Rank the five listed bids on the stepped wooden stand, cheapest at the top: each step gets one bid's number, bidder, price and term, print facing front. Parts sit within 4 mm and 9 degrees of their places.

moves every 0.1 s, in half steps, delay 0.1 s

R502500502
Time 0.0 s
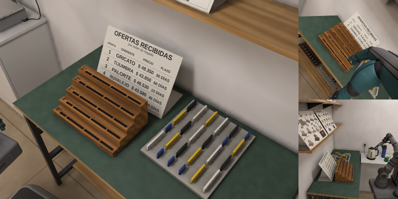C547 R383670376500600500550500587081t513490603i518589604m503590605e311655389

R512502516498502500500t500506501i500494501m500494500
R529506538498506500500t500511501i500489501m500488500
R549512568494512499500t500511501i500488501m500488500
R564518590492518499500t500512500i500489500m500488500
R572522603490522499500t500511500i500489500m500488500
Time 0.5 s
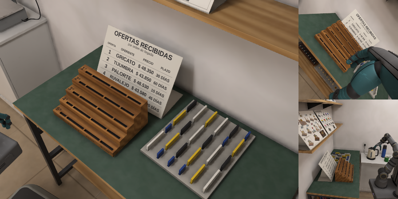C547 R388671383500600498554502584064t513500605i518577606m503578605e311654391

R577524610490524499500t500512500i500490500m500488500
R579524610490524499500t500512500i500489500m500488500
R579524610490524499500t500511500i500488500m500488500
R579524610490524499500t500510500i500488500m500489500
R577524612490526499500t500509500i500494500m500495500
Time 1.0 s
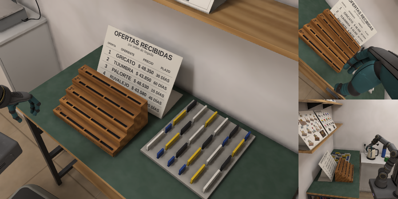C547 R404676405499600490567508574030t513517605i518560606m503560605e314650400

R575526614490526501500t500504500i500496500m500496500
R572526617490524501500t500500499m500499500
R570526619490524501500t501508498i500493498m500495499
R566528621490524501500t500502500i500500499m500499500
R559528622490524501500i500501500
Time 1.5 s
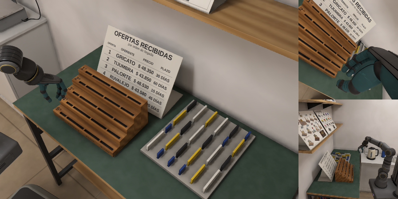C547 R419682428495598483579514559014t513526604i518551605m503553605e324647410

R555528623490524501500
R553528625490524503500m500501500
R549530626492524503500
R545532626492526503500
R540532627492524503500
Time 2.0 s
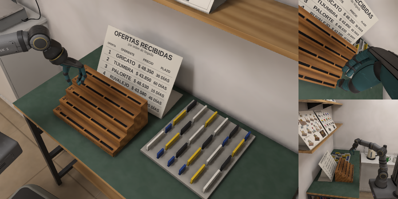C547 R430688454489597477588520543017t513525605i518554605m503554605e338647424

R539530625492524503500
R539530625491524505500
R535528608493520503500
R528526587495512503500
R518516557498506500500
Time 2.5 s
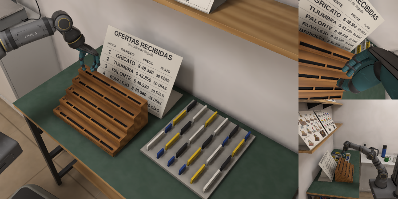C547 R438694479482595473593525526017t513525605i518554605m503554605e355658443

R508508529
R503502510
hold
hold
B500499500
B500494498
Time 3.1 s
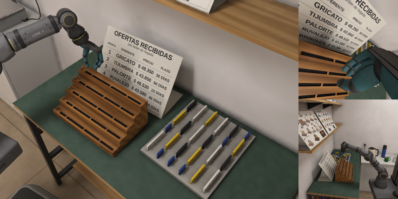C547 R439696485482594473594525524017t513525605i518554605m503554605e359664449

B500484495
B501473492
B501462490
B501453487
B500445484
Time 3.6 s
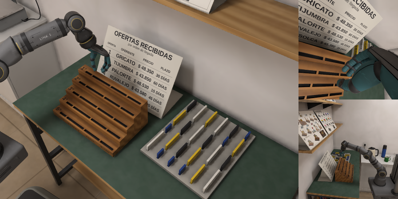C547 R450696477481594473594525522017t513525605i518554605m503554605e369663443

B500439482
B500434481
B501431481
B501430480
B500431480
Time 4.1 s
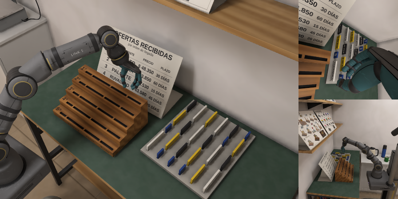C547 R482696452480594474595525516017t513525605i518554605m503554605e399663423

B500433481
B500437483
B501444484
B501452486
B501460488
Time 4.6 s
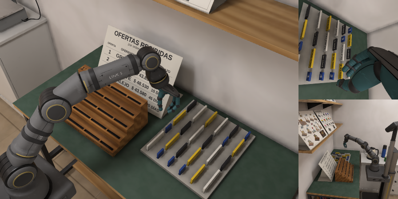C547 R514696424478594476596525510017t513525605i518554605m503554605e429663400

B500470491
B500481495
R495498503500500500500
hold
hold
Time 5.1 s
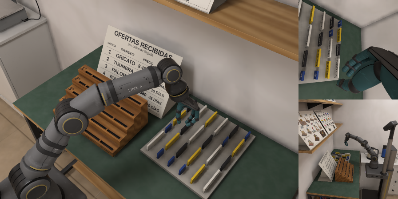C547 R526696412477594477596525507017t513525605i518554605m503554605e441663391

hold
hold
hold
hold
R500502500
R500512500e500512500
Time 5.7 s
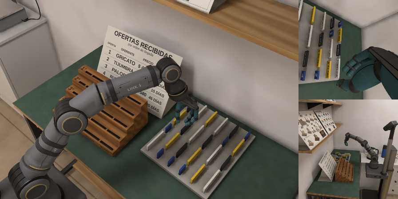C547 R526696412477594476596525507017t513525605i518554605m503554605e441664391

R500526500e500528500
R500542500e500544500
R500556500e498550500
R500566500e496552499
R500566500e496552499
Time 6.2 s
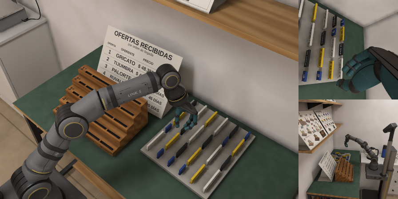C547 R526704412477594476596525507017t513525605i518554605m503554605e441669391

R502560500e498554500
R502554500e500554500
R500552500e500554500
R500552500e500554500
R500550500e500554500
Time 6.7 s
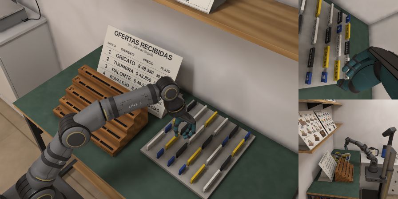C547 R526716412477594476596525507017t513525605i518554605m503554605e440681391

R500550500e500554500
R500552498e500554500
R500554500e500554500
R500550500e502554500
R500540500e504556501
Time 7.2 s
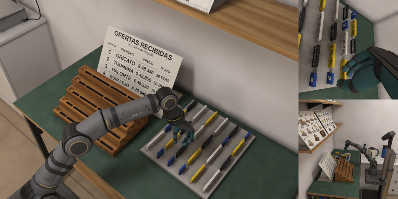C547 R526727412477594476596525507017t513525605i518554605m503554605e440692391

R500524500e504542501
hold
hold
hold
R502498500
R507482507504506499500
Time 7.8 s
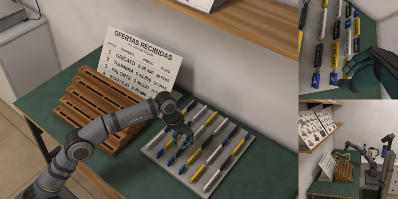C547 R526732412477594476596525507017t513525605i518554605m503554605e441700391

R514468514511512495500
R526482530523528491500
R536508544534542487500
R543532553541550482500
R544540557542554476500
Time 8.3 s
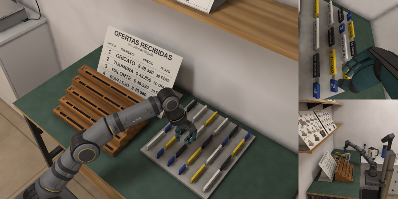C547 R529729417479597490598521497017t513525605i518554605m503554605e445704392

R542540557542556474500
R542540559541556469500
R542542559539556467500
R542544561535556465500
R542544561533554464500
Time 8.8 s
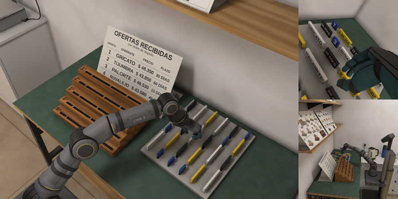C547 R539737430501597524592509462017t513525605i518554605m503554605e443704396

R540546560531552464500
R532550547522538473500
R523550536515524482500
R514536518
hold
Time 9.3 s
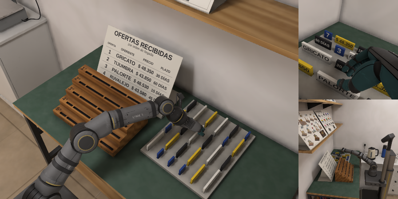C547 R548747442531588537576501435017t513525605i518554605m503554605e441710405

hold
R500500500
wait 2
R500524498t500505500i500495500m500495500
R498546498
R498546498t500505500i500494500m500495500
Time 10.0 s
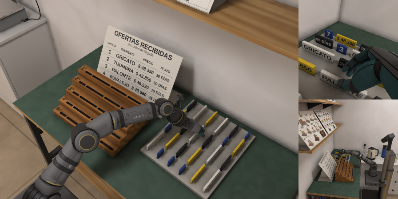C547 R548750443533586538575500434015t513526605i518553605m503553605e441711407

Rt500505500i500494500m500495500
Rt500505500i500494500m500495500
Rt500500499i500499500m500494500
R500500498t500505498i500497498m500499499
R500498500t500509497i499496498m500499498
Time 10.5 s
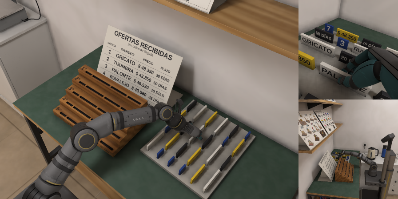C547 R548756443533586538575500434005t513529605i518547606m503547606e440712408

R500492500
R500484500
R500478498t501507498i500495498m500497499
R500468500
R494444501500498500500
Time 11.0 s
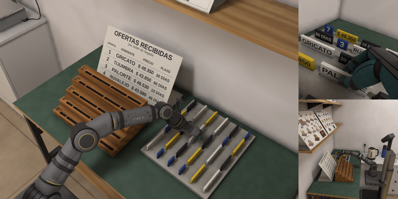C547 R548754443533587538575500434004t513531605i517547606m503548605e440712407

R484418502500494500500
R455404504500482500500
R422406507500470500500
R395414511498460500500
R383422512498456500500
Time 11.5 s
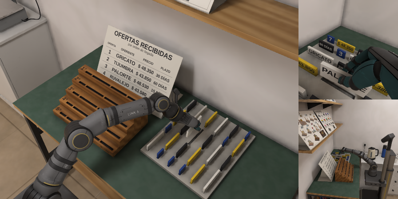C547 R542739444530586540580500440004t513530605i518547605m503547605e435703403

R381426513500456500500
R379428513500456500500
R379430515500456500500
R377432515498456500500
R375440514498454500500
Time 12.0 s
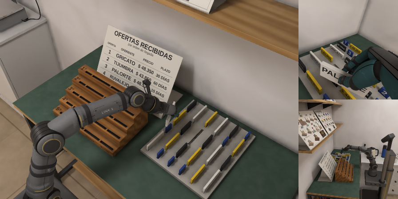C547 R516723447517586548595499468004t513530605i518547605m503547605e417687387

R371448514500454502500
R366462515500452502500
R364474517500450502500
R364490519500450500500
R362502519500450500500
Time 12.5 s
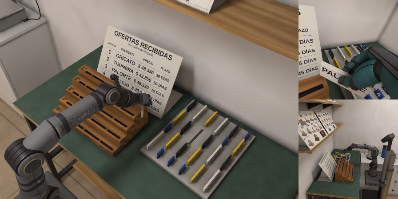C547 R488713450501586550600498502004t513530605i518547605m503547605e408682367

R364518519500450500500
R366530517498452500500
R368544517498452502500
R372554518500454502500
R374562518500456502500e510512455
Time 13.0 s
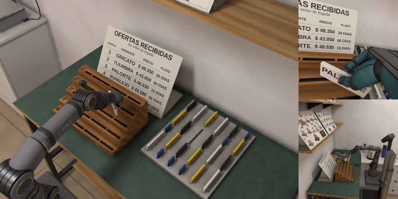C547 R459716454484587547593497536004t513530605i518547605m503547605e404684352

R376566517500456500500
R378568517500456500500
R380570517500456500500
R387576516500458502500
R399584514500460502500
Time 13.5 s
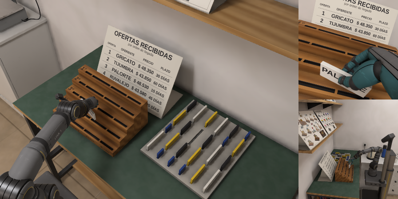C547 R431730457470587540577497564004t513530605i518547605m503547605e406686345

R430582510500472502500
R461572506
R486548502
hold
hold
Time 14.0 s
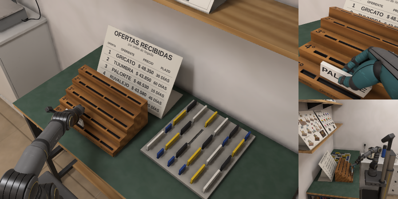C547 R417746459463587533563497577004t513530605i518547605m503547605e409685347

hold
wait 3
R504500503
hold
hold
hold
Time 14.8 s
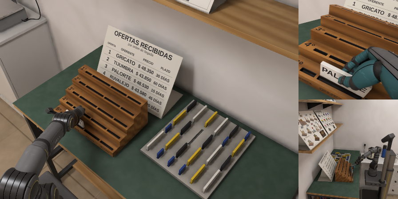C547 R417747459463587533564498577004t513530605i518547605m503547605e409685348

hold
R498498500498498498500
R494500499495496493500
R490500499492496489500t499507498m501497498
R494502499
R498504500
R500508500
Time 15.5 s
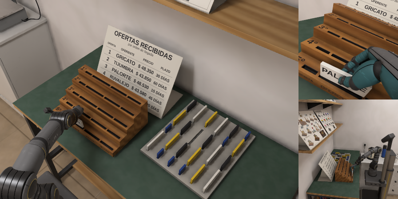C547 R416747459466589530562497579004t512530605i518547605m504547605e408685348

R500510500
R500508502
R500506502
R500508502502500502500
R502510498503500505500
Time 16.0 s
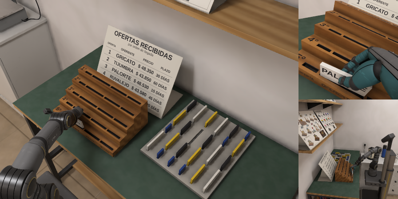C547 R415749459467590529562497579004t512530605i518547605m504547605e407685349

R505514497505500507500
R507512497505500507500t501507498i500496499m500497499
hold
hold
R502500500502500502500
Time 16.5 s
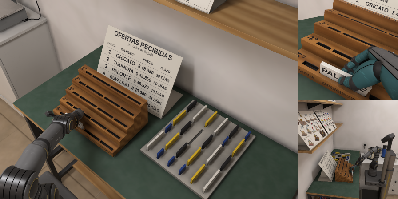C547 R416751459463587532562497578004t513530605i518547606m504547605e409685349

R502500500
hold
hold
hold
Rt500503499i500498499m500499499
Rt500499500i500501500m500501500
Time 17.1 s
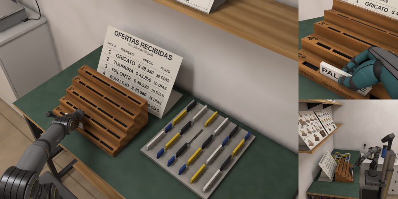C547 R416751459463587533562497578004t513530605i518547606m504547605e409685349

Rt500499500
Rt500499500i500502500m500502500
Rt500498500i500503500m500503500
Rt500496500i500504500m500505500
Rt500495500i500506500m500508501
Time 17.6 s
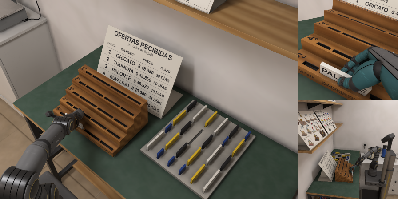C547 R415751459463587533562497578009t513527605i518550606m504548604e409685349

Rt500497500i500504500m500509501
Rt500499500m499510502
Rm499511502
R506480503m499511502
R510450501498500500500m499512502
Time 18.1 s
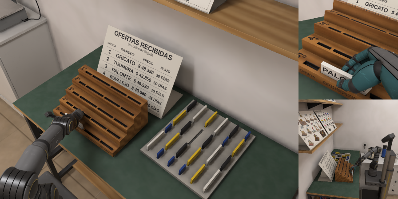C547 R415751458463587533562497578016t513524605i518554606m504550604e409685348

R533426497496514497500m499511502
R560418488493530493500m500506502
R590424479489546490500m500496500e461502490
R609436475487552490500m501493500
R621446473485556490500m500493499
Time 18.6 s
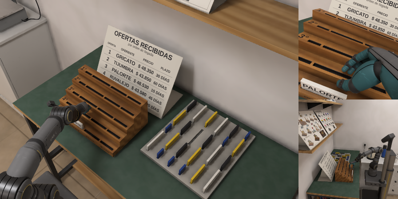C547 R426737456472590535575497566020t513524605i518554606m503559606e405686345

R625452471485556490500
R627458472483556492500
R629464472483556493500
R631474472483558493500
R633482473482558495500
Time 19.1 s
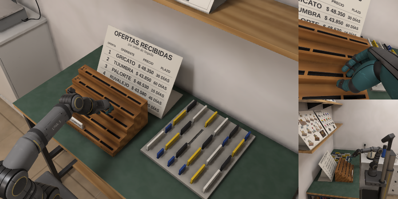C547 R453727450491594532595499532018t513524605i518554606m503554605e400684352

R635494473480560497500
R635502473480560499500
R635514473480560499500
R633524473482558501500
R633536473484556502500
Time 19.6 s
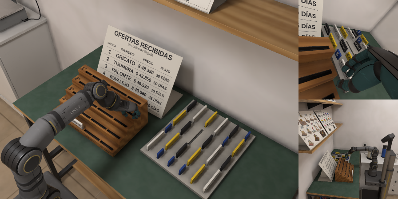C547 R481727444503598519599499489018t513524605i518554606m503554605e406682369

R631542474483556504500
R629548474483556506500
R629550476485556508500
R623558475487554508500
R612568478487550508500
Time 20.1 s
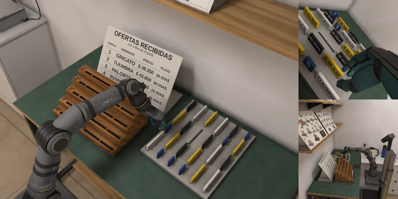C547 R509736438503600506587500450018t513524605i518554606m503554605e422690392

R583574484491538505500
R550570489
R523550495498508500500
hold
R502510500
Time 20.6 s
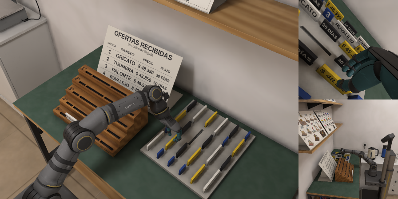C547 R522749435500600500574500433018t513524605i518554606m503554605e438705403

hold
hold
hold
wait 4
R500518498t500505500i499495500m500496500
R500534498t500506500i499494500m500494500
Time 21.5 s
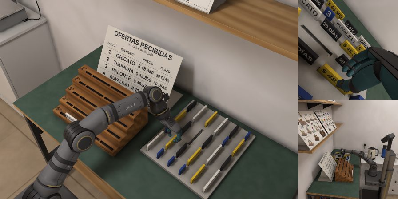C547 R522750435500600500574500433017t513524605i518554606m503554605e438705403

R500534498t500506500i500494500
Rt500506500i500493500m500494500
Rt500506500i500494500m500494500
Rt500503499i500497499m500499499
R502500500t501508497i500496497m501499498
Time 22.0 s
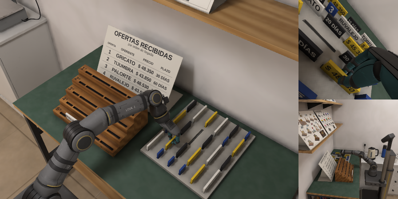C547 R522755435500600500574500433005t513529606i518547607m503547606e438705404

R502498500t501509496i500496497m501499498
R502492500
R500484500t500507498m500497499
R500478500
R498470500500498500500
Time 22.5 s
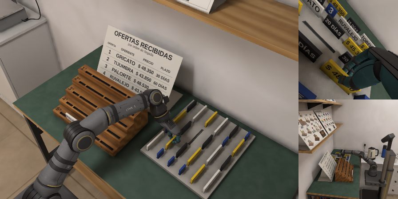C547 R522753435500600500574500433004t513531605i518547605m504548605e438706404

R488452498500494500500
R472436496500484500500
R440430493500468500500
R410438491500452500500
R386446490500442500500
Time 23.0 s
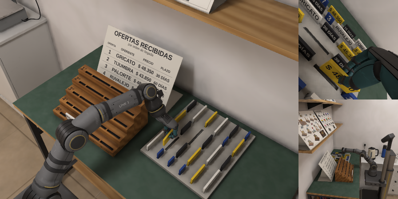C547 R516742434500600500582500442004t513531605i518547605m503548605e433700400

R378450489500436500500
R378450489500436500500
R378452489498436500500
R378456491498434500500
R376462494498432500500
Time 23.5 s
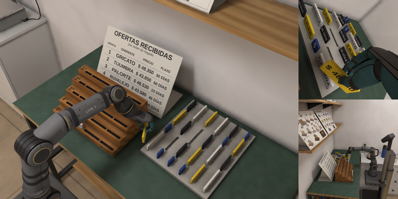C547 R491732432502600500599498485004t513531605i518547605m503548605e412684378

R375476500500432500500
R374490508500430500500
R376508519500430500500
R379524525500430502500t501508498i499495499
R384540534500432502500e497516437
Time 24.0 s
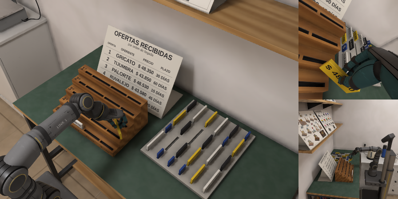C547 R464729434503600501593497535004t513531605i518547605m503548605e400683355

R388550536500434502500
R391556539500436502500
R400558538500442502500
R423558529500458502500
R453554519500476502500
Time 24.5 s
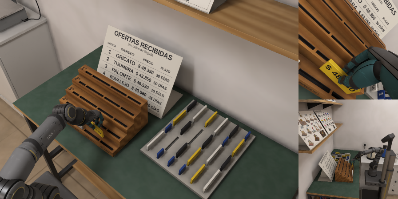C547 R441740441503600502568497574004t513531605i518547606m503548605e400686345

R478536511
R493518505
hold
hold
hold
hold
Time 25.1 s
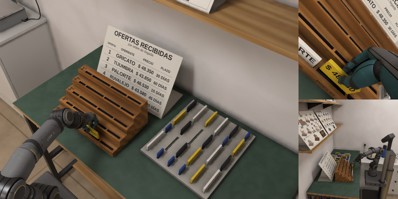C547 R436746443502600502562497578004t513531605i518547606m503548605e401686345

hold
R504500503
hold
hold
R502500500
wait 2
R500502500499500496500
R496504499495498491500
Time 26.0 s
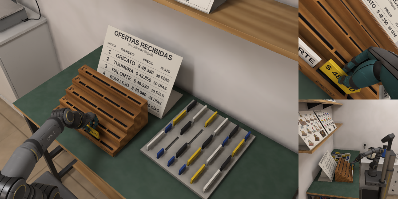C547 R436746443502600502562497578004t513531605i518547606m503548605e401686345

R496508499493498489500
R498510500
R498510500496500497500
R498510502
R500508502500500502500
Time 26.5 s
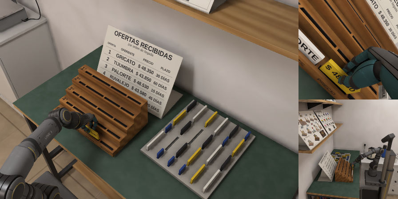C547 R436747443507600499562497579004t513531605i518547606m503548605e400686346

R502510500503500505500
R504510499505500507500
R507512497507500509500
R507510497507500507500
hold
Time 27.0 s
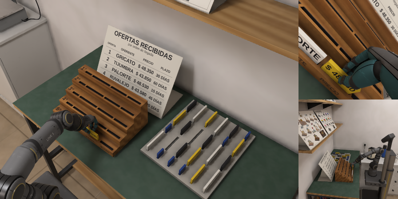C547 R436750443503600502562497579004t513531605i518547606m503548605e400686346

R502502500502500502500
R502500500
hold
hold
Rt501505498i500496498m500498499
Rt500502500i500499500m500499500
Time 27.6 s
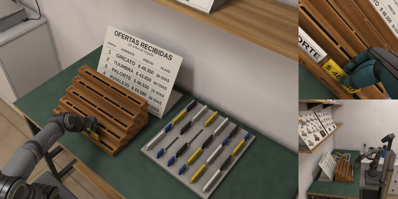C547 R436750443502600503562497579004t513531605i518547606m503548605e400686346

Rt500499500i500501500m500501500
Rt500499500i500501500m500502500
Rt500498500i500502500m500502500
Rt500498500i500503500m500503500
Rt500495500i500506500m500505500
hold
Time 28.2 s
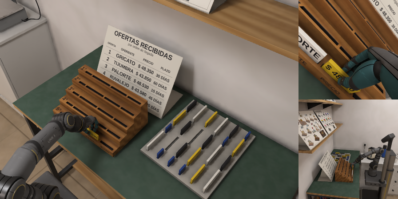C547 R436750442502600503562497579009t513528605i518550606m503550606e400686346

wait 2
Ri500500499
Rt500500499
R502494500
R502470500
R506440501
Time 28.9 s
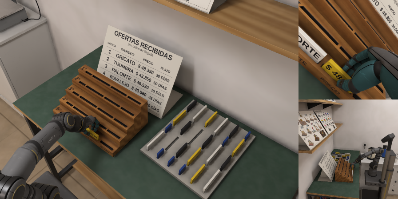C547 R436750442502600503562497579017t513524604i518554605m503554605e400686346

R520408499502502502500
R539394497502510502500
R572404494505526507500
R598426492509542509500
R622460491510550512500
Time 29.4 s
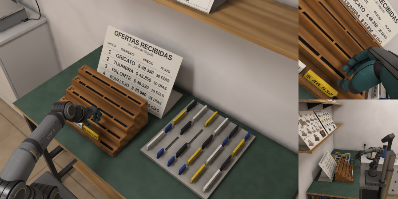C547 R441733442500600504566497575018t513524604i518554605m503554605e401686344

R633486491513550510500
R637504489511546508500
R637512487513544506500
R637516487511544506500
R637516487514544504500
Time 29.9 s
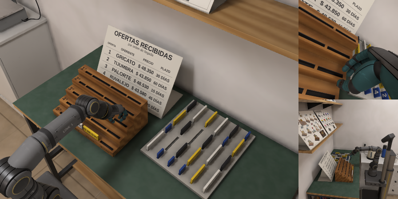C547 R468729440495599513588498548018t513524604i518554605m503554605e403683355

R637518489514544504500
R637518489514542502500
R637518487514542502500
R635518485514544500500
R634518479514544500500
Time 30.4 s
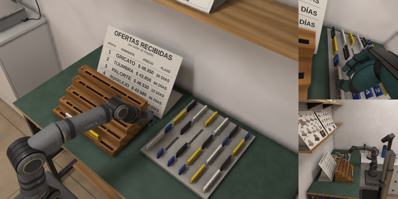C547 R496732438497597524598498518018t513524604i518554605m503554605e410683372

R633520473514544500500
R632520464514544498500
R629522458514546498500e566540564
R626524449515546496500
R621524445515546496500
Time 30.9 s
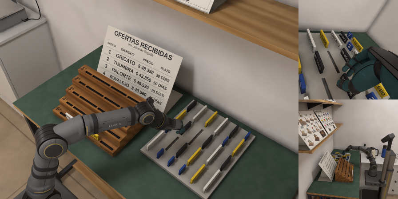C547 R525736432506594533599499486018t513524604i518554605m503554605e423689387

R618526438513544494500
R615526432513544494500
R613526427513544494500
R612526425513544494500
R608526425513542492500
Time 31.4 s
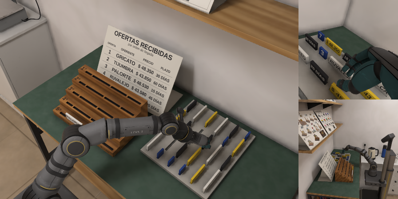C547 R550741419520591538589499455018t513524604i518554605m503554605e439700394

R603528430511540492500
R579536445509528493500
R554540463505516497500
R527530482
hold
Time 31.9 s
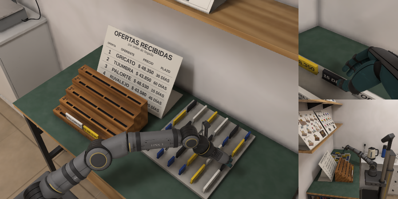C547 R569747406532587537575500434018t513524604i518554605m503554605e456716391

hold
R500500500
hold
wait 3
R498500500
hold
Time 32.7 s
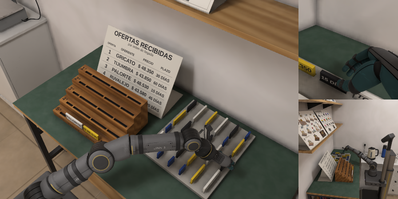C547 R571749405533587537575500434018t513524604i518554605m503554605e457718391

hold
hold
R500524500t500502500i500498500m500497499
R500544500500502500500t500504500i500496500m500494499
R500544500m500495500
R500526500t500504500i500496500m500496500
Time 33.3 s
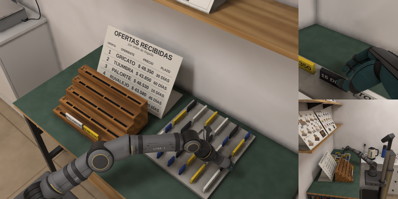C547 R571753405533587537575500434014t513526604i518553605m503552605e456718392

Rt500504500i500496500m500496500
Rt500504500i500496500m500495500
R500498500t500500501i500496500m500499500
R500494500t500499500i500496500m500501500
R500490500t500502499i500498500m500499499
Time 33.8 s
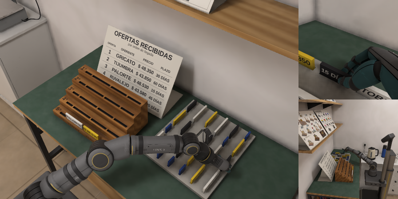C547 R571756405533587537574500433006t513529605i518547605m503547606e456718393

R500486500t500508498i499498499m500497499
R500478500t501512497i499496498m500495499
R498470500500498500500t501511497
R488452502500494500500i500494498
R471436504500488500500m501496498
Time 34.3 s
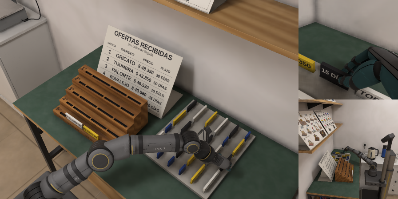C547 R571752405533587537574500433004t513530605i517547605m503546606e456718392

R440430510500474498500
R409436515500462500500
R386446520500452500500
R377452525500448500500
R375454525500446500500
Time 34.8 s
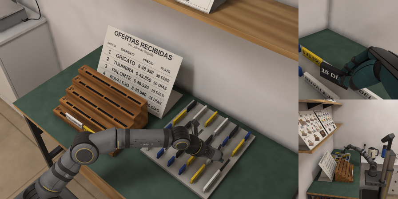C547 R557740407526586543586499449004t513530605i518547605m504546606e443700389

R376454523498446500500
R376456523498446500500
R375462525500446500500
R375472525500446502500
R373480524500444502500
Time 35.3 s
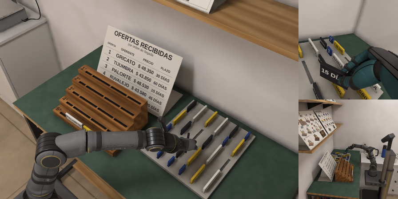C547 R530731413509586549599498485004t513530605i518547605m504546606e423686376

R373488524500444502500
R373496524500444502500
R373506524500444502500
R373516526500444500500
R375524525500446500500
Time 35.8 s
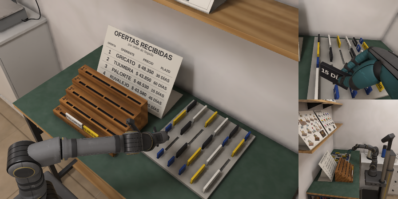C547 R502729418489587549597498525004t513530605i518547605m504546606e407682366

R375532527502446502500
R377536525502446502500
R377538525502446502500
R379538525500448502500
R385540524500452502500
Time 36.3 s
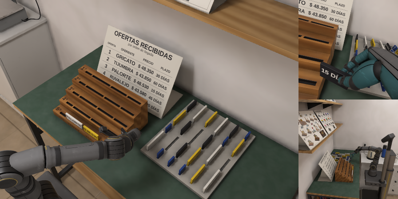C547 R475735423472587542580497560004t513530605i518547605m504546606e397683358

R412542520500466502500
R444544512500480502500
R473532506
hold
R498504502500498500500
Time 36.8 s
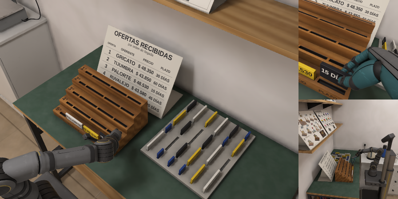C547 R457744426463587534564497577004t513530605i518547605m504546606e393684354

hold
hold
R502500500
R502502500502500502500
R504508499505498507500
R506512499507496509500
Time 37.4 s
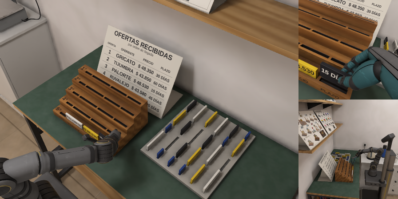C547 R457744426463586534563497577004t513530605i518547605m504546606e393684354

R506514499508496511500
R506514499508496511500
R507514497509496509500
R504510499
R502510500
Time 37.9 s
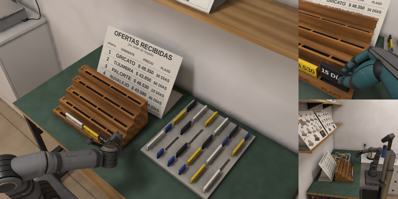C547 R457747426456581537561497579004t513530605i518547605m504546606e398683357

R502510500
R504510499
R504508499
R504506499496500497500
R500506500495500493500
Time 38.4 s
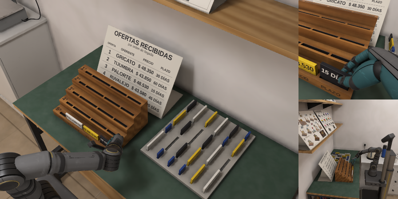C547 R458749426455581538561497579004t513530605i518547605m504546606e399683358

R497508504491500491500
R495508505492500489500
R497508504493500491500
hold
hold
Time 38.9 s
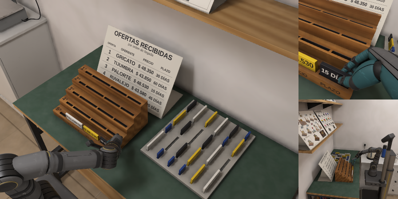C547 R457751426460585534561497579004t513530605i518547605m504546606e397683357

hold
Rt500508498i499495498m500496498
Rt500504499i500498499m500498499
Rt500500499i501500500m500501500
Rt500499500i500501500
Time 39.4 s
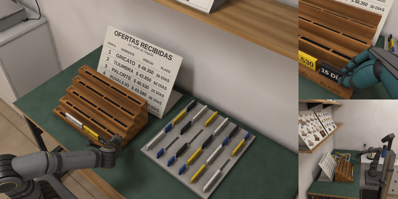C547 R457751426461585534561497579004t513529605i518547605m504546605e397683357

R502500502t500499500i500502500m500502500
Rt500498500i500503500m500503500
Rt500497500i500504500m500505500
Rt500495499i500506500m500510500
Rm500511501
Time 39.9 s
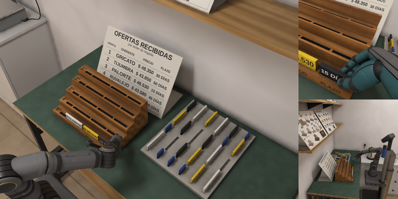C547 R457751426461585534561497579010t513526605i518551605m504546604e397683356

Rt500499500m500512502
Rm499513502
R505484505m499513502
R509454505498502500500m499514503
R521432507494514497500m499514504
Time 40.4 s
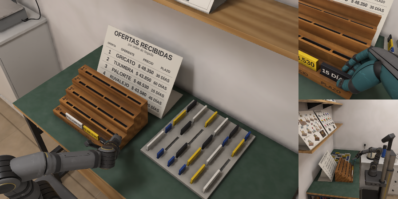C547 R457750426461585534561496579017t513524605i518555605m504552603e397683356

R538422505491536493500
R556428506488554488500m500497500
R574436509484566486500m500492499
R583446512482568487500
R589452513481570489500m500495499
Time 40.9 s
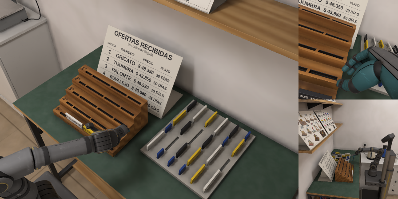C547 R468735427477591536582498557019t513524605i518555605m503557606e391684355

R589458513479570491500
R589464513479570493500
R586476508477570495500
R582490504478570497500
R579508495478570499500
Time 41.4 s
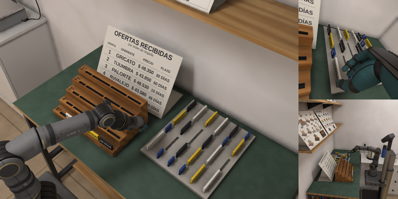C547 R486728429498596527599499510018t513524605i518555605m503554605e395683367

R574524488478572501500
R569542482477572505500
R564558475479572507500
R561572470479570509500
R559580468480568511500
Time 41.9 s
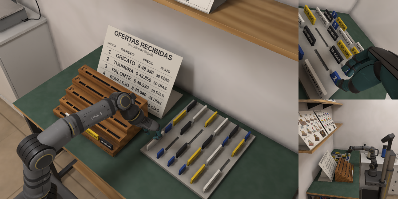C547 R501735425504599510592500460018t513524605i518555605m503554605e415684374

R548578473484556510500
R535572481489536507500
R518552488
R507530495498506502500
R502510498500502500500
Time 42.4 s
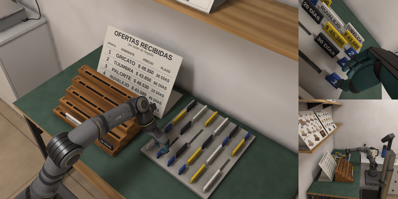C547 R509750420500600500575500434018t513524605i518555605m503554605e433691380

hold
hold
R500518498t500504500i499496500m500497500
R502536498t500506500i499495500m500495500
R502534498i500495500
R502520500t500506500i500494500m500495500
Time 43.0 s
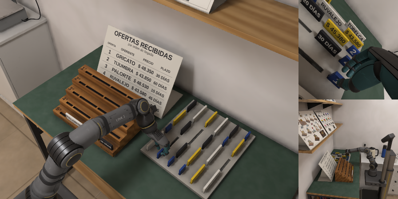C547 R509753420500600500574500433012t513527605i518552606m503552605e434691381

R500506500t500506500i500494500m500495500
Rt500502500i500494500m500495500
R500500500t500504498i500498499m501499499
R500498500t500509497i500496498m501499499
R500492500t501514495i499494497m501499498
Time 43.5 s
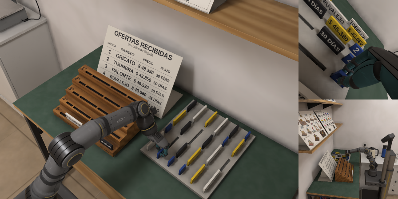C547 R510755420500600500574500433005t513529606i518546606m503547606e434691381

R502484500m500497498
R502478500t501513496i499492497m500495498
R500470500t501512496
R496444501
R489418507500496500500
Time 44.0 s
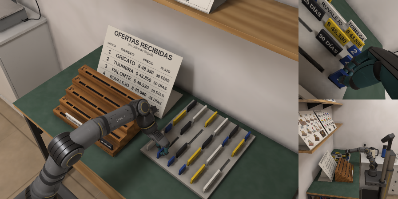C547 R510752420500600500574500433003t513531605i517547606m504548605e434691381

R465404521500480500500
R436408537500462500500
R407428555500450500500
R392450565498446500500
R383466570498446500500
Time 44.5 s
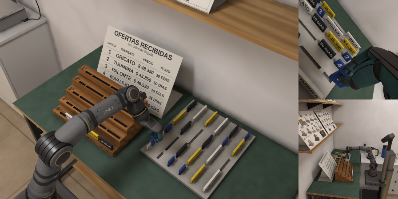C547 R501734426500600500585500447003t513531605i517547606m504548605e424687378

R381472572500446500500
R381474570500446500500
R379476572500444500500
R379480572500444500500
R379484572500444500500
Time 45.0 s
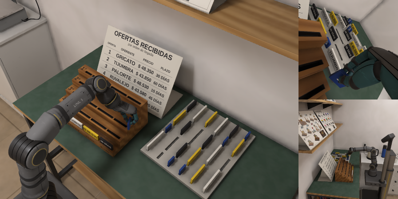C547 R475728441501600500599499485003t513531605i517547606m504548605e408683374

R379490572500446500500
R378494573500446500500
R378498573500446500500
R380502574500446500500
R381506572502446500500
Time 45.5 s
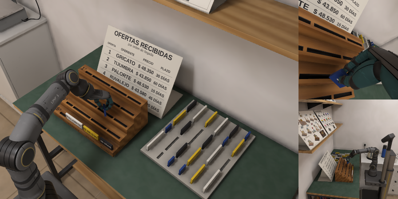C547 R449726456502600500597498525003t513531605i517547606m504548605e401682372

R381510572502444500500
R379512572502444500500
R381514572500444500500
R385524570500446502500
R396538564502450502500
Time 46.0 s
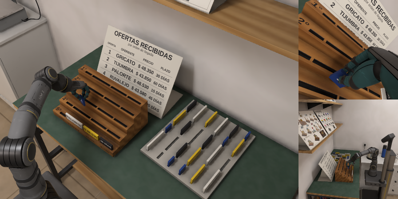C547 R423728472503600501579497561003t513531605i517547606m504548605e402683374

R425550546502464502500
R456556526
R482542512
hold
hold
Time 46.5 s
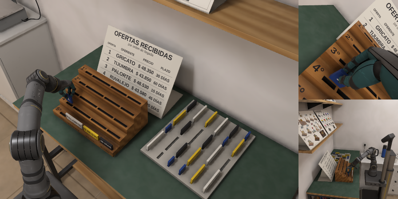C547 R408737481502600502562497578003t513531605i517547606m504548605e407684381

hold
R502500498
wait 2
R502500498505498505500
R503504494512498514500
R503506492514498516500
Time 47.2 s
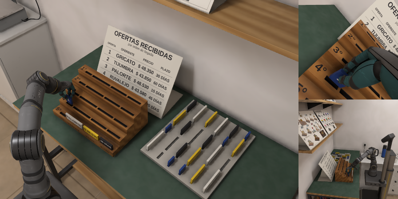C547 R407738481501600503562497578003t513531605i517547606m504548605e407684380

R503506494510498512500
R502506498
R502508500
R504508499
R505506497
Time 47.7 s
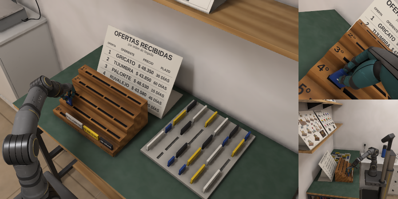C547 R407740480494599509561496579003t513531605i517547606m504548605e403683376

R505506497498500498500
R500508500493500493500
R497512504490500488500
R495512507488500486500e532506533
R495510505490500486500e528508530
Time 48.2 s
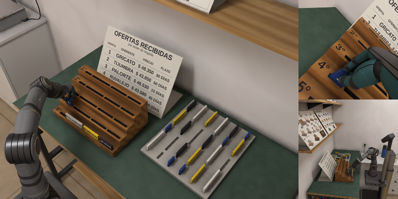C547 R407742480497600506561497579003t513531605i517547606m504548605e405683378

hold
hold
R502500500
hold
hold
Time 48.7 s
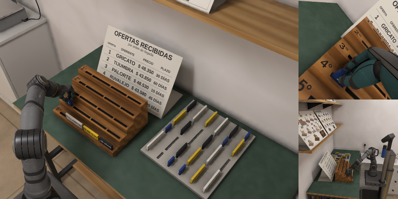C547 R407743481503600502561497579003t513531605i517547606m504547605e408684382

hold
hold
hold
R504502499
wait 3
Rt501507498i500495498m500498499
Rt500501500i500499500m500499500
Rt500499500i500501500m500501500
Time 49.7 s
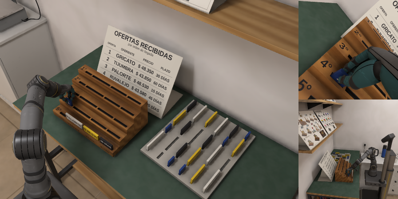C547 R407743481503600502561497579004t513531605i518547606m504548605e408684382

Rt500499500i500502500m500502500
Rt500498500i500502500m500503500
R502500500t500498500i500503500m500503500
Rt500495500i500506500m500505500
Ri500505500
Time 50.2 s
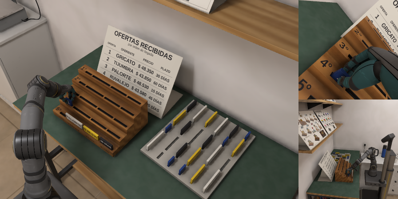C547 R407744481503600502561497579010t513528605i518550606m503551605e408684382

Rt500497499
Rm500504500
Ri500500499
Rm500504501
R504486501m500505502
R506458499
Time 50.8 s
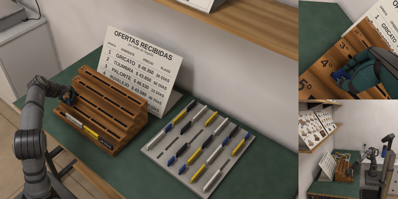C547 R407743481503600502561497579016t513524604i518554605m504552604e408684382

R522438487502508500500m500505501
R549436467502522502500m500501500
R579450445501536504500m500498499
R601470432501542504500
R610484423503546505500m500498500
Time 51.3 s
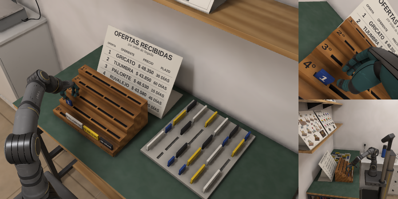C547 R413733476502600503569497572018t513524604i518554605m504556605e403683376

R612492421503546505500
R614496421504546503500
R614498423504546503500
R616500426504546503500
R617502428504546503500
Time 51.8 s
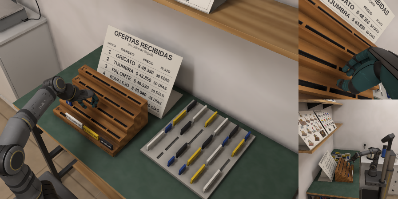C547 R437731460500600505589497546017t513524604i518554605m504554605e393683368

R619504430504546503500
R621508434504548503500
R622510439504548501500
R623514443504548501500
R625516447504546501500
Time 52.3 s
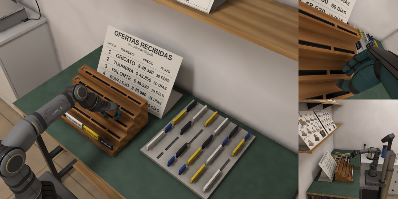C547 R461732446500600508599499513017t513524604i518554605m504554605e395683369

R626520451504546501500
R628522456506546499500
R627526460506546499500
R627526462506546499500
R628528464504546499500
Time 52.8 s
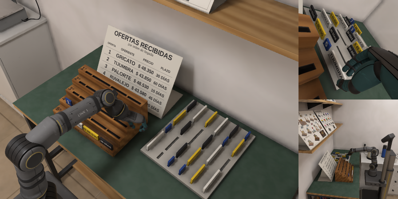C547 R488736436503599511598500479017t513524604i518554605m504554605e410683374

R628528466505546497500
R628530466505546497500e604540525
R628530468505544497500
R626530468505544497500
R611534471505538497500
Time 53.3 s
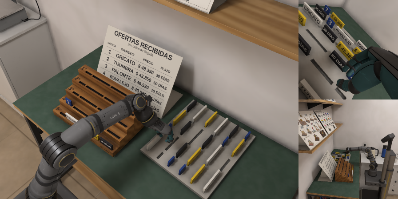C547 R515742428508599513585500448017t513524604i518554605m504554605e431690379

R580540479503524496500
R548538489501512496500
R521524495500504498500
hold
hold
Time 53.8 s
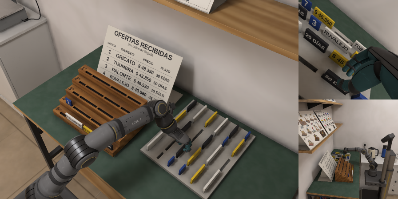C547 R532750424511599513574500433017t513524604i518554605m504554605e444699384

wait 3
R500498500
hold
hold
R498518502t499504501i500497501m500495500
R496536501
R496536501t500504500i500495500m500494500
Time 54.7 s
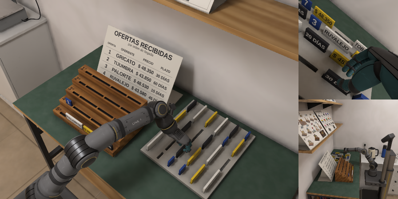C547 R531751424511598513575500433014t513526605i518553606m504552606e444699384

R498522500t500506500i500493500m500494500
Rt500506500i500494500m500494500
Rt500504500i500494500m500498500
R500498500t500504499i500497499m500498499
R500496500t501508497i500495498m500497498
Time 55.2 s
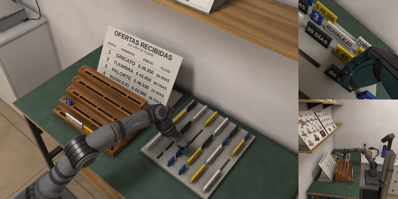C547 R531755424512598513575500433005t513529606i518547606m503547606e444699384

R500492500
R500486500
R500478500
R498470500500498500500
R488452502500490500500
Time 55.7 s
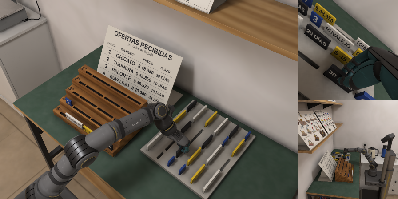C547 R531753424511598513575500433004t513530605i518547606m503547606e444699384

R473432506500480498500
R444428510500460498500
R417434516498442500500
R400442520498430500500
R394446521498426500500
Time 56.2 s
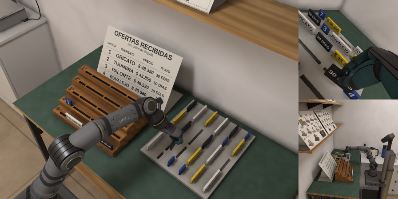C547 R521740426509598515589499454004t513530605i518547606m503547606e434691379

R392450521500426500500
R392456521500426500500
R390462523500424500500
R389468525500424500500
R387476524500424500500
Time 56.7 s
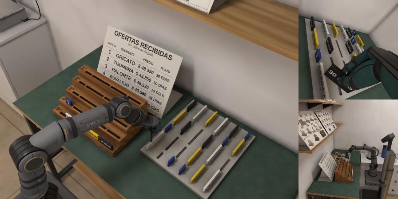C547 R497730431501599517600498507004t513530605i518547606m503547606e410683372

R387484524502424500500
R385490526502424500500
R385496526502424500500
R389510525502426500500
R400526522502432502500e471506476
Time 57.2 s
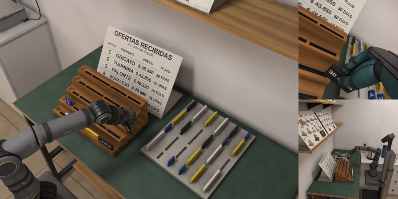C547 R473728436493599515581497558004t513530605i518547606m503547606e393683368

R429542516502452502500
R458550512500472502500
R483540506500490502500
hold
hold
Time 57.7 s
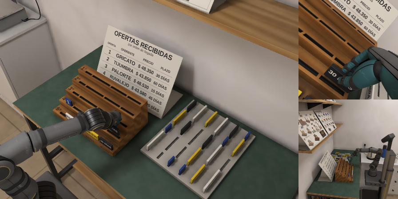C547 R460736438489599513563497578004t513530605i518547606m503547606e388684364

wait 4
R502500500
hold
hold
R502502500498498498500
R500506502497498495500
R500510502493498491500
R497514504492498489500
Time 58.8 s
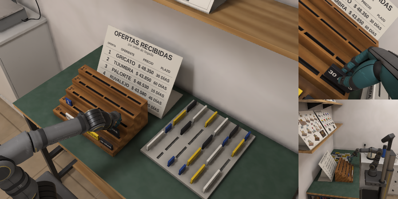C547 R460737438489599512562497578004t513530605i518547606m503547606e389684364

R499514504490498486500
R500514502491498491500
R500512500
R498512502
hold
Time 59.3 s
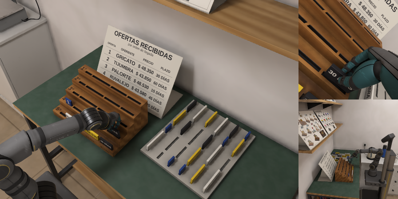C547 R460740439496600506561497579004t513530605i518547606m503547606e388684365

R500508502502500502500
R504508501505500505500
R507512497509500509500
R509512495508500511500
R507510497507500509500
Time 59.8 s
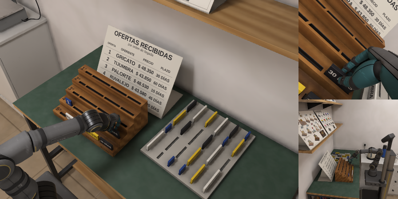C547 R460742439494599508561497579004t513530605i518547606m503547606e388684364

R504506499
R502502500502500502500
hold
hold
Rt500505499i499497499m500498499
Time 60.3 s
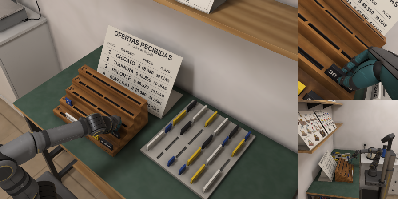C547 R460743439490599511561497579005t513530605i518547606m503547606e390684364

Rt500502500i500499500m500499500
Rt500499500i500501500m500501500
Rt500499500i500501500m500502500
Rt500498500i500502500m500502500
Rt500498500i500503500m500503500
Rt500494500i500507500m500506500
Rt500496499
Rt500498499i500504499
Rm500504500
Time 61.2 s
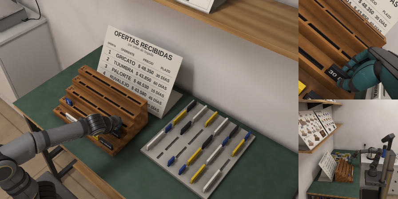C547 R460743438490599511561497579016t513524605i518554606m503551605e390684364

Rm500504500
Rm500505500
R504494501
R506470501i500499500m500506501
R514446498500504500500m500506502
R538436489500522502500
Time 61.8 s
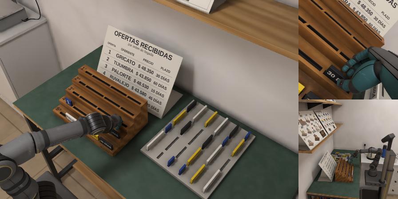C547 R461740438490599512561497579018t513524604i518554605m503556605e390684364

R567442481500544502500m500498500
R597462473500560502500
R615480470500568502500
R624492467500570500500
R626498466500570500500m500499500
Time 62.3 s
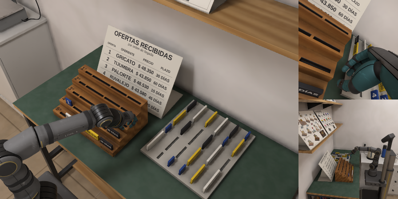C547 R477731434493599514585499553017t513524604i518554605m503555605e393683368

R626504466502570500500
R626510468502570500500
R624518467502572500500
R624522467500572498500
R622530469500572498500
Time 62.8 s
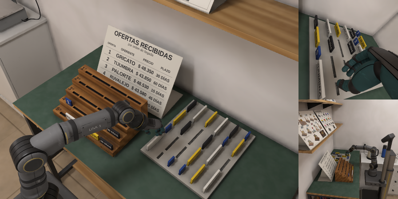C547 R504733427499599517600500504017t513524604i518554605m503554605e410683372

R622536469500570498500
R622542469500570498500
R619546471500570498500
R617548472500570498500
R607548473500562500500
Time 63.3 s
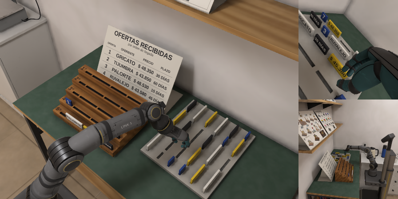C547 R529740420508598515589500454017t513524604i518554605m503554605e434691376

R582550479500544500500
R550548487500524498500
R523534495
hold
hold
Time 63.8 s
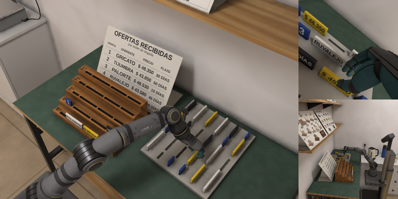C547 R543749416512598513575500433017t513524604i518554605m503554605e449704384

hold
R500500500
Re505502495
hold
R500504500t500503500i500498500m500497500
R500522500t500504500i500496500m500495500
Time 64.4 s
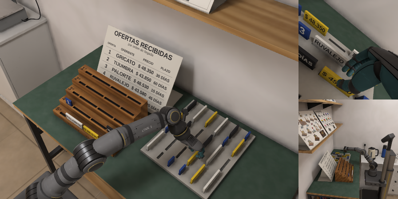C547 R543750416512598513575500434017t513524604i518554605m503554605e450704383

R500538500t500504500m500495500
R500534500t500504500i500496500m500495500
R500520500t500504500i500496500m500495500
R500506500t500504500i500496500m500495500
Rt500499500i500495500m500500499
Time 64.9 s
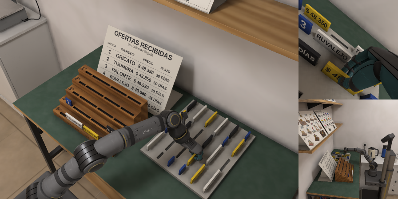C547 R543755416512598513575500433007t513529604i518549605m503548606e450705383

R502498500t500501499i500499500m500499499
R502496500t500506498i499498499m500497499
R500490500t501509497
R500484500t501508498i499498499
R500478500i500497499
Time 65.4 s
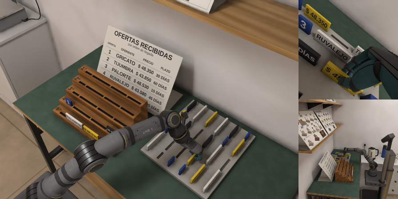C547 R543755416512598513575500434005t513530604i518547605m503547606e450705383

R500468502t500506499m500496498
R496442501
R487416506500496500500
R463402517498478500500
R437404529498458500500
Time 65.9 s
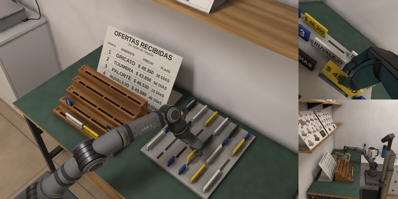C547 R543746417512598514575500434004t513530605i518547605m503546606e449704384

R409420542498446500500
R394438549500440500500
R383452556500440500500
R380458560500438500500
R378464559500438500500
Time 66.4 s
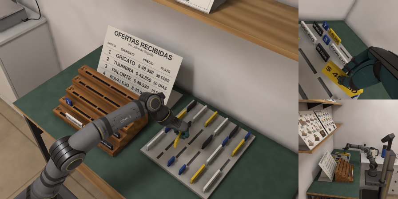C547 R525729425507598516594499465004t513530605i518547605m503546606e433690377

R378468559500438500500
R378472559500438500500
R378476561500438500500
R378482561500438500500
R376488561500438502500
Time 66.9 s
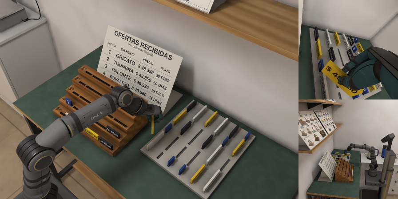C547 R498723438501598517600498510004t513530605i518547605m503546606e413683373

R376494561500440502500
R376498563500440502500e440500497
R376500563502438500500e448500495
R378506563502438500500e458502494
R382518560502438500500
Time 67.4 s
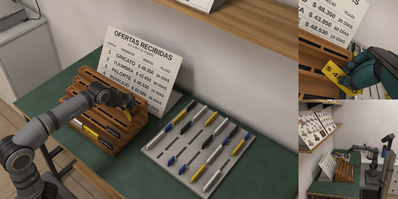C547 R472721451494599516586497551004t513530605i518547605m503546606e399682372

R393532553502444502500
R424546538502462502500
R456550522
R484538510500494502500
R495520503
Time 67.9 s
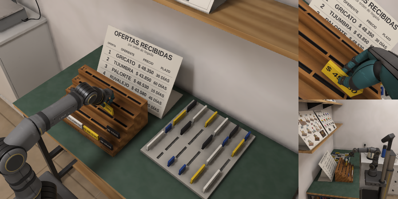C547 R452728461489598514563496577004t513530605i518547605m503546606e395683370

hold
hold
hold
R502500500498498498500
R498500500495490493500
R496502501490482488500
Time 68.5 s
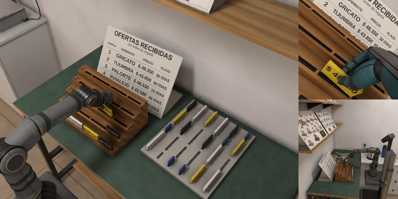C547 R451731461488598513563497578004t513530605i518547605m503546606e395683370

R496502501491484491500
R498504500
R500506500
R502508500t499506498m501496498
R500508502
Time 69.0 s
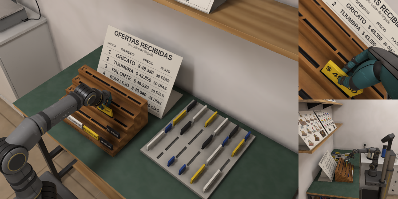C547 R450732461493599508556498583004t513530605i518547605m503546606e396683370

R500508502
R500510500502500502500
R504510499505500505500
R507512497507500507500
R507510497507500509500
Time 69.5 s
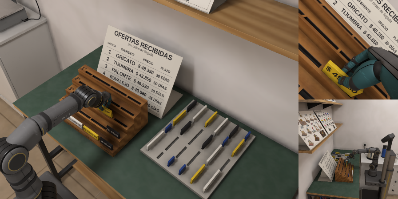C547 R450734461492599509556497583004t513530605i518547605m504546605e396683370

R505508497
hold
hold
hold
Rt499504499i500498499m500498499
Rt500501500i500499500m500499500
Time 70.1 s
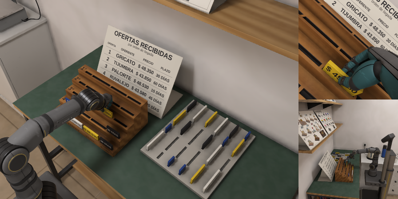C547 R450735461488599512556497583004t513530605i518547605m504546605e397683370

Rt500499500i500501500m500501500
R502500500t500499500i500502500m500501500
Rt500498500i500502500m500502500
Rt500498500i500503500m500503500
Rt500495500i500505500m500507500
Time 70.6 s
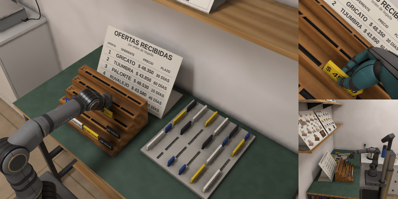C547 R450735461488599512556497583008t513528605i518549605m503548606e397683370

Rt500497500
hold
Rm500503500
R504494501m500503500
R506468499m500504501
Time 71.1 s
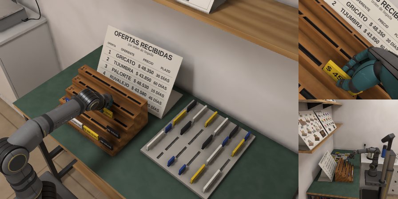C547 R450735461488599512556497583016t513524605i518554605m504552605e397683370

R515444494502504500500m500504501
R543438480503520505500
R576450462505538507500m500499500
R602472450507552509500
R617490442507556509500
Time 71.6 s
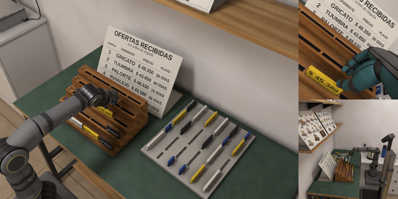C547 R458725457488598515567497574018t513524605i518554605m504555606e397683370

R622502441509558509500
R623508443509558507500
R625512445509558505500
R624514451510558503500
R625518457512558504500
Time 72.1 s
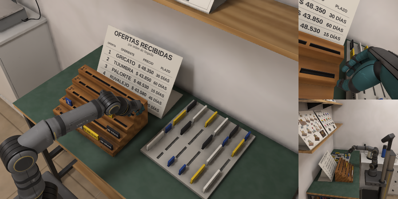C547 R484726445490596527592498540017t513524605i518554605m504554605e403682371

R627522462512558504500
R628528468512558502500
R627532474512558500500
R626534482512558498500
R625536486512558498500
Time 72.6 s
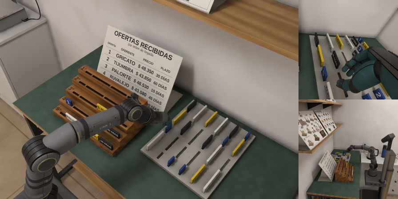C547 R511731438501593537600499498017t513524605i518554605m504554605e419684373

R627538488512558498500
R627540490513558496500e591552539
R627542490511558495500
R624542492511556493500
R624540492511556493500
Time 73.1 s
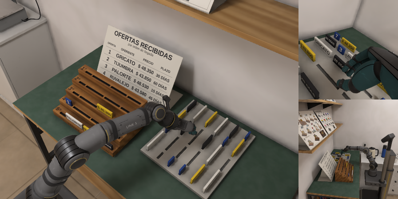C547 R538739435519590540590500457017t513524605i518554605m504554605e438693380

R614540494509550493500
R587544496507536495500
R555546500503520494500
R526532502
R510516501
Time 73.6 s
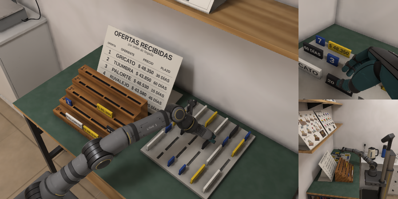C547 R558748433533587538575501434017t513524605i518554605m504554605e454713391

hold
R500500500500500500500
hold
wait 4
R498498500
hold
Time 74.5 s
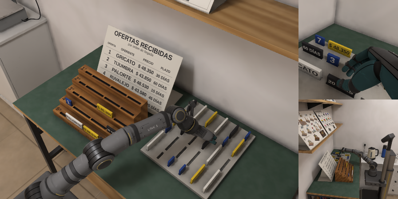C547 R559749433533587537575500433017t513524605i518554605m504554605e455715392

hold
hold
R500504500t500502500i500499500m500499500
R500524500t500507500i500495500m500495500
R498546500m500495500
R498542500t500506500i500494500m500494500
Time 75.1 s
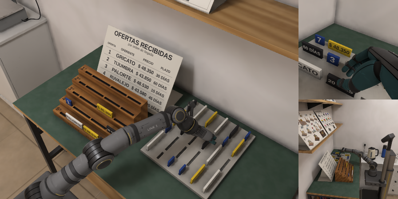C547 R559750433533587537575500433014t513526605i518553606m504553606e454714392

Rt500506500i500494500m500494500
R500508500t500501500i500494500m500494500
Rt500505498i499498499m500499499
R500502500t501509496i499497498m500499498
R500498502
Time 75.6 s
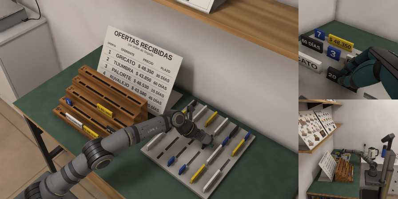C547 R558755433534586537575500433005t513529606i518547606m503547606e454714391

R500492500
R500486500t500507498
R500478500
R498470500
R488452502500494500500
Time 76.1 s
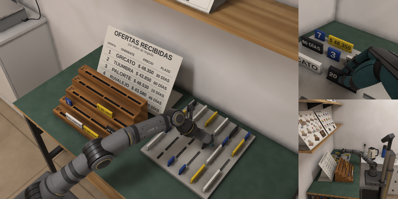C547 R558754433533587537575500433004t513531604i517548606m503548605e454714391

R473434504500484500500
R441426506500466500500
R410432509500450500500
R389438512500440498500
R381442515498436498500
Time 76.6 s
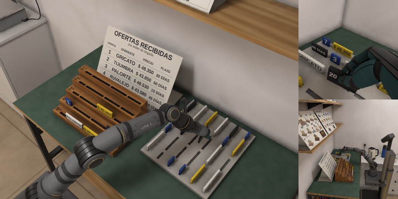C547 R550741435527586542584500446004t513532604i517548606m503548605e447703386

R378444517498434500500
R378446519498432500500
R378450519500432500500e429460443
R376456521500432500500
R376462521500432500500
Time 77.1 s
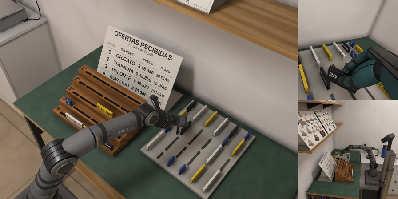C547 R524730439506587550600498491004t513532604i517548606m503548605e429688372

R374468522500432502500
R374472522500430502500
R372478522500430502500
R369482524502430500500
R369488524502432500500
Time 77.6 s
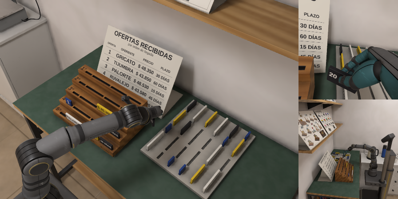C547 R496723443482587546592498539004t513532604i517548606m503548605e413683370

R376500523502434500500
R388514520502438502500t499506498i500495498
R419534515502456502500
R452544507
R479536503
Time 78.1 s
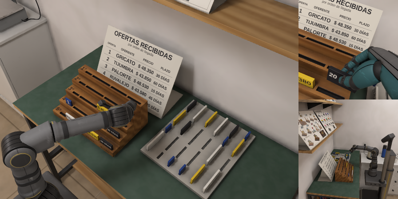C547 R471725447465587534566497575004t512531604i518548605m503548605e402683375

hold
hold
hold
hold
R500502500498500498500
R498506500495502493500
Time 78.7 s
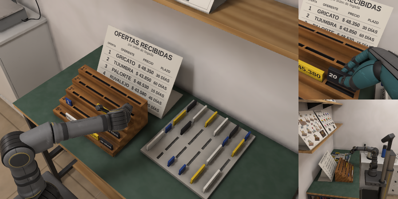C547 R468729447463587534564498577004t512531604i518547605m503548605e401683375

R496508499490504486500t501506499m500497499e469504518
R496510499488506484500e463506521
R496510499
R498508500
R500508500498500498500
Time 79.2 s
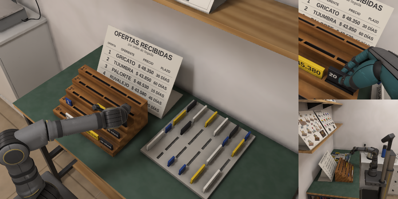C547 R467731447471591529566497575004t512531605i518547605m503548605e396684378

R500510502
R500510502
R497508504
R500508500501500504500
R502512500505500507500
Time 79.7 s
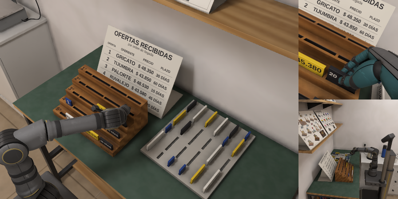C547 R467733447472591529566497575004t512531605i518547605m503548605e395684378

R504514499508500511500
R504516499508500511500t502507498i500497499
R502512498507500509500
hold
hold
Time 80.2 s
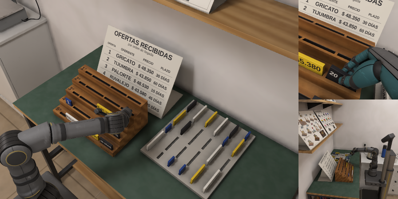C547 R468735447466588533566497575004t512531605i518547605m503548605e399683377

hold
R500494502t501508497i499495498
R500482502t501511496i499493498m500496498
R500474502
R500470500
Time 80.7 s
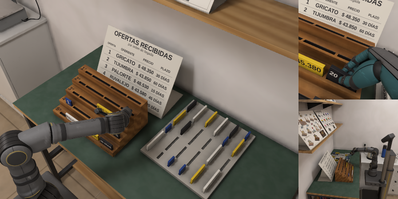C547 R467734447466588533566497575004t512532605i517547605m503548605e399683376

hold
R502490500m501496498
hold
hold
hold
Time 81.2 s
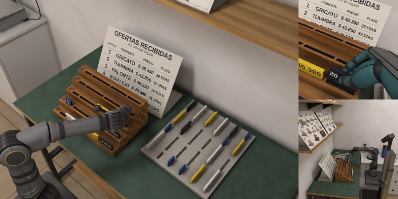C547 R467731447466588534566497575004t512531605i517547605m504548605e398683377

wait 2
R502504500500498500500
R502508502500496500500
R502512502498494498500
R502514502
R502512500
R504510499
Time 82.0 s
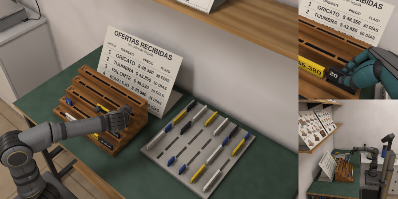C547 R467732447465588532564497577004t512531605i517547605m504548605e399683376

R505508497
R502508498498500498500
R500510500495500493500
R497510504491500491500
R495512503492500489500
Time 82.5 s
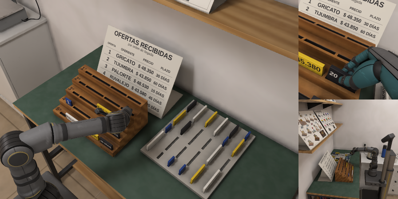C547 R468734447467589531564497577004t512531605i517547605m504548605e400683376

R497508504493500491500
hold
hold
hold
Rt501506498i500496498m500498499
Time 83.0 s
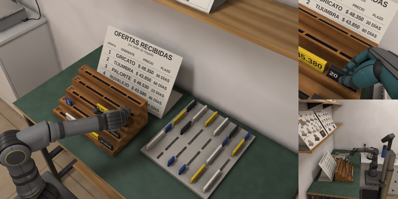C547 R467736447472592527564497577004t512531605i517547605m504548605e398683377

Rt500501500i500499500m500499500
Rt500499500i500501500m500501500
Rt500499500i500502500m500502500
Rt500498500i500502500m500503500
Rt500498500i500503500m500503500
Rt500495500i500505500m500507500
Rm500508501
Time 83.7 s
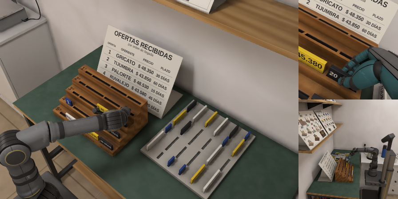C547 R467736447472592527564497577009t512528605i518550606m504550605e397683377

Rm500509501
Ri500501500m500509501
hold
Rm500509502
R506488503m499510503
R508460503e497500508
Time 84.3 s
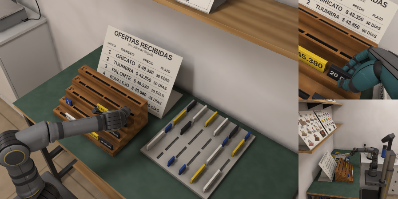C547 R467736447472592527564497577016t512524605i518554605m504552603e397683377

R524440499498510500500m499510503
R556440492494530497500
R587458482489550492500m500496500
R612480478487562492500m501492499
R612494478487560492500
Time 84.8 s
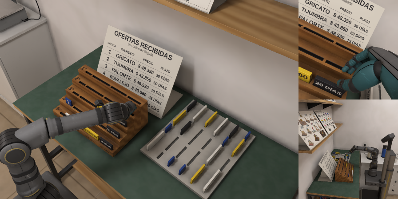C547 R475727446477593528574498568021t512524605i518554605m503562607e398683378

R593500483491548493500m500496499e555498484
R568498488493534493500e544500488
R554496492495526495500
R548498493497524495500
R548502493496524497500e497514564
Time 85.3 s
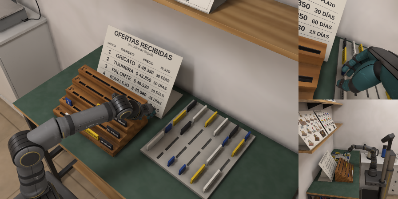C547 R493726442490596526592498540018t512524605i518554605m503554606e408683376

R563504487492534497500
R586508476488548498500
R603518460484562498500
R605528446482568499500
R593536430482570501500
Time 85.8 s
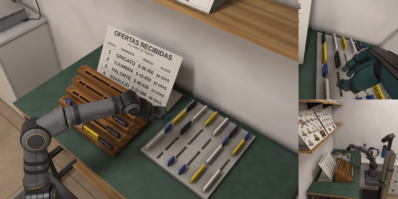C547 R508727438499598522599499513018t512524605i518554605m503554606e410689395

R578544418482570501500
R564550406483570504500
R549556396483570506500
R540560389485568508500
R534562388487566508500
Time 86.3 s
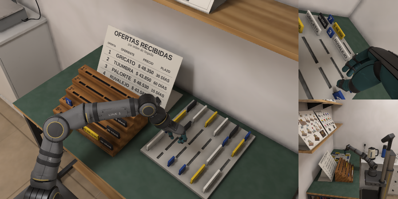C547 R524736420503600508593500462018t512524605i518554605m503554606e421702410

R528560405489552507500
R520558434493532505500
R509544465496514501500
R504526484
R501508494500502500500
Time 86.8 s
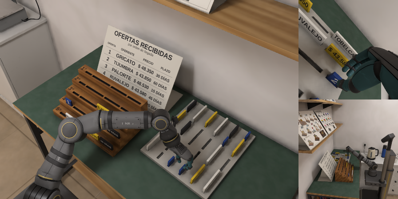C547 R530749402500600500575500434018t512524605i518554605m503554606e430710414

hold
hold
hold
R502518500t501505500i500496500m500496500
R502534500t501507500i500494500m500494500
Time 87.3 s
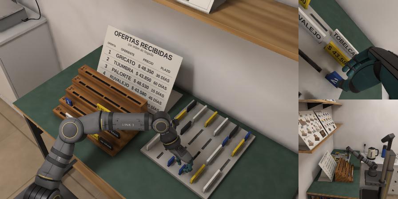C547 R530750401500600500574500433017t512524605i518554605m503554606e430711414

R502534500m500494500
Rt500507500i500494500m500494500
R502506500t500506500i500494500m500494500
Rt500503499i500497499m500498499
R500500500t500507497i500497498m501498498
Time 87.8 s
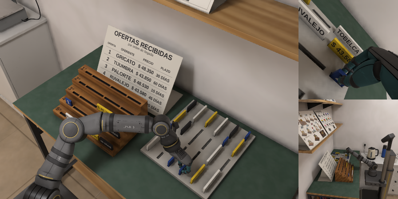C547 R530754401500600500574500433005t513530606i518547606m503547607e430712415

R500498500t501512495i500495497m501497497
R500492500t501514495i499493497
R502486500m500496498
R500478500t501512496m500495498
R500470502
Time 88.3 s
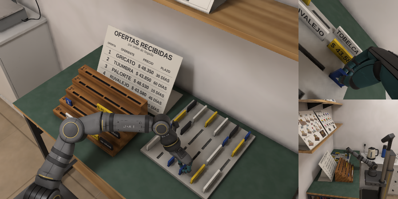C547 R530753402500600500574500433004t513532605i517548605m504548605e430712415

R489450508500494500500
R477432521500488500500
R449426543500476500500
R426432564498468500500
R410440580498460500500
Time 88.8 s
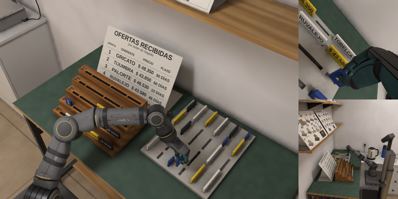C547 R525742406500600500580500440003t513532605i517548605m503547605e427708413

R405442585498458500500e402452480
R405442585500456500500e407454471
R405442585500456500500
R405444585500456500500
R405446587500456502500
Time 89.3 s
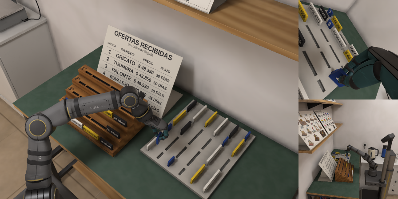C547 R505729424502600500595498468003t513532605i517548605m503547605e406698410

R403450587500456502500
R401454587500456502500
R400460589500456500500
R400464591500454500500
R398470590500454500500
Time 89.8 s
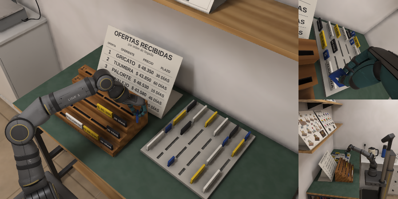C547 R484719443502600500600498500003t513532605i517548605m503547605e393694402

R398476592500454500500
R396484592500456500500
R398490592502456500500
R396496592502456502500
R398502592502454502500
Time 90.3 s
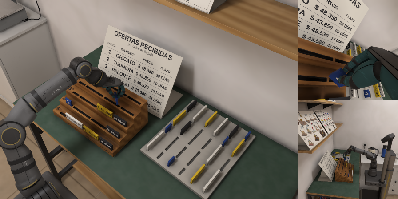C547 R462715463503600501595497532003t513532605i517548605m503547605e386693398

R398508594500454500500
R398512594500456500500
R398514592500456500500
R398514592502456500500
R398514592502456500500
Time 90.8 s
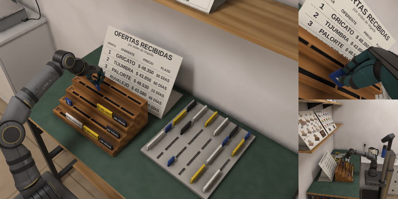C547 R439717483503600501579497561003t513532605i517548605m503547605e383694398

R403516587502460500500
R423526570502470502500
R449534545502482502500
R477526523
R491514509
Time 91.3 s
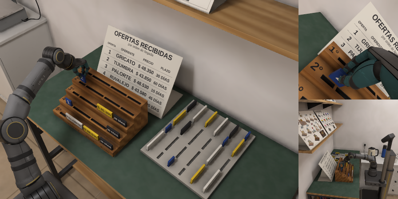C547 R422722498502600502563497578003t513532605i517548605m503547605e383698404

hold
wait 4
R504498499
R506498499
hold
hold
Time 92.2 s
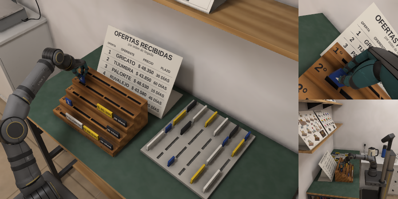C547 R422723499502600503562497578003t513532605i517548605m503547605e382698404

hold
R502500498
R503502494507494507500
R504504488514490516500
R502504488514490518500
R501506492508494511500
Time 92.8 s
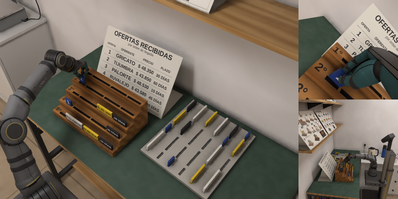C547 R422724498496600507560496580003t513532605i517548605m503547605e382696402

R500508498
R502508498
R505508497
R507506497
R504506499498500498500
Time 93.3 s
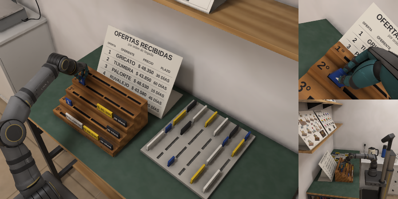C547 R422725498493599509559496581003t513532605i517548605m503547605e383694399

R500508500493500491500
R497510504490500486500
R495512505488500486500
R495510503490500488500
R498506502
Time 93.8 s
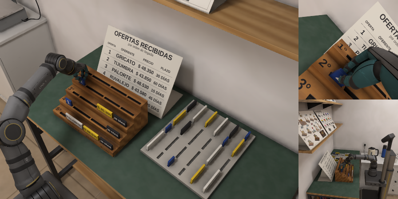C547 R421727498500600504558497581003t513532605i517548605m503547605e381696401

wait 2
Rt501511496m500497499
Rt500505499i500496499m500498500
Rt500499500i500501500m501500500
Rm500501500
Rt500499500i500502500m500502500
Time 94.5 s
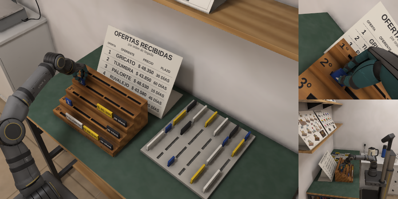C547 R421728498502600502558497581005t513531605i517548606m503548606e381697402

Rt500498500i500502500m500503500
Rt500497500i500503500m500503500
Rt500495500i500505500m500505500
Ri500503500
hold
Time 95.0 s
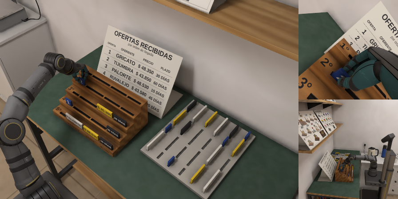C547 R421728498502600502558497581012t513527605i517552605m504552606e381697402

hold
hold
hold
R504480499m500500499
R507452495
R522434477504514503500
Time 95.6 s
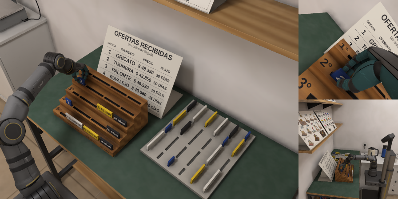C547 R421726498502600502558497581017t513525605i517554605m504554605e381697402

R546438448507532507500
R568456421510548512500
R583476403512554514500
R588492395514556512500m500500501
R592498392515558510500
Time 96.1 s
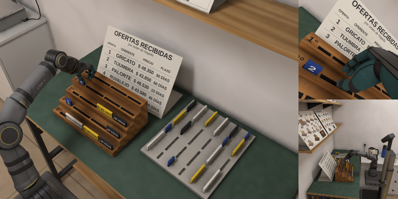C547 R432716485497600508578497563017t513524605i517554605m504554605e381694397

R594504394515558510500
R596506397515560508500e477504480
R599512403515560506500e478508497
R602514408518560505500e482512510
R607520414518560505500e491510519
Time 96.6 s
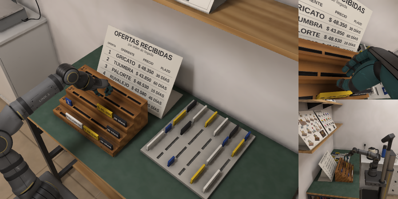C547 R452718464497598522597497525017t513524605i517554605m504554606e377692389

R611524419518560503500e502512529
R612530425518560501500e511512538
R613534431518558499500
R616538438517558496500
R617542444517558496500
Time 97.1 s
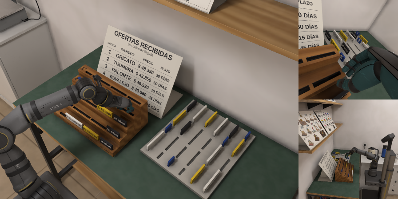C547 R475723448508594534598499481017t513524605i517554605m504554606e378694395

R615548448517558494500
R612556451517560492500
R599572458515556492500
R582590465513548492500
R556594476509534493500
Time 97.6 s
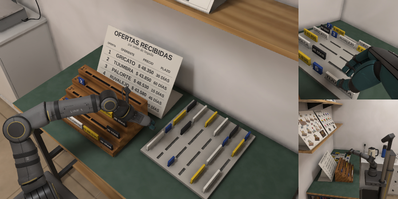C547 R499735438527589538582500442017t513524605i517554605m504554606e388699408

R533586484
R513560494
R505534497
R502512500
hold
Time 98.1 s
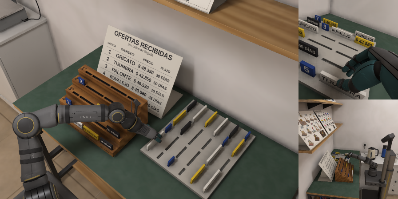C547 R504749435533587537575500434017t513524605i517554605m504554606e391705415

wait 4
R500500500
hold
hold
R500500500
hold
hold
hold
Re501494494
R502500500500502500500e507476479
Re516460462
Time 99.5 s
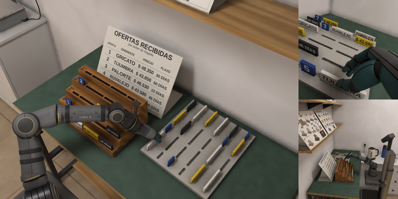C547 R504749435533587537575500434017t513524605i517554605m504554606e391705415

Re521450452
Re523452449
Re525454449
R500508498t500506500i500495500m500495500e525464455
R500530498t500507500i500494500m500494500e517482478
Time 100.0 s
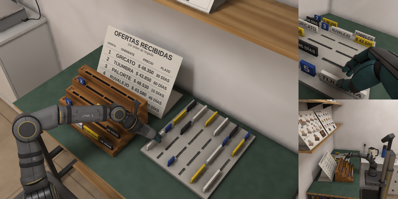C547 R504749436534587537574500433017t513525605i517554605m504554606e395696406

R498546498t500507500i500494500m500494500
R500540500t500507499i500494499m500494499
Rt500502499i500495500m500499499
Rt500506498i500497499m500498499
R500502498t500509497i500496498m500498499
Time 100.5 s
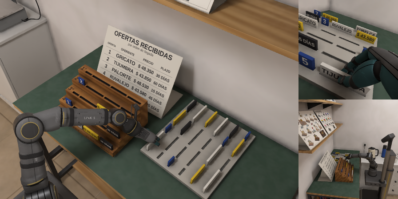C547 R504755435534587537574500433005t513530605i517547606m504548605e398694404

R500500498
R500496498t500508498
R502490500
R502484500
R502478500
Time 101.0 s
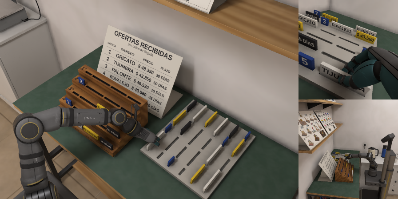C547 R504755435534587537574500433004t513531605i518548606m503548606e398694404

R500466500
R498440500
R492412501500496500500
R478390501500486500500
R459384502500474500500
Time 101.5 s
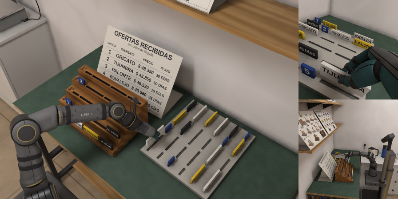C547 R503743435533587537575500434004t513531605i518548606m503548606e397692400

R439398501500460500500
R425418501500450500500
R407438503500444500500
R392450505500440500500
R379454511500438500500
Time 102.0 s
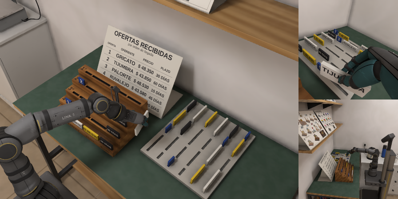C547 R488724436521586546592499460004t513531605i518548606m503548606e389686382

R376458519500436500500
R378462533500434500500e463510418
R384468550500430500500
R395474572500428500500
R406480590500428500500
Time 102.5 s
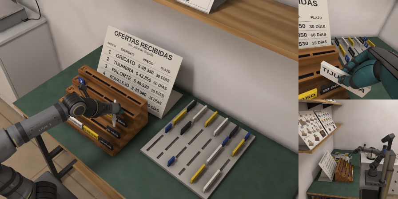C547 R461716443498587550600498507004t513531605i518548606m503548606e377688366

R420488606500430500500
R433494618500434500500
R445500628502436500500
R453504633502438500500
R457516629504440501500
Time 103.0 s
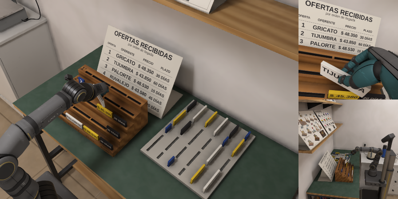C547 R445714466475587543585498553004t513531605i518548606m503548606e390684364

R460528622504442501500
R469544592504458501500
R482552558502476500500
R490540527
R497522510
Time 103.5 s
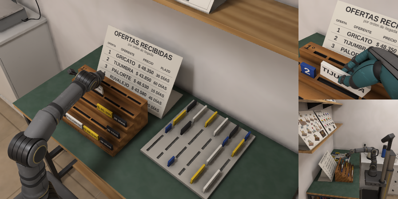C547 R438722485463587533564498577004t513531605i518548606m503548606e408683376

hold
R502502500
hold
hold
R500500500498498498500
R496500499489496490500
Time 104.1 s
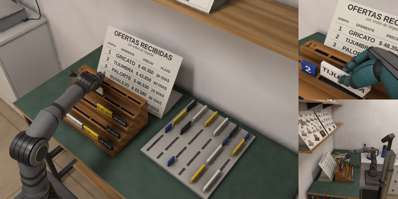C547 R438724486463587533564497577004t513531605i518548606m503548606e409683377

R494502499486494486500
R496502499488496488500
R500504498
R502506498
R502508500
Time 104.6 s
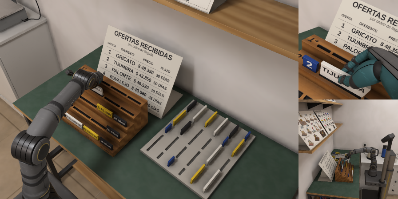C547 R437725486468591526561499579004t513531605i518548606m503548606e410683378

R500508502
R498508502
R500508500504500503500
R502510498505500505500
R507512497507500507500
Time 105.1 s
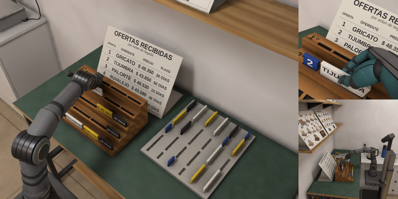C547 R436726486468591526561499579004t513531605i518548606m503548606e410683378

R507510497505500507500
R505508497
hold
hold
hold
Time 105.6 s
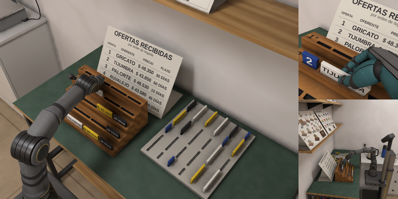C547 R437728486464589529561498579004t513531605i518548606m503548606e410683377

Rt499504499i500497499m500498499
Rt500501500i500499500m500499500
Rt500499500i500501500m500501500
Rt500499500i500502500m500502500
Rt500498500i500502500m500503500
Rt500497500i500503500m500503500
Rt500494500i500505500m500507500
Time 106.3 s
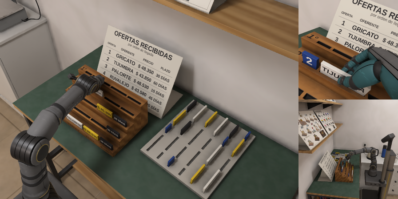C547 R437728485464589529561498579009t513529605i518550606m503550606e410683377

hold
Rt500497499i500502500m500507500
Rm500507500
Rm500507501
Rm500508502
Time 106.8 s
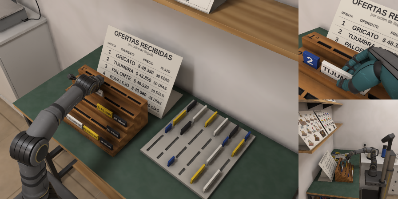C547 R437728485465589529561498579016t513524604i518554606m504552604e410683377

R504492503m500508502
R504472503m500508502
R504446503m500508502
R504422503t500501500
R502412500m500498500
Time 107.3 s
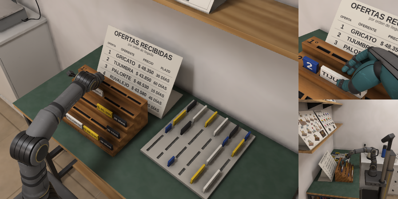C547 R437723486465589529561498579020t513524604i518554606m504560606e410683377

R502422500m500494499
R502442498
R502468500
hold
hold
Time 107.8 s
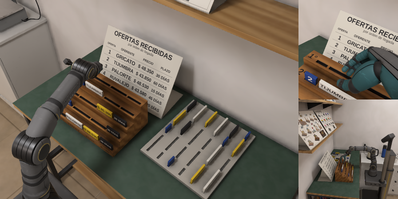C547 R437710486465589529561498579017t513525604i518554606m504555605e411683378

hold
hold
B507500500
B522499500
B537499501
R507504505 B545499501
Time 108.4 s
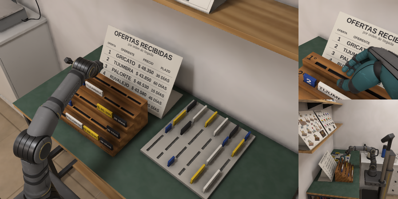C547 R439709488465589530561498579017t513525604i518554606m504555605e413684381

B542499500
B531499500
B515500500
hold
hold
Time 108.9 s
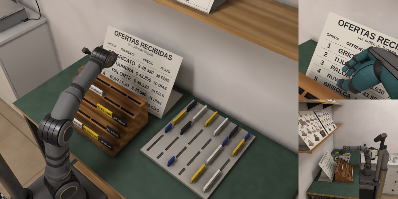C547 R451710502464589529561499579017t513525604i518554606m504555605e425684394

hold
hold
R513480494500504500500
R527464484500510500500
R559474466500522500500
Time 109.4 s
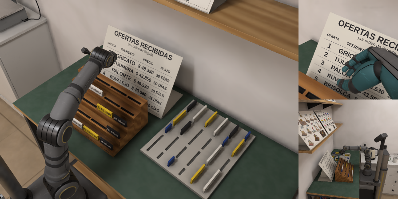C547 R451709501465589529562499579017t513525604i518554606m504555605e425684394

R590504452500532502500
R609528441502540502500
R618536436502544502500
R619538434500546500500
R619540434500546500500
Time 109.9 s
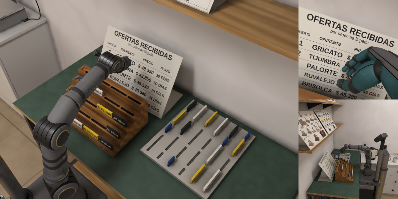C547 R469709492471588537578499563017t513525604i518554606m504555605e423683390

R619540434500546500500
R619540434500546500500
R619540434500546500500
R619540434500546500500
R618540436502544500500
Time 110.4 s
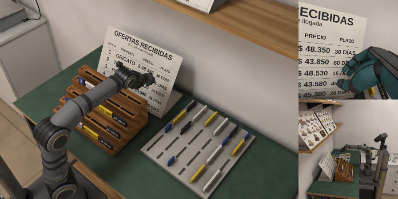C547 R494718478485588545594499534017t513525604i518554606m504555605e424683389

R619540434502544500500
R618538436502546500500
R618538436500546500500
R618540436500546500500
R618540436500546500500
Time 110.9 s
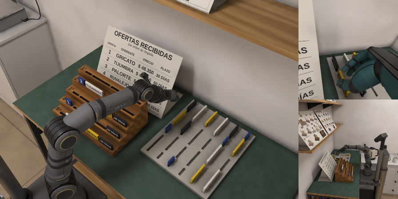C547 R520726465499587549600500501017t513525604i518554606m504555605e431684391

R616540436500546500500
R616540438500546498500
R618540438502546498500
R618540438502546498500
R618540438500546498500
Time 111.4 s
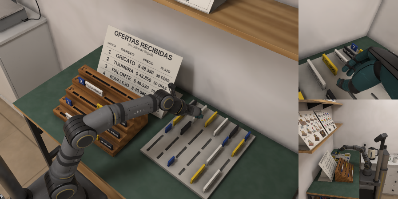C547 R545735451515587547595500468017t513525604i518554606m504555605e444689397

R618540438500544498500
R616540440500544498500
R611540443502542498500
R587544456500532498500
R559546470500520498500
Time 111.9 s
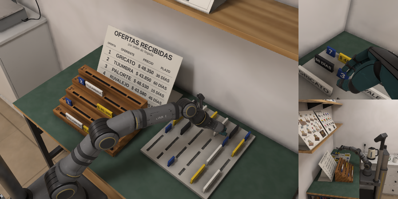C547 R570743437529587540580501440017t513525604i518554606m504555605e461703403

R528534486
hold
hold
hold
hold
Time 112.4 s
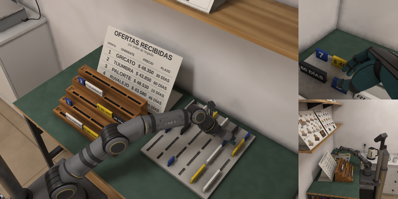C547 R578749433534587537574500433017t513525604i518554606m504555605e467711405

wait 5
R500524502t500504500i500494500m500495500
R499546504
R499546504t500504500i500493499m500495500
Rt500504500i500493499m500495500
Rt499504500i500494500m500495500
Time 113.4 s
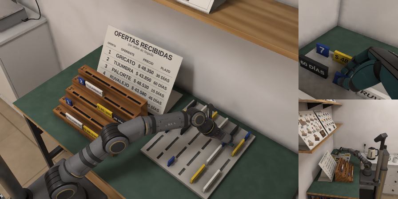C547 R578755434534587537574500433008t513528604i518548606m504550605e467711406

Rt499499500i499500500m500495500
Rt500502499i499497499m500499500
Rt500507498i499494497m500499499
Rt501512496i500494497m500499498
Rt501515495i500494497m500498498
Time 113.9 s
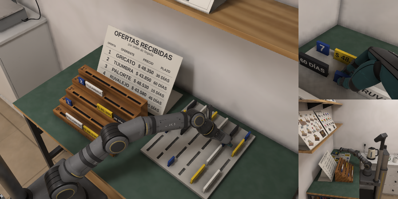C547 R578756434534586537574500433005t513527605i517544606m504546605e467712406

Ri500495497m500498499
Rt501513496i500495497
Ri499494497e496504512
hold
Re493504519
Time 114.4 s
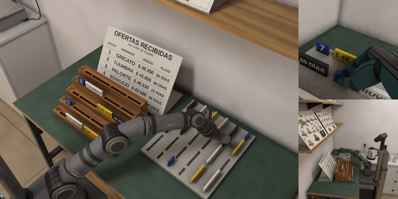C547 R578756434534587537574500433004t513528605i518544606m504546605e467712406

R500498500
R500494500
R500488500
R500480500
R500474500
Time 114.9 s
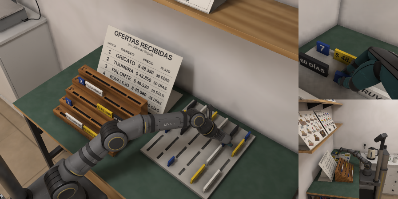C547 R578755434534587537574500433004t513528605i517544606m504546605e466712409

R493462503500498500500
R482440510500494500500
R458428522500488500500
R428428536500480500500
R404436549500472500500
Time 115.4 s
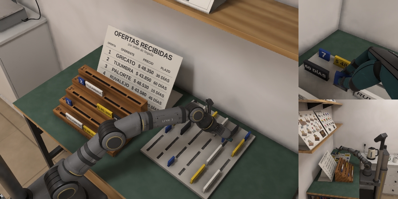C547 R575746436533586538576500435004t512528605i517543606m504546605e464709408

R391440555500468500500
R387442557500468500500
R387442557500468502500
R387444557500468502500
R387444557498468502500
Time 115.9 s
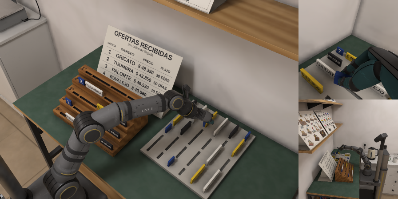C547 R553733447525586544588499453004t512528605i517543606m504546605e446692403

R385446556498468500500
R383448554500468500500
R381450552500466500500
R380454547500466502500
R377460543500466502500
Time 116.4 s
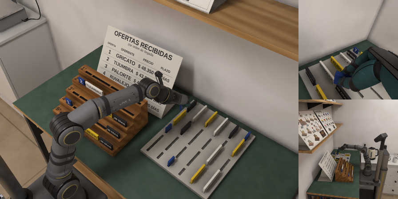C547 R528721459514586548597499475004t512528605i517543606m504546605e431685395

R373464538500466502500
R372468534500466500500
R370474532500466500500
R369480526500466500500
R368484521500466502500t503513496i500495497m500499500
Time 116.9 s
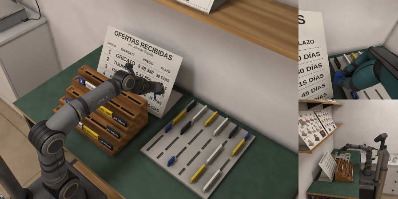C547 R501714467502586550600498499004t512528605i517544606m504546605e420682384

R366488517500466502500
R365492515500468502500
R363496511500468500500
R364500507500468500500
R364504505498466500500
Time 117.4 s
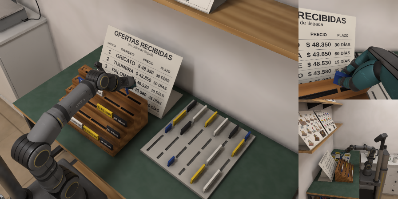C547 R471712471490586550597498523004t512529605i517544606m503547605e411683373

R364504503498466502500
R364506503500468502500
R366506501500468502500
R366508503500468500500
R366512503500466500500
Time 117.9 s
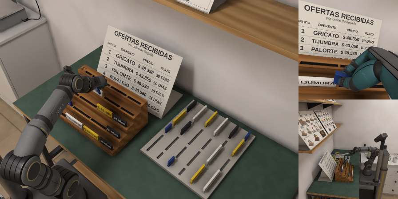C547 R441713472479586546589498545004t512529605i517544606m503547605e406687362

R368526503500464500500
R374542502500462502500
R386564504500460502500
R402584504500460502500
R423604503500468500500
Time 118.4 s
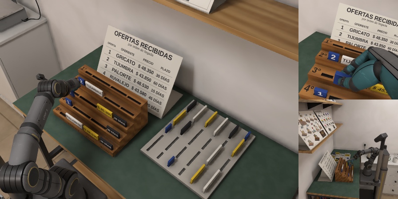C547 R413719472468587539574497567004t512529605i517544606m503547605e407689356

R445620502
R465616501
R482598499500498502500
R494568499
hold
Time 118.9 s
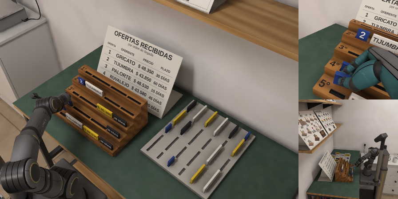C547 R401742472463587534564497577004t512529605i517544606m503547605e407688358

hold
R502502500
hold
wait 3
R504500501
R506500501
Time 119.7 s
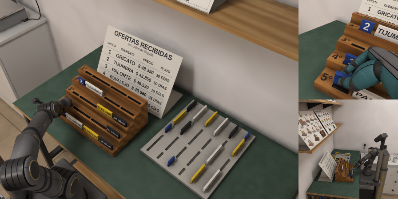C547 R400747472463586534564498577004t512529605i517544606m503547605e407688359

hold
hold
hold
R502500500498500500500
R500500500493506495500
R496500501487512492500
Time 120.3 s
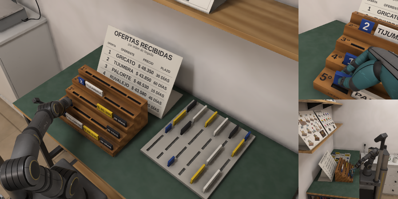C547 R401747472463587533564498577004t512529605i517544606m503547606e407687359

R494500501481516489500
R494500501481516489500
R498500500487512492500
R500502500t504512496i500494497m500497498
R502506500
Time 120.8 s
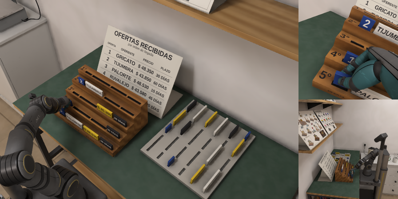C547 R400747472472592527571501570004t512529605i517544606m503547606e402687363

R500510500498500500500
R500508502
R500506502
R502506502505500505500i499495497m500499500
R504510499508500511500
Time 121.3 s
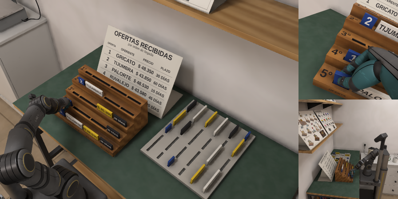C547 R399749472473593526572502570004t513529605i518544606m503546605e402687364

R509512495512500516500
R509512493512500516500
R509508495508500511500
hold
hold
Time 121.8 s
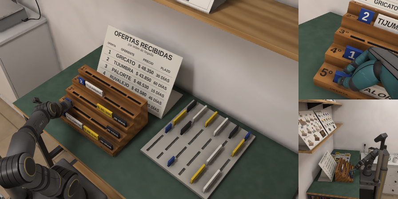C547 R400751472464588533571503570004t513529605i517544606m503547605e403687361

hold
hold
hold
R502502500
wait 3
Rt501507498i500497499
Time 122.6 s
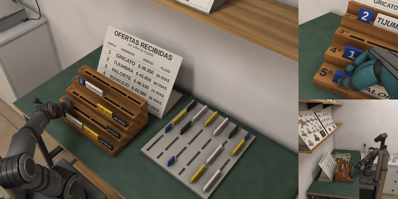C547 R400751471464587533571503570004t513529605i517544606m503547605e403688361

Rt500501500i500499500m500499500
Rt500499500i500501500m500501500
Rt501499500i500502501m500502500
Rt501498500i499503501m500503500
Ri499504500m500504500
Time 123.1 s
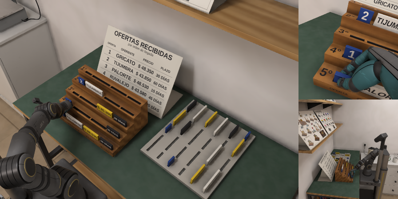C547 R400751471464587533571503570007t513526605i517545606m503547605e403688361

Rt500494499i500511500m500509500
Rt500496499i501511500m500510500
Rt500498500m500511501
Rt500502500i501502499m500512502
R505488505m500512503
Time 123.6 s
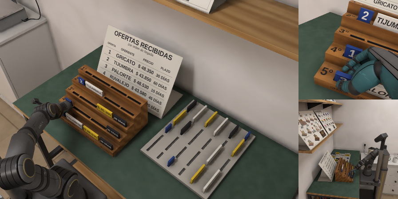C547 R400751471464587533572503570018t513522604i517556607m504549603e403688361

R507458505i500498499m500513503
R516422504m500513503
R528394504500502500500e521504481
R549384499502512500500m500499500e525502483
R575392499502524502500m500493499e516500490
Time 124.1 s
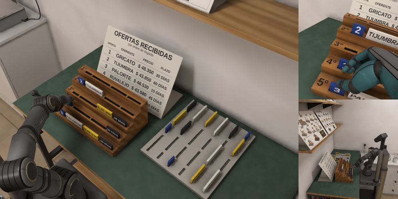C547 R403738472464587533572503569022t513524604i518554605m504563606e405688359

R603414499504534503500m500492499e502500498
R621440499504536503500
R634462499504536501500
R637474499502534500500
R641480500502534500500
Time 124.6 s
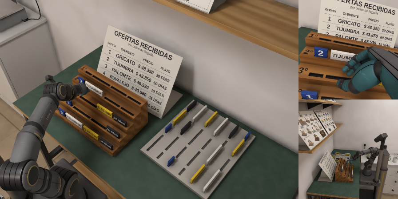C547 R425723471472586543586503551018t513524604i517554605m504554605e406688358

R641482500504534501500
R642482498504534501500
R640482498504532499500
R640484498504532499500
R640488496504534499500
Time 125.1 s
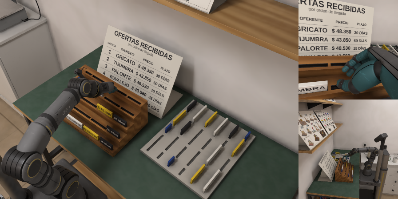C547 R455719471483585550596503529017t513524604i518554605m504554605e407685366

R640492494504534499500
R641496492504534499500
R641500492504534499500
R641506490504534499500
R639510488504534499500
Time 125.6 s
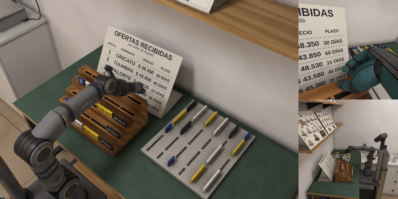C547 R485718470496583555600502505017t513524604i518554605m504554605e413683377

R638514483504534499500
R638520481502534498500
R636524479504534499500
R636528479505534497500
R633532477505534497500
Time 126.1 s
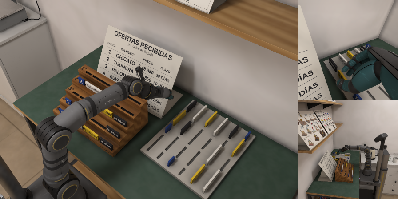C547 R515721466510582556598502480017t513524604i518554605m504554605e424683389

R631538474503534496500
R631542474503534496500
R631544472503534496500
R629544472505532497500
R627544472505532497500
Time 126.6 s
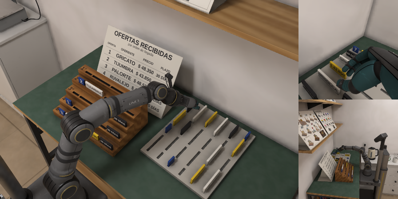C547 R543730460524581553590501457017t513524604i518554605m504554605e440689401

R627544472503532496500
R625550473503532496500
R619562477503532496500
R598570482503528496500
R562572489
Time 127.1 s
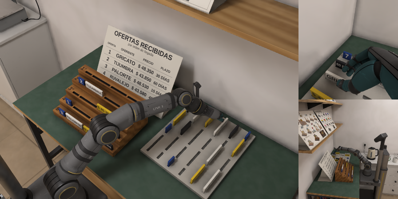C547 R570740454537580547578501437017t513524604i518554605m504554605e459705411

R531558494
R510534499
hold
hold
R500500500
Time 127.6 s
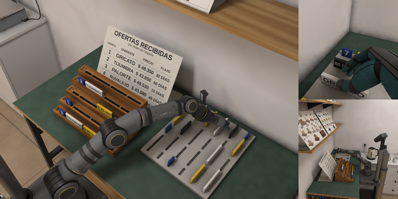C547 R576750453541579546575500433017t513524604i518554605m504554605e465715413

hold
hold
hold
R500498500
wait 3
R498524500t500504500i500495500m500495500
R498548498
R498548498t500504500i500494500m500495500
Rt500504500i500494500m500495500
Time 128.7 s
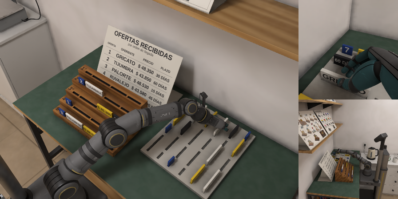C547 R576754453541579546575500433010t513527604i518550606m504550605e465715414

Rt500504500i500494500m500495500
R500500500t500502500i500494500m500495500
R500498500i500497499m500499499
R500496500t500506498i500495498m500499499
R500492500t500508498
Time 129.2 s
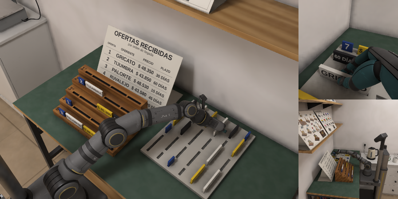C547 R576756453541579546575500433005t513528605i518545606m504546605e464715414

R500484500t500509497i500495498m500498499
R500478500m500497499
R498470500t501507498i499495498
R489454494
R473436490
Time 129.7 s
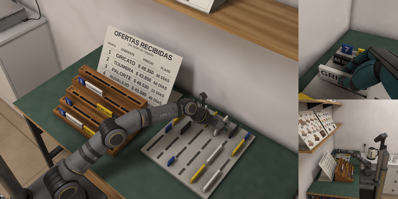C547 R576752453541579546575500433004t513529604i518545606m504546606e464714414

R440436479500502498500
R412444467498502498500
R389456460
R385470455498502500500
R400508463498502500500
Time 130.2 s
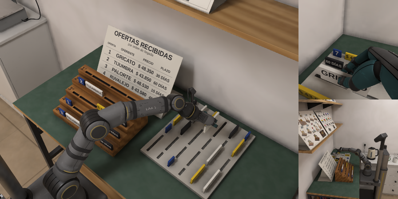C547 R560740447543578545574498433004t513529605i518545606m504546605e451699410

R425550473
R458572484
R481568493
R494544497
R498522500
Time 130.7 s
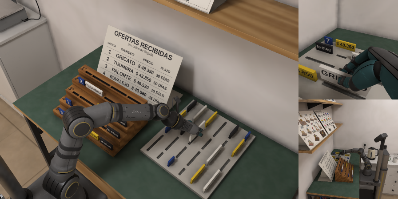C547 R548750443543578544573498432004t513529605i518545606m504546605e439691408

hold
hold
hold
hold
R502502500495500505500
R502504500490500511500
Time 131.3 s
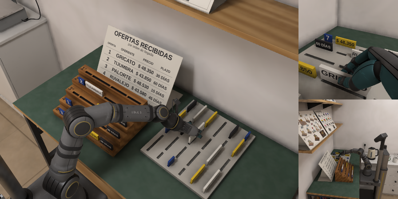C547 R548751443543579544573498432004t513529605i518545606m504546605e439691408

R504508501
R502510500
R502508502
R501506504
R502508502502500498500
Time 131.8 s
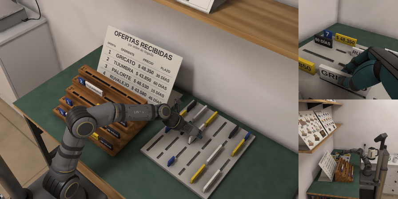C547 R548753443539582541574498432004t513529605i518545606m504546605e441692409

R500512500505500497500
R499514496507500495500
R497512495507500495500
R499508496
R498504500
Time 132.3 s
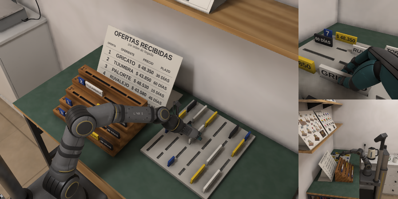C547 R548756443542580544574499432004t513529605i518545606m504546605e440693410

hold
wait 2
Rt500504499i500497499m500499499
Rt499500500i500499500m500499500
Rt500499500i500501500m500501500
Rt500498500i500502500m500502500
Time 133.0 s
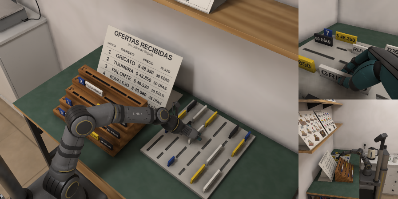C547 R548756443542580544574499432005t513528605i518546606m503547605e440693410

Rt500498500i500503500m500503500
Rt500497500i500503500m500503500
Rt500496500i500507500m500506500
Rt500498500
hold
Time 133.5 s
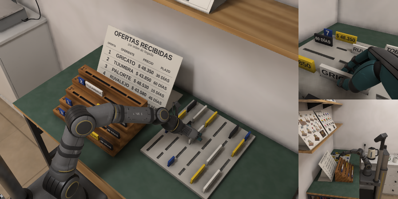C547 R548756443542580544574499432013t512525605i518550606m503551606e440693410

Rt500501500
R502490500498500502500
R502470500493500505500
R504456501482500514500
R506456503470500528500
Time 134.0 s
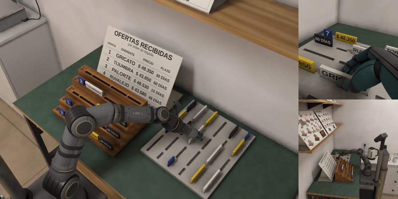C547 R548754443541581543573498432017t512524605i518554606m503554606e440692409

R507464505460498539500
R507472509457498544500
R505484509462498539500
R501506506474498529500
R502518502483498518500
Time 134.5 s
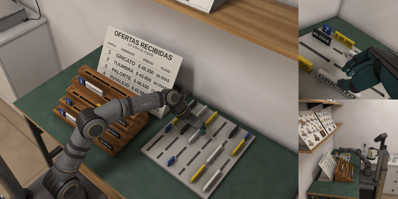C547 R549747443519596520574499433017t512525605i518554606m503554606e450699412

hold
R500506500498500502500
hold
hold
hold
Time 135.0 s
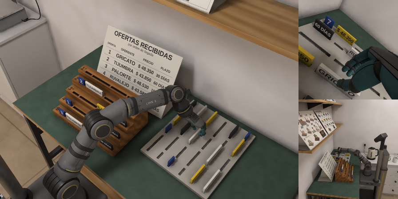C547 R548750443512598513575500433017t512525605i518554606m503554606e453702414

R502520500t500504500i500495500m500496500
R502538500t500506500i500493500m500494500
R502538500t500506500i500493500
Rt500506499i500492499m500494499
Rt500506499i500493499m500494499
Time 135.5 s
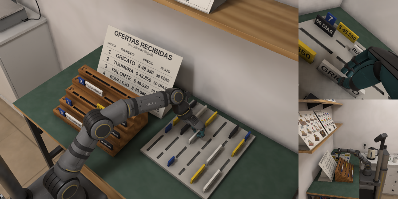C547 R548754443512598513575500433007t513529605i518549606m503549606e453703414

Rt500502499i500497499m500499500
Rt501506498i499496498m500500499
R500498500t501509497i499495498m500499499
R500492500
R500486500t501507498
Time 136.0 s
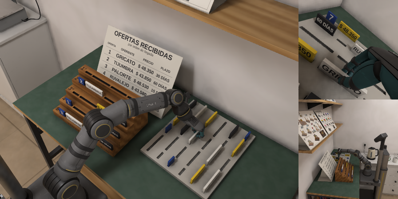C547 R548755443512598513575500433005t513530605i518547606m503548605e453703415

R500478500
R500470500
R500444500
R494416501
R479390503500490500500
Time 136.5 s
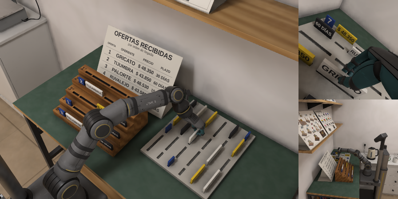C547 R548750443512598513575500433004t513530605i518547606m503548605e453702414

R458380508500480500500
R432386512500466500500
R407400517498456500500
R388422520498452500500
R376438523500452500500
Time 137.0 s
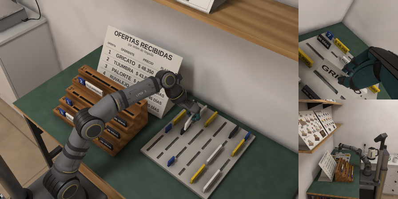C547 R538727445510598515584500446004t513530605i518547606m503548605e445694408

R371448524500452500500
R369452526500452500500
R369458526498452502500
R367464527500452502500
R365472527500452502500
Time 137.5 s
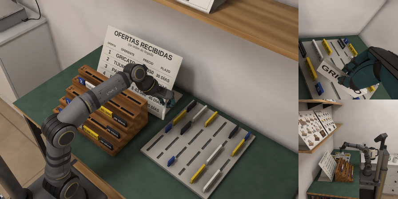C547 R511715451505598517598498479004t513530605i518547606m503548605e426684392

R363478527500452500500
R363488527500452500500
R363496527500452500500
R363504529500452502500
R365512529500452502500
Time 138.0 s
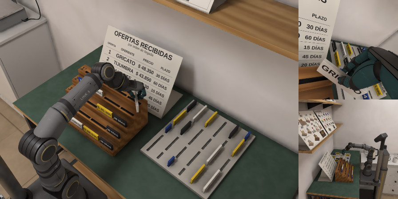C547 R482711456500598518599497515004t513530605i518547606m503548605e415683377

R365520529500452502500
R367528527500452502500
R367532527500452502500
R369536528500452500500t500507498
R369542528500452500500
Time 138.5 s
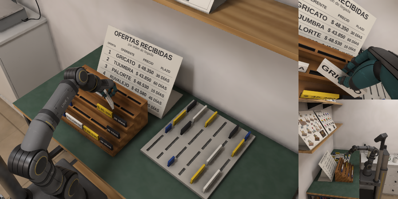C547 R452715462494598517588497548004t513530605i518547606m503548605e411685366

R375550527500452500500
R392572523500456502500
R415590518500462502500
R446592512500474502500
R471578506
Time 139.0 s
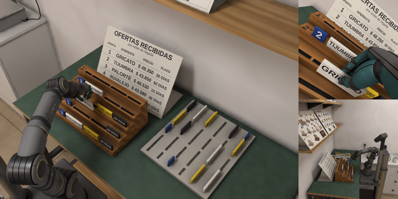C547 R427728467490599513567497574004t512530605i518547606m503548606e411686362

R490550503
hold
hold
hold
hold
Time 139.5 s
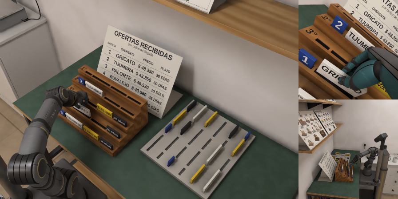C547 R423739468488598513563497578004t512530605i518547606m503548606e411686362

hold
hold
R504500501
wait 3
R502500500500502500500
R498500502497506495500
R495500503493510491500
R495502503
R498504502
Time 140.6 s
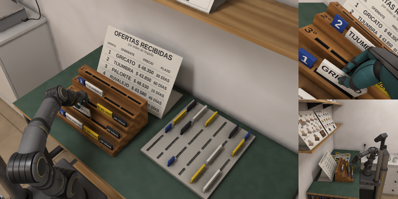C547 R423739468491599512565497576004t512530605i518547606m503548606e411686363

R500506500
R502508500
R500508502
R499508504
R500508502502500502500
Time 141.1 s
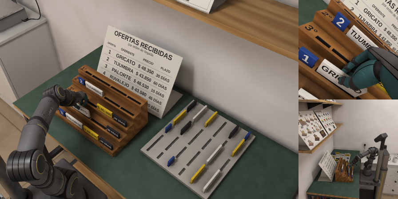C547 R422740469493599510566497575004t512530605i518547606m503548606e410685364

R502510500503500505500
R505510497505500507500t501506498m500497498
R507512497505500507500
R507508497
hold
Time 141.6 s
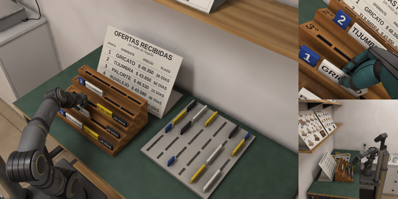C547 R422742469490599513566497575004t512530605i518546606m503547605e410686363

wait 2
Rt501505499i500496499m500498500
Rt500502500i500499500m500499500
Rt500499500i500501500m500501500
Rt500499500i500501500
Rt500498500i500502500m500502500
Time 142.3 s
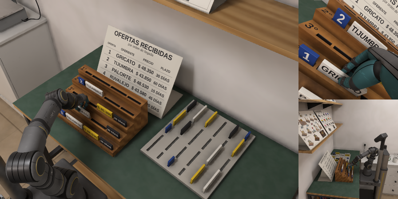C547 R423743468489598513566497575007t512528605i518547606m503548605e410686363

Rt500498500i500503500m500503500
Rt500495500i500507500m500505500
Rt501497500
Ri500504499
Rm500503500
hold
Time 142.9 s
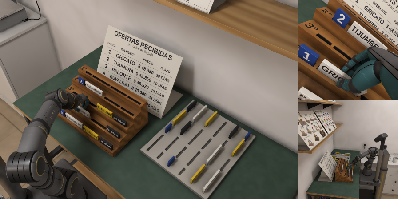C547 R423743468489599513566497575016t512524605i518554606m503552605e410686363

Rm501504501
R502494500
R504470501
R510438501502502502500m500504501
R533412497504510503500m500501500
R560402492505520505500m500499500
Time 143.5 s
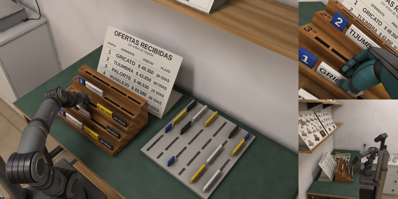C547 R423739468489598514566497575018t513524605i518554605m504556605e410686362

R593420485505528507500
R618446481507534507500
R632470479507536507500
R639480477509536505500
R640484480509536505500
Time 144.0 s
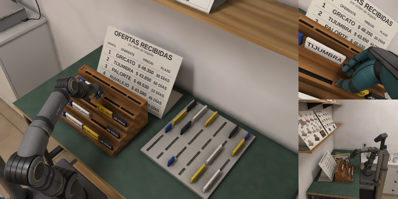C547 R442724466488597520580497560018t513524605i518554605m504555605e410686362

R641486478509536505500
R641486478509536505500
R639486477510536503500
R639488477510534503500
R639490477510536501500
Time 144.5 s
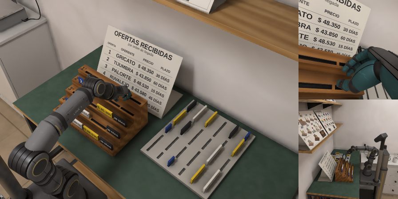C547 R471720461490595530593498537018t513524605i518554605m504555605e411684368

R639494473512536502500
R639498473512536502500
R638504469512536502500
R638510469510536499500
R636514467510536499500
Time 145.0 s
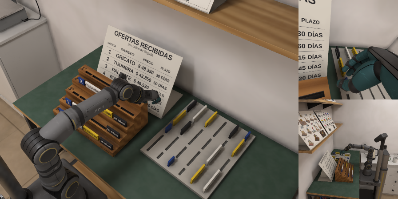C547 R500719456496592539599499512018t513524605i518554605m504555605e418682379

R634518465512536500500
R633524462512538500500
R631530460512538498500
R629534460512538498500
R627538458511536495500
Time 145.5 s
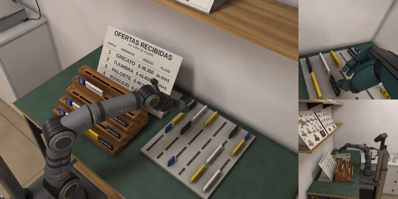C547 R529723448507589546599499485018t513524605i518554605m504555605e430684392

R625542457511536495500
R624548455511536495500
R622550455511536495500
R622552455511536495500
R622552455511536493500
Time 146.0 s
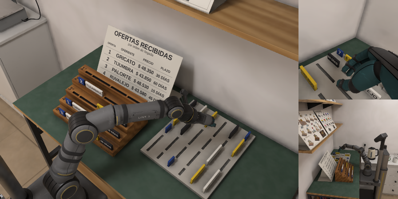C547 R556732439522585548592499460018t513524605i518554605m504555605e446692402

R622552455511536493500
R620552455511534493500
R613552458509532493500
R588554466507524495500
R557554480505514497500
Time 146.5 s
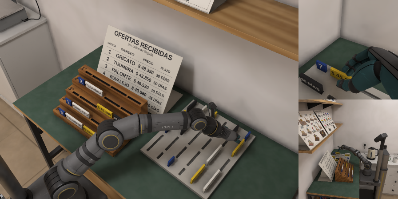C547 R582742428537580547579500438018t513524605i518554605m504555605e466710406

R530538490
hold
hold
hold
hold
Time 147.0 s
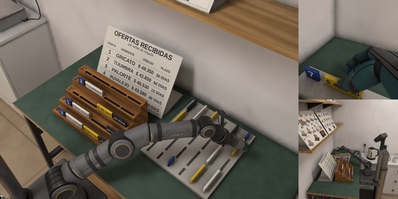C547 R590749426541579546575500434018t513524605i518554605m504555605e473720405

hold
hold
R498498502
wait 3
R498526500t500504500i500498500m500497500
R498550500t500506500i500496500m500495500
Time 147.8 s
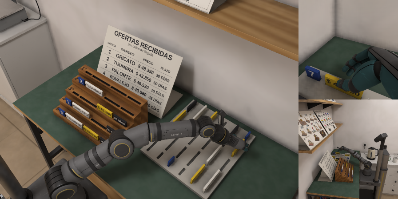C547 R589749426541579546575500434018t513524605i518554605m504555605e472720405

R500548500t500506500i500496500m500495500
R500526500t500506500i500495500m500494500
R500508500t500506500i500495500m500495500
Rt500503500i500495500m500494500
R500500500t500504498i500499499m500498499
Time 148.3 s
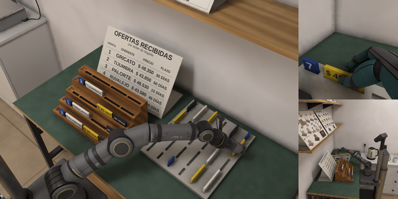C547 R589756426541579546575500434005t513531605i518549606m504548606e472720406

R500496500t501509496i499497498m500498498
R500492500
R500484500
R500478500t500507498
R500470500
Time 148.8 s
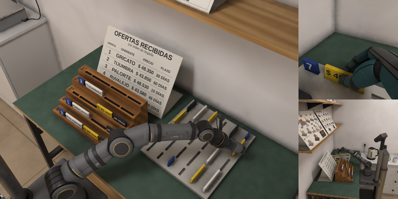C547 R589755426541579546575500434004t513532604i517549605m504548606e472719406

R492450499
R480430495
R455416490500502498500
R430418484
R408424481
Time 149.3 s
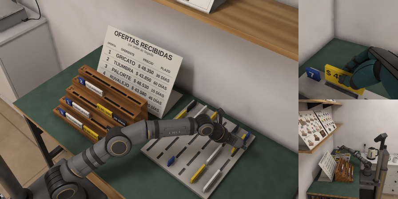C547 R586744425541579546575500433004t513532604i517549605m504548606e469714406

R396436477498502500500
R388462476
R384492475
R386530476
R394558477
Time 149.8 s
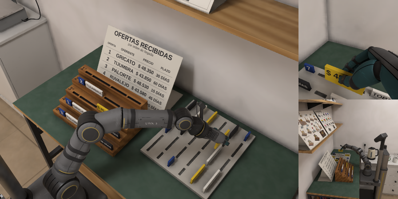C547 R565732421543578545574498432004t513532604i517549605m504548606e447693405

R402576478498500500500
R412580481
R435574487
R461562492
R482540497500502502500
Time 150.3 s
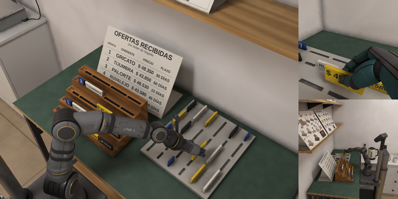C547 R545746416544578544574497432004t513532604i517549605m504548606e431686401

hold
R498506500
hold
hold
hold
hold
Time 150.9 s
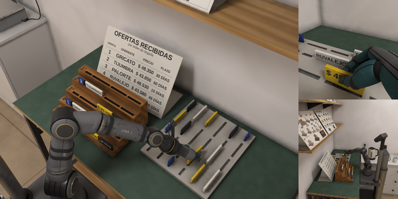C547 R543751416543579544573498432004t513532604i517549605m504548606e430687403

R502500500498498502500
R501502504490496503500
R501504506481494503500
R501508508483494504500
R501508504
R504508503
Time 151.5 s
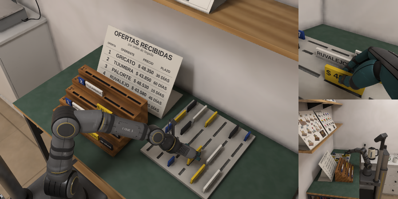C547 R543752416541583539575494434004t513532604i517549605m504548606e430687404

R504508503
R502508500503500496500
R500510498505500495500
R496512497507500493500
R496512497509500493500
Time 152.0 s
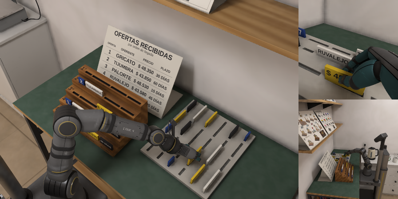C547 R543754416541582539575493435004t513532604i517549605m504548606e431688406

R496508497
hold
hold
Rt499506498m500496498
hold
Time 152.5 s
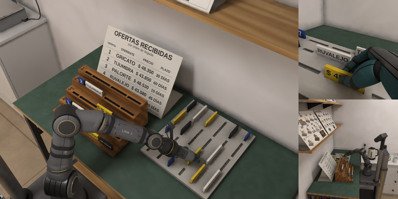C547 R542756416544579542575493434004t513532604i517549605m504548606e430688407

hold
hold
R502500500
R502502500
hold
R502502500
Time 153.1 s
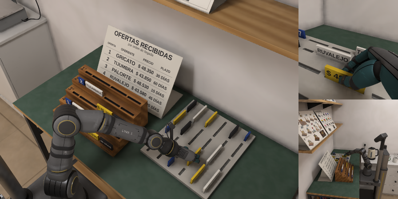C547 R543756416544579542575493434004t512531604i517549605m504548605e430688407

hold
hold
hold
Rt500503499i500498499m500498499
Rt500501500i500500501m500499500
Rt500499500i500501500m500501500
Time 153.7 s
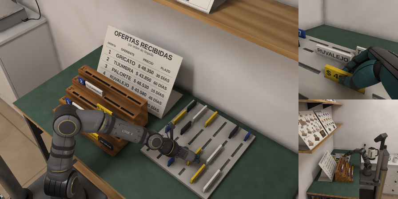C547 R543756416544579542575493434005t512531605i517548605m504548605e431688407

Rt500499500i500502500m500502500
Rt500498500i500503500m500503500
Rt500497500i500503500m500503500
Rt500495500i500504500m500504500
Ri500502500
hold
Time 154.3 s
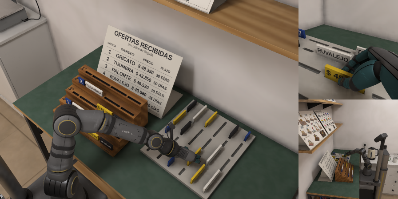C547 R543756416544579542575493434012t512527605i517553605m504552605e431688407

hold
R502490500495500503500
R502470500489500508500t501500500
R504458503477502521500
R506460503463504535500
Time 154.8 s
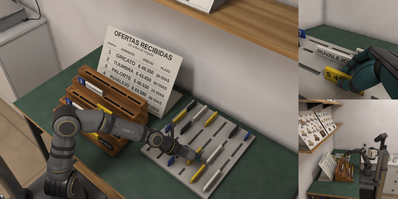C547 R543754416542582539575493435017t512525605i517554605m504554605e430688406

R507470505451504546500
R509478507446504553500
R509482509448504555500
R509484509449504557500
R507496507456504550500
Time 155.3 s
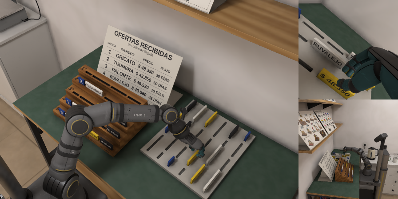C547 R544748416511599506575496434017t513525605i517554605m504554605e439692410

R505512505468502538500
R502520502480502523500
R500516500
hold
hold
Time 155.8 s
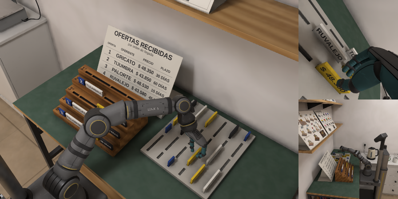C547 R544750416489599487575500433017t513525605i517554605m504554605e452703416

hold
R502518502t500504500i500497500m500497500
R502536502t500506500i500495500m500495500
R502536502t500506500i500495500m500495500
Rt500506500i500495500m500495500
R500506500t500506500i500495500m500495500
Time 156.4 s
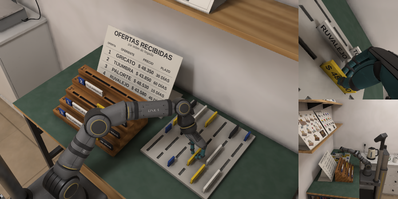C547 R544755417489598487575500433008t513529605i517550605m504550605e452704417

Rt500500499m500499500
R500500500t500506498i500497499m500499499
R500498498t501509497i500497498m500499498
R500492498
R500484498i500496498m500497499
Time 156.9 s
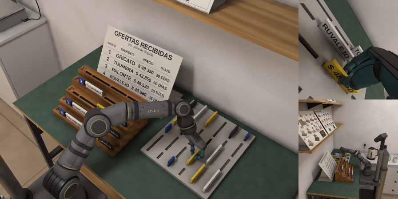C547 R544755417489599487575500433005t513530605i517547606m504548605e452704417

R502478500i500495498
R500470500
R489452505500494502500
R472434510500486500500
R438426521500472500500
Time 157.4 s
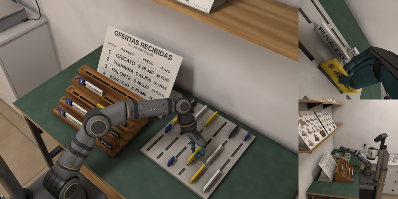C547 R543750417489598487575500434004t513531605i518548605m504548606e452703416

R409432531500458500500
R389440539500450500500
R383446542500446500500
R381450542500446500500
R381450542498444502500
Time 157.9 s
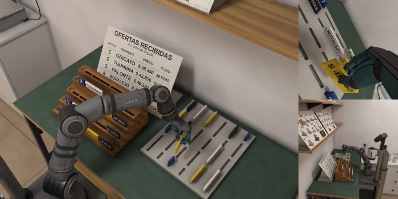C547 R526736423494599484591499458004t513531605i518548605m504548606e432688406

R379452541498444502500
R379452543498444502500
R377456543500446500500
R377458543500446500500e497508393
R375464543500446500500e505514408
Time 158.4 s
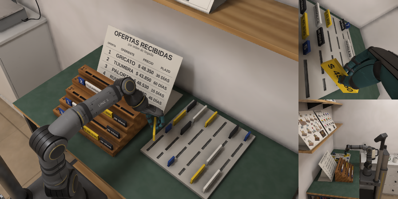C547 R500726432501598483600498498004t513531605i518548605m504548605e422683379

R374468545500444500500
R372474544500446500500
R372478544500446502500
R372484544500444502500
R372492546500442502500e518512470
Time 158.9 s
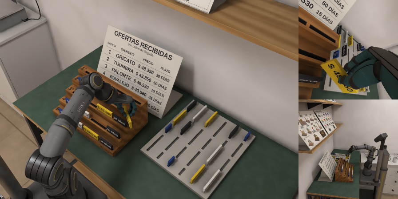C547 R473720441509598485593497537004t513531605i518548605m504548605e423686362

R377512543500436500500
R387536540500436500500
R409568531500446500500
R432590525500464502500
R460592514
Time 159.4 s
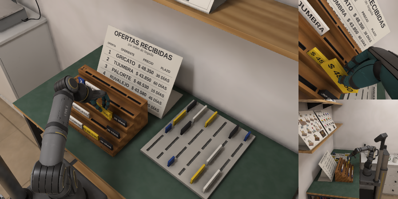C547 R449724450516598490568497573004t513531605i518548605m504548605e427688356

R479578507e504502501
R493550503502498502500
hold
hold
hold
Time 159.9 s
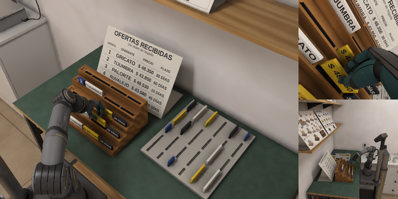C547 R443738452515598491562497578004t513531605i518548605m504548605e428689356

hold
R502500498500498502500
R500504498503496507500
R499508496503496508500
R500510498
R502510498
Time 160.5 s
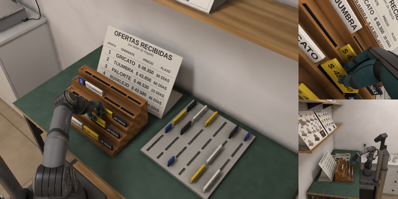C547 R443739452512599493561498579004t513531605i518548605m504548605e429690354

R504508499
R504508499498500498500
R502508500497500495500
R500512502495500493500
R497514504493500491500
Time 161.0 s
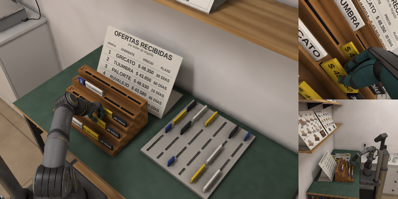C547 R443741452513599492560498580004t513531605i518548605m504548605e429690354

R497512504
R500506502497500495500
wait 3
Rt500506498i500496499
Rt500502500i500499500m500499500
Rt500499500i500501500m500501500
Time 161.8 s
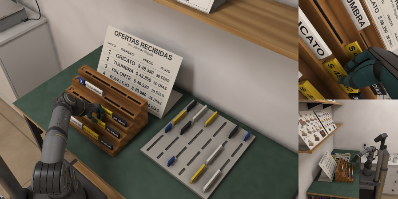C547 R443743452517598489560498580005t513530605i518548606m503548606e427689356

Rt500499500i500501500m500502500
Rt500498500i500502500m500502500
Rt500498500i500503500m500503500
Rt500494500i500505500m500505500
Ri500504500
Rt500497500
hold
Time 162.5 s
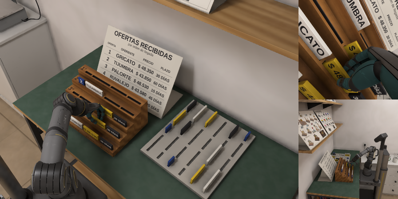C547 R443743452517598489560498580016t513525605i518553606m503554606e427689356

hold
hold
R502494502
R502468500
R508434501500502500500
R526406502500518500500
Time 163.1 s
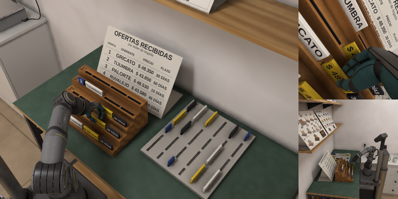C547 R443740452517598489561498580018t513524605i518554606m503555606e427689356

R550394501500536502500
R581402501500556502500e480476552
R605418503500566502500e480474568
R625436504500572500500
R635450503500574500500
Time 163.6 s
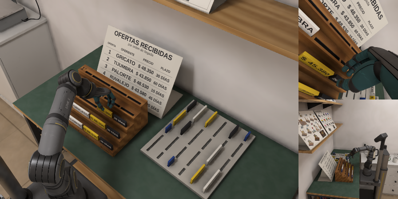C547 R457720452511598485583499556018t513524605i518554606m503555606e425686363

R641468502500576500500
R643486502500578500500
R641510502500578498500
R639530502500578498500
R635552499500576498500
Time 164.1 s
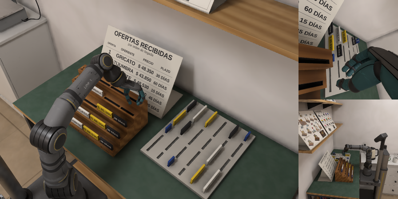C547 R485716452500598481600500503018t513524605i518554606m503555606e421682387

R631568501502576498500
R625580500502574498500
R617590501502574498500
R599604500502566498500
R577614499502554498500
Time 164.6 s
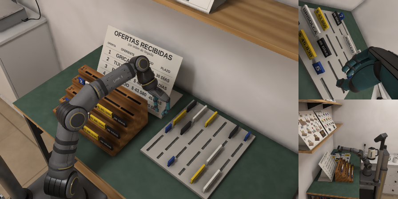C547 R511731453491598485586500450018t513524605i518554606m503555606e432693416

R549606497500534498500
R527586498500518498500
R510552499
hold
hold
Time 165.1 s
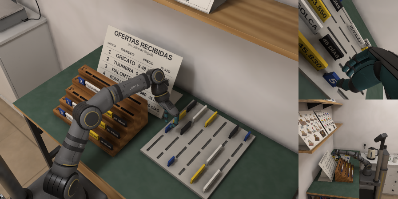C547 R519749453488598487574500433018t513524605i518554606m503555606e442705426

hold
hold
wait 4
R500520498t500508500i500494500m500494500
R500538498
R500538498t500508499i500494499m500494499
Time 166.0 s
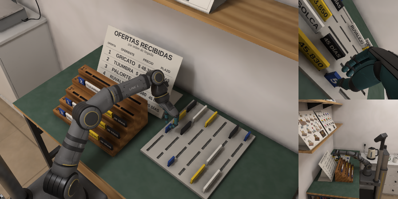C547 R519751452489599487574500433012t513528605i518552606m503552606e441704426

Rt500508499i500493499m500494499
Rt500503499i500498500m500499500
R500502500t501508497i499497499m500498499
R500500500t501512495i499495497m500498498
R500498500t501513495i499493497m500496498
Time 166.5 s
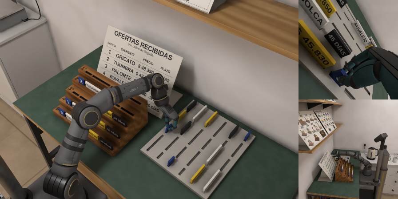C547 R519755452489599487574500433004t513532605i518548606m503549606e441705426

R500492500
R502486500
R502478498
R500470498
R498444500
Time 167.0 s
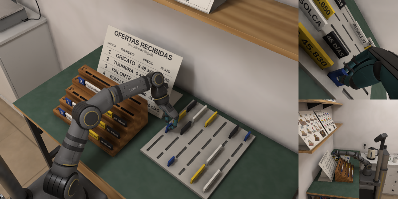C547 R519752453489599487574500433004t513533604i518548605m503549605e441705426

R496416501
R487390504500498502500
R475376506500494502500
R455374516500476500500
R436380521500458500500
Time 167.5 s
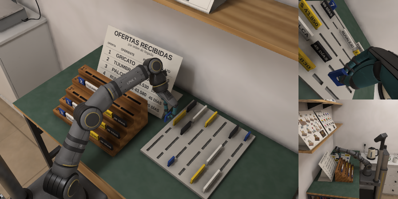C547 R517733454489599487576500435004t513533604i518548605m503549605e442704425

R415394530500444500500
R400408534498442500500
R389426539498442500500
R381440542498444500500
R375454543500446500500
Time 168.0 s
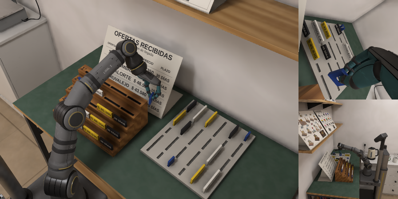C547 R497712461495598483595499469003t513533604i518549605m503549605e430693417

R372464544500446500500
R370476546500446500500
R370486546500446500500
R368496546500446500500
R368506546500446500500
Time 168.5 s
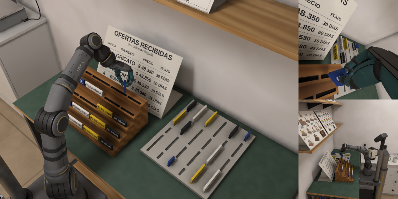C547 R470706470503598483600498509003t513533604i518549605m503549605e419686404

R368516546500446500500
R370528546500446500500
R372536544500446500500
R374544545500448502500
R375546543502448502500t501510497i500492497
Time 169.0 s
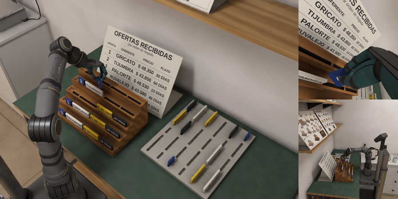C547 R442711480511598485588497547003t513533604i518549605m503549605e416684396

R377550543502448502500
R385560540502448500500
R398570534502454500500
R430574524500468500500
R460566514
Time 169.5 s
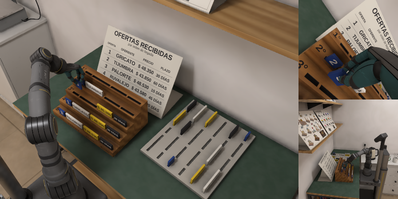C547 R418723489515598491566497575004t513532605i518548605m503549605e414684395

R485544506500494502500
R498522502
hold
hold
hold
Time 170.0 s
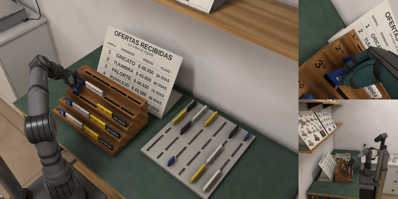C547 R414731490515598491562497578004t513532605i518548605m503549605e413684396

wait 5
R505500497503500505500
R505502493510500514500
R505504491514500516500
R503504492
R503506496
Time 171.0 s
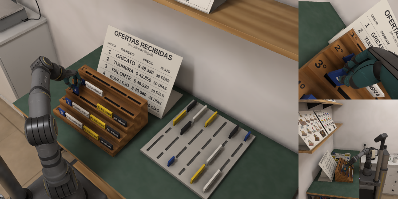C547 R414731490510599495562497578004t513532605i518548605m503549605e414683393

R502508500
R502510500
R504508499
R504506499498500498500
R502506500495500493500
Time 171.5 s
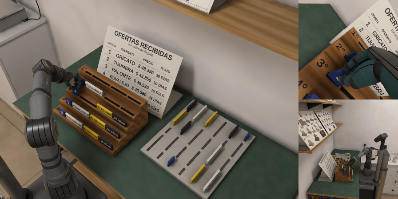C547 R414733489508600498562497578004t513532605i518548605m503548605e415683392

R497510504490500488500
R495512505488500486500
R495510505490500486500
hold
R500502500
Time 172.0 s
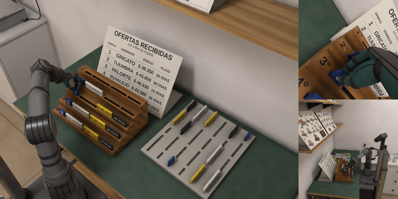C547 R414735490515598492562497578004t513532605i518548605m503549605e413684396

hold
hold
R502500500t501507498i499496499m500497499
Rt500501500i500499500m500499500
Rt500499500i500501500m500501500
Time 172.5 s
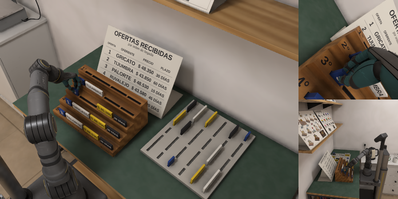C547 R414735490517598491562497579004t513532605i518548605m503549605e413684396

Rt500499500i500502500m500502500
Rt500498500i500502500m500503500
Rt500498500i500503500m500503500
Rt500494500i500505500m500504500
Ri500503500
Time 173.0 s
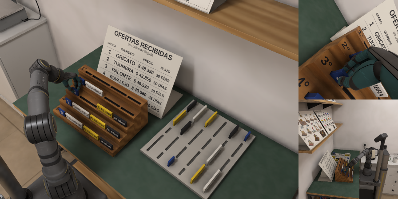C547 R414735490517598491562497578010t512529605i518551605m503552606e413684396

hold
hold
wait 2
R504488499
R506458499
R516426498502506502500
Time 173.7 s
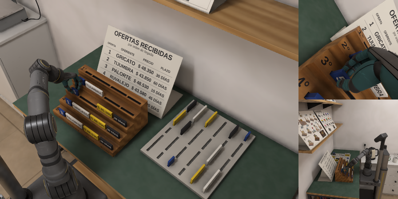C547 R414735490517598491562497579018t512524605i518554605m503554606e413684396

R543404494505518507500
R577406487509530509500
R610430481512540512500
R632456479514544512500
R643474476514546512500
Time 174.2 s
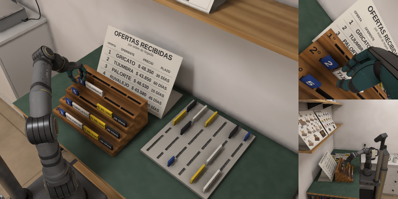C547 R424719488511599493572497569018t512524605i518554605m503554606e415683395

R647482477517546510500
R647488477517546510500
R647492477519544509500
R645496476519544507500
R645502474520546505500
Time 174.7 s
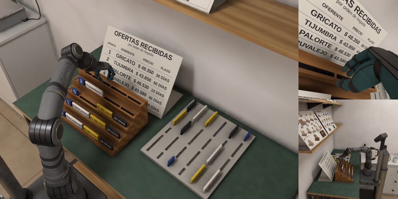C547 R454715484501600503591497541018t512524605i518554605m503554606e418683393

R645508474520546505500
R643518474520546505500
R641524476520546503500e510510540
R641532476520546501500
R639538477520546499500
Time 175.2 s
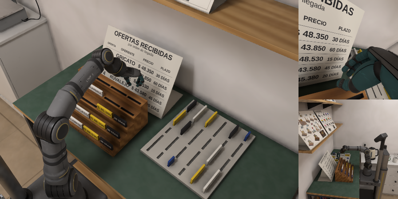C547 R484717479500599517600498508018t512524605i518554605m503554606e421684398

R637544477523546497500
R633550477521546497500
R631556476521546495500
R630560478519546495500
R628564478519546493500
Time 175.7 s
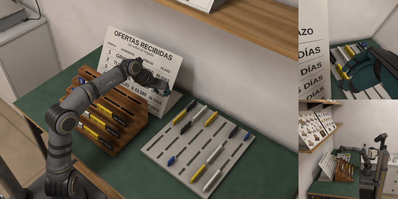C547 R513726474509595530596499474018t512524605i518554605m503554606e427689410

R628564480520546491500
R626566480520544491500
R626564482518544488500
R614564482516538490500
R585564488511528492500
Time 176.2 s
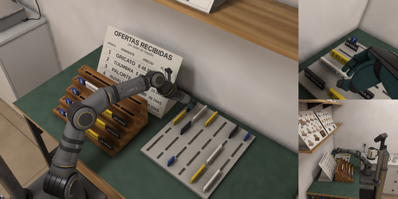C547 R540739470525589537582500443018t512524605i518554605m503554606e440701423

R551556493
R525536497
hold
hold
hold
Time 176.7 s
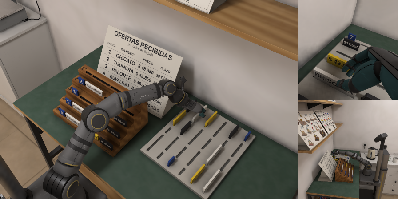C547 R552749468533587537575500434018t512524605i518554605m503554606e448710427

hold
hold
hold
R498498500
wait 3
R498524500t500508500i500495500m500495500
R498546500m500494500
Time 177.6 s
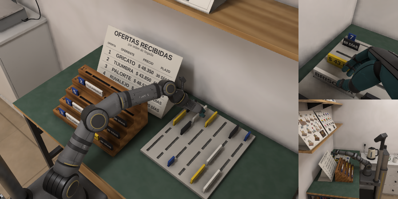C547 R552749468533587537575500434017t512524605i518554605m503554606e448709427

R498546500t500508500i500494500m500494500
Rt500508500i500494500m501494500
Rt500502499i500499500m500494500
Rt501507498i499497499m500498499
Rt501511496i499495498m500498498
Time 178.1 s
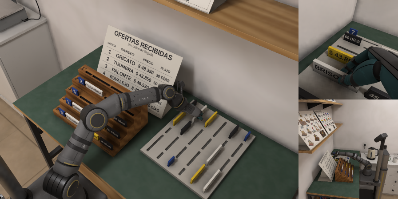C547 R552755468533586538575500434005t513530606i518548606m503547607e447710428

R500498500t501512496
R500492498t500510496
R500486498i500495498m500497498
R502478498
R500468500
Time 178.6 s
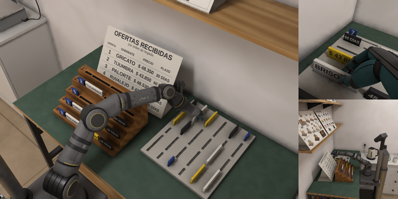C547 R552754468533587537575500434004t513532605i518548606m503548606e447710428

R498444500
R494418499
R480396497500492500500
R462386495500482500500
R435390491500468500500
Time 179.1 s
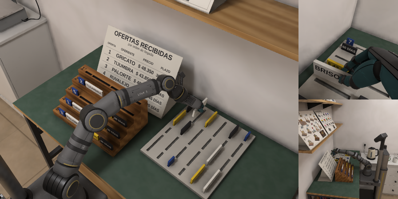C547 R550739468532587538576500435004t512532605i518548606m503549605e447707425

R413406488500456500500
R393428487500450500500
R381446485500450500500
R375458486500450500500
R373464486498452500500
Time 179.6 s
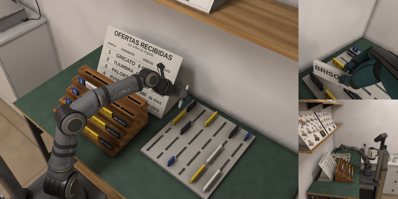C547 R529722466520586547593499462004t512532605i518548606m503549605e432690410

R373466486498452502500
R372466488498452502500
R372468490500452502500
R372470494500452500500
R371472500500452500500
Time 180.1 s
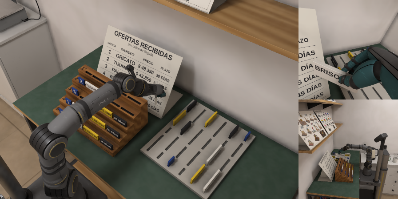C547 R501715464503586550600499497004t512532605i518548606m503549605e422682383

R370474506500452500500
R369480510500452502500e505516426
R370482516500452502500e511516439
R372488520498452502500e515516452
R371490526500450500500
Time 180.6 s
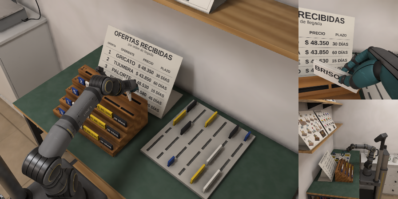C547 R473710465486586549595498531004t512532605i518548606m503549605e421685364

R370498530500450500500
R372504532500448502500
R378524533500444502500
R388546532500444502500
R411578528500454500500
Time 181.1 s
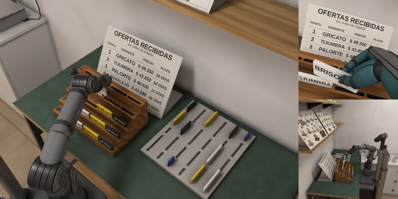C547 R445712471469587540576497565004t512532605i518548606m503549605e425687358

R434598521500470500500e522502503
R462596511500484500500
R481578505
R494548501500498502500
hold
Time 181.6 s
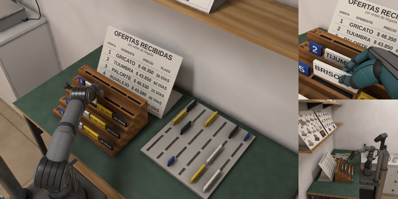C547 R434729474463587533563497577004t512532605i518548606m503549605e429688359

hold
hold
R502500500
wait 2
Rt500508498i499494498
R504500503
hold
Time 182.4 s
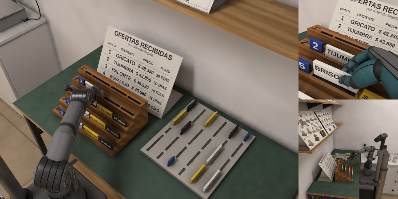C547 R434731474463587533563498577004t512532605i518548606m503548605e429688359

hold
R502500500
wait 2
R500500498503500505500
R499502496510500514500
R499504494512500516500
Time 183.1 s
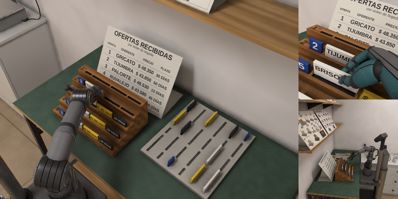C547 R434731475462586534563498577004t512532605i517548605m503548605e429688359

R499506496510500512500
R500508498
R502508498
R504508499
R504508499
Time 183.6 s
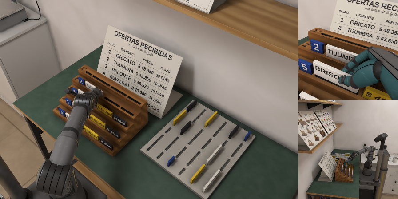C547 R433733474456581539564497577004t512532605i517548605m503548605e431689356

R504508499498500500500
R502508500496500497500
R500510502495500495500
R497510504493500493500
R497508504495500493500
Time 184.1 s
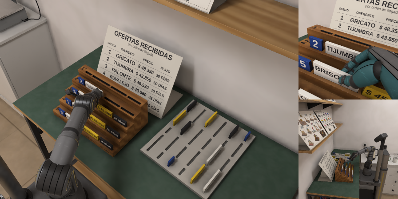C547 R433735474457582538563498577004t512532605i517548605m503548605e430689357

hold
hold
R502500500
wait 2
Rt501505499i500497499m500499500
Rt499500500i500499500m500499500
Rt500499500i500501500m500501500
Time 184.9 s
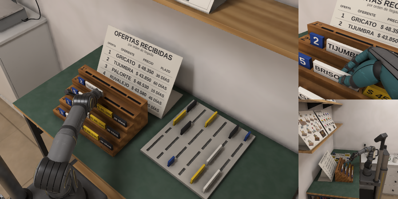C547 R433736474460584536563497577005t512531605i518548606m503549605e429688358

Rt500498500i500502500m500502500
Rt500498500i500503500m500503500
Rt500497500i500503500m500503500
Rt500494499i500505500m500508500
Rt501495499i500503500m500509500
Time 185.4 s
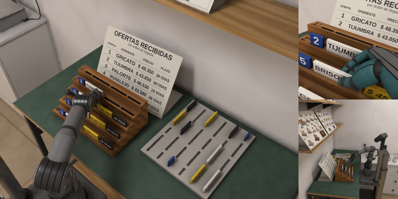C547 R433736474460584536563497577011t512528605i518552606m503550605e429688358

Rt501497499m501509500
Rm501509501
R504484503m501509502
R505454505m500510502
R516420504500502500500m500509502
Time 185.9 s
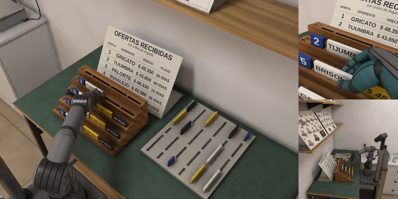C547 R433734474460584536564497577018t513524604i518554606m504556604e429688358

R532394503500508500500
R560394503498522500500m500500501
R589414503498538500500m500494500e481488521
R615448502498550500500m500492499
R629478502498552500500
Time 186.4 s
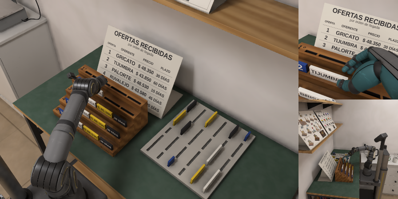C547 R444715474466585540574498567020t513524604i518554606m504559606e427687359

R637500503500550500500
R639510506500548500500
R641516504500548500500
R641518504498548500500
R641522502498548500500
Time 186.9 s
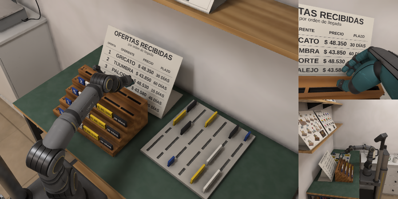C547 R473715475481585549593499537018t513524604i518554606m504555605e423684369

R639524500498548500500
R638528498500548498500
R636530493500548498500
R635536489500548500500
R635538485498548500500
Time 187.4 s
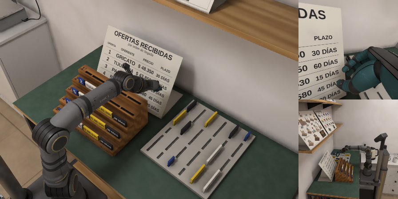C547 R502720475499586552600499503018t513524604i518554606m504555605e423683388

R634544481498548500500
R632548479500546498500
R631552474500546498500e549550598
R629554472500546500500
R627556472500548500500
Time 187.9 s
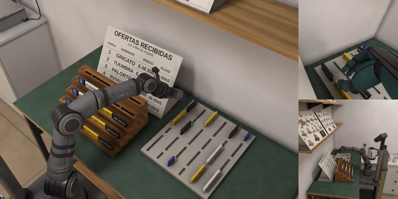C547 R530730470515586548595500470018t513524604i518554606m504555605e430689409

R626556470500548500500
R624558467500546500500
R624558467500546500500
R607560473500538500500
R576562481500524498500
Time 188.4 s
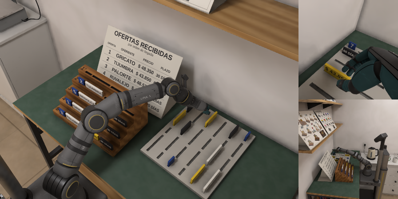C547 R557741464530587540580500440018t513524604i518554606m504555605e448706423

R542550488500512498500
R519528495
hold
hold
hold
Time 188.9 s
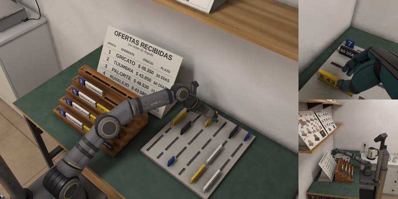C547 R565749462533587537574500433018t513524604i518554606m504555605e458718424

hold
hold
hold
R498498498
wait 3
R500526500t500502500i500496499m499498500
R500546500t500504500i500494499m499496500
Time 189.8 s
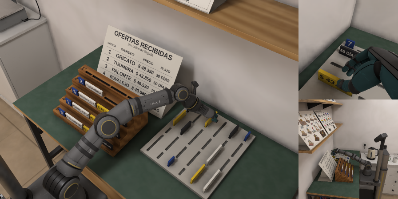C547 R565749461534586537575500433018t513524604i518554606m504554605e458717424

R500546500i500494500m500496500
Rt500504500i500496500m500496500
Rt500504500i500496500m500496500
Rt500504500i500495500m500496500
R502498500t500499500i500499500m500495500
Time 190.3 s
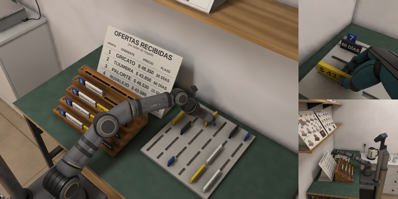C547 R564756461533587537575500433006t513529604i518547606m503548605e457718426

R502496500i500500499m500495500
R502492500t500504499i500496499m500500499
R500486500t501510497i500494498m500500499
R500478500t501511497
R498468500i499494498
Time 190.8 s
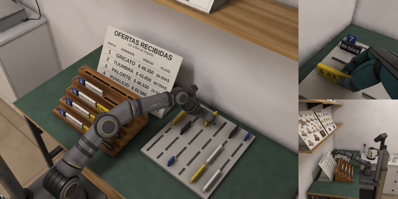C547 R565754462533587537575500433005t513529604i518545606m503547605e457718426

R494446499500498500500t500508498m500498499
R486424500500494500500
R460412500500478500500
R429416502500462500500
R401426502500450500500
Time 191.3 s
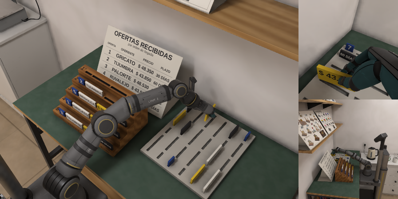C547 R561741462531586540579500439004t512529604i517545606m503547605e456714423

R386438504500446500500
R382442503500444500500
R380444505498444500500
R380444505498444500500
R380446505498444500500
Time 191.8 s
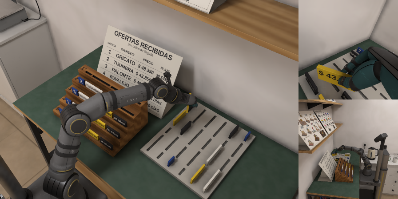C547 R536728463514586548596499474004t512529604i517545606m503547605e436691410

R380450505500446502500
R380454507500446502500
R378458507500444502500
R376460508500444500500
R376466506500444500500t502508498
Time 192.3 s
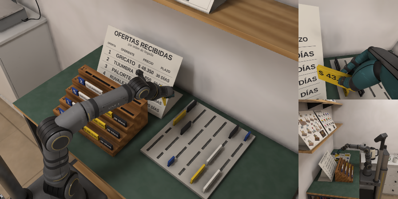C547 R510718465495586550599498514004t512529604i517545606m503547605e425683390

R374470508500444500500
R374474508500444502500
R374476508500444502500
R373484510500444502500
R376494508500442502500e503508450
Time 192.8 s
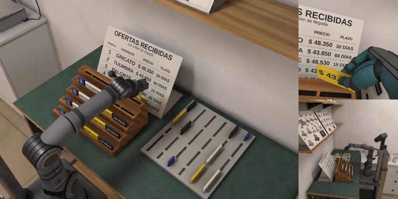C547 R482712466476587544585497552004t513529605i517546606m503547605e419683374

R390524508500446502500
R410552507500454502500
R443568506500472502500
R469564504
R490542501
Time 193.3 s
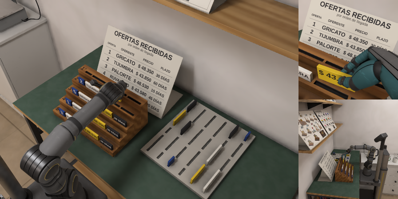C547 R462720468463587534564497576004t513529605i517546606m503547605e420685365

R498522500
hold
hold
Ri500493498m501499500
hold
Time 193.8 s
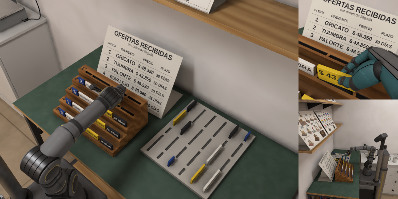C547 R461724467463586534564498577004t513529605i517546606m503547605e420685364

hold
hold
R504500501
hold
hold
hold
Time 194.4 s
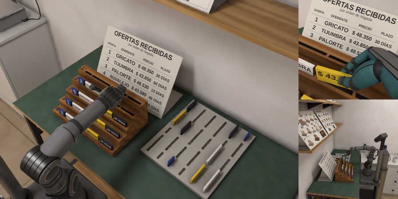C547 R461724468463586534564498577004t513529605i518545606m504548606e420685365

hold
R502502500503504507500
R502504498508510513500
R502504498511516520500
R502504498513518522500
R502504498
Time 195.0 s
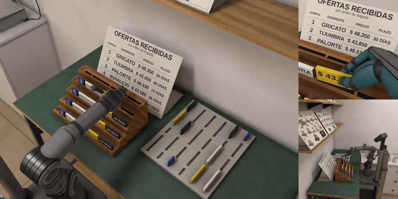C547 R461724467458582540569499573004t513529605i518545606m504548606e420685364

R502506498505506509500
R502508500
R502510500t503507498i499493497m500498499
R504510499
R505508497
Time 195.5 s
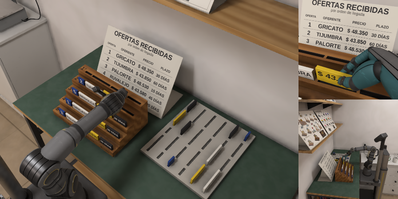C547 R461726467456578544571501570004t513529605i518545606m504548605e420685362

R502508498498500498500
R500508502495500493500
R497510504493500491500
R497510504493500491500
hold
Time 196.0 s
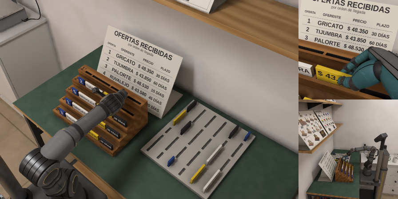C547 R461728467459581542571500570005t513529605i518545606m504547605e420685363

hold
hold
Rt502506498i499495498
Rt501502500i500498500m500499500
Rt500499500i500501500m500501500
Rt500499500i500501500m500502500
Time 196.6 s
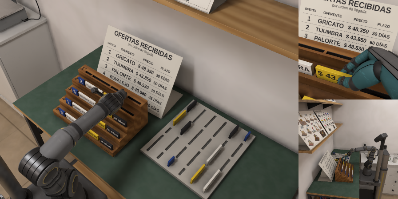C547 R461728467460582541571500570006t513529605i518546606m504548606e419685363

Rt500498500i500502500m500502500
R502500502t500498500i500503500m500503500
Rt500495500i500507500m500507500
Rt500497499i500507499m500508500
Rm500509501
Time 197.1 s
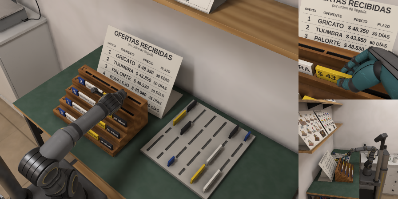C547 R461728467460582541572500570013t513525605i518551606m504549604e419685363

Rm499509502
R504496503498500500500t500501500m499510502
R506472503m499510502
R514442504500502500500m499511502
R536418503502512502500
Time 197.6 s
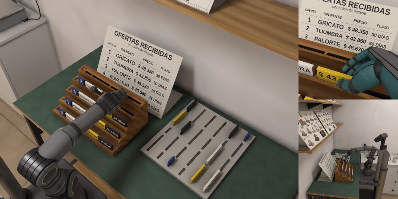C547 R461726467461582541572500570018t513525604i518554605m503555605e419685363

R562414503502524502500m500501500
R595438501504534503500m501495500
R617470503504540503500m501494499
R631496503506542503500
R635508503506544503500m500498500
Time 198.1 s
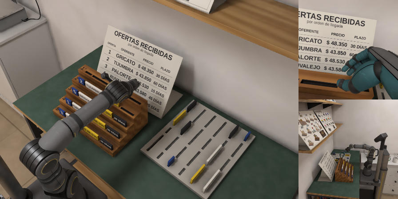C547 R477713468468581550584500554018t513525604i518554605m504556605e419683370

R635514503506544503500m500499500
R635516503506544501500
R635516503506542501500
R637516503506542501500
R637516501506542501500
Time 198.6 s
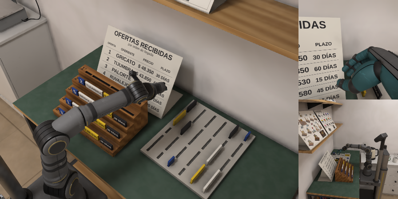C547 R506715469484578560597500526017t513525604i518554605m504555605e424682386

R637518499506544499500
R634522495506544499500
R633528489506546499500
R630534482506546499500
R627540474507546497500
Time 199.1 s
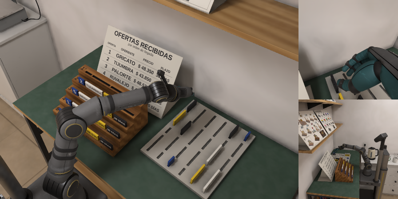C547 R535720468503576565600501495017t513525604i518554605m504555605e434688404

R624544465507544497500
R619550458507544497500e561562553
R616554452507544497500
R610560449505544497500
R607562443505544497500
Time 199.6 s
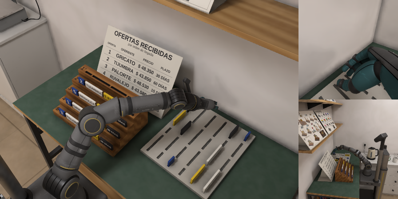C547 R561729460525573564593501463017t513525604i518554605m504555605e448700416

R604564440505544497500
R602564438505542495500
R597562443505540495500
R575562456505528497500
R548558473502516498500
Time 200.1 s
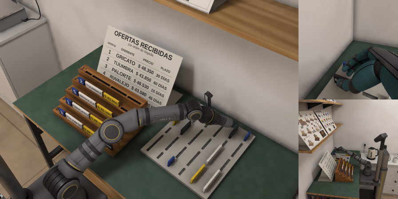C547 R583743448545570555578500437017t513525604i518554605m504555605e463718419

R522540485
hold
hold
hold
hold
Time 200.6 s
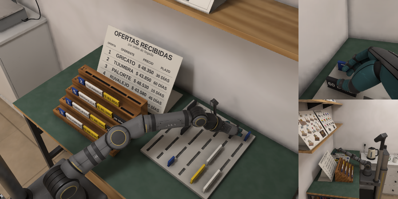C547 R588749445548570554575500434017t513525604i518554605m504555605e469725417

hold
hold
hold
hold
R498498500
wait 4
R500526500t500504500i500496500m500495500
R500550500
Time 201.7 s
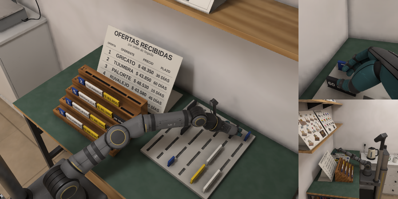C547 R587749445548570554575500434017t513525604i518554605m504555605e468725417

R500550500t500504500i500495500m500495500
R500530500t500504500i500495500m500495500
Rt500504500i500495500m500495500
R500502500t499504500i500495500m500495500
R500498500t499501500i500498500m500499500
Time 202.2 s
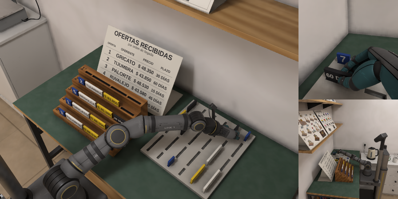C547 R588756445548569554575500434006t513529605i518548605m504548606e468726419

R502496500t500505498i499497499m500499499
R500492500t501509497i499496498m500498498
R500486500
R500476500i500495498m500496498
R500468500m500496499
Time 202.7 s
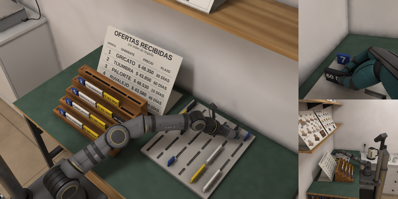C547 R588755445547570554575500434004t513530604i518547605m503547605e468726419

R496444499
R488420500500498500500
R465402503500482500500
R436402507500462500500
R405422513500446500500
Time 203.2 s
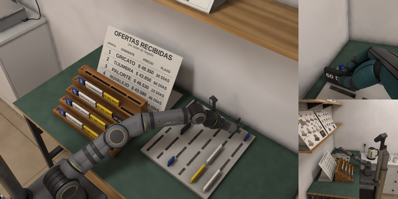C547 R586743445546570555576500436004t513530605i518547605m503547606e467721417

R384446520500440500500
R373462524500438500500
R369466526500438500500e423408430
R367466525500438500500e429428431
R369466524500438500500
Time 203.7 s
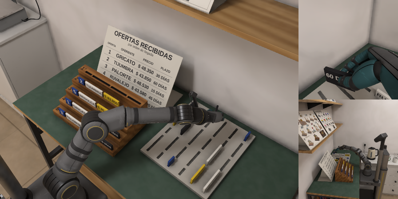C547 R562730450521569569596499471004t513530605i518547605m503546606e450696407

R371466524500438500500
R371466524500438500500
R371466524500438500500
R371466524500438500500
R373466524500440502500
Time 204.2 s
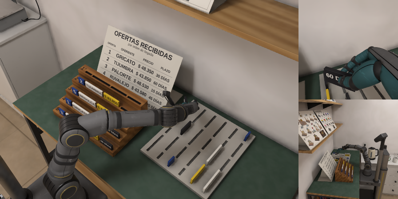C547 R533723455490569571599498515004t513530605i518547605m503546606e437686395

R373466524500440502500
R373466524500440502500
R373466524500438500500
R373468524500440502500
R377472525500442502500
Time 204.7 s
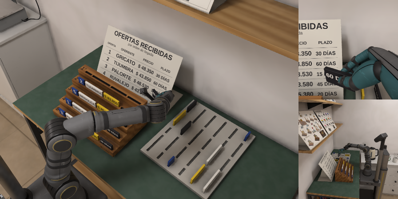C547 R505716460462570561583497556004t513530605i518547605m503546606e429683389

R402488520500458502500
R432508512500474502500
R465516507t499508497
hold
hold
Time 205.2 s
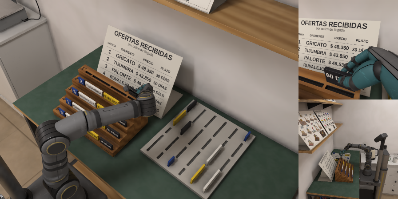C547 R485714464446569548564498576004t513530604i518547605m503546606e424683386

hold
hold
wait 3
R504500501
hold
hold
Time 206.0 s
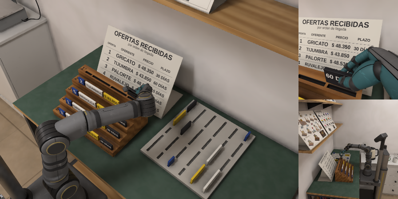C547 R484715464445569547564498577004t513530604i518547605m503547606e425683386

hold
R500500498
R500504498504498503500
R501510496508498503500
R503514496509498505500
R503516496509498505500
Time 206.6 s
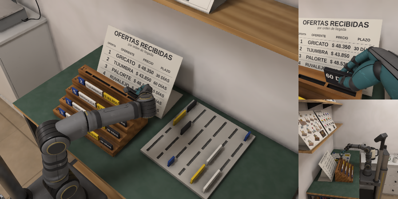C547 R485715464445568548564497577004t513530604i518547605m503547606e425683386

R502514498509498505500
R500514498
R500512498
R503510496
R505508497
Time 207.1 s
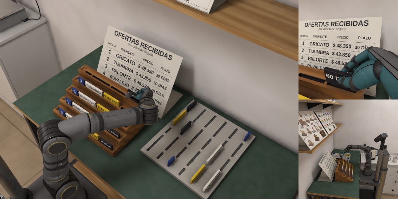C547 R484718463442563551563495578004t513530604i518547605m503547606e426683386

R502508500496500497500t501508498m500496498
R500508502493500493500
R497510504491500491500
R497508504492500489500
R497506504
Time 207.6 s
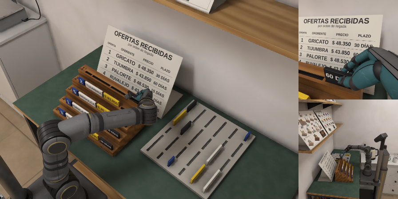C547 R485720463444567549563495578004t513530604i518547605m503546606e425683386

hold
hold
hold
Rt500506499i499496499m501497499
Rt500502500i500499500m500499500
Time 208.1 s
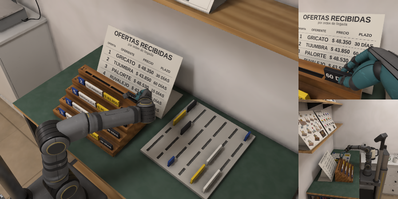C547 R484721463446570548562495578004t513530605i518547605m503546606e425683386

Rt500499500i500501500m500501500
Ri500501500m500501500
Rt500498499i500502499m500502499
Rt500498500i500503500m500503500
Rt500495500i500506500m500507500
Rt500496500
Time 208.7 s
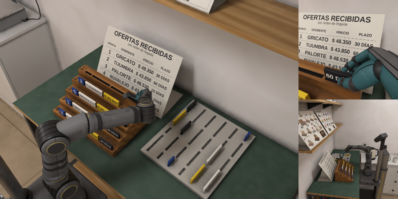C547 R484721463446570548562495578009t513528605i518549605m503549605e425683386

Rt500498500m500504500
hold
R502496500498500500500
R500478500495500495500
R500464502490500488500
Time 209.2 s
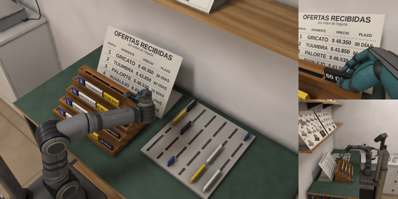C547 R484721463446570547563495578018t513524605i518554605m503555606e425683386

R495460503479500477500m500499500
R495466505469500465500
R493472507462502458500
R492476511460502454500
R490478513458502454500
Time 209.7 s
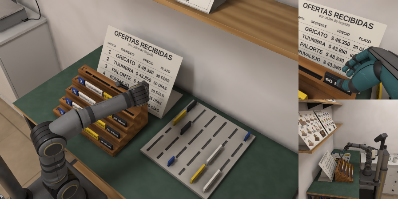C547 R483715464463587532562498579017t513524605i518554605m503554606e422682384

R490484515462502458500
R492500513470502469500
R495514507482500481500
R499518504491500491500
hold
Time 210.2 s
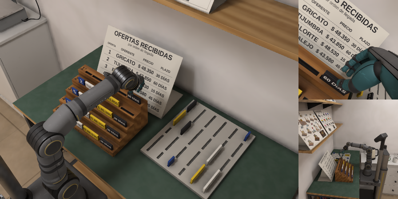C547 R482714465485598512562500578017t513524605i518554605m503554606e420682384

R502504500
hold
hold
R498522500t500504500i500496500m500496500
R498540500t500506500i500494500m500494500
R498540500m500494500
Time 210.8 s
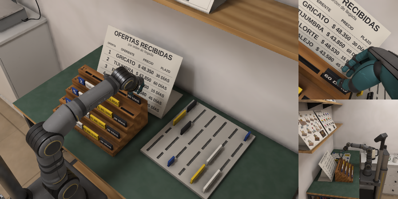C547 R482717465486598511562500578014t513526605i518553606m503552606e419682384

Rt500505500i500494500m500494500
Rt500505500i500494500m500494500
Rt500500499i500494499m500499499
R502500500t500505498i499497498m500498498
R502498500t500509497i499497498m501497498
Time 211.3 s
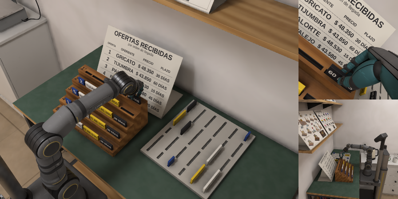C547 R482721465487598511562500578005t513528605i518546606m503547606e419682383

R502492500
R502486500
R502478500i500496499
R500472498
R493464491
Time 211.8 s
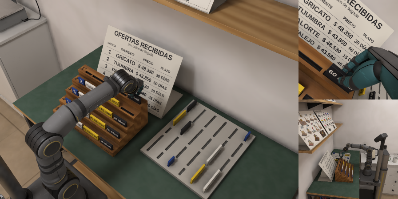C547 R482718465487599511562500578004t513530605i518547606m504547606e419682383

R484464482502500500500
R471490464504500499500
R463524450505502497500
R466544455
R478546471
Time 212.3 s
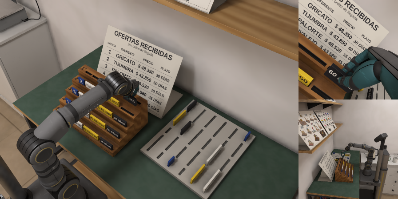C547 R477716459488598513563497578004t513530605i518547606m504547606e414682378

R492532487
hold
hold
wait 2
R500502500498500498500
R500508502495498495500
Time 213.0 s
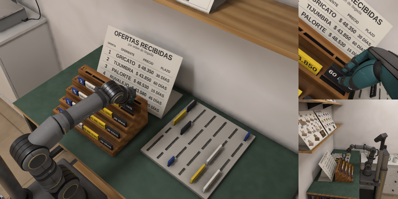C547 R475722456488598513563497578004t513530605i518547606m504547606e410683374

R498510502493498491500
R497512504492498489500
R497512504492498489500
R498514502491498491500t501507498
R500514502
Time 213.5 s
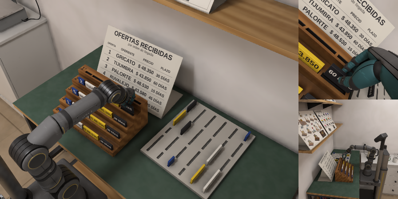C547 R474724457494599508562497579004t513530605i518547606m504547606e410683374

R500512502
R497508504
R498508502502500502500
R502508500505500505500
R507512497507500509500
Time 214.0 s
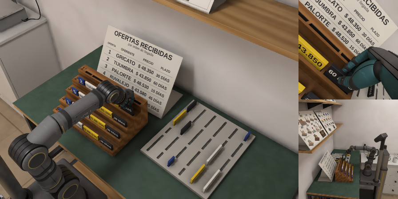C547 R474726457496600506561497579004t513530605i518547606m504547606e409683374

R507512495508500511500
R507510497509500509500
R504506499
hold
hold
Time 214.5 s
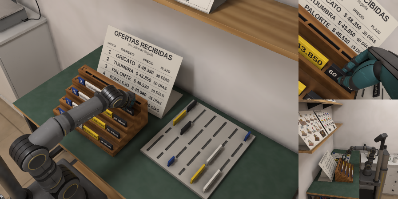C547 R475728457490599512561497579004t513530605i518547606m504547606e410683373

hold
hold
hold
R500502500
hold
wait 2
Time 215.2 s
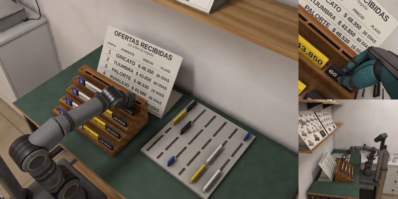C547 R474728456490599512561497579004t513530605i518547606m504547606e410683373

Rt501505499i500496499m500497499
Rt500502500i500499500m500499500
Rt500499500i500501500m500501500
Rt500499500i500502500m500502500
Rt500498500i500502500m500502500
Rt500498500i500503500m500503500
Rt500495500i500506500m500506500
Rt500496499m500505499
Rt500498499
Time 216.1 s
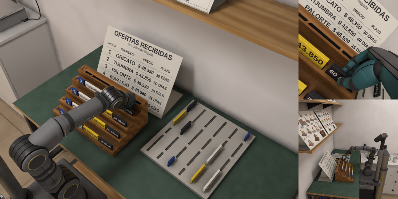C547 R474729457490599512561497579012t513527605i518551606m504551606e410683373

Rm500504500
R504496503i500500499
R506468501498502502500m499505501
R515442496498508502500
R541440482498528500500
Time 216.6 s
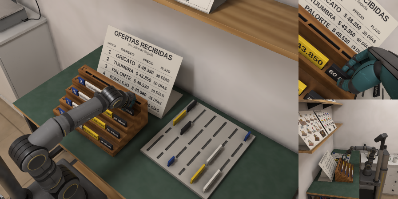C547 R474727456490599512562497579016t513525604i518554605m504553605e410683373

R567460467496550497500m500499500
R591488456494568497500
R602506450492576497500
R605520444492578497500
R602528440492578497500
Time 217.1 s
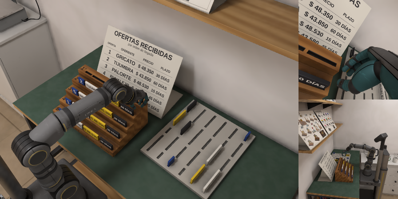C547 R488720450495599511585499553017t513525604i518554605m503555605e411683377

R592536436492578497500
R583542431492578499500
R571550425492578499500
R562558420492578501500
R553566415492578501500
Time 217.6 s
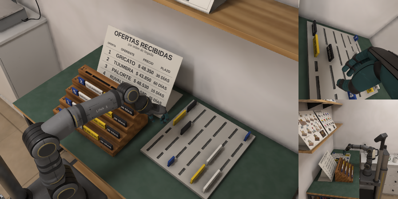C547 R507727436500600507600500499017t513525604i518554605m503555605e417682384

R545570410492578503500
R542574407493578503500
R537574412493574503500
R530572430495556503500
R521564452496534501500
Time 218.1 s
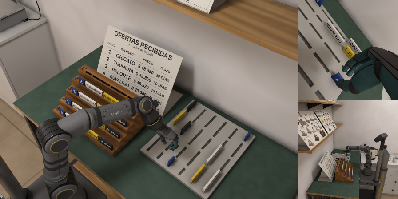C547 R517742417501600502584501445017t513525604i518554605m503555605e427683388

R510544475
hold
hold
hold
hold
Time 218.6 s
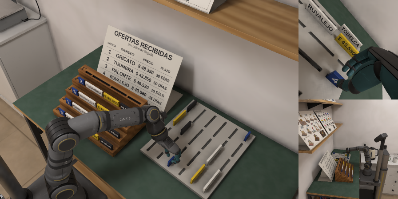C547 R519750411500600500574500433017t513525604i518554605m503555605e431684390

R504518501t500503500i500496500m500495500
R506534501
R506534501t500503500i500496500m500495500
Rt500503500i500496500m500495500
Rt500503500i500496500m500495500
Rt499503500i500496500m500495500
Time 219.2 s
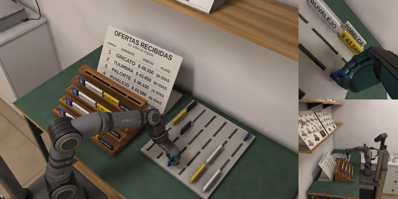C547 R520755411500600500575500433009t513528604i518550605m503549605e433684390

R502498500t499499500i500495500m500499499
R502496500t499500500i500497500m500498499
R502492500t500505499i499498499m501498499
R500486500t501511497i499497498m501497499
R500478500t502513496i499496498m500496499
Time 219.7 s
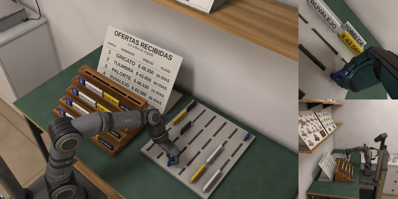C547 R520755411500600500575500433006t513527605i518546606m503546605e433684390

R500470500t501511496m500496498
R500446502i500494498m500495498
R495422507500498500500i500493497
R480402523500486500500
R462396543500472500500
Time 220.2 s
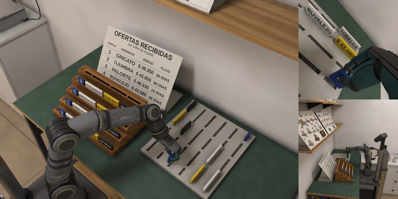C547 R520746411500600500575500434003t513530604i518547605m503546606e430684389

R441406562500460500500
R428422579500456500500
R419434585500454500500
R417438589498454500500
R417440589498454500500
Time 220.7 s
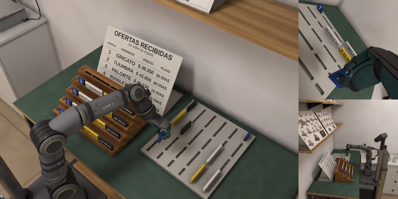C547 R508727424501600500589499455003t513530604i518546605m503546606e420682386

R416442591500456500500
R416444591500456500500
R414448593500454502500
R414454593500454500500
R412460594500454500500
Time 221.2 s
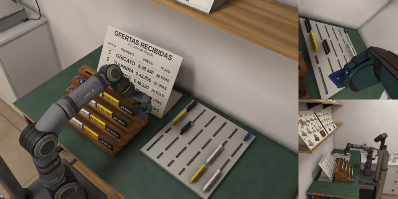C547 R489715443502600500599498487003t513530604i518546605m503546606e415682383

R411466596502454500500
R409474598500452500500
R409482598500452500500
R409488600500454500500
R409494600502454500500
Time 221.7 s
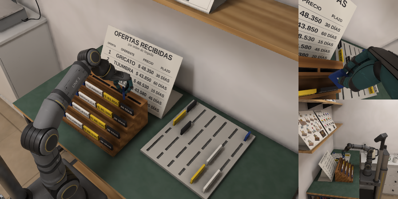C547 R470708464502600500598498521003t513530604i518546605m503546606e416682385

R409500600502454500500
R409506598502454500500
R409512598502454500500
R409516598502454500500
R409516598502454500500
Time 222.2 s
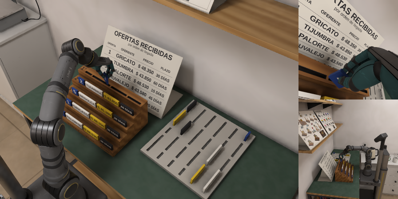C547 R450708485502600501585498553003t513530604i518546605m503546606e420683393

R409516598502456500500
R414518593502458500500
R433528573502470500500
R457534548502482502500
R478528523
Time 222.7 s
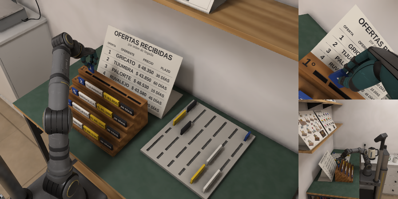C547 R432712505502600502565497576003t513530604i518546605m503546606e424687407

hold
hold
R502498500500500500500
hold
hold
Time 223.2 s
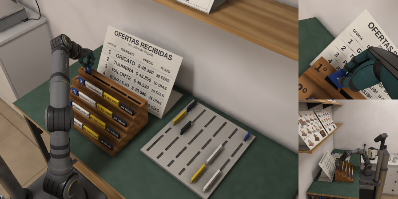C547 R429716508501600502562497578003t513530604i518546605m503546606e424688409

R502500498
R503502496504496503500
R505506495509490507500
R505508495510488512500
R505512495
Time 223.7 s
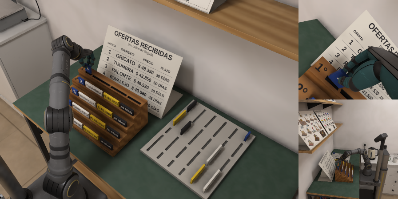C547 R429717508499600505560497580003t513530604i518546605m503546606e424687407

R503510496
R505508497502498502500
R504506499498498500500
R502506500495500493500
R497508504492500489500
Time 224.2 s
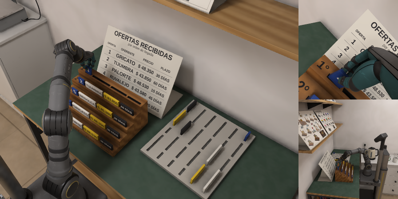C547 R429719507496600507558497582003t513530604i518546605m503546606e424686404

R495512505490500484500
R495510505490500486500
hold
R500502500497500495500
hold
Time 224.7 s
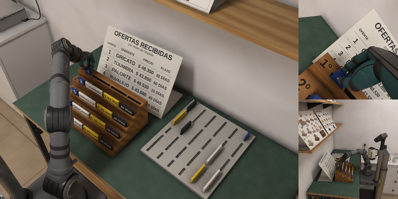C547 R428721508505600500557497582003t513530604i518546605m503546606e424688408

hold
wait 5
Rt501507499i499496499m500497499
Rt500502500i500499500m500499500
Rt500499500i500501500m500501500
R504500499i500501500m500502500
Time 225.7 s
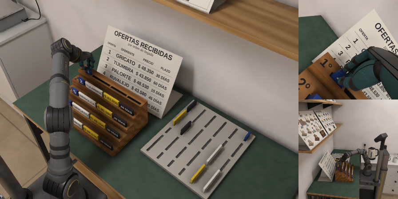C547 R428721508505600500557497582005t513529605i518547605m503546606e424688408

Rt500498499i500502499m500502499
Rt500498500i500503500m500503500
Rt500495500i500505500m500507500
Rt500496500i500505500
Rt500499500
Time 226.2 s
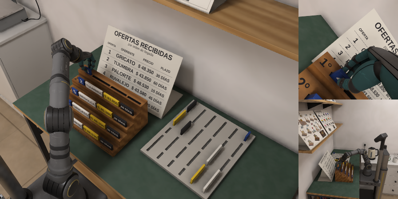C547 R429721508505600500557497582014t513525604i518551605m503552606e424688408

Ri500502500
R502490498
R505462497
R518440488500504502500
R549440469500518502500
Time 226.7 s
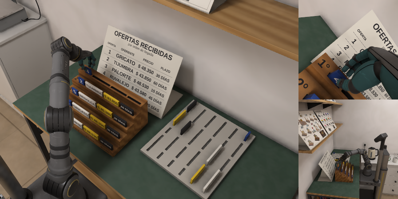C547 R429717508505600500557497582017t513525604i518554605m503554606e424688408

R582458447501532504500
R605482430503540505500
R614498423503540505500
R619508420503540505500
R619510420504540503500
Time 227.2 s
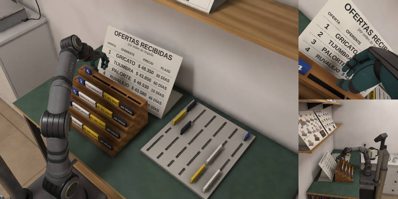C547 R447711496502600501575498567017t513525604i518554605m503554606e424685401

R619512420504542503500
R618512422504542503500
R618514422504542503500
R618516422504540503500
R618518422504540503500
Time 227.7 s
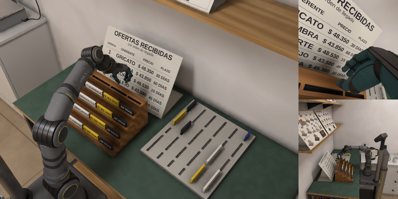C547 R472714479501600504591498541017t513525604i518554605m503554606e422683392

R618520422504540503500
R616522422504542503500
R616524424504542501500
R616526424504542501500
R614528423504540501500
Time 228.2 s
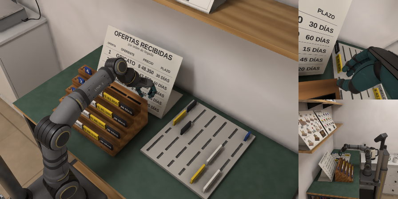C547 R496719463500600507599499512017t513525604i518554605m503554606e424683391

R614530423504540501500
R614532423506540499500
R614536423504540499500
R614536423506542499500
R614538423504542499500
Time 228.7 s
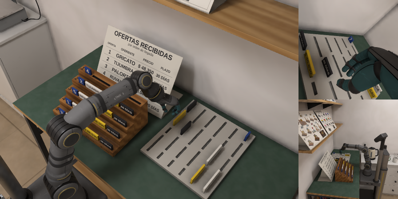C547 R520725447502599510598499483017t513525604i518554605m503554606e431685393

R612540425504540499500
R612540425504540499500e573532512
R612540425505540497500
R612540425507540497500
R609544427505540497500
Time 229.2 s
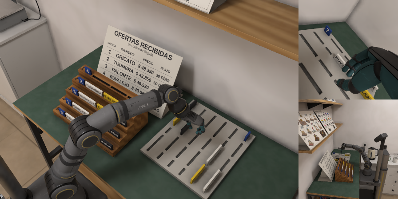C547 R544734431506599512589500454017t513525604i518554605m503554606e446691397

R603554432505540497500
R587566442503536496500
R560568460503524496500
R533560479
R513538492
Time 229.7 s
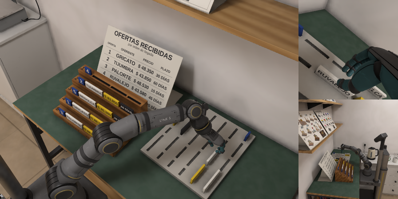C547 R563746418511599513575501434017t513525604i518554605m503554606e462703400

hold
hold
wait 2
R500500500
R500506500t500503500i500498500m500495499
R498526500t500504500i500497500m500494499
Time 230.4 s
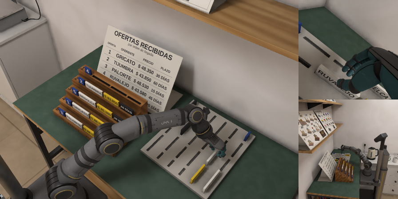C547 R564750418512598513574500433017t513525604i518554605m503554606e463704400

R496540501i500496500
R496534501t499504500i500496500m500495500
R498518500i500496500m500496500
Rt500504500i500496500m500495500
Rt500499500i500496500m500501500
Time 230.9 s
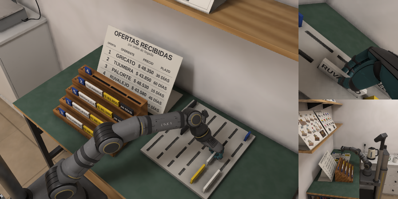C547 R563755418512598513574500433006t513529604i518549605m503547605e463704401

R500500500i500496500
R500496500t500504499i500499500m501498499
R500490500t501509498i499498499m501496499
R500484500
R500478500i500497498
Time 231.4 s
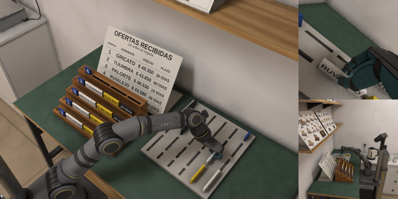C547 R563755418511598513574500433005t513529605i518547606m504547605e463704400

R497466504500498500500t500506498
R488446510500494500500m500496498
R471428520500486500500
R442422538500474500500
R416428553500464500500
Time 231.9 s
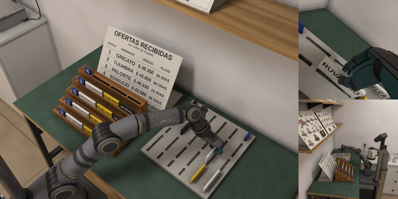C547 R562746419511598513577500436004t513530604i518547605m504547605e461702400

R400432564500458500500
R396434566500458500500
R397436568500456500500
R397436568500456500500
R395438568500456500500
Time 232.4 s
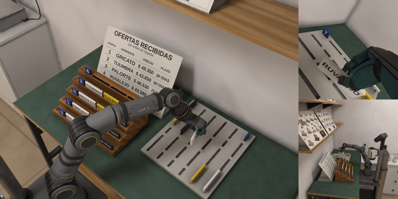C547 R542732432508598516592499460004t513530604i518547605m504546605e444689396

R395438568500456500500
R395442568498456500500
R393446570500456500500
R393452572500456502500
R391458573500454502500
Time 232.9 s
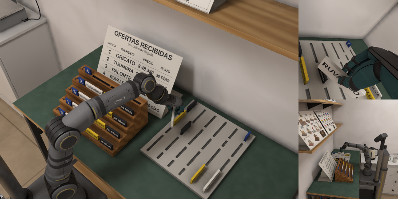C547 R519719446503598517600498491004t513530604i518547605m504546605e429684391

R389464573500454500500
R387470573500454500500
R386476575500456500500
R386484575500456500500
R386490577500456500500
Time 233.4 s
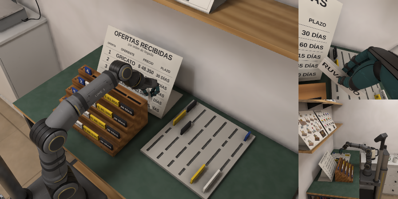C547 R495712462498598517597498524004t513530604i518547605m504546605e421682387

R386494577500454500500
R386500575500454502500
R386504575502456502500
R386506577502456500500
R386506577502456500500
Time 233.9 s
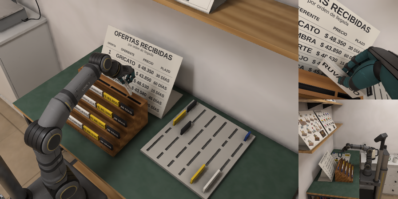C547 R470711478493599515584498554004t513530604i518547605m504546605e417682387

R386506577500458500500
R395510570500462500500
R420522553500472500500
R449530533502484500500
R476524515
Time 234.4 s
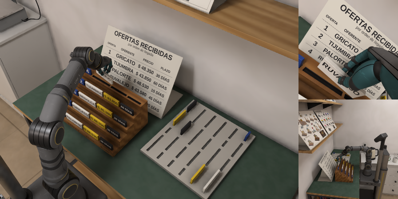C547 R447713493489599513565497576004t513530604i518547605m504546605e419683391

hold
hold
hold
R504498501500500502500
R504500499500496502500
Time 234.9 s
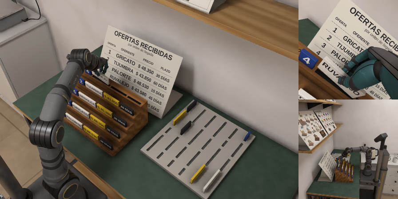C547 R444716495489598513563497578004t513530604i518547605m504546605e419683391

R504502499497490504500
R505502497497488504500
R504504499
R504506499
R502510498
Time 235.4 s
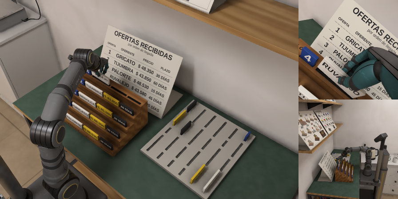C547 R444717495486598511558499581004t513530604i518547605m504546605e420683391

R504510499
R505508497
R504506499498500498500
R502508500497500495500
R500510502495500493500
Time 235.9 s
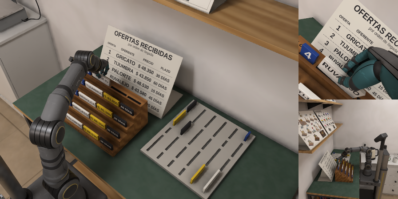C547 R445719495487599511558499581004t513530604i518547605m504546605e419683391

R497512504495502493500
R498510502495502493500
hold
hold
hold
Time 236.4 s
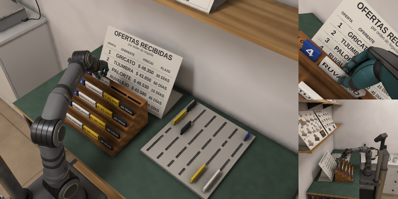C547 R444721495491599508559499581004t513530604i518547605m504546605e420683392

Ri499498499
Rt500503500i500499500m500498500
Rt500499500i501500500m500501500
Rt500499500i500501500
Rt500498500i500502500m500502500
Rt500498500i500503500m500503500
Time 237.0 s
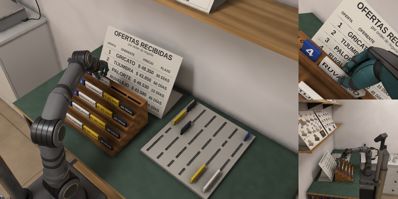C547 R444721495491599508559499581007t513529605i519548605m504547606e420683392

Rt500496500i500504500m500504500
Ri500504500m500505500
Rm500504500
hold
R502498500
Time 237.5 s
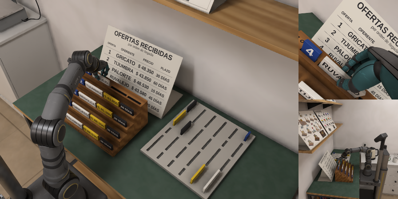C547 R444721495491599508559499581016t513525605i518553605m504553606e420683392

R504476499
R507448493
R528438472500512500500
R559450444498528500500
R584474419498542500500
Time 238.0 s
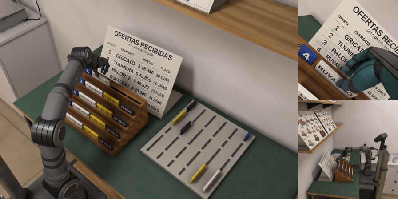C547 R446714494491599508560499580017t513524605i518553605m504554606e420683392

R596494407496548497500
R601508401496548497500
R603512402496546497500
R603514402496546499500e473500480
R603516402496548499500e478502487
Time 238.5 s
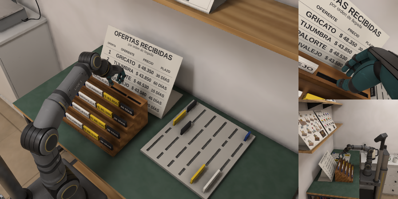C547 R465712475495599509582499557017t513524605i518553605m504554606e415682384

R601520401496548499500
R601522401496548497500
R601524401496548497500
R603526402496548499500
R601530403494546499500
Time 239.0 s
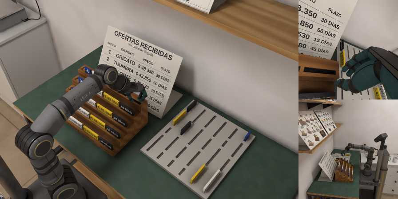C547 R486716454498600508597500525017t513524605i518553605m504554606e412682382

R601532403496546499500
R600536405496546499500
R600538405496548499500
R598542405496548501500
R598544405496548499500
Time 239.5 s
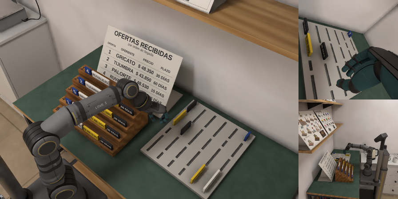C547 R507723434500600505600500491017t513524605i518553605m504554606e418682385

R598546407496546501500
R598546407496546499500
R598546407496548501500
R596548407496548499500
R594556410496546501500
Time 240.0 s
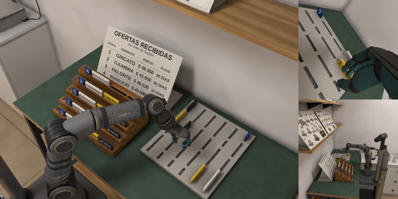C547 R528733413500600503591501458017t513524605i518553605m504554606e432684388

R587566417498544500500
R565572439498534500500
R540570461
R518552484
hold
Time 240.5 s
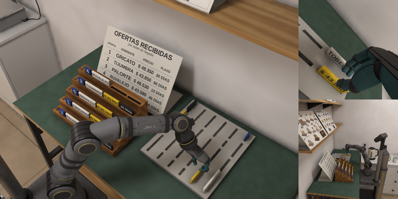C547 R544746398500600501575501434017t513524605i518553605m504554606e448690391

R502510500
R500502500500500500500
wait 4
R500500502
hold
R500498502
R500498502
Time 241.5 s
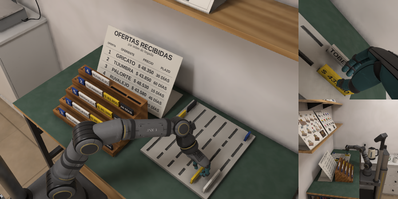C547 R545750397500600501574500433017t513524605i518553605m504554606e449691391

hold
hold
R500520500t500503500m500498500
R500536500t500507500i499496501m500494500
R500536500
Rt500506500i500494500m500494500
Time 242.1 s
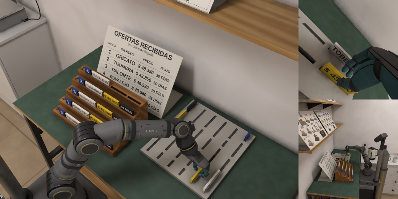C547 R545754397500600501575501433011t513528605i518552606m504551606e449691392

Rt500506499i500492499m500494499
Rt500501499i500493499m500499499
R502498500t500504499i500498499m500498499
R502496500t500509497i500497498m500498499
R502490500
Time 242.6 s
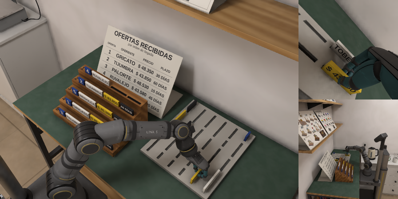C547 R545755397500600501575501433005t513529605i518547606m504547606e449691392

R500486500i499496499m500497499
R500478500
R500470502
R495446505500498500500
R488422512500492500500
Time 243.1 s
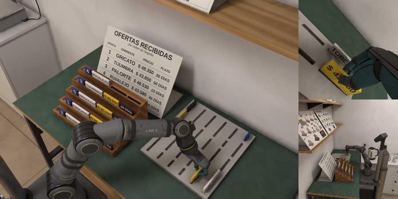C547 R545751397500600501575500433004t513531605i517548606m504548606e449691392

R465412535500476500500
R443416559498460500500
R422428580498450500500
R415436587498448500500
R412442592500446500500
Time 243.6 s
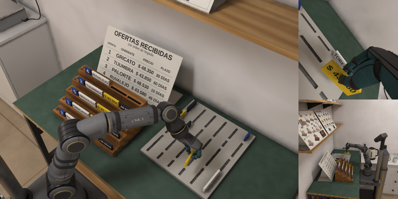C547 R535734407501600500588499452004t513531605i517548606m504548606e439686390

R412444592500446500500
R410444592500446500500
R410446592500446500500
R408450594500446500500
R408454594500446500500
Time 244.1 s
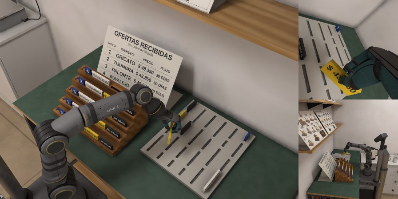C547 R516722427502600500599498490004t513531605i517548606m504548606e423683386

R407458596500446502500
R407462596500446502500
R407466598502446500500t501507498i500494498
R405470598502446500500
R405472598502446500500
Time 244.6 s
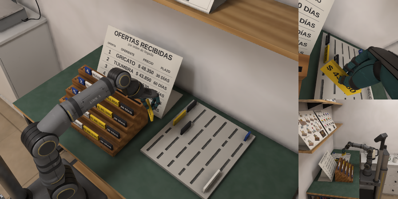C547 R496714447502600500596498529004t513531605i517548606m504548606e416682384

R405476598500446500500
R405478598500446500500
R405482598502446500500
R407492596502446500500
R414508591502450500500
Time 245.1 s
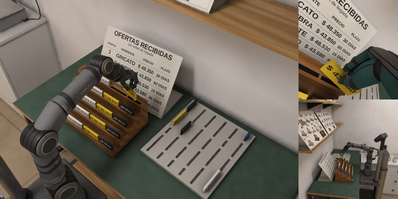C547 R475709468502600501577498564004t513531605i518547606m504548606e415682384

R438530566502464500500
R464544539
R486536516
R495520505
hold
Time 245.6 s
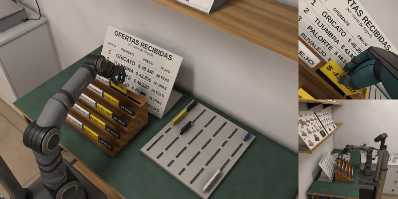C547 R465715479502600502563497578004t513531605i518547606m504548606e417682386

hold
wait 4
R504500499
hold
hold
hold
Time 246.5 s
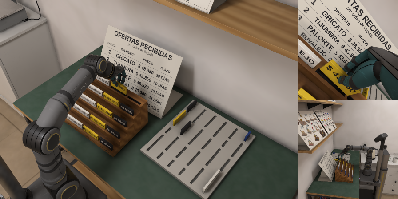C547 R465716479501600503563497578004t513531605i518547606m504548606e416682386

hold
R500502500502496502500
R498504498505494507500
R498508498509492509500
R500510498
R504510499
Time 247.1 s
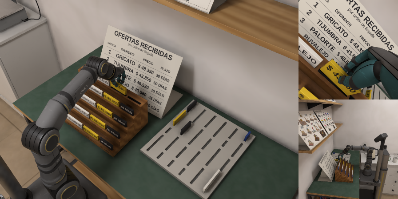C547 R464717479498600506560497580004t513531605i518547606m504548606e416682385

R507508497
R504506499498500500500
R500508500497500495500
R498512502495500493500
R497512504493500491500
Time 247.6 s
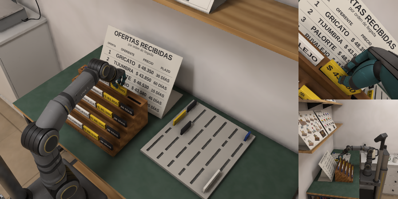C547 R465719479498600505560497580004t513531605i518547606m504548606e416682385

R497510504493500493500
hold
R500502500498500498500
Rt500507498
hold
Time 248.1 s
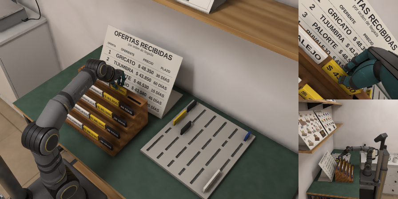C547 R464720479502600502560497580004t513531605i518547606m504548606e416682385

R502500500
Rt500505499i500496499
Rt500502500i500499500m500499500
Rt500499500i500501500m500501500
Ri500502500m500502500
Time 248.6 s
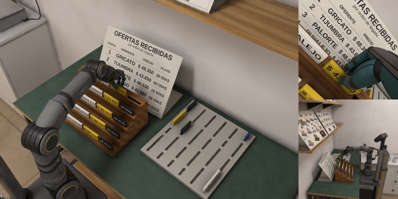C547 R464720479503600502560497580005t513530605i518548606m504548606e416682385

Rt500498500i500502500m500502500
Rt500498500i500503500m500503500
Rt500495500i500506500m500506500
Ri500505499
Rt500497499m500503499
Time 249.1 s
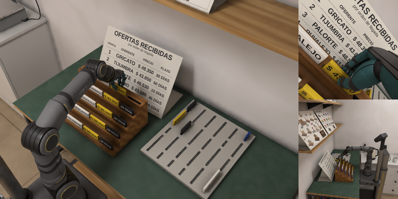C547 R464720479503600502560497580014t513526605i518553606m503553606e416682385

hold
hold
hold
R502494500i500499500
R504470499
R513446496500504500500
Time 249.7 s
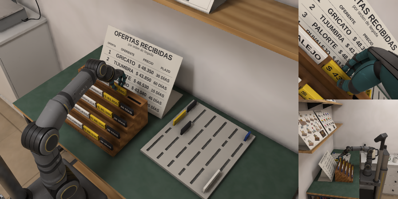C547 R464720479503600502560497580018t513524604i518554605m503554605e416682385

R540444486502524502500
R572460474503546505500
R600486466505562507500
R615506460505570507500
R621520457505572505500
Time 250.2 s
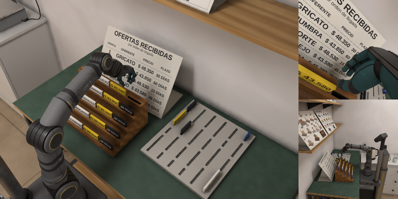C547 R476712475500600504578497562017t513524604i518554605m503554605e419682388

R624528455505572505500
R622536455508572503500
R619542456508572503500
R615550458508572501500
R613554460508572501500e562520533
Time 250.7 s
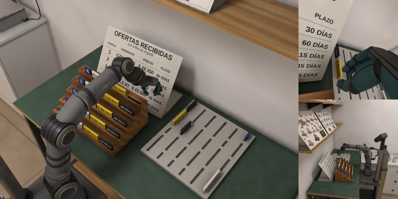C547 R502719466500600509599499514017t513524604i518554605m503554605e428684393

R611560461508572499500
R609566459508572499500
R607570461507572497500
R602572462507570497500
R594578467507568497500
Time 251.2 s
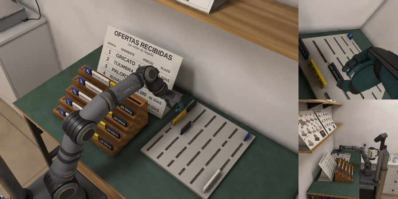C547 R525732457505599513592500461017t513524604i518554605m503554605e441690401

R579584471507560497500
R553582481505540497500
R530570488
R513544496500506498500
hold
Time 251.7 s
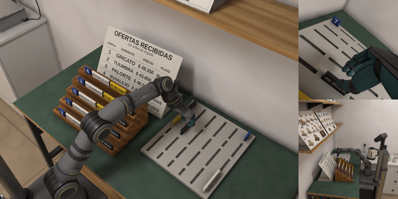C547 R538748453511598514575501434017t513524604i518554605m503554605e453699409

hold
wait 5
R498498500
hold
hold
hold
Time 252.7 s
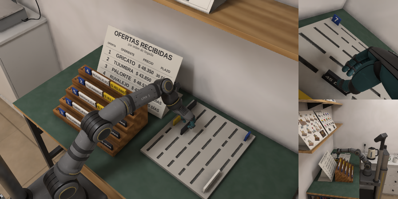C547 R538750453512598513575500434017t513524604i518554605m503554605e453700410

R500522498t500502500i500498500m500498500
R498542498500502500500t500504500i500496500m500495500
R498542498i500496500
Rt500504500i500495500m500495500
Rt500503500i500495500m500495500
Rt500503500i500495500m500495500
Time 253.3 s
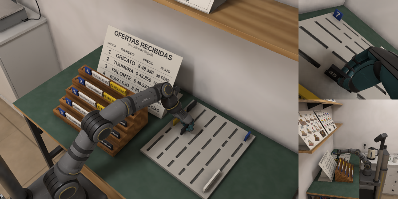C547 R538755452512598513574500433009t513528604i518550605m503550605e453700410

R500498500t500499500i500495500m500495500
R500494500t500502499i500499499m500500499
R500490500t501507498i499497498m500499499
R500484500m500500499
R500478498m500499499
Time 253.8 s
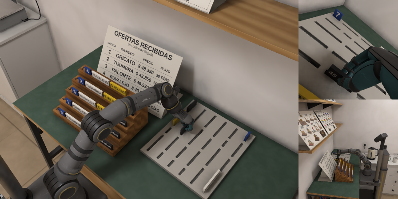C547 R538755452512598513574500433006t513528604i518546605m503547605e453700410

R500470500500498500500m500498499
R492450501500490500500i500496499
R481428503500480500500t500505499
R460416508500460500500
R442414512498442500500
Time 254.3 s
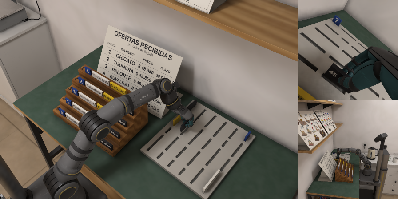C547 R537747453511598514577500437005t513529604i517547605m503547605e451698408

R429418516498430500500
R425418518498426500500
R423422517500426500500
R423422517500426498500
R421426519500426498500
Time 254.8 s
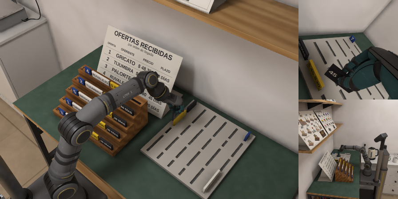C547 R523729456504599517598499479005t513529605i517546605m503547605e437687397

R419430519500424498500
R414438520500424500500
R410442521500424500500
R406450523500424500500
R404456525502424500500
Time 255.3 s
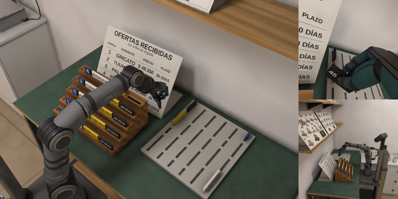C547 R504715460496599517594498534005t513529605i517546605m503547605e425683389

R404468525502426500500
R410484523502432502500
R431514518500452502500
R458536510500474502500
R481536505500490502500
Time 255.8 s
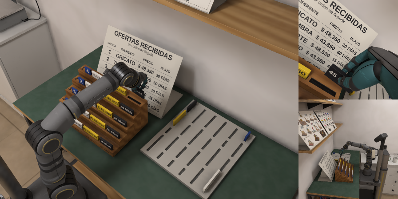C547 R485710465490599514566497575005t513529605i517546605m503547605e418682386

hold
hold
hold
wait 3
R500504500498500498500
R500510500497498495500t500506498
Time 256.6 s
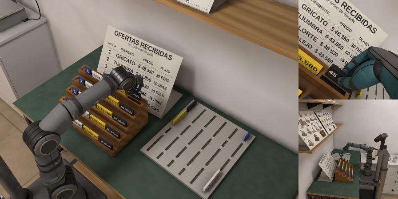C547 R482714466488598513563497578005t513529604i517546605m503547605e417682385

R498512502493498495500
R498514502493498495500
R498514502493498495500
R498514502
R500512500
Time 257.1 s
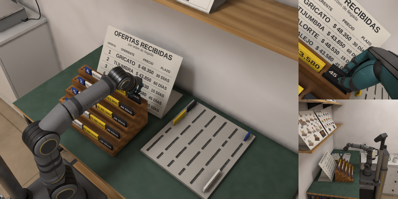C547 R482717466491599509562498578005t513529604i517546605m503547605e416682385

R500510502
R500508502
R500508502502500502500
R502510498505500507500
R505510497509500509500
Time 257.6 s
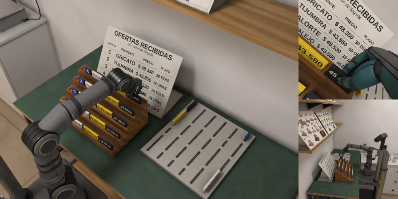C547 R481719466492599508562498579005t513529604i517546605m503547605e416682385

R507512495508500511500
R507508497507500507500
hold
hold
R502500498
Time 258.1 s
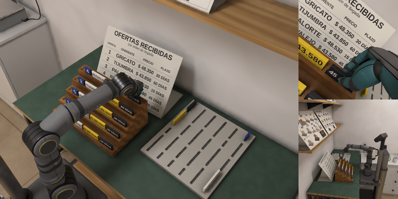C547 R482721466486598513562498579005t513529604i517546605m503547605e416682385

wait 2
Rt500503499i500498499m500499500
Rt500501500i500499500m500499500
Rt500499500i500501500m500501500
Rt500498500i500502500m500502500
Rt500498500i500503500m500503500
Rt500497500i500503500m500503500
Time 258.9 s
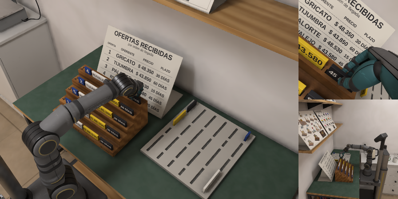C547 R482721465487598513562498579007t513528604i518548605m503548605e416682384

Rt500493500i500509500m500509500
Rt500488500i500514500m500513500
Rt500488500i500514500m500514500
hold
hold
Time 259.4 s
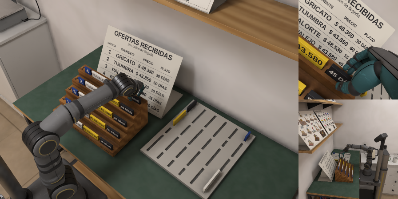C547 R482721465486598513562498579032t512517605i518561606m503561605e416682384

hold
hold
hold
R502488500500500502500
R500460498
R499440482503498510500
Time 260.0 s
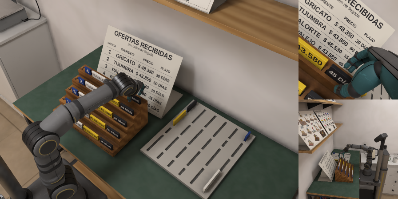C547 R482720465486598513562498579040t512513604i518565605m503566605e416682385

R497434451506492529500
R494446418509488548500
R491464392510484560500
R487478379509482566500
R486488375506482568500
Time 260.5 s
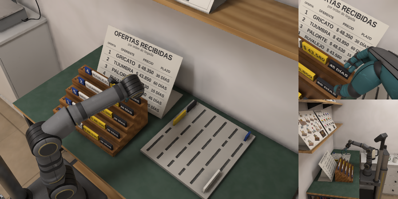C547 R479709452460590516556510583040t512513604i518565605m503566605e418682384

R484490385503484561500
R487494405502488545500
R489496434500492526500
R495500465
R498500486
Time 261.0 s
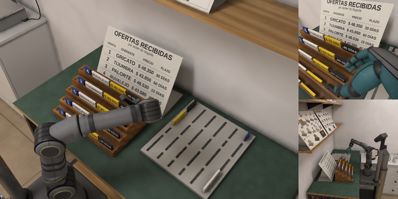C547 R475706431431571514542524587040t512513604i518565605m503566605e423682384

hold
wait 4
R502502500
hold
hold
hold
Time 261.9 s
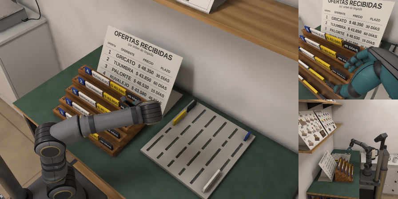C547 R475707430430571513541525588040t512513604i518565605m503566605e423682384

hold
hold
hold
hold
hold
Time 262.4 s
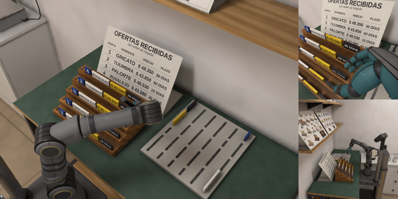C547 R475707430430571513541525588040t512513604i518565605m503566605e423682384

hold
hold
hold
hold
hold
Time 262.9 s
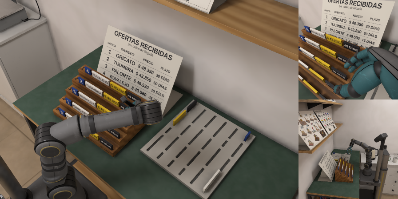C547 R475707430430571513541525588040t512513604i518565605m503566605e423682384

done
